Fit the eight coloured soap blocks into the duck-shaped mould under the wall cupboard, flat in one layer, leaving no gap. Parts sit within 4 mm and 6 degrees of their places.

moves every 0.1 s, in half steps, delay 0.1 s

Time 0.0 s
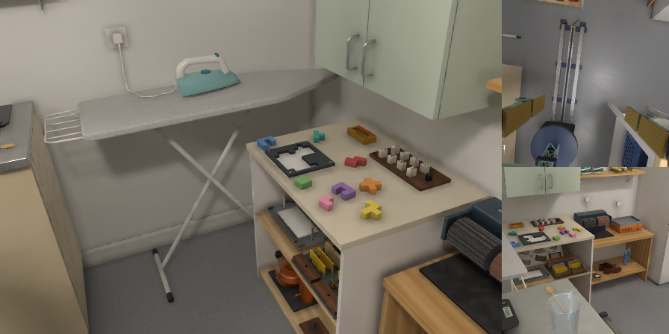C530 R375639364500600500538500408176e306459359

hold
B502500500
B506500500
B512500500
B518500500
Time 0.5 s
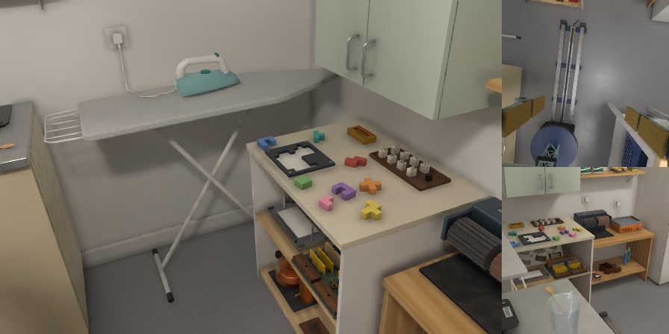C530 R376639364500600500538500408176e307459359

B525500500
B531500500
B537500500
B542500500
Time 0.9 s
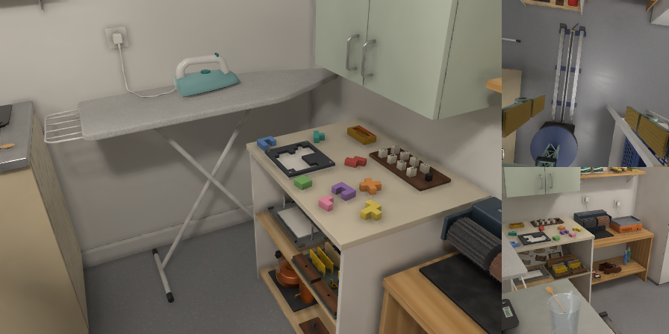C530 R388639369500600500538500408176e319459365

B547500500
B552500500
B555500500
B559500500
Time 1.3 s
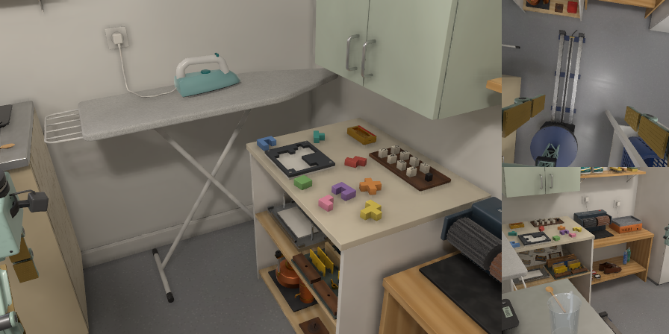C530 R408639377500600500538500408176e338459373

B563500500
B566500500
B569501500
B570501500
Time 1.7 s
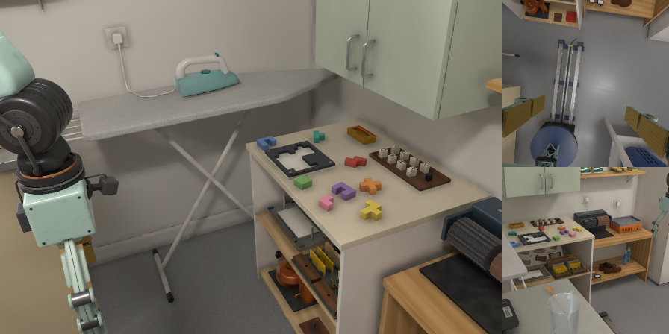C530 R432639388500600500538500408176e363459383

B572500500
B573499500
B573500500
B572501500
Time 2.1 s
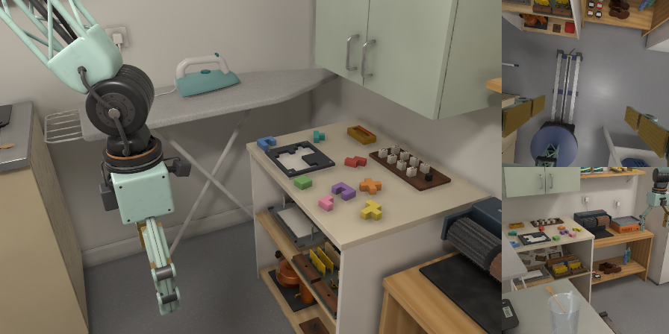C530 R460639399500600500538500408176e391459395

B572500500
B570500500
B569500500
B566500501
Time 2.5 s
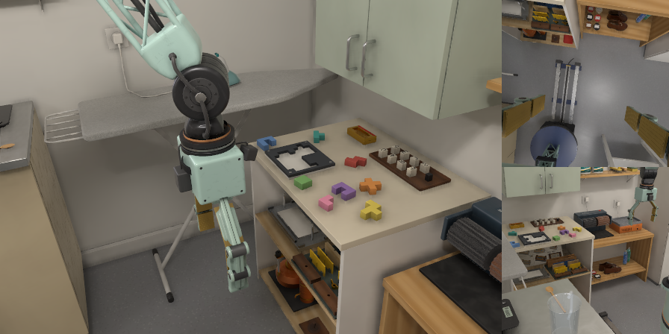C530 R484639409500600500538500408176e412459403

B564500500
B560500500
B556500500
B551500500
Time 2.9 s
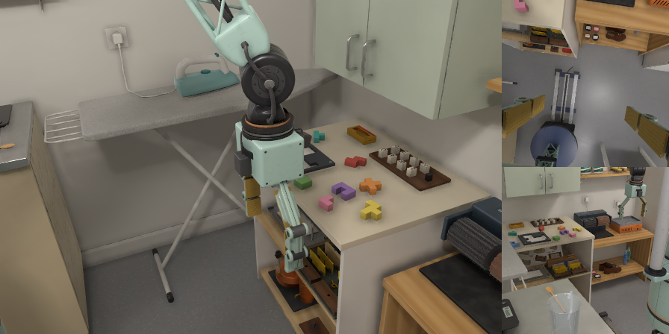C530 R511639420500600500538500408176e442459416

B547500500
B542500500
B537500500
B531500500
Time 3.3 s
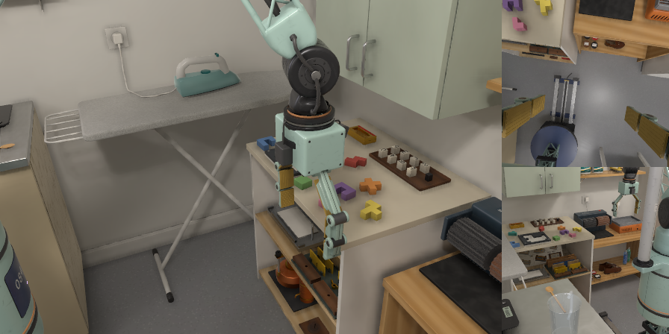C530 R526639427500600500538500408176e455459421

B525500500
B518500500
B512500500
B506500500
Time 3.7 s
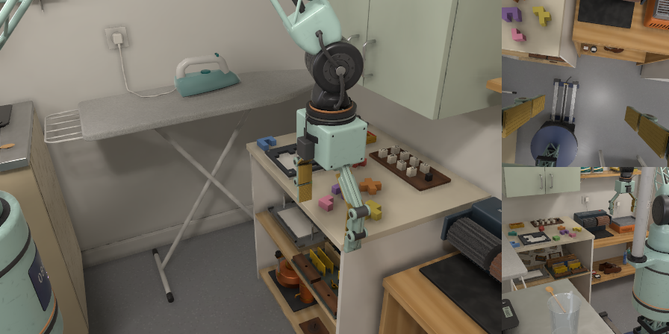C530 R535639430500600500538500408176e466459426

hold
hold
R500500509500496500460
R505500522500488500460
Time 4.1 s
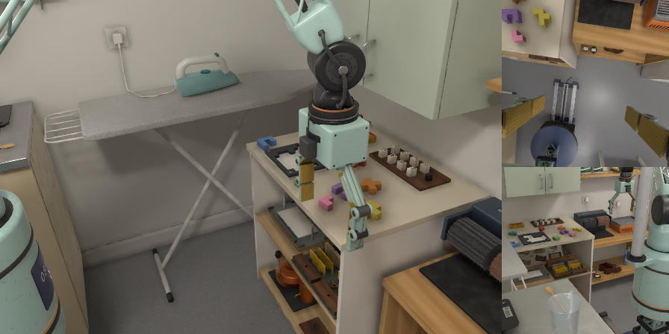C530 R535639431500600500538500408176e466459426

R509500554500470500460
R512500584500454500460
R515500614500440500460
R518502627500432500460
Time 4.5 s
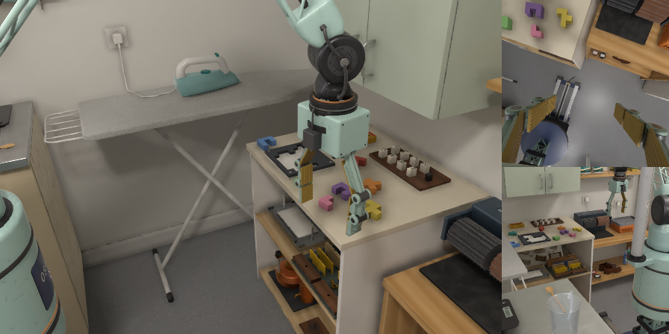C530 R537639444500600500560500420130e467460432

R518502634500428500460
R518504634503428499460
R518518634503428499463
R521538633503426499500
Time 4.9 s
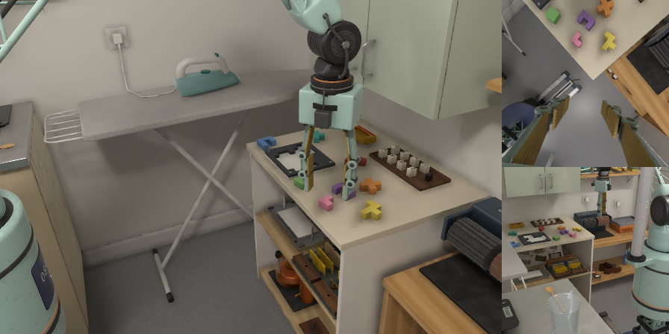C530 R541639471499600498592500461073e468464449

R520566635504426500500
R518586634505428498500
R519598632505430498500
R518600631504430497500
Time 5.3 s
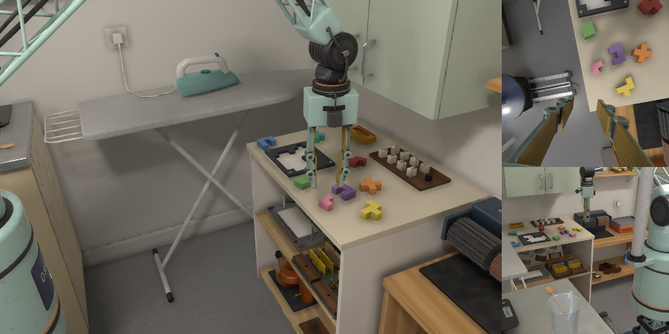C530 R545653499499600498599502513057e474478467

R517596618504436497500
R515586597506448496500
R510560561506468496500
R504534529506484496500
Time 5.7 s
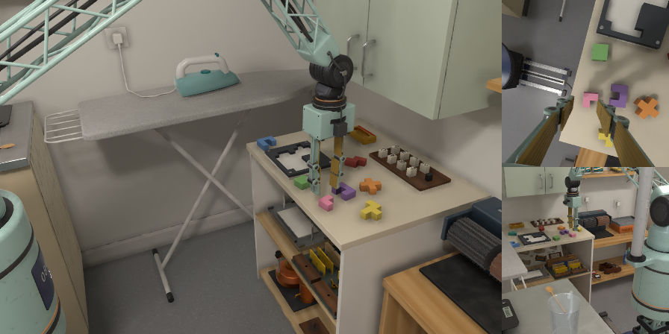C530 R548672522498600497585503553057e480498485

R503512508
hold
R501500498504500497500
hold
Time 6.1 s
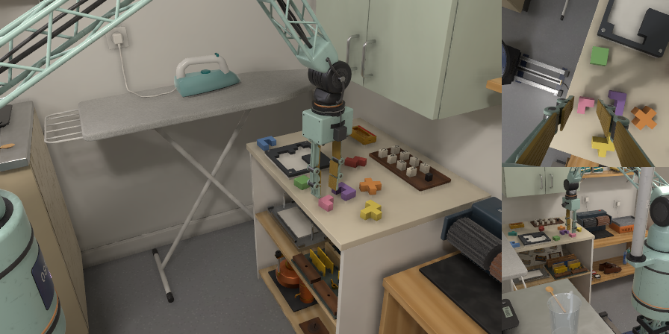C530 R548675524500600499583501556057e480501487

hold
R503506499
R504514500502502501500
R504528500
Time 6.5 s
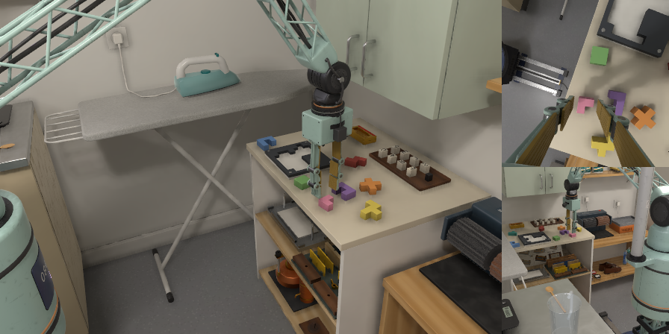C530 R548676524500600500583500556057e481502487

R503538499
R502532501501502498500
R502520501
R500508500
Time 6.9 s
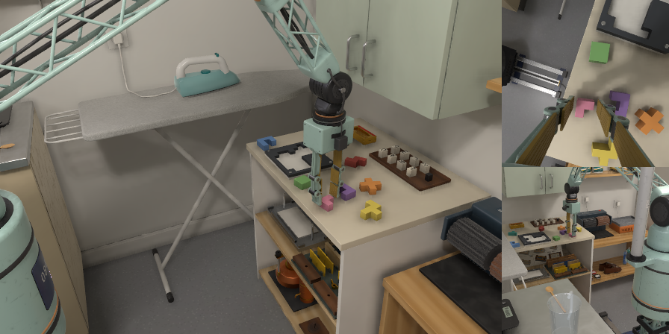C530 R549682524500600500583500555057e483506488

hold
hold
R500498500500500500476
hold
hold
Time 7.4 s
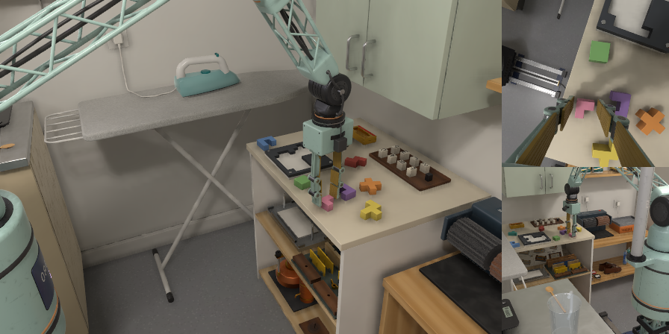C530 R549682524500600501584500555057e483506488

hold
hold
hold
hold
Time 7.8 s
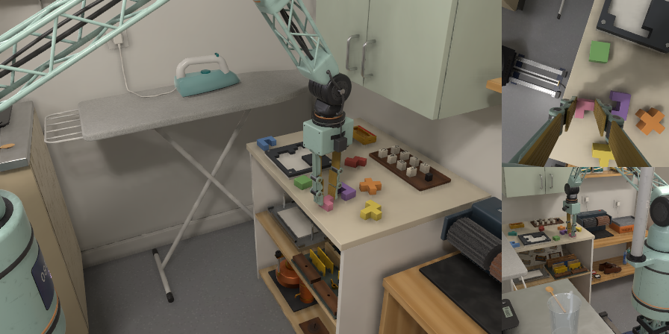C530 R549682524500600501584500555042e483506488

hold
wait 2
R500492500
R500480500
R500458504500504500500
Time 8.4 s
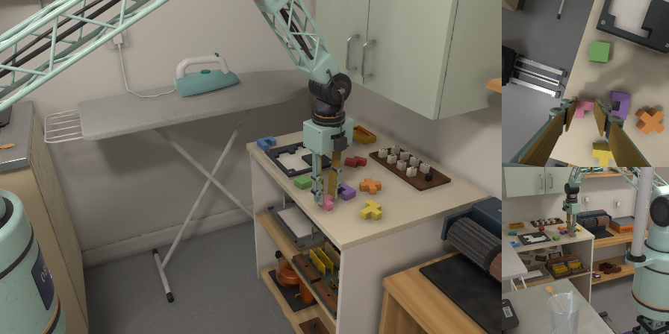C530 R549681524500600501584499555042e483505488

R499446511500512500500
R498448526499532502500
R499464542499552502500
R499486555499566502500
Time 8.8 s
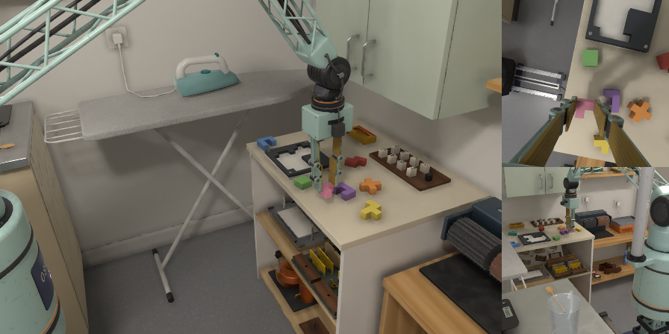C530 R549671527501600501591499541042e480500487

R498496562500572500500
R498502564501576498500
R498502564501576498500
R498500564501578498500
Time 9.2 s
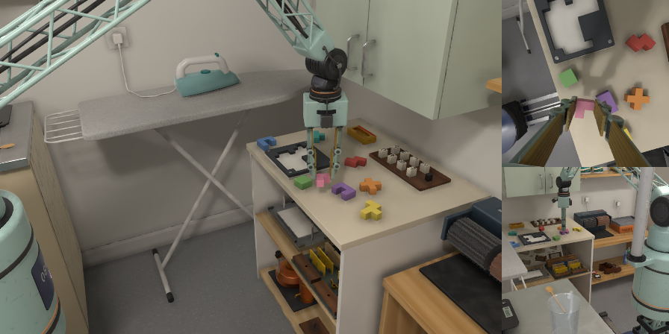C530 R548671541500600500598500482042e477504496

R500500563501576498500
R498500564503578499500
R498502564503578499500
R498500562503576499500
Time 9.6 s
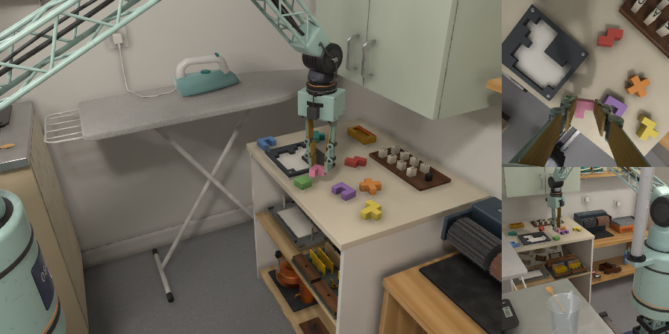C530 R548670554500600499573499432042e475509504

R498500564503576499500
R498502562503576499500
R498500564501576498500
R498500562501576498500
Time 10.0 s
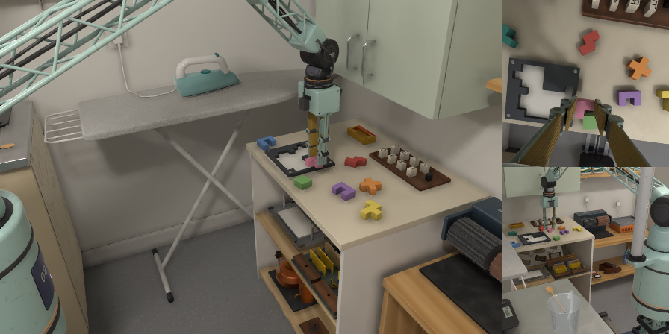C530 R547670568500600499526499403042e473515510

R498500562501578498500
R498502564503576499500
R499500564503576499500
R500502563503576499500
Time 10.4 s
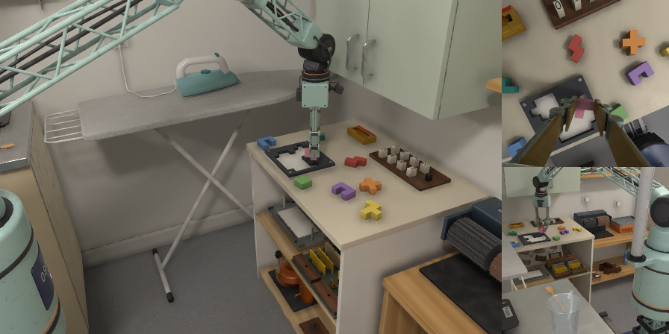C530 R547670581500600498470499405042e471523517

R498500562503578499500
R498502562501578498500
R498502562501576498500
R498504559501570498500
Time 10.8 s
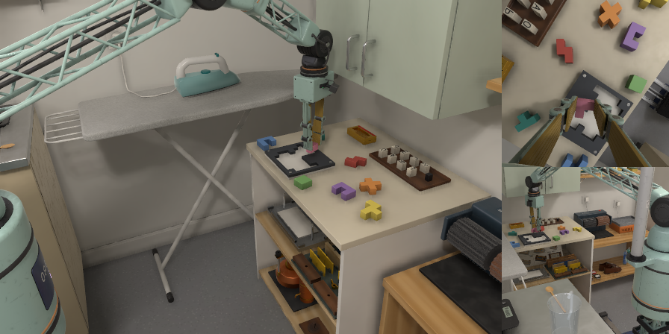C530 R547670594499600498424498435042e469533524

R499508547504556497500
R500514531504538497500
R501514516503518499500
R499508506503506499500
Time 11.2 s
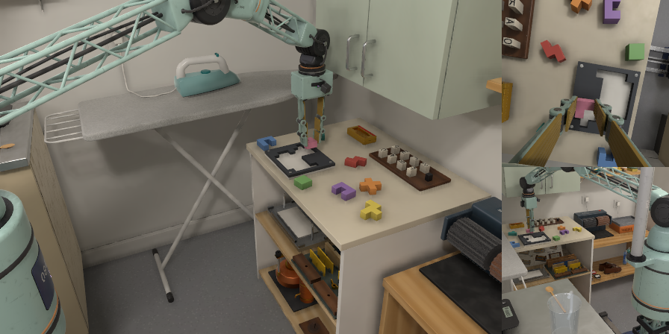C530 R547672601500600499408499461042e469540527

R500504500
hold
hold
hold
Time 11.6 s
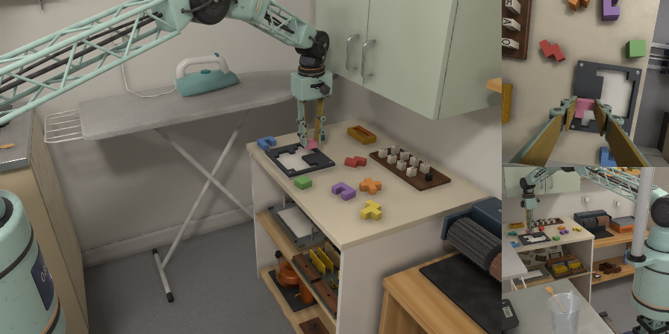C530 R547673601500600500408500461042e469539527

hold
R501502503499500502500
R501506503
R501516503
R501522503
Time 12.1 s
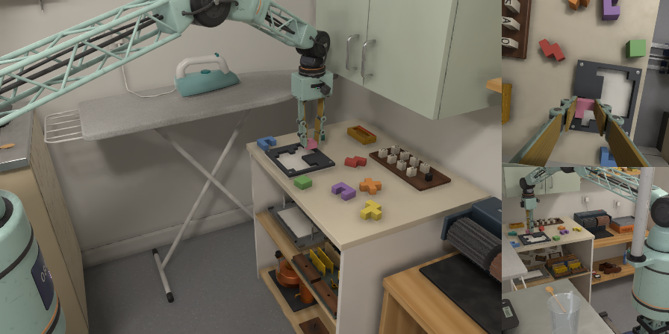C530 R547673601500600499408499461042e469541527

R501528503
R500530500
R498522499
R500512500
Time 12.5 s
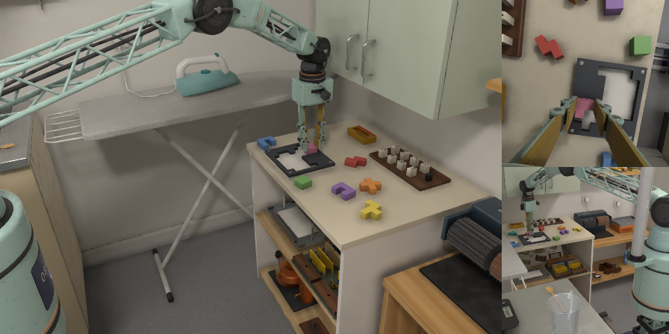C530 R547679601499600499408499461042e469546528

hold
hold
hold
R500504500498500499510
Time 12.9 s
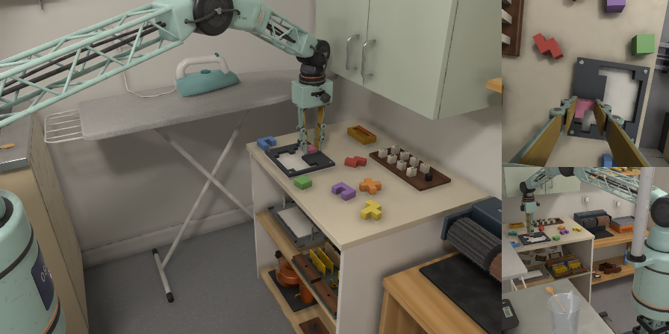C530 R547680601500600500408500461042e470546528

R500504500498500499508
hold
hold
R500498500
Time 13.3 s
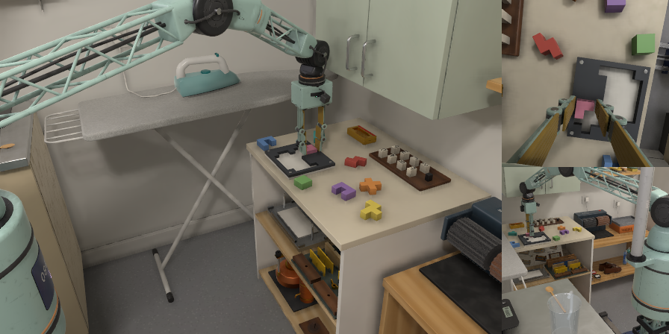C530 R547681601500600499408500461050e469546528

hold
hold
R500490500
R497478501500500500529
R486466511
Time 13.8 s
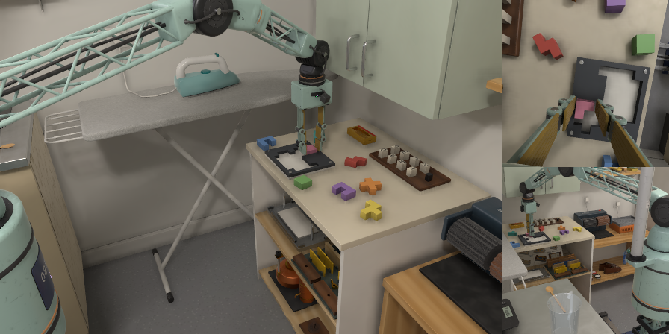C530 R547680601500600499408500461050e469546528

R469464522
R439474541500498500500
R416488557
R398500570499496502500
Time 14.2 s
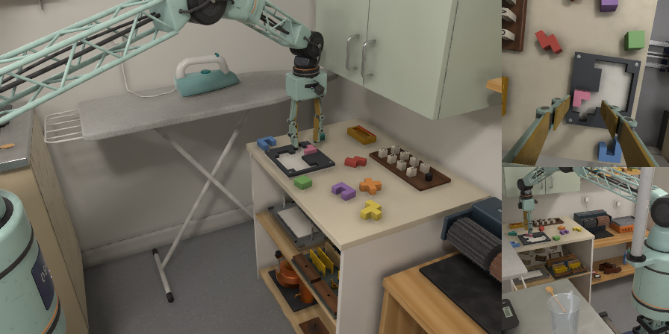C530 R538673607500600500408500461079e462536532

R394500575
R393498572500496500500
R402500567
R426506550
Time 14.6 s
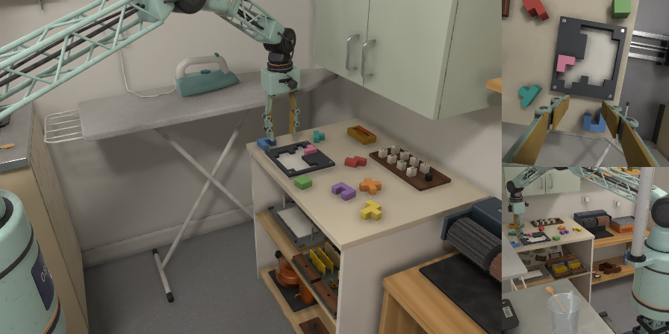C530 R516673622501600499409501459079e449533542

R450508533501498503500
R475508514
R493506505
hold
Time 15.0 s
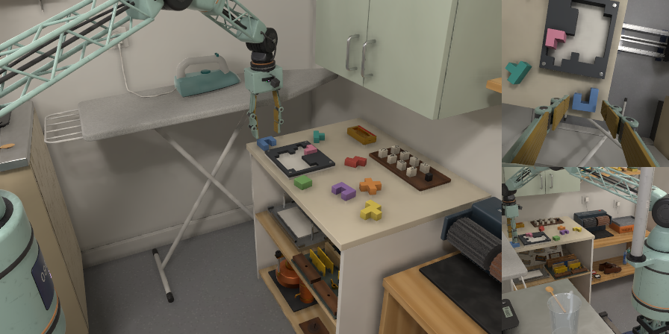C530 R507675628501600499409501458079e446533545

hold
hold
R499506502
R500514504
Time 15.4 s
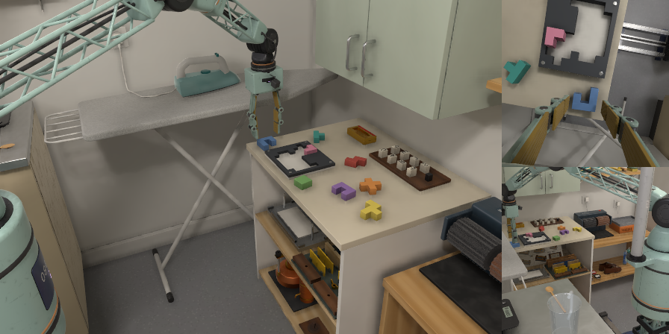C530 R507675628500600500409500458079e446534545

R501528503
R500536500
R500532500
R499518502
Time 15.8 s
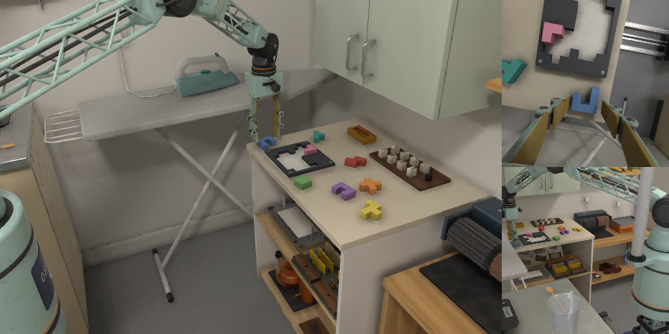C530 R507681629500600499409500458079e447539546

R500508500
hold
hold
R500500500500502500476
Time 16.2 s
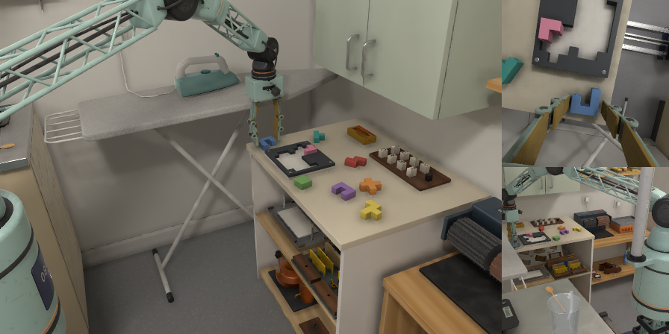C530 R507683629500600500409500458079e447539546

hold
hold
hold
hold
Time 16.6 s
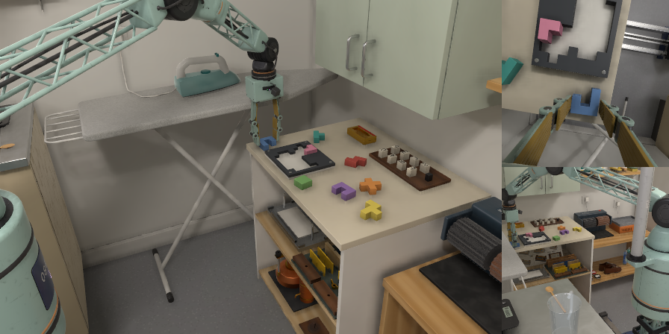C530 R507683629500600500409500458065e447540546

hold
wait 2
R500492500
R500480500500498500500
R502458496500494500500
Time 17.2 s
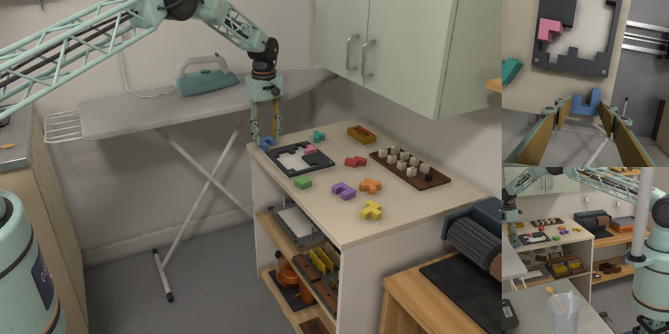C530 R507682629500600500409500458064e447539546

R505446489500486500500
R512448472500468500500
R518464455499450502500
R524484443499436502500
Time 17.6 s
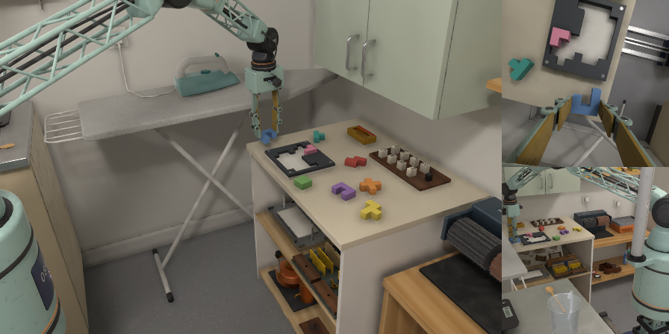C530 R508673626501600500415501448064e446530544

R525492436499428502500
R525498436497424501500
R526498435497424501500
R526500435497424501500
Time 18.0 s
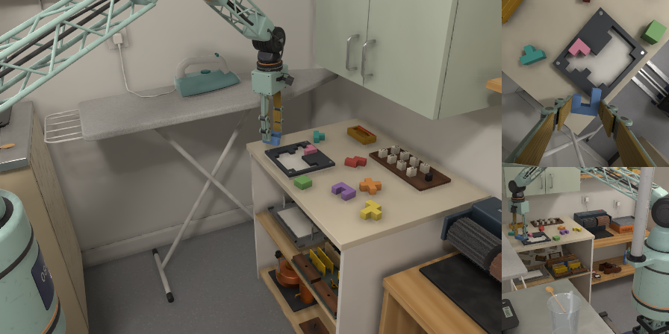C530 R513671614500600501451501413064e451521537

R525500432497424501500
R526500435498426499500
R524498438498428499500
R519504447498438499500
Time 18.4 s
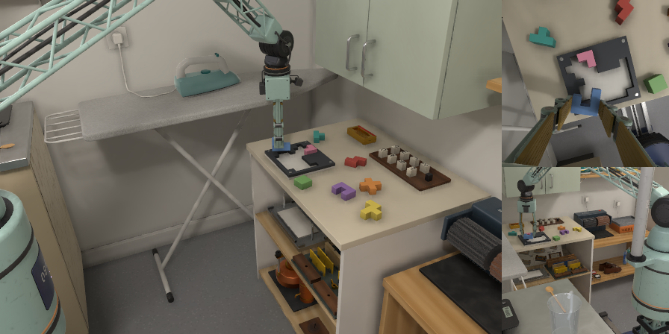C530 R519671599500600501510501401064e456514528

R515512461497454501500
R509512478496474500500
R504508491
R500504500
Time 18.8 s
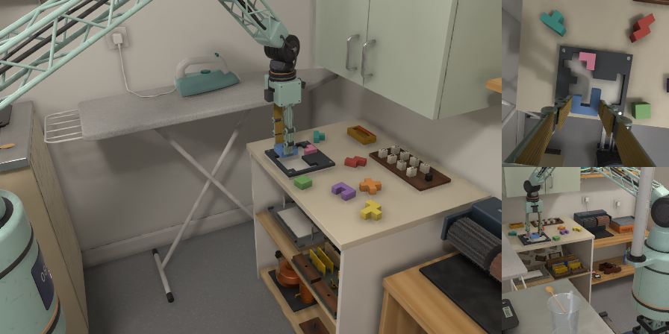C530 R522673591500600500539500408064e458514526

hold
hold
hold
R501504498
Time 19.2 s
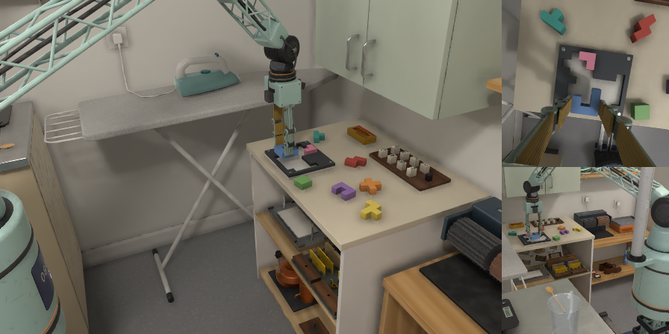C530 R522673592500600499538499408064e458514526

R501508498
R501516498503500499500
R500522500
R500528500
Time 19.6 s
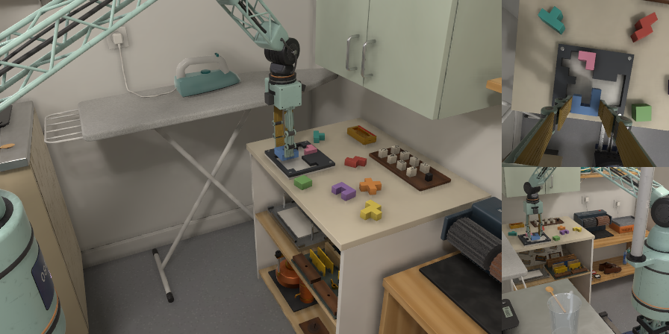C530 R522676591501600500538500408064e459515526

R500528500
R500520500
R500508500
R500502500
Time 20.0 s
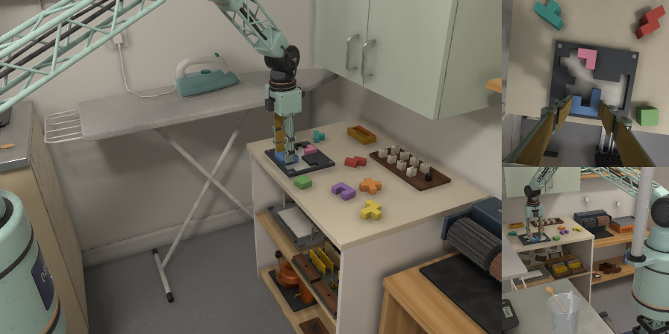C530 R522680591501600500538500408064e460518527

hold
hold
R500502500500500500510
R500502500500500500508
hold
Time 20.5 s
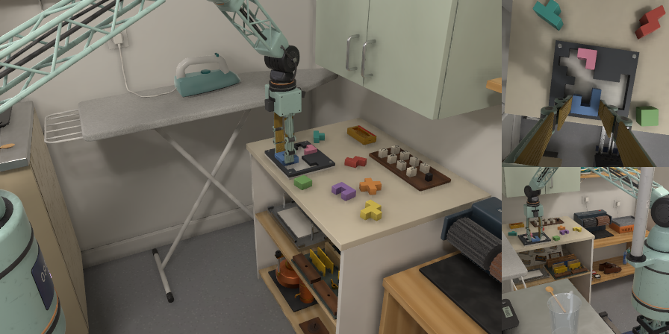C530 R522681591501600500538500408070e460518527

hold
hold
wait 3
R500492500
R499482497500500500485
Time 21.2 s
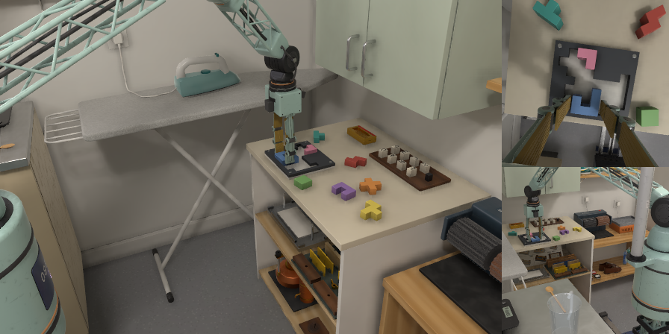C530 R522681591501600500538500408073e460518527

R504468488500498500500
R509462473500496500500
R519470444499492502500
R526486417499488502500
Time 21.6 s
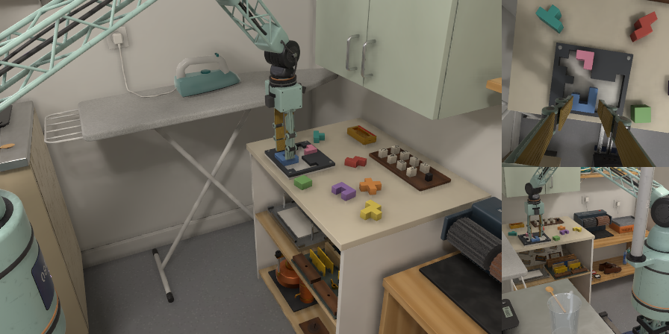C530 R523674587501600501540500408058e460511523

R534496394499486502500
R536498386499484502500
R536500391497486501500
R532502400497488501500
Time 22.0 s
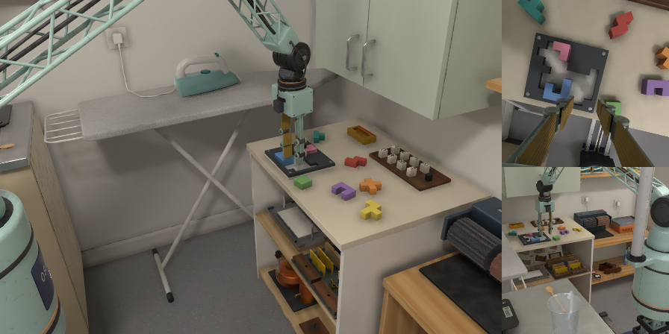C530 R529673569501600501549501413058e465506513

R523504427497490501500
R514506453497494501500
R507506481
R503506495
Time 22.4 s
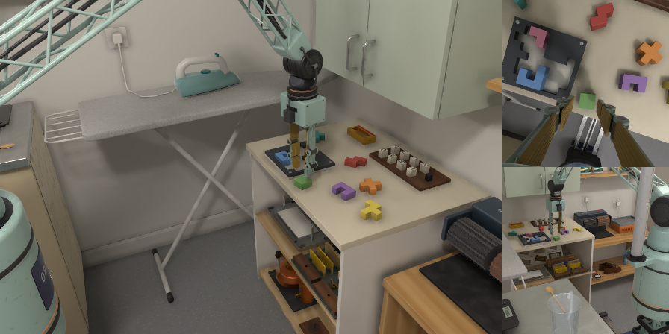C530 R534674552500600501555501416058e471503504

hold
R499502502498498499500
hold
hold
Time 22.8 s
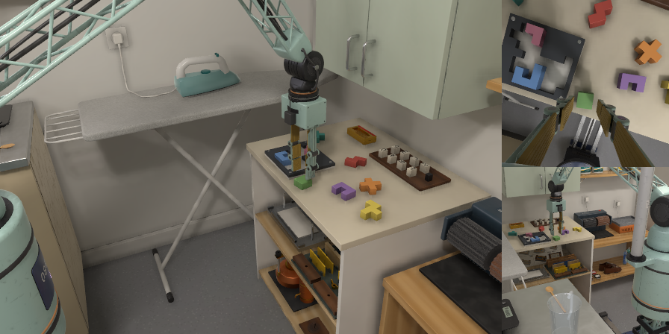C530 R535675552500600500556500417058e471503505

R500506500
R500512500
R500526500
R499536502
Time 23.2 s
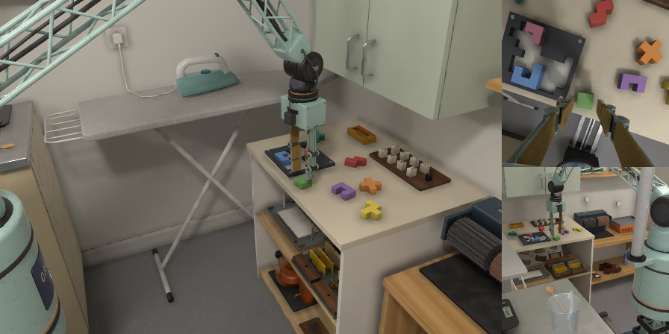C530 R535677552500600500556500417057e471505505

R499534502
R500522500
hold
hold
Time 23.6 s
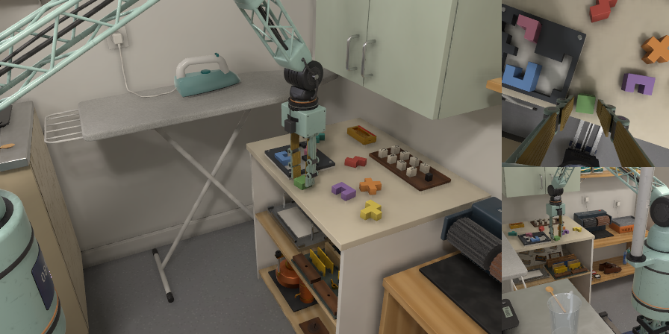C530 R535682552500600500556500417058e473509506

R498500499
R500500500500500500476
hold
R500500500
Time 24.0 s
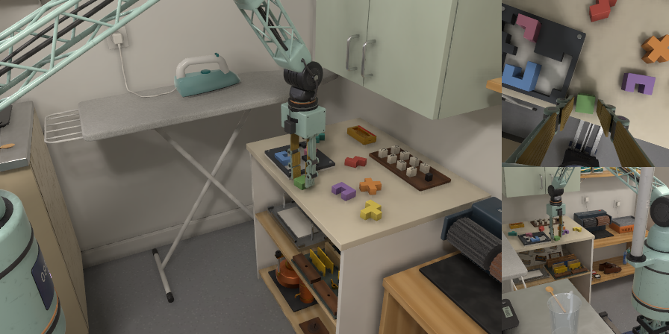C530 R535682552500600500556500417058e473509506

hold
hold
hold
hold
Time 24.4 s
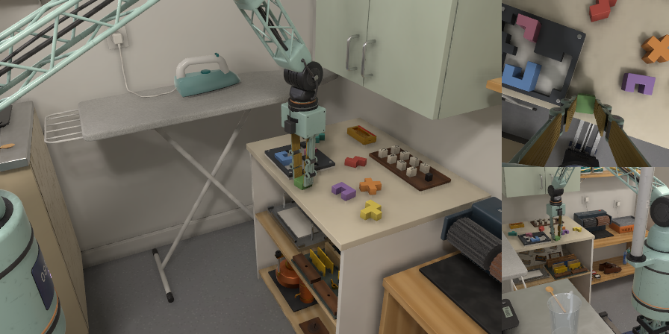C530 R535682552500600500556500417042e472509506

hold
R500492500
R499480502
R499456511500502500500
R500442527500504500500
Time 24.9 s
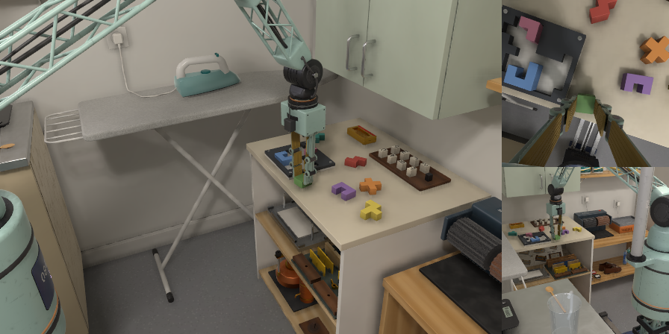C530 R534678553501600500555500417042e471505506

R502448559499508502500
R504470591499510502500
R504490618497512501500
R502498631501514498500
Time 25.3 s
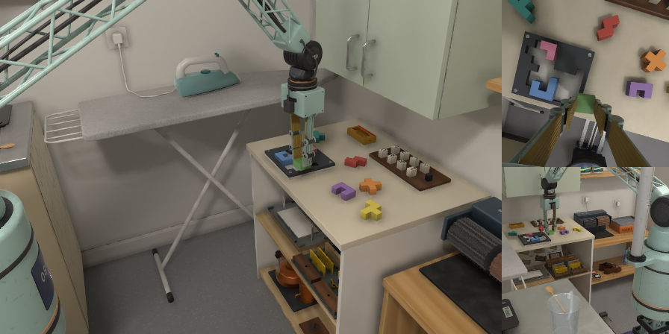C530 R535670566499600499550500414042e468505510

R502504635502516496500
R502506626504514497500
R502510604504510497500
R502516572505508498500
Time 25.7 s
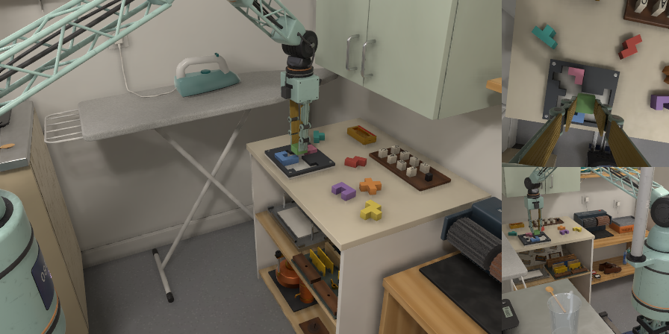C530 R535670593499600497541498409042e464521524

R501514538
R502512514505502498500
hold
hold
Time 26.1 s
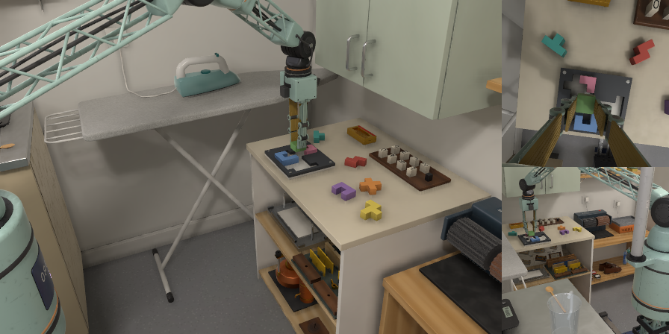C530 R535673600500600500538500408042e463528528

R500500500
hold
hold
R500504500
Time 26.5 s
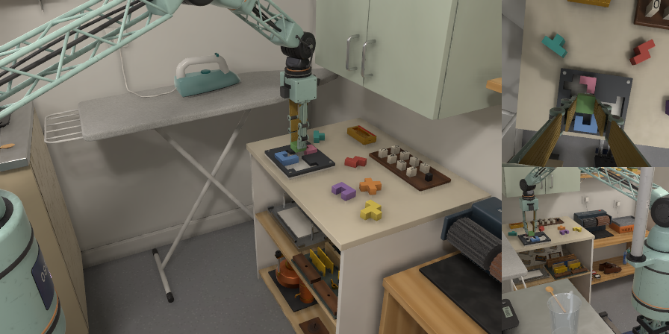C530 R535673600500600500538500408042e463528528

R500508500
R499516502
R499524502
R502528501
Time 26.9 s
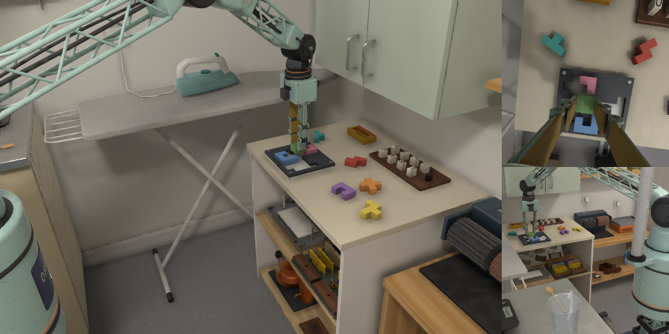C530 R535676600500600500538500408042e464531529

R502528501
R500518500
R500512500
hold
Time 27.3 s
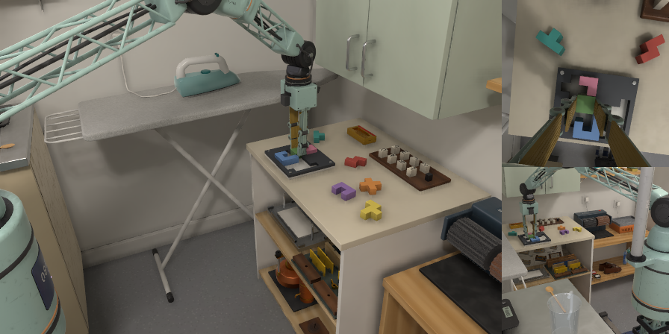C530 R535680600500600500538500408042e464533529

R500502500
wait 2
R500502500500500500510
R500502500500500500508
hold
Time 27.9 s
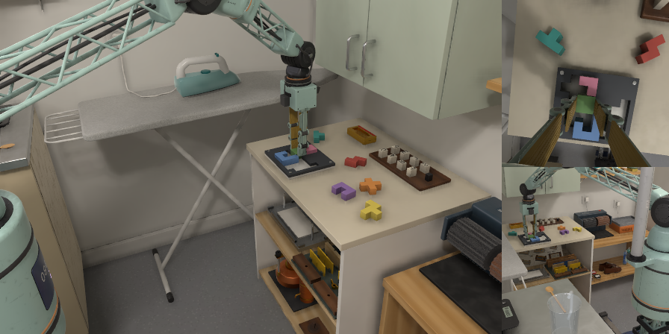C530 R535680600500600500538500408042e464533529

hold
hold
hold
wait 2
R500490500
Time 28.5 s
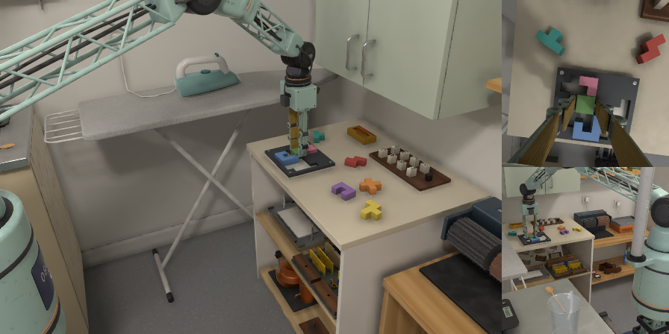C530 R535681600500600500538500408050e464533529

R502480496500502500529
R508466484500506500500
R518462464500514500500
R533472434500528500500
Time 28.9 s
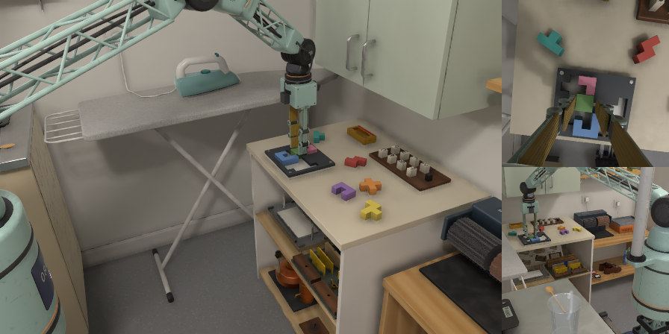C530 R536677599500600500537500407051e464530528

R544490406499540502500
R553500388499546502500
R557498381499548502500
R558498379499550502500
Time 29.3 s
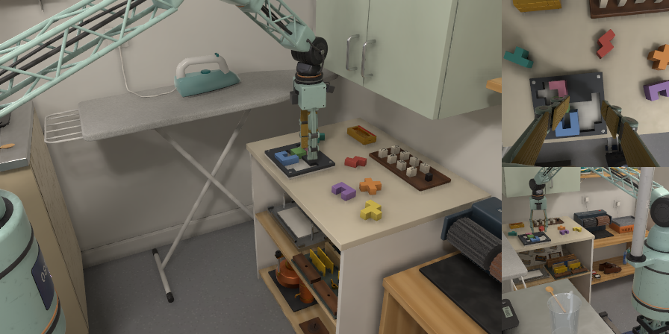C530 R546674578500600500507500400079e472520514

R558498379500550500500
R558500379498550499500
R558498379497550501500
R557500381497550501500
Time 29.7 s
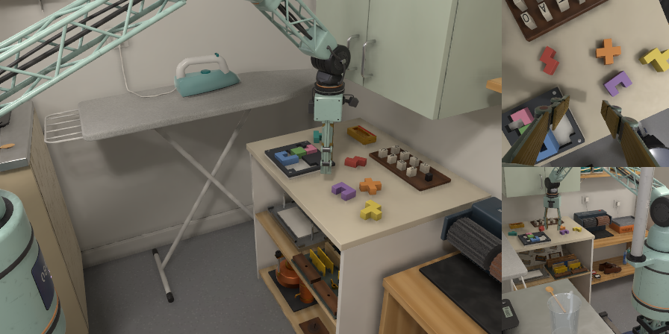C530 R556673556500600501475501403079e479516503

R557500381497548501500
R557498381498548499500
R559500380498550499500
R556502383498548499500
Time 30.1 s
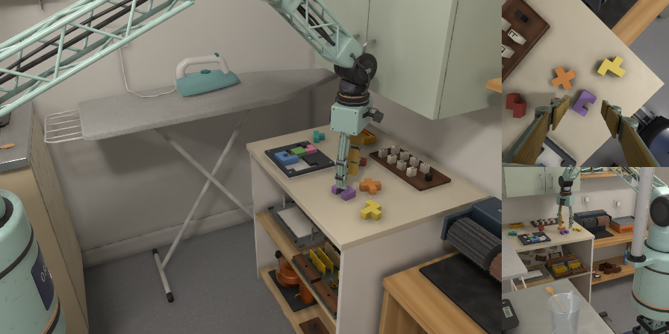C530 R568673532500600501443501418079e487515488

R551502393498544499500
R539504417496534498500
R528506444496522498500
R512508475496510498500
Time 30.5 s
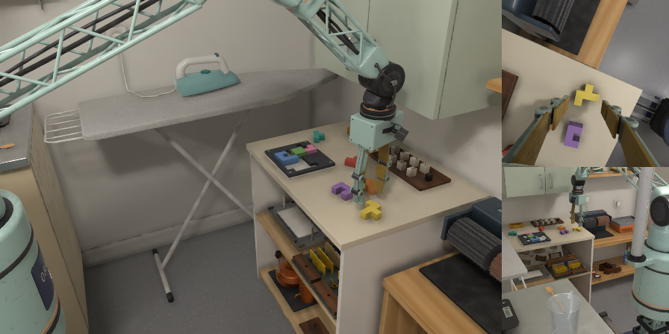C530 R580674508500600501419501442079e494515473

R504506491
R500502500498500499500
hold
hold
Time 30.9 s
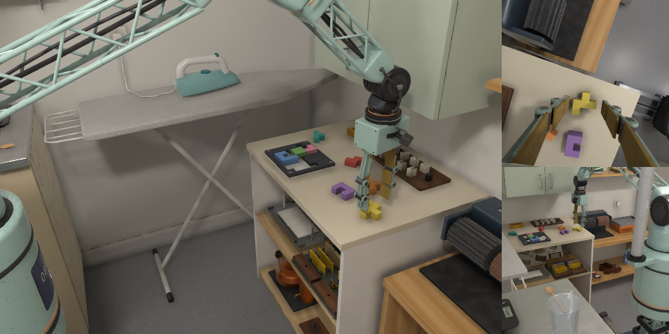C530 R581675506500600500417500444079e495516473

hold
R501506503
R500514504
R498530504
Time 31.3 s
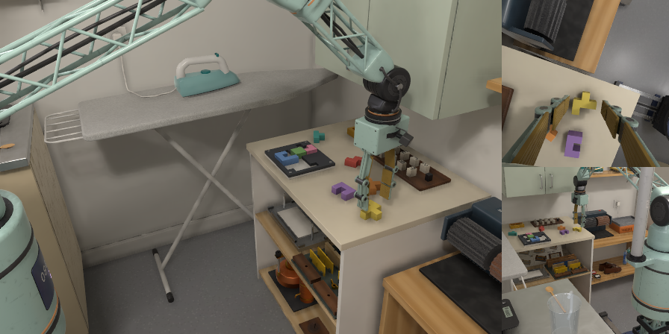C530 R581675506500600500417500444079e495517473

R499538502
R500534500
R500522500500502500500
R500508500
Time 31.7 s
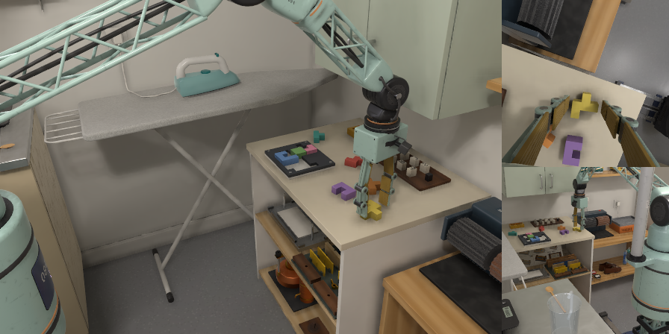C530 R580682507500600500417500444079e497522474

hold
R500500500500500500476
hold
hold
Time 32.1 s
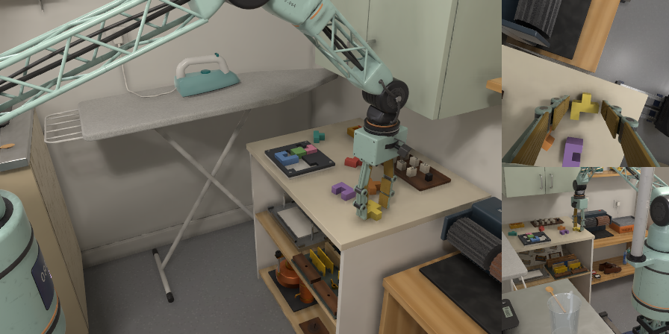C530 R581683507500600500417500445078e497522474

hold
hold
hold
hold
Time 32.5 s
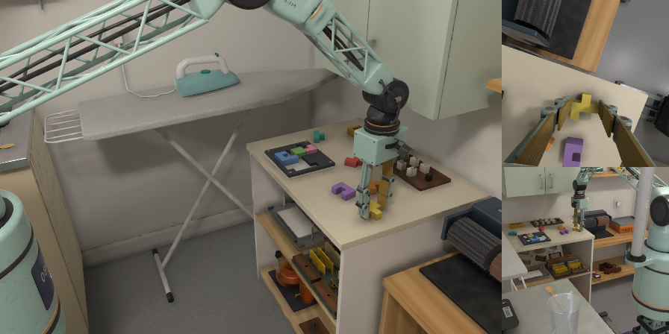C530 R581683507500600500417500445064e497522474

hold
R498490499
R497480501
R492458512
R483444530500502500500
R464448558497504501500
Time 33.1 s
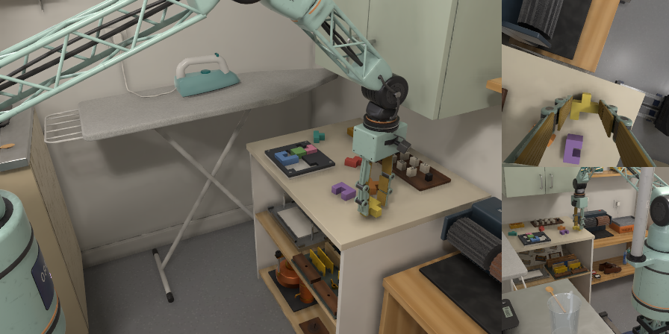C530 R580679507500600500417500445064e495518474

R448464586497506501500
R437488605497506501500
R432494609499508502500
R432500611501508503500
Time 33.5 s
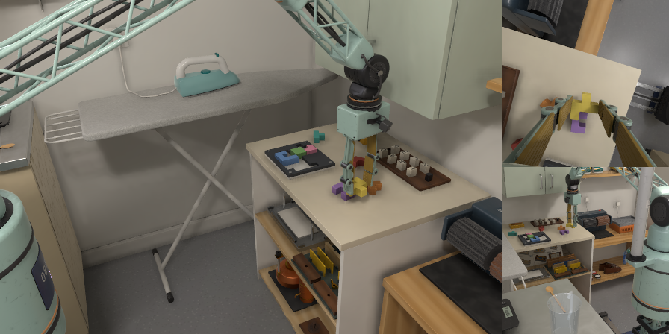C530 R568671526501600499414500449064e486511488

R431502613504508502500
R432500611504508502500
R432500611502508501500
R432500611502506501500
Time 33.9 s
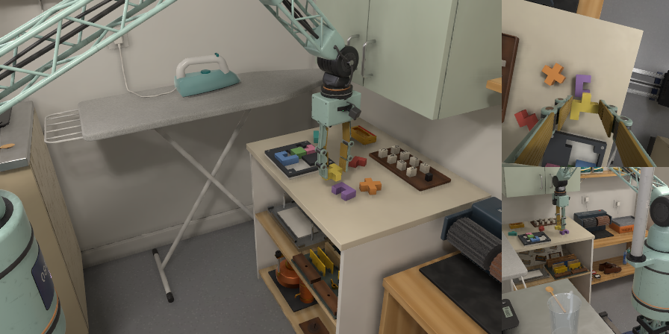C530 R554671549501600499411500454064e477511502

R432502611502506501500
R433502608502508501500
R439502601504508502500
R450506582504506502500
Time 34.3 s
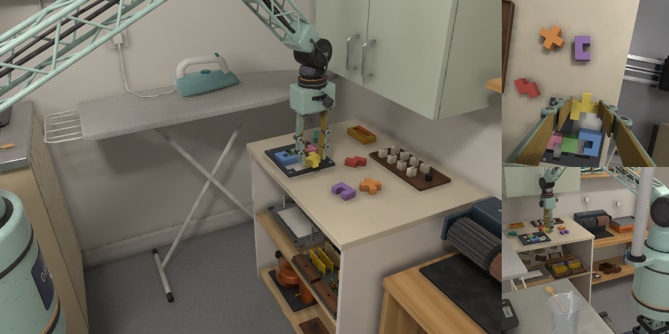C530 R540671572500600499409500459064e468513516

R465510556
R481512529504502502500
R495510511
hold
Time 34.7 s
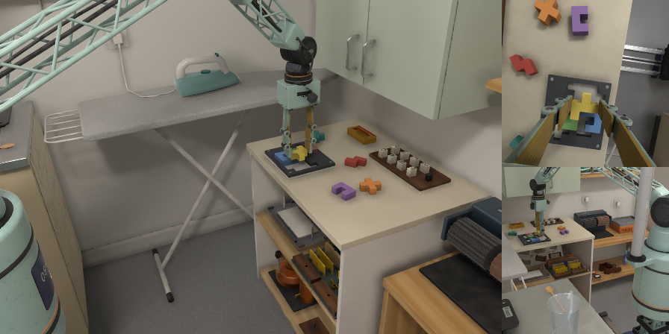C530 R534673582500600499408500461064e465516520

hold
hold
hold
R500504500498500499500
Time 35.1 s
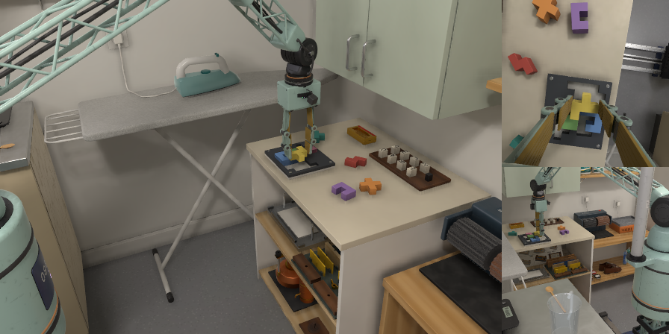C530 R534673582500600500408500461064e465516520

R499508502
R499518502
R500524500
R500528500
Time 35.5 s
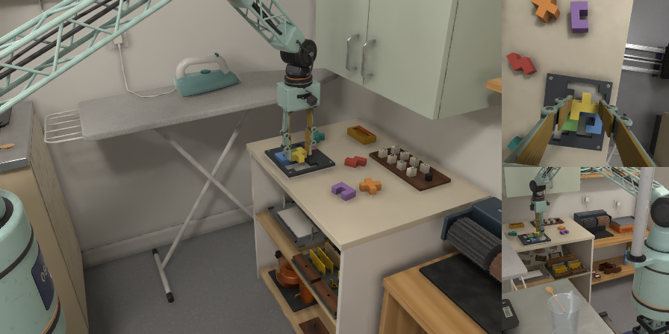C530 R534675583500600499408499462064e466518521

R500526500
R500520500
R500512500501500498500
hold
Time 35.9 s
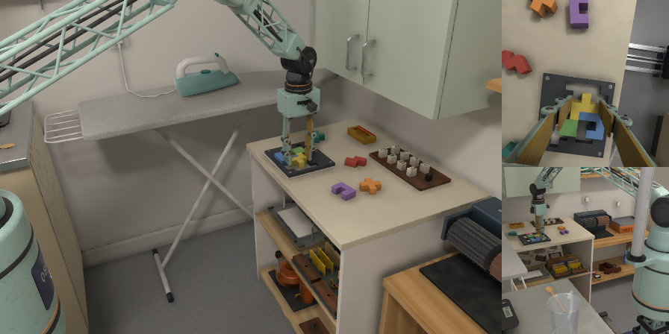C530 R534680583500600499408499461064e467521521

R500502500
hold
hold
R500502500500500500510
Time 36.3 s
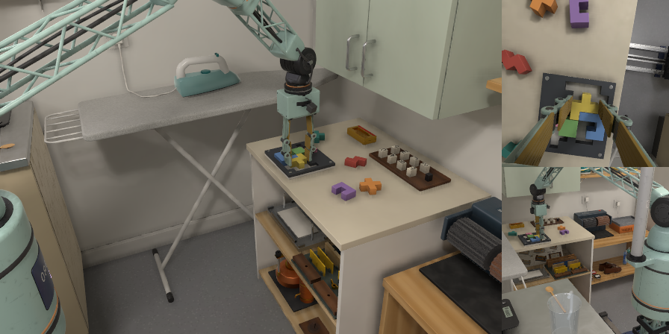C530 R534681583500600499408500461064e467521522

R500502500500500500508
hold
hold
hold
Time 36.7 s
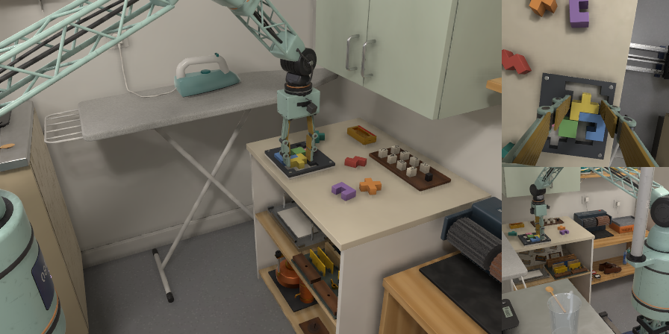C530 R534681583500600499408500461072e467521522

hold
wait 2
R500492500
R501482498500500500463
R505464498497498496500
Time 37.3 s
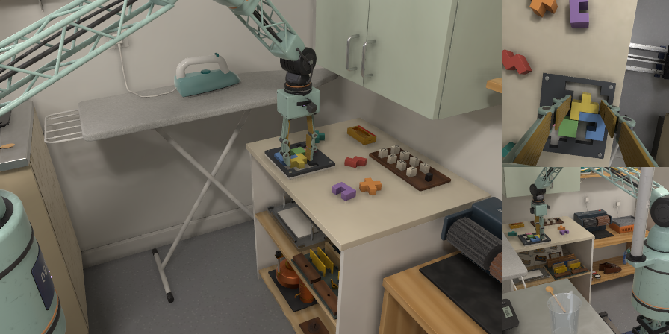C530 R534680583500600500408500461072e466521521

R514454498495494493500
R535456497489486486500
R556470494482480478500
R574490494474474471500
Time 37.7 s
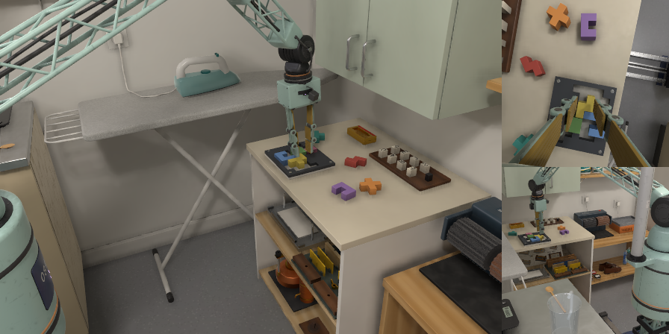C530 R540671582510599494412506453035e464516522

R587500496469470467500
R597502499466468465500
R603504500464470464500
R611504501462470463500
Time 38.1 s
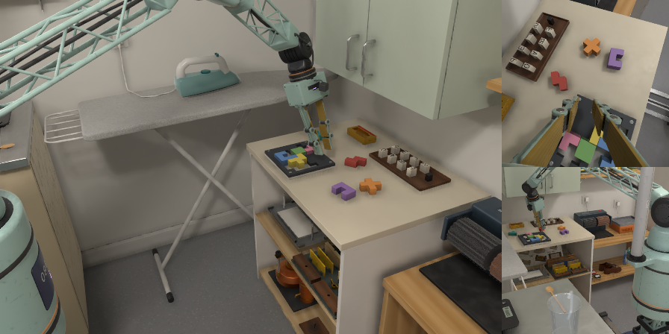C530 R560671581532592478426509434035e463529529

R612506504461472465500
R609506505461474467500
R602510506464478469500
R581512504473482473500
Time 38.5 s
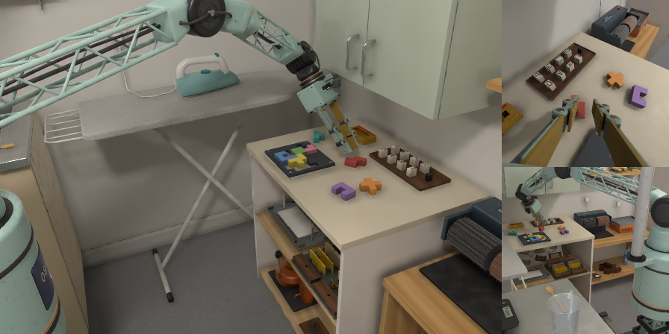C530 R581672582551578464440502420035e465555535

R556514503481488480500
R530510503487492485500
R512510504
hold
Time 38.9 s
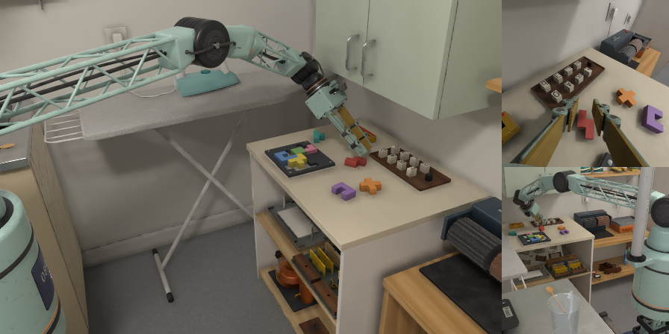C530 R589674582558571460444499417035e465568536

hold
hold
R500500500
hold
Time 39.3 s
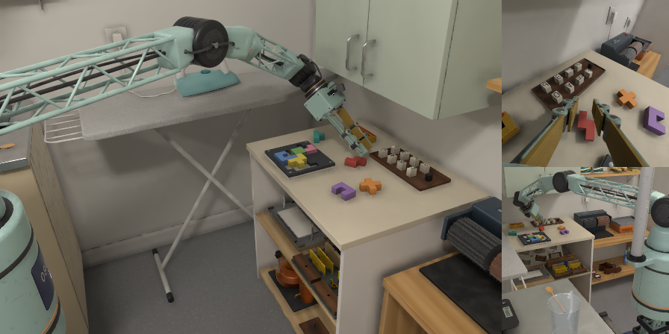C530 R589674582560569460445500417035e464568537

R502506501
R501512503
R501528503
R500538500
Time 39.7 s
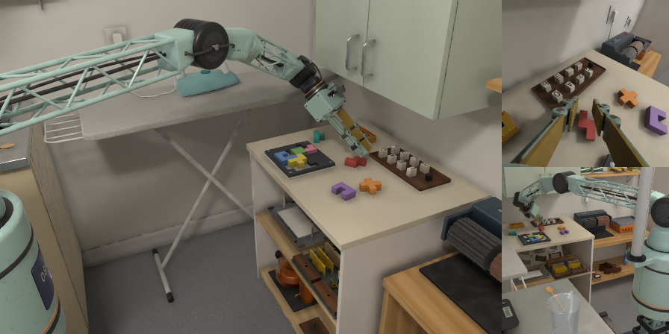C530 R589676583560569460445500417035e465571537

R500536500
R502522501501498498500
hold
R500504500
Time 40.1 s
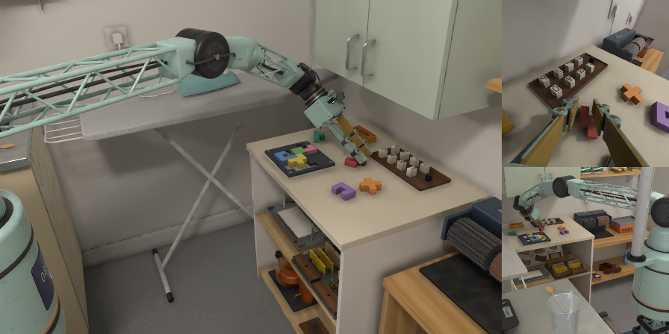C530 R589682583560569460445500416035e465575537

hold
R500500500502500501476
hold
hold
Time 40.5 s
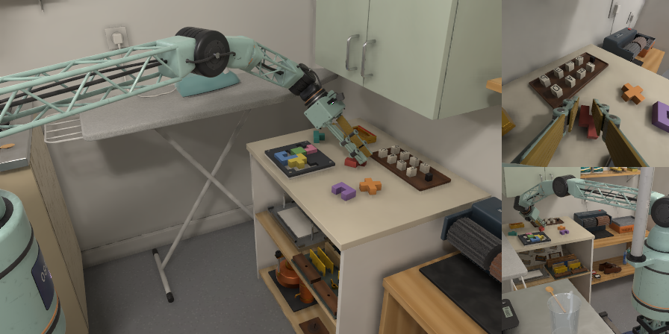C530 R589682583560569461445501416021e465574537

hold
hold
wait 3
R500492500
R498480499
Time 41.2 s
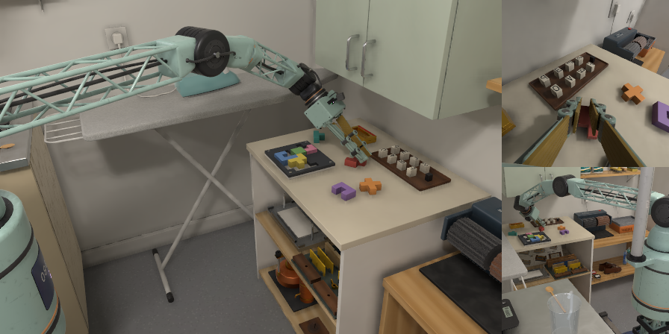C530 R589682583560570461445501416020e465574537

R489456499500504500500
R477440497500508500500
R444444492499518502500
R416466485499526502500
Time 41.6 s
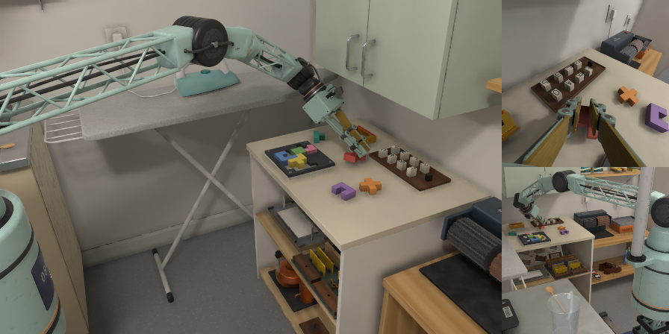C530 R587674582560569460444501417020e464565537

R391484482497534501500
R377494477496540503500
R370498478497544505500
R373500477497544505500
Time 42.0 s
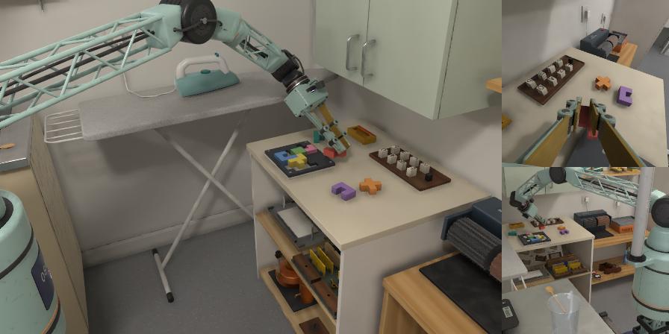C530 R563670578551569449427503432020e454551543

R376500479497544505500
R383502480497542505500
R404510482497534505500
R433514487497526505500
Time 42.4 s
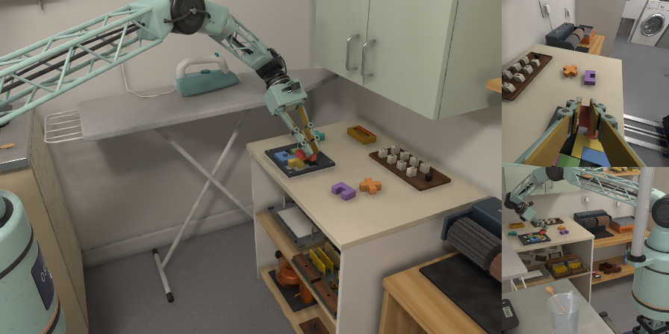C530 R541670574537570439413503451020e450548546

R463514493
R486512497498508504500
hold
hold
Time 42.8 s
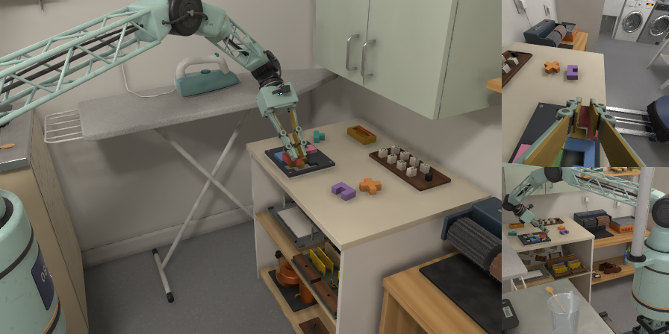C530 R532672573528570434408501461020e449551548

hold
hold
R500502500
R500508500
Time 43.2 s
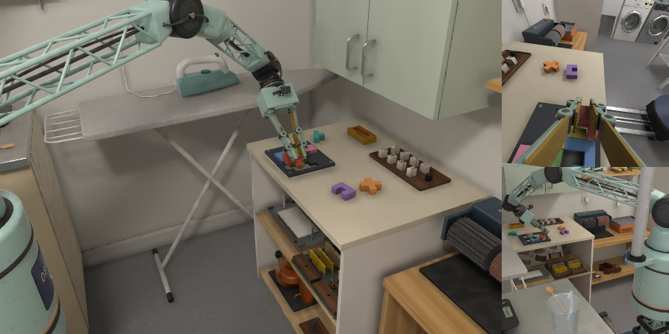C530 R532672573528570434408501461020e449551548

R500516500500502500500
R500524500
R500526500
R500528500
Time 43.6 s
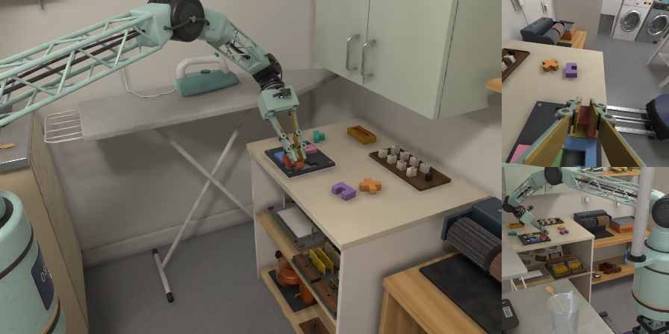C530 R532676573527570434407501463020e449556548

R500520500
R502512501
hold
R500502500
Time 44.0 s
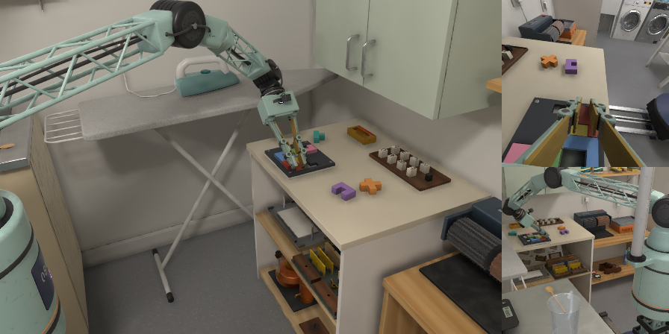C530 R532679573528569433407501462020e449558548

hold
hold
R500502500500500500510
R500502500500500500508
hold
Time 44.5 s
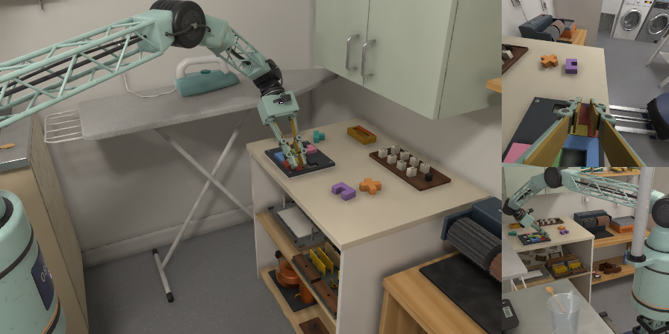C530 R532680573528570434407501462020e449558548

hold
hold
hold
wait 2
R500490500
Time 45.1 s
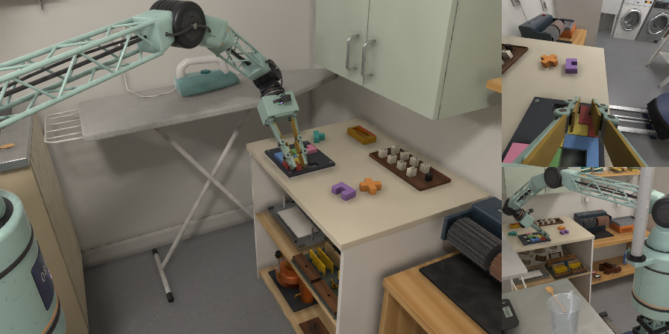C530 R532680573528570434407501462028e449558548

R501480498500500500529
R505466494504498502500
R513462487510498507500
R528468471521496512500
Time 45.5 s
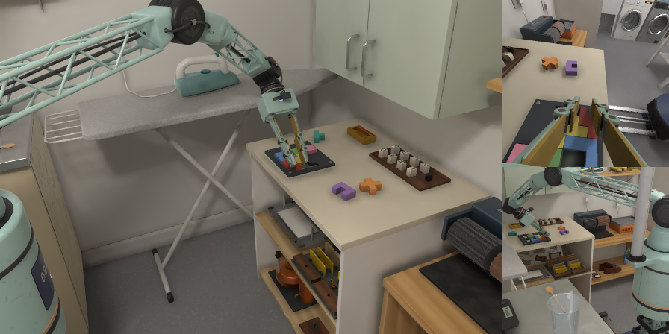C530 R532675572528571435408501461043e450550546

R543480459530496520500
R553490446538494523500
R558492442543492526500
R561494436546492525500
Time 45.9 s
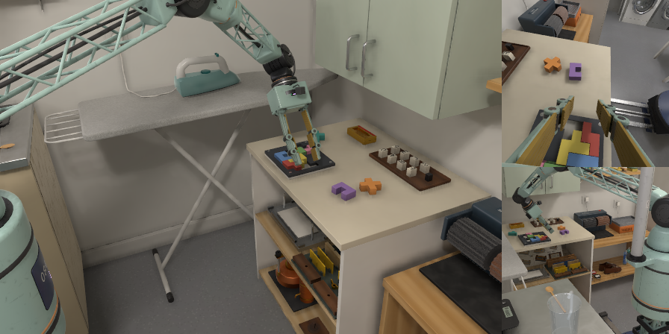C530 R540672564522583448409498458057e458534536

R561492436548492526500
R561498436548490524500
R559500440547490521500
R551508447540492518500
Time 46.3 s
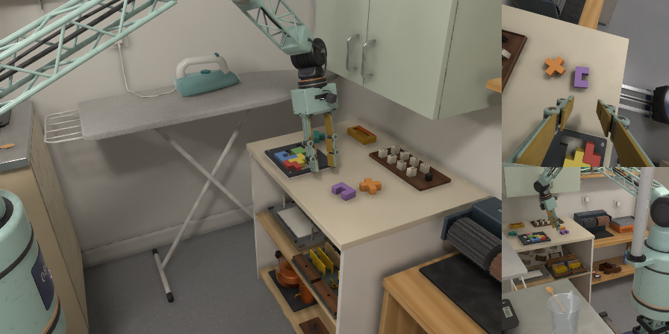C530 R552671552510597476413497451057e471517513

R540518460533494514500
R525520477522496509500
R512514490
R503508499
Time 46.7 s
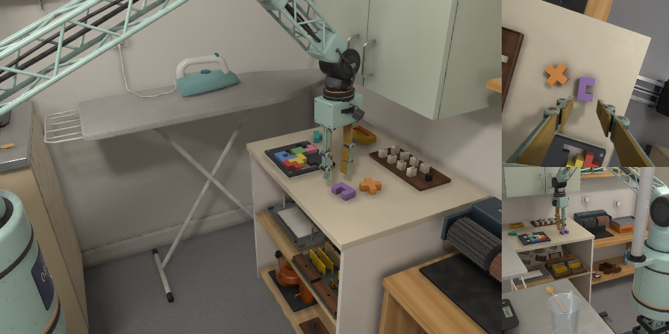C530 R561674543501600499416500446057e483515496

hold
hold
hold
R499506502
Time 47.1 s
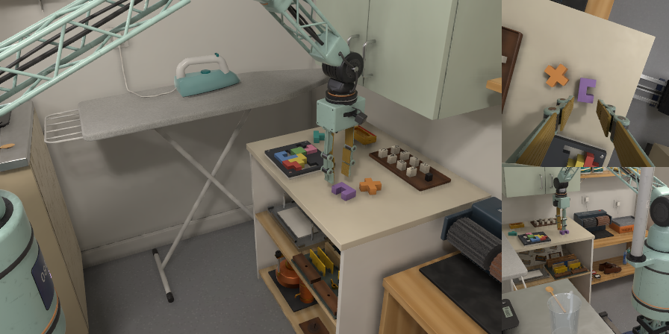C530 R561675543501600500416500446057e483515496

R499514502501500503500
R499528502
R500538500
R500532500
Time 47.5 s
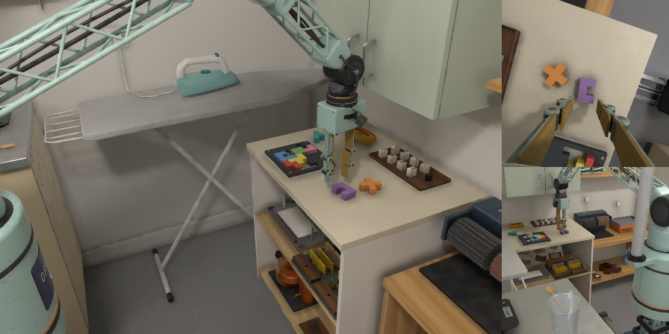C530 R561679543499600500416499446057e484519497

R500520500
R500508500
hold
hold
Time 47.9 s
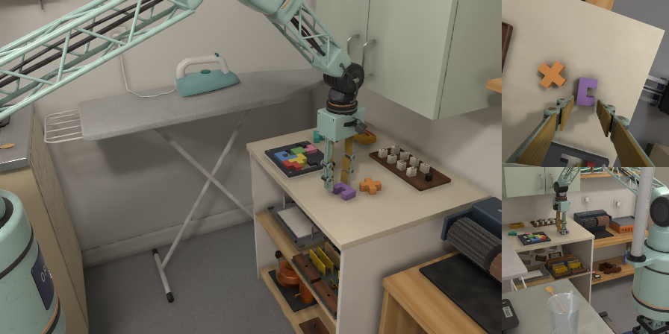C530 R561683543499600500416499446057e485521497

R500500500501500498476
hold
R500500500500500500500
hold
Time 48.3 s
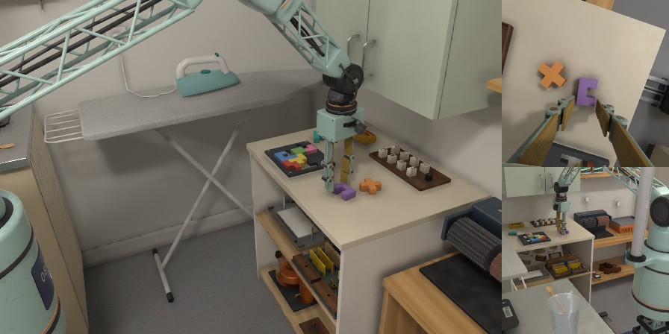C530 R561682543500600500416500446043e485520497

hold
hold
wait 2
R500490500
R499478502
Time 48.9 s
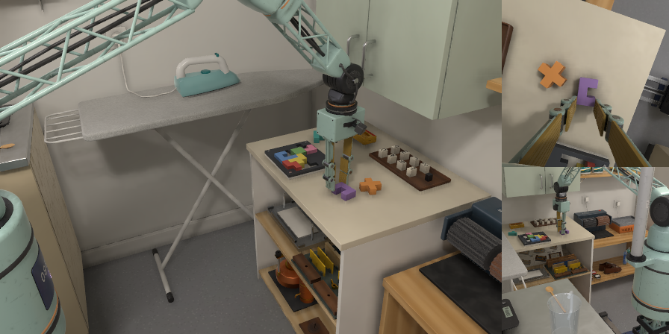C530 R561682543500600500416500446042e485520497

R494456508
R488444521500502500500
R472448548499504502500
R454466575497506501500
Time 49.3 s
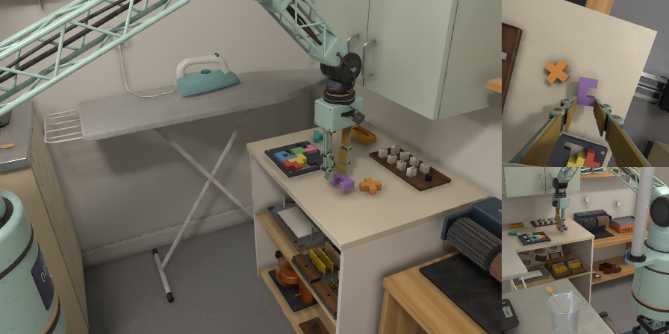C530 R558672548500600501415501447042e481513498

R439488597497508501500
R431494609498508499500
R429500612502508501500
R429502612502508501500
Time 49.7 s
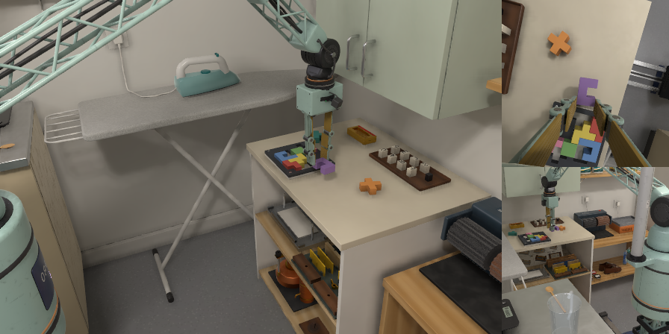C530 R546670566500600499412500452042e474513508

R429502612502510501500
R431500613502508501500
R430502610502508501500
R435502604504508502500
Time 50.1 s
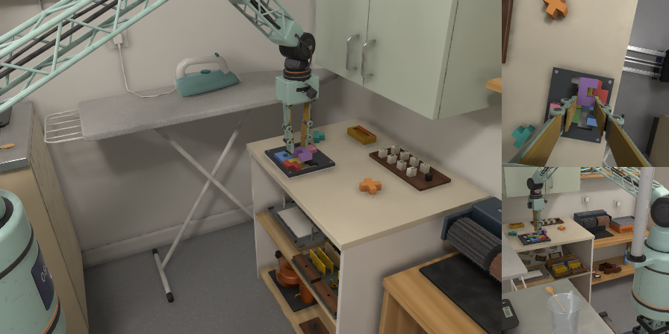C530 R529670592500600499409499458042e461518525

R448508582504506500500
R465514556503504499500
R480512530
R495508511
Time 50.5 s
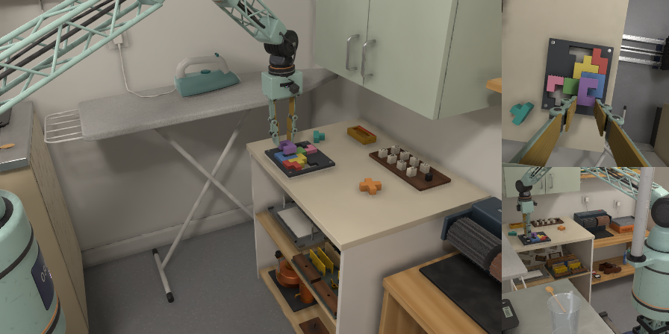C530 R521672605500600499408500461042e456522532

R500504500504500502500
hold
hold
hold
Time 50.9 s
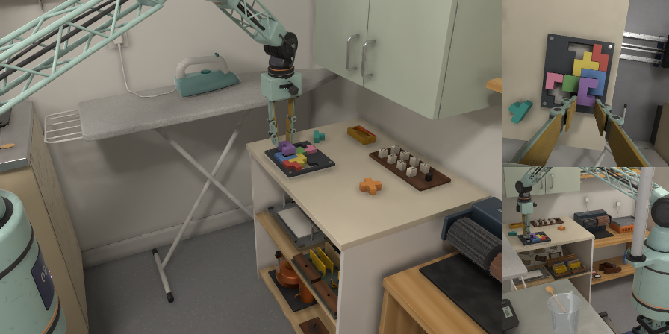C530 R521673605500600501408500461042e456522532

R502502501
R502506501498500499500
R502516501
R500524500
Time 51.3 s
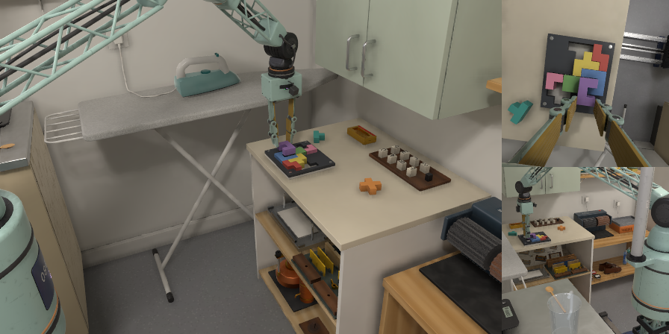C530 R521675606500600500408500461042e456524533

R500528500
R500526500
R500518500
R500510500
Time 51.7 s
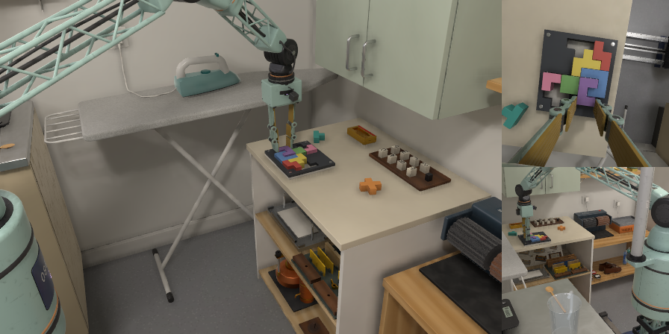C530 R521680606500600500408500461042e457527534

R500504500
hold
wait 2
R500500500500500500510
R500500500500500500508
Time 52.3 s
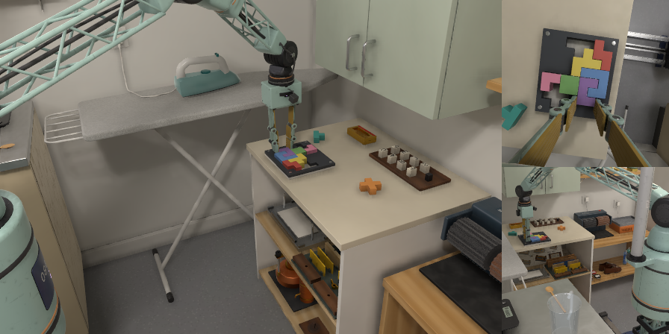C530 R521681606500600500408500461042e457528534

hold
hold
hold
hold
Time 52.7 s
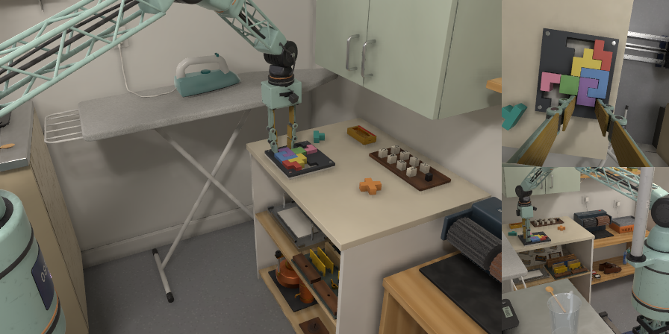C530 R521681606500600500408500461050e457528534

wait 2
R500490500
R502480501500500500529
R509462509500492496500
R522454520499482493500
R540464537496464485500
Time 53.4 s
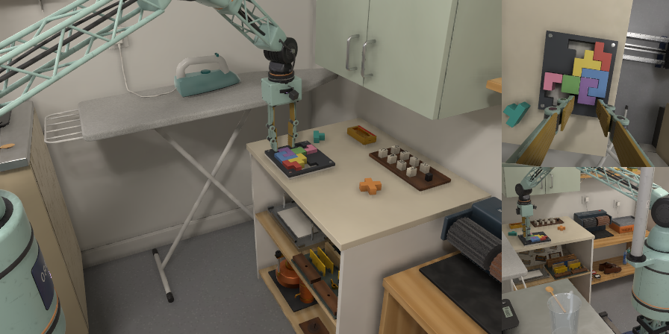C530 R523675607502600500409502458069e456524533

R557484551493448479500
R566500561488438474500
R572498567487434471500
R575500569484434470500
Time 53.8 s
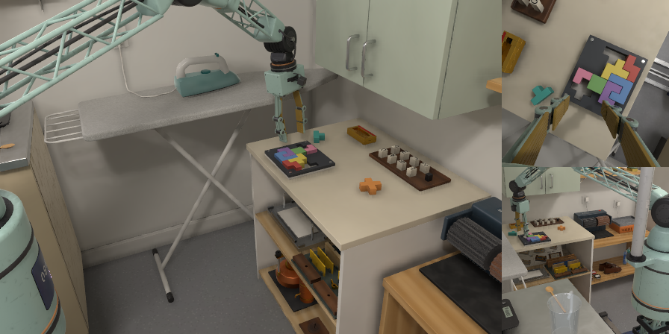C530 R533671616513599498428508431079e454531538

R575502569482434469500
R572506567480438468500
R567508562479442470500
R552514548484456474500
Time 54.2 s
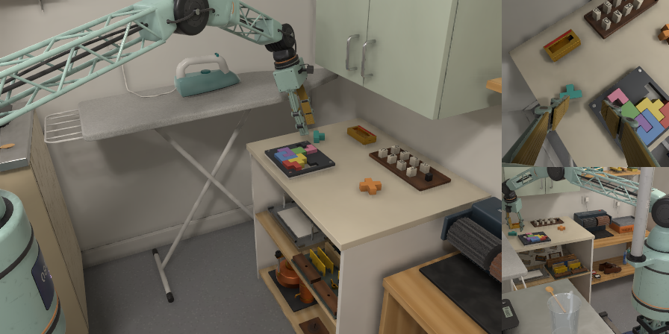C530 R547671629531595496468506405079e453551545

R538516532489472481500
R521512517495486487500
R509510509
R503504504
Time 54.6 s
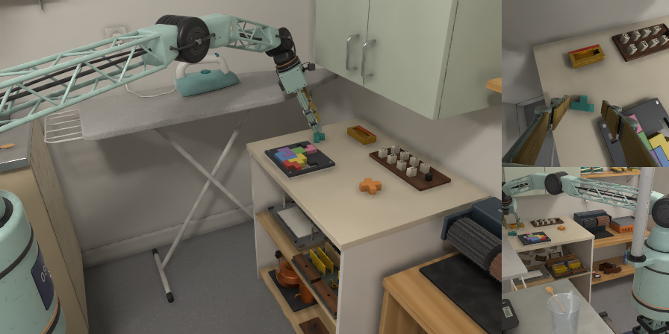C530 R555674636542591496491499400079e451568548

hold
hold
hold
hold
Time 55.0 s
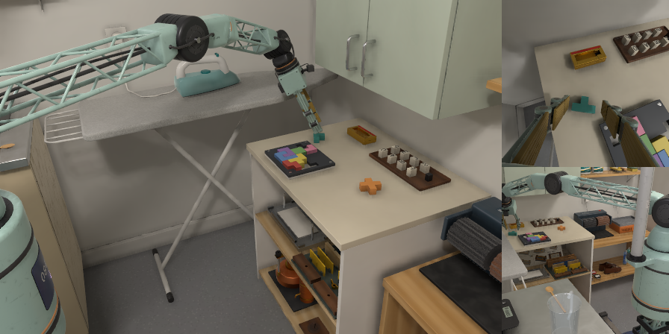C530 R555674636543590496492500400079e451567548

hold
R501506503
R501514503
R501530503
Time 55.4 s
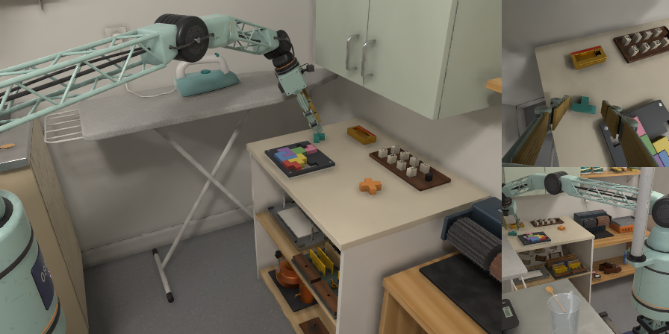C530 R555674637544590496492500400079e451567548

R502538501
R502534501
R502520501
R500506500501500498500
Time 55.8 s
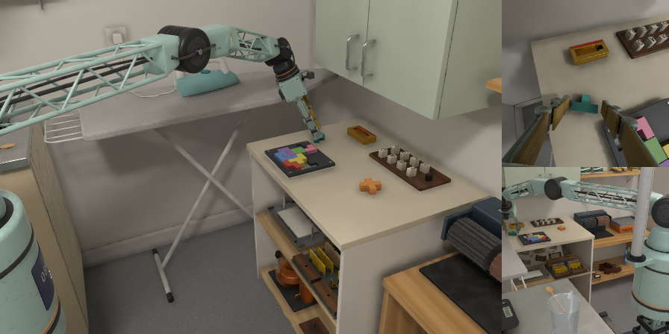C530 R556681637544590496491500400079e451575549

hold
R500500500
R500500500500500500476
hold
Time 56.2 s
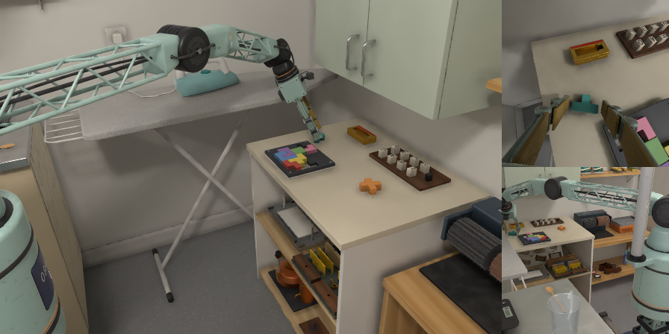C530 R556681637544590496491500400077e451575549

hold
hold
hold
hold
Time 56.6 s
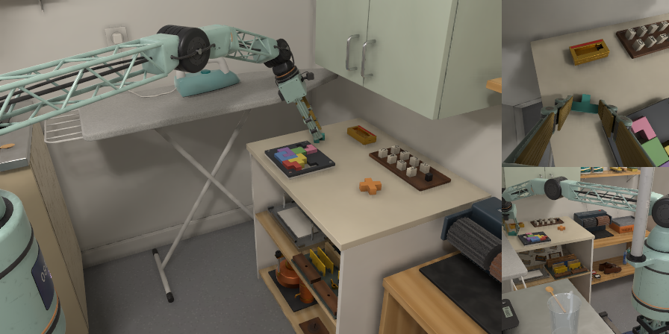C530 R556681637544590496491500400064e451575549

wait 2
R500492500
R500482500
R500460496499494502500
R501446489496486503500
R501444476494470504500
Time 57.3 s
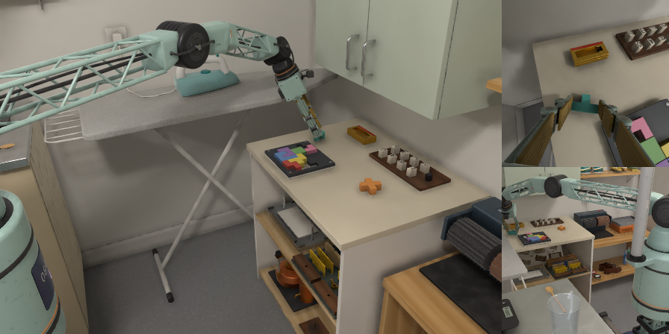C530 R556678637544589497493500400064e451569548

R503460463490458506500
R502472454489448508500
R501480449488442510500
R500486442488438510500
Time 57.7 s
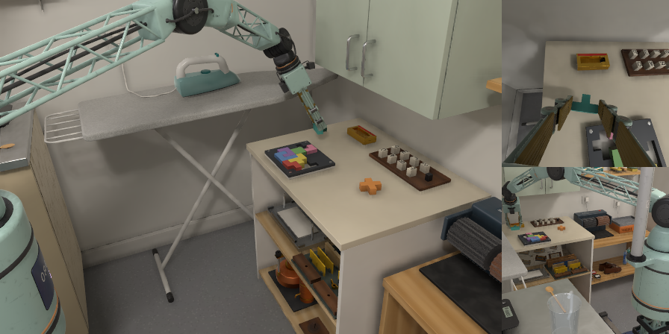C530 R556669629543590505527492404064e454539541

R498492441489440508500
R494494439491446509500
R492496440493450510500
R487498440496454512500
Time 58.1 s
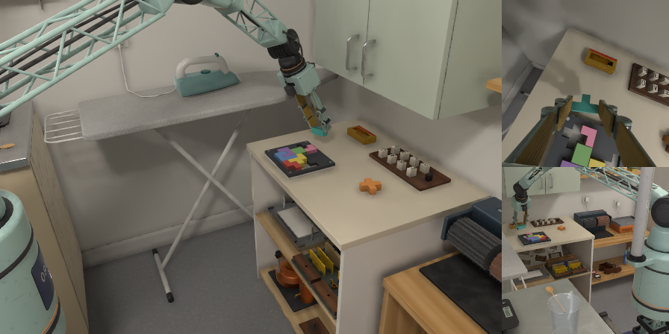C530 R555667617536592515564487424064e459523530

R483500440500460513500
R481500439504464515500
R477502437505468518500
R476500439506470519500
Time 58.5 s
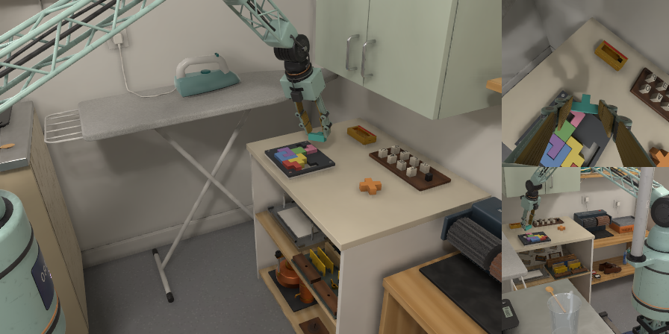C530 R552667604525594524583492445064e464513520

R477500437507470517500
R478500436507468517500
R480500432506464514500
R484502429505458512500
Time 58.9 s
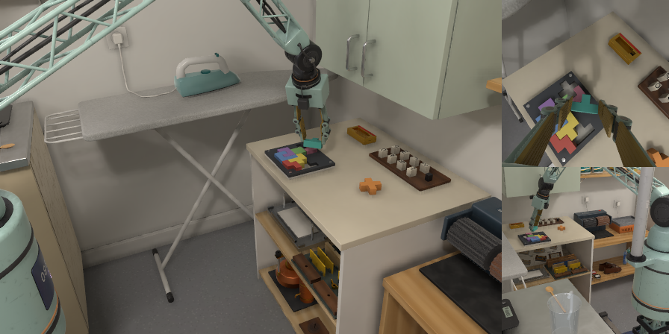C530 R547667591510594532593502465064e470508508

R485500428506452510500
R491502424507446508500
R496504422506440505500
R498506419507436504500
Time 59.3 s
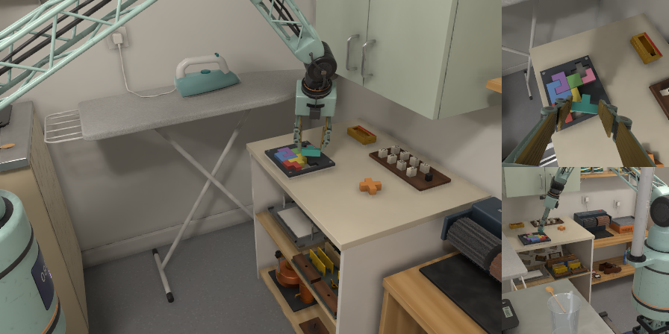C530 R544667575495593536600505500064e478507497

R501508416509430500500
R505508413512426499500
R508512426510434498500
R508518444507448499500
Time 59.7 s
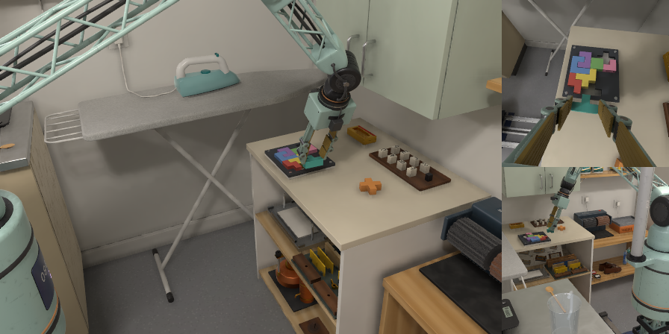C530 R544669557479591536588502548064e487512486

R503518468504468502500
R503512486502486501500
R501508498500496500500
hold
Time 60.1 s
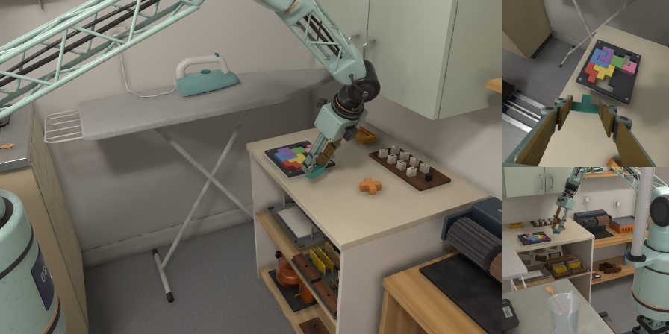C530 R545672551472590534577500564064e490517484

hold
hold
R500502500
R499506502
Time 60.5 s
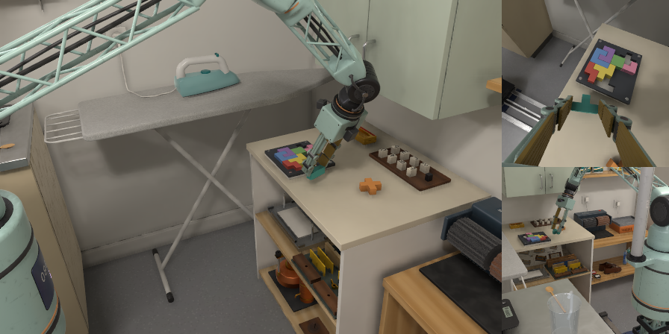C530 R545672551472590534577500564064e490517485

R499514502
R500522500
R500528500
R500528500
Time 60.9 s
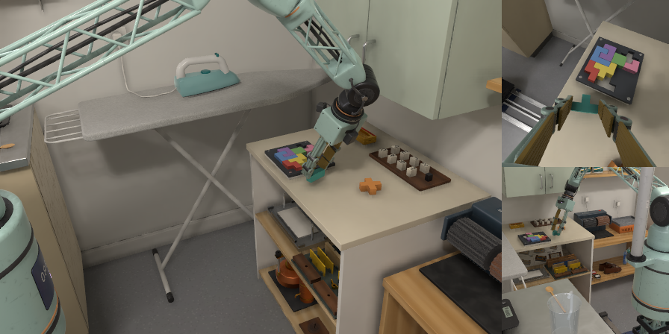C530 R545676552471590533576500565064e491520485

R500526500501502498500
R500522500
R500516500
R500510500
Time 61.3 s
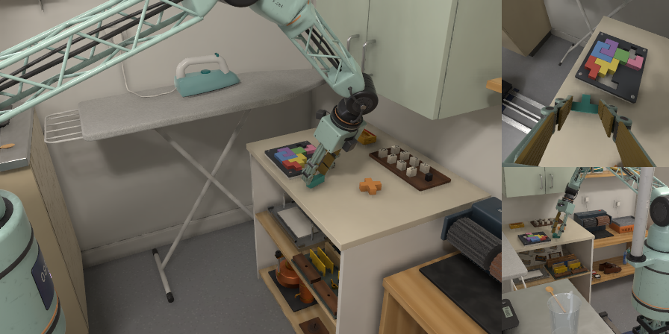C530 R545681552472590534577500564064e492523485

hold
R500502500
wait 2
R500502500500500500510
R500502500500500500508
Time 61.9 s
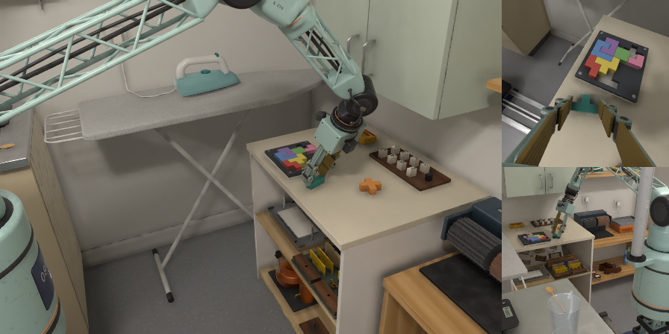C530 R545681552472590534577500564064e492524486

hold
hold
hold
hold
R500492500
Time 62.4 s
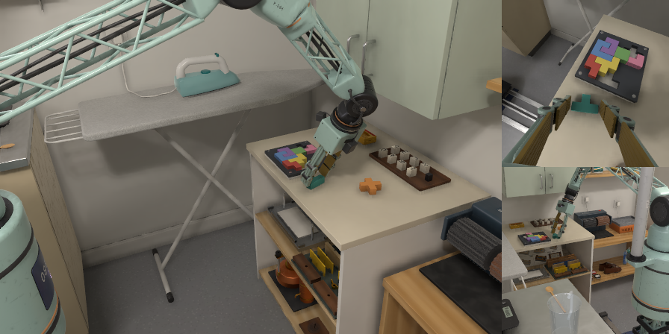C530 R545682552472590534577500564072e492524486

R500482500500500500463
R500464500497502501500
R500452500496506500500
R503456504490520502500
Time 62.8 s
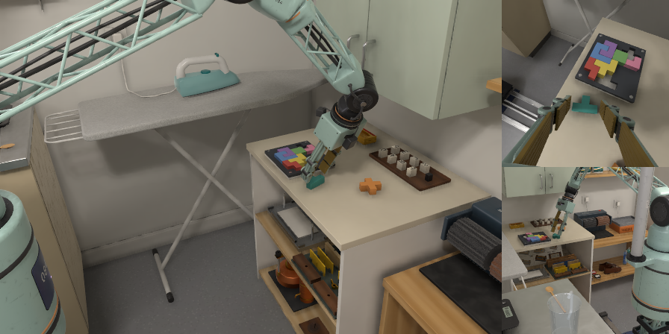C530 R545675552473590534578500562060e490519485

R504472504485534504500
R506488505478550505500
R506494505474560503500
R507498508475562501500
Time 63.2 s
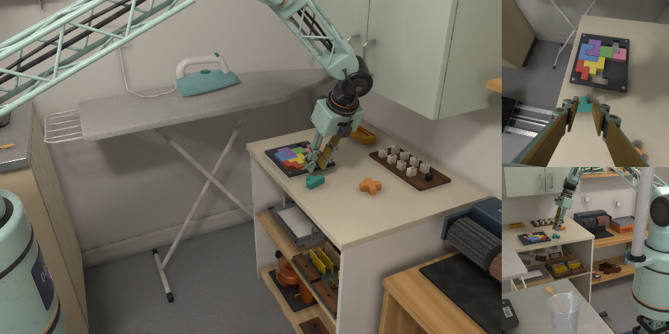C530 R546671552481594529594510532035e486512488

R507500508478562500500
R508500506480562499500
R508502506482560496500
R505502507485558495500
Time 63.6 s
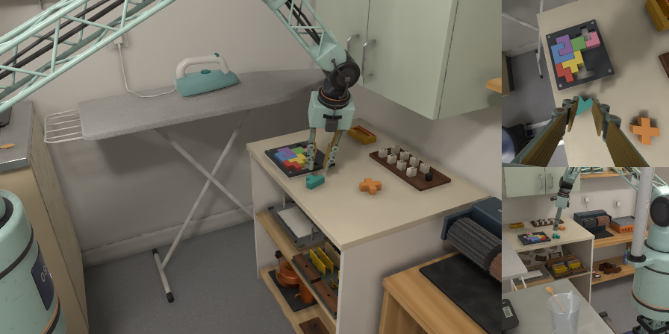C530 R548671554490597523599512492035e483509491

R505500507485558495500
R506498505487558494500
R505502507488556492500
R504504504490556493500
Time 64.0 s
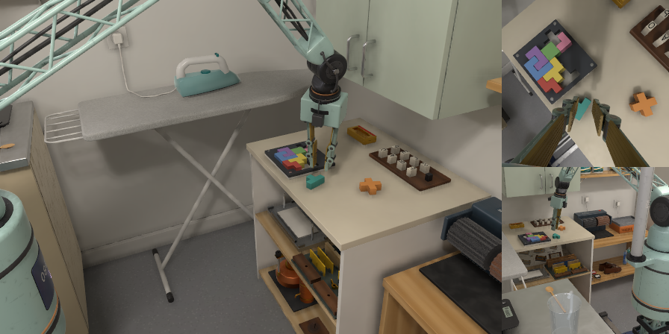C530 R549672555503599515585506447035e477505497

R505506507493550492500
R504512504495540493500
R503514504496526494500
R502514501497512496500
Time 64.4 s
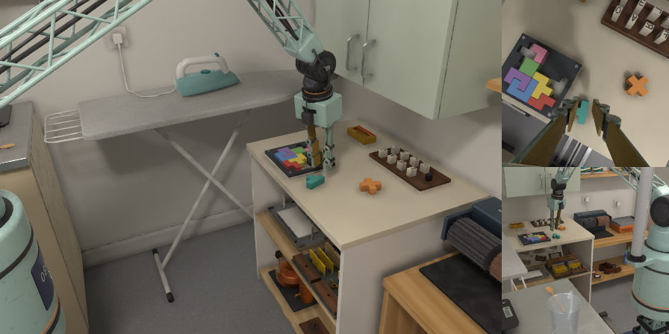C530 R550674556510599510566501425035e474505501

hold
hold
R498500499500500500500
hold
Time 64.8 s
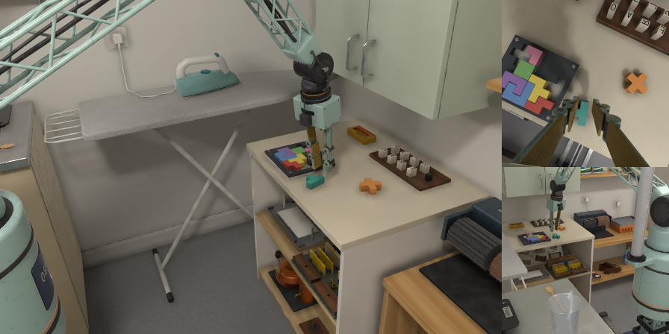C530 R550674556511599509565500424035e474506502

hold
R500504500
R500510500500502500500
R500524500
R500536500
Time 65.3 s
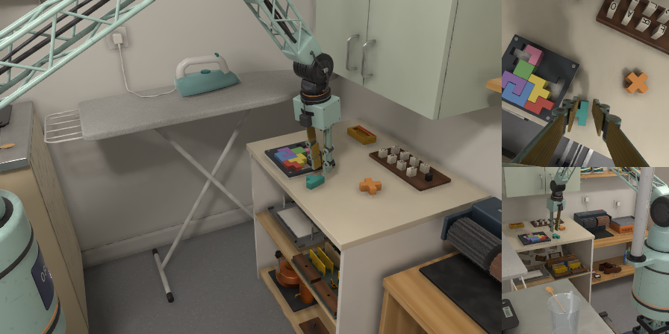C530 R550675556511599509564500423035e474506502

R500536500
R500524500
R500510500
R500504500
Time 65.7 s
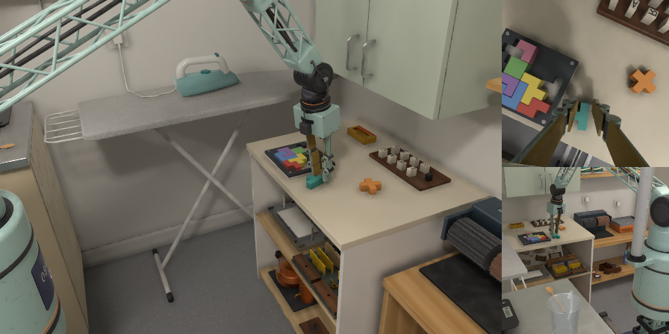C530 R550682556511599509564500423035e476511503

hold
R500500500500500500476
hold
hold
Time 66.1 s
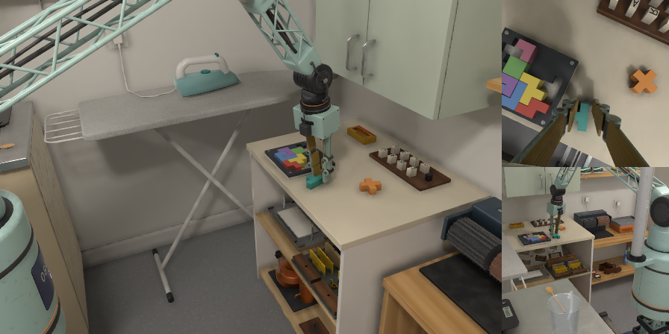C530 R550682556511599509564500423033e476511503

hold
hold
hold
hold
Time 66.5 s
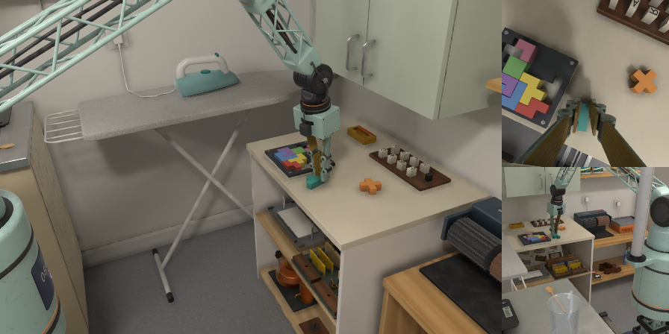C530 R550682556511599509564500423020e476511503

hold
R500490500
R499476502
R497454514500506500500
R497442532499512502500
R497450565497524501500
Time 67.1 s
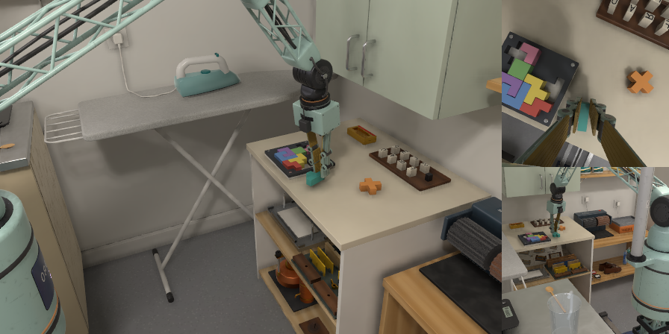C530 R550678557511599509563500422020e474508503

R496472589497534501500
R494500593498534499500
R498510577501528498500
R498512546504516497500
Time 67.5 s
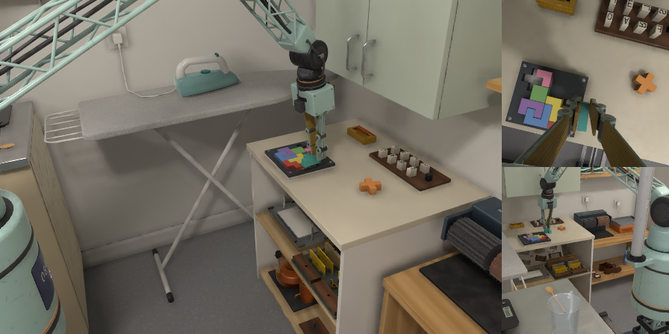C530 R549671573511599505545499411020e469511512

R499512520504506497500
hold
hold
hold
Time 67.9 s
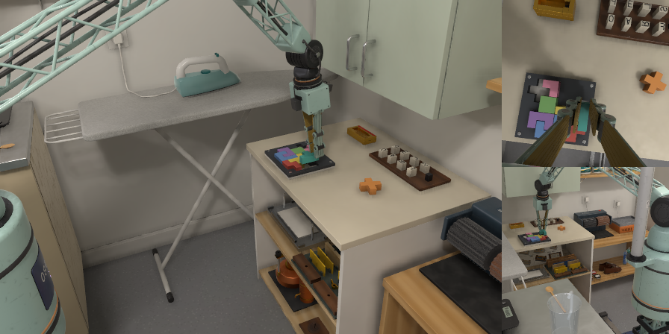C530 R549673579513599505539500408020e468514515

hold
R500504500
R499508502
R499518502500502500500
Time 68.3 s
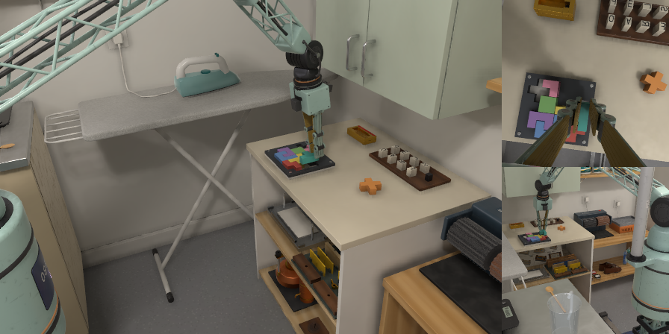C530 R549673579513599505539500408020e468514515

R500524500
R500528500
R500526500
R500520500
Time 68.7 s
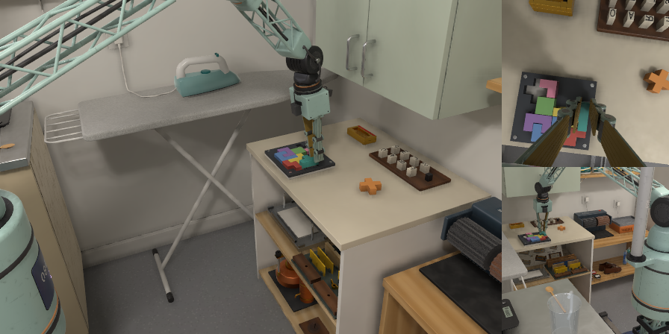C530 R548678579513599505538500407020e469518517

R500512500
R500504500
R500502500
hold
hold
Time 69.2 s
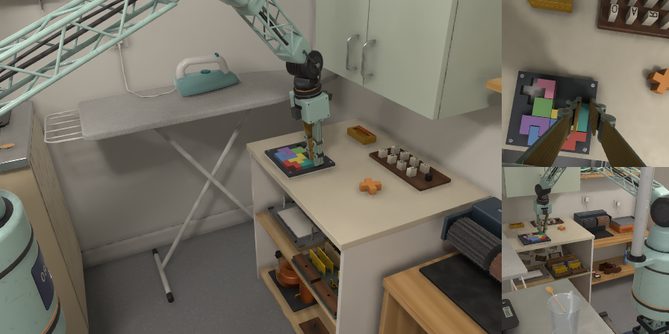C530 R548680579513599505538500407020e470519517

R500502500500500500510
R500502500500500500508
hold
hold
hold
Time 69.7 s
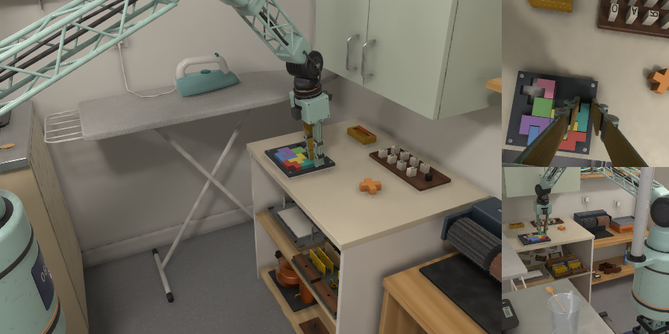C530 R548681579513599505538500407028e470519517

hold
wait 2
R500492500
R501482498500500500540
R508464493500502500540
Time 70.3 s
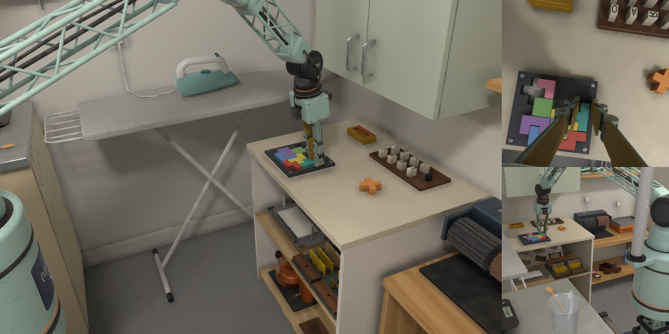C530 R548679579513599505538500407028e469518517

R520454483501504498540
R540462464501510494540
R560480443501516489531
R575496425500520487500
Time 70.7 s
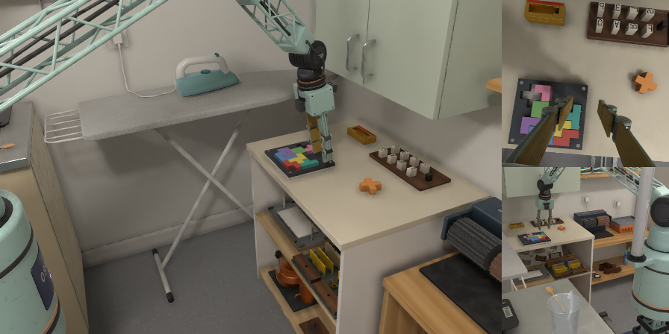C530 R554672574516599505533499406070e470513513

R586498417501522485500
R589498415502524483500
R589502415503524481500
R586500417503522481500
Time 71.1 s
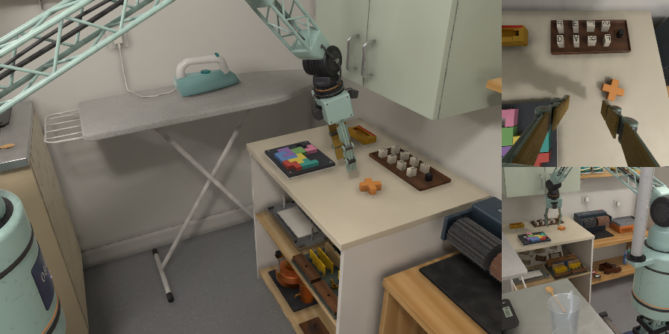C530 R574672554528596503516498401079e477512502

R578500427504520482500
R559504444503514486500
R537508465501510489500
R519508485
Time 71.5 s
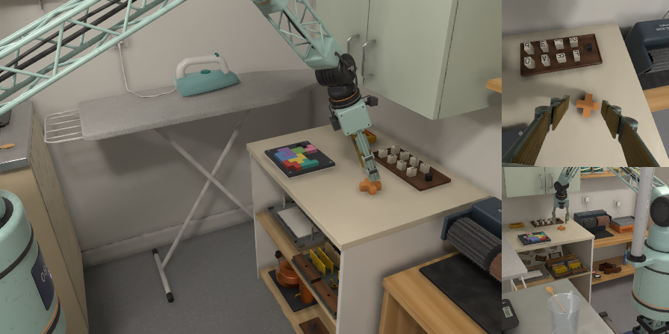C530 R586673542536593502505501400079e482513496

hold
hold
hold
R500502500
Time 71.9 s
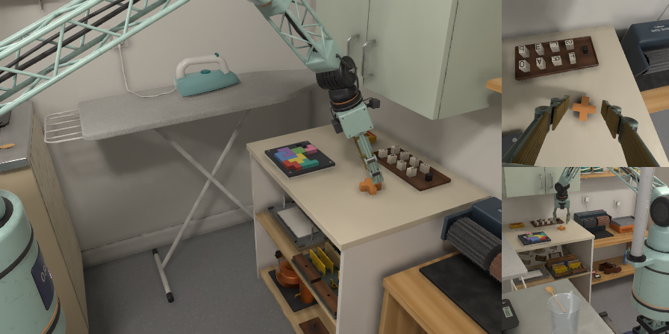C530 R587673542537593502504500400079e482514496

hold
hold
hold
R500506500
R499514502
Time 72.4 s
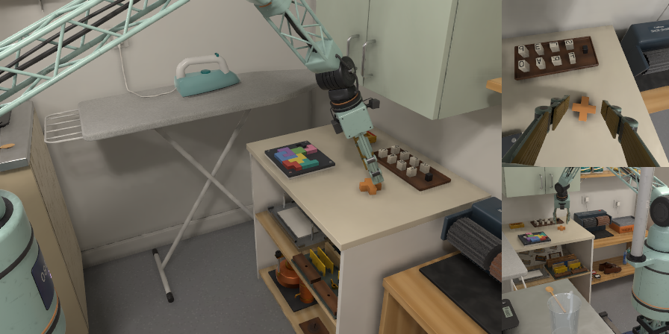C530 R587674542538593501504500400079e482514496

R499528502
R500538500
R500534500
R500520500
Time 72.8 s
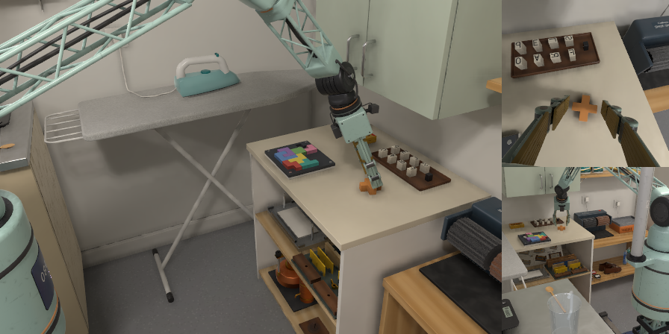C530 R587679542537593501504500400079e483518497

R500508500
hold
hold
R500498500500500500476
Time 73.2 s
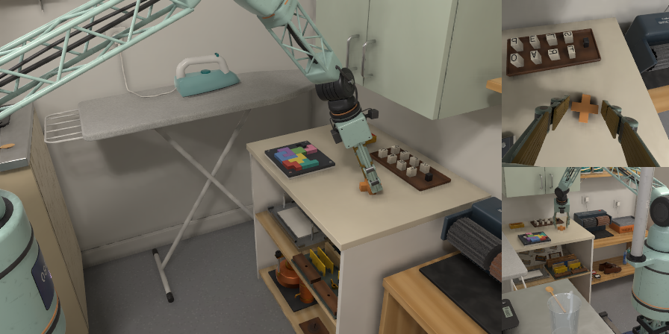C530 R587682542538593501504500400079e484520497

hold
hold
hold
hold
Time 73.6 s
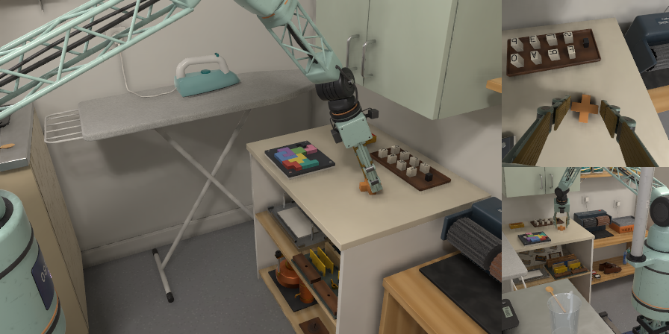C530 R587681542538593501504500400065e484520497

hold
hold
hold
R500492500
R499482502
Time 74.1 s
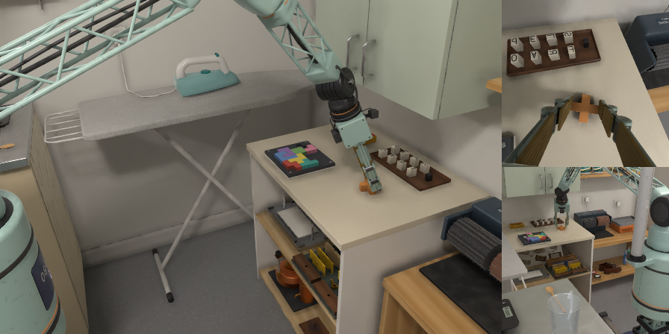C530 R587681542538593501504500400064e484519497

R495460506500494500500
R489444513499486502500
R478444527496470503500
R466460541496456504500
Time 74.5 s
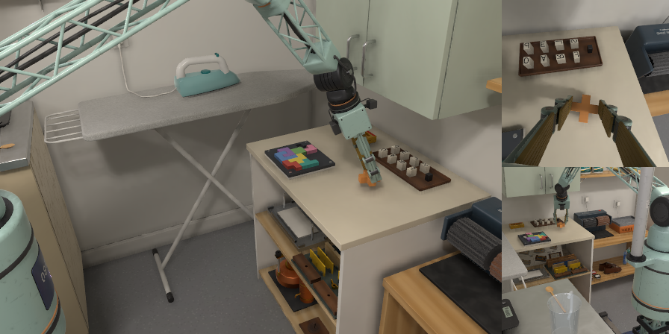C530 R585671545537593505515499401064e481511496

R457480555496448504500
R452490561498448504500
R444500573498448504500
R438500585500446504500
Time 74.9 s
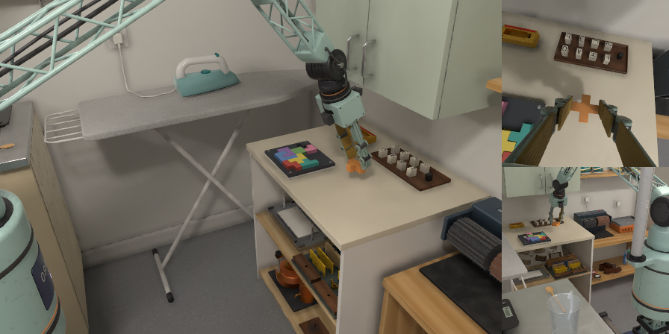C530 R577669555533593513546496411064e478508498

R432498598499446506500
R428500605500444504500
R427500607502444505500
R430500601504444504500
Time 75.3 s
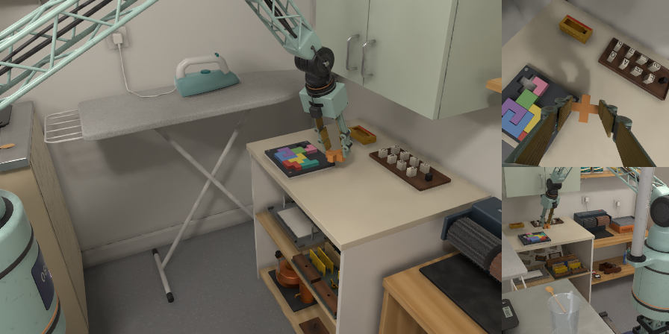C530 R562669575525594522576495435064e473508505

R434500597506442505500
R443502588506440505500
R449504580506436505500
R455504574507432504500
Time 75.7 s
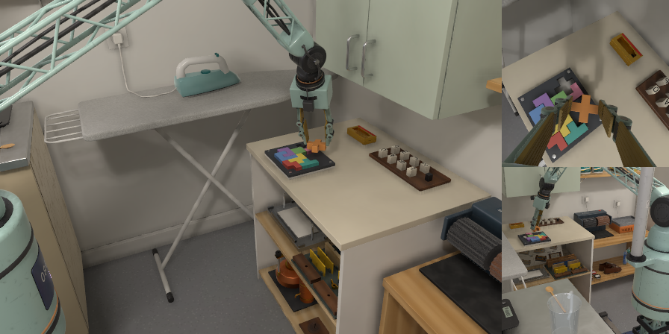C530 R549668594512595530596497472064e470511512

R460504567509426504500
R464506560509424504500
R474512548508434506500
R481516533506454505500
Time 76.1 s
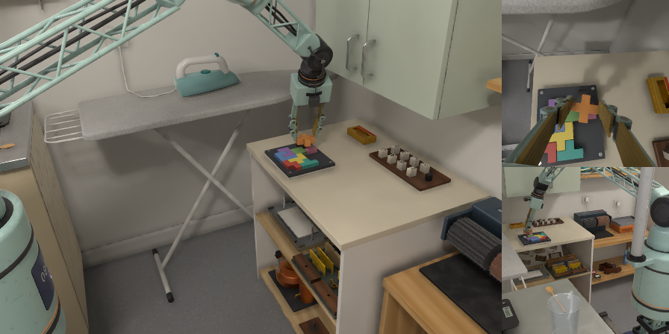C530 R541670609491594533596499528064e472526517

R492514516505476503500
R496512507506490501500
hold
hold
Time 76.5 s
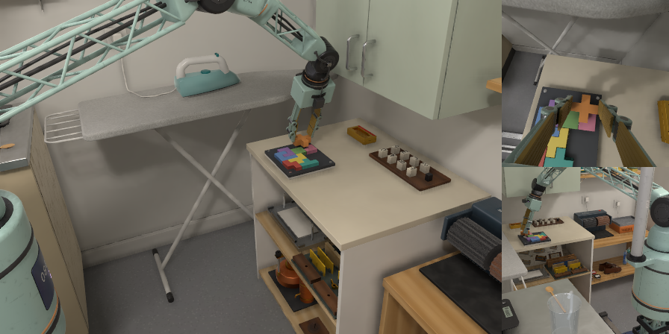C530 R539672611486593535592499539064e474531518

hold
R502504501497500501500
R502508501
R502518501
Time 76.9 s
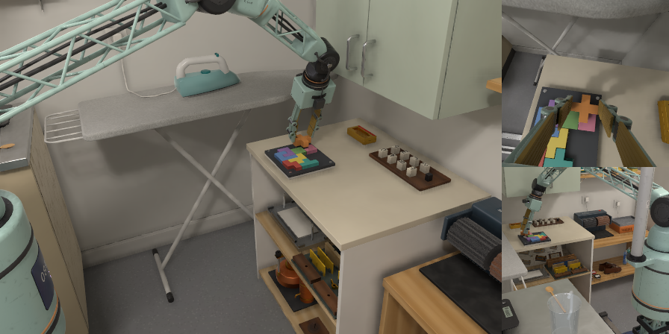C530 R540673611485593534592500539064e474533518

R500522500
R500530500
R500528500
R500520500501502498500
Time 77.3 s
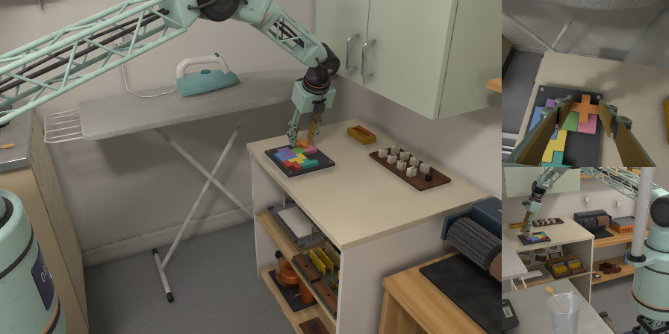C530 R540678611485593534592501539064e475537519

R500510500
R501504498
hold
hold
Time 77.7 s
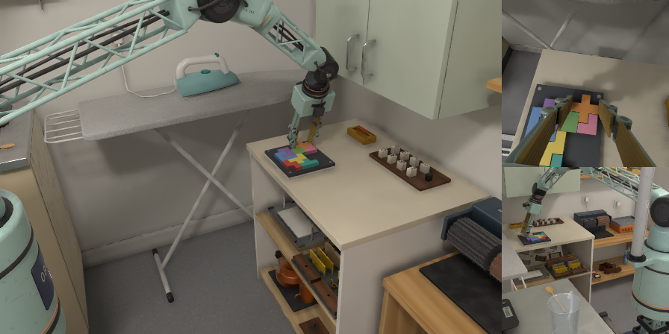C530 R540679611486593535593500538064e475536519

R500502500497498501510
R500502500498500499508
R500502500500500500500
hold
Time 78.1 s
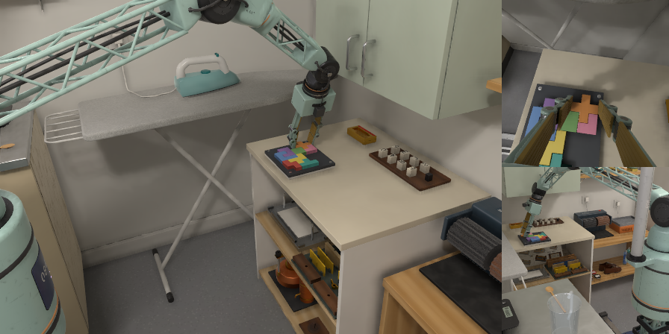C530 R540679611486593534592500538068e475537519

hold
hold
hold
hold
R500494500
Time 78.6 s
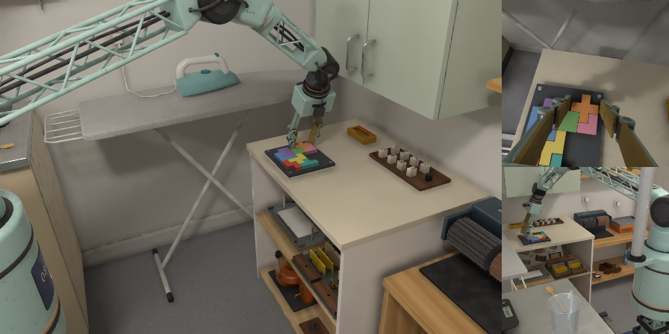C530 R540680611486593534592500538072e475537519

R500486500498500499540
R496466498498500499540
R488446496495500497540
R471424490485500495540
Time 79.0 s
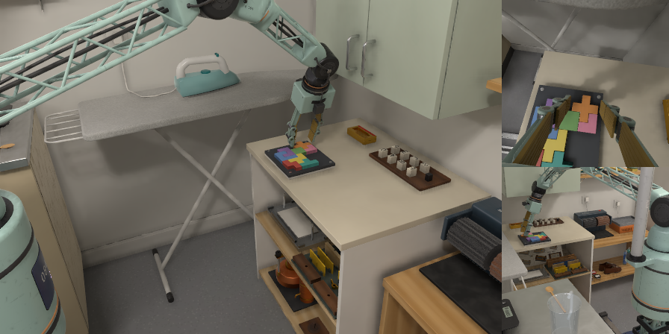C530 R539675611486593534592500538077e475534518

R453414486476500490540
R436410480466500488540
R428412473461500485538
R436422477461498488500
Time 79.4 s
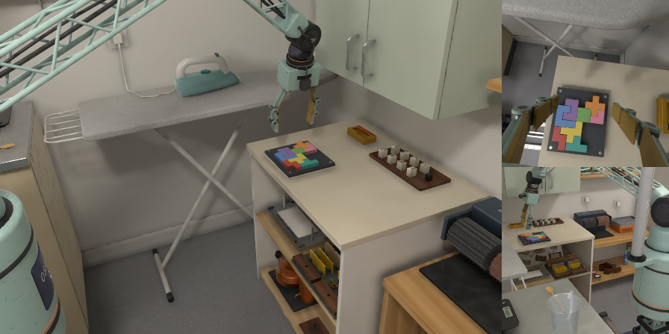C530 R527656606495599516593499538141e460510522

R449432481467498490500
R470456489478500496500
R482478496486500497500
R496492500
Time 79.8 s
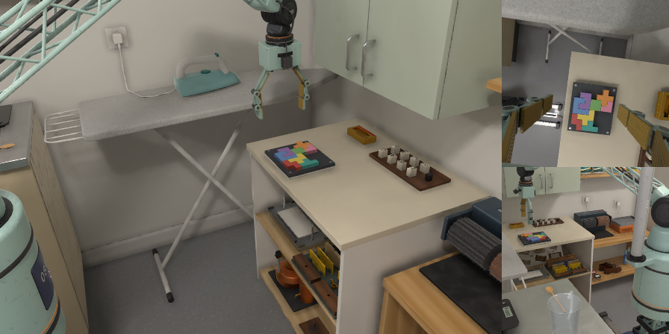C530 R520645603501600502593498538150e451502526

hold
R501500498
hold
hold
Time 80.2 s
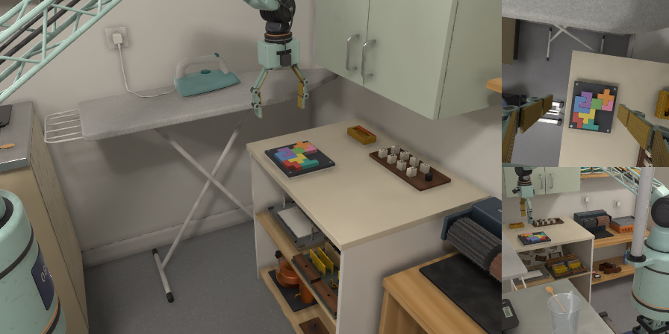C530 R520645603501600500592499538150e451503526

hold
hold
hold
hold
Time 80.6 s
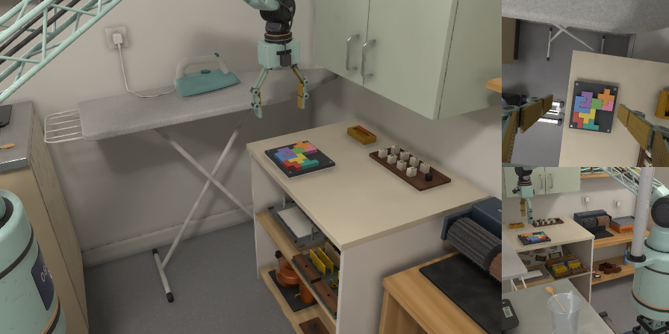C530 R520645603501600500592500538150e451503526

hold
hold
hold
hold
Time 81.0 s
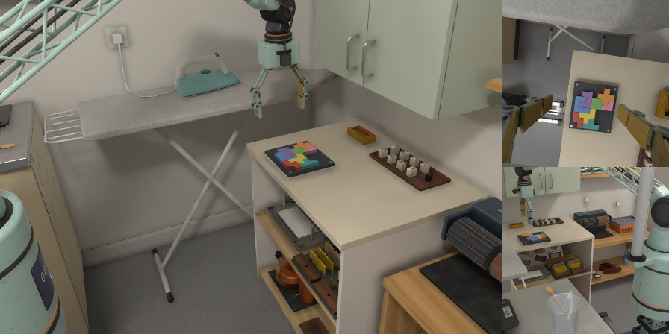C530 R520645603501600500592500538150e451503526

done
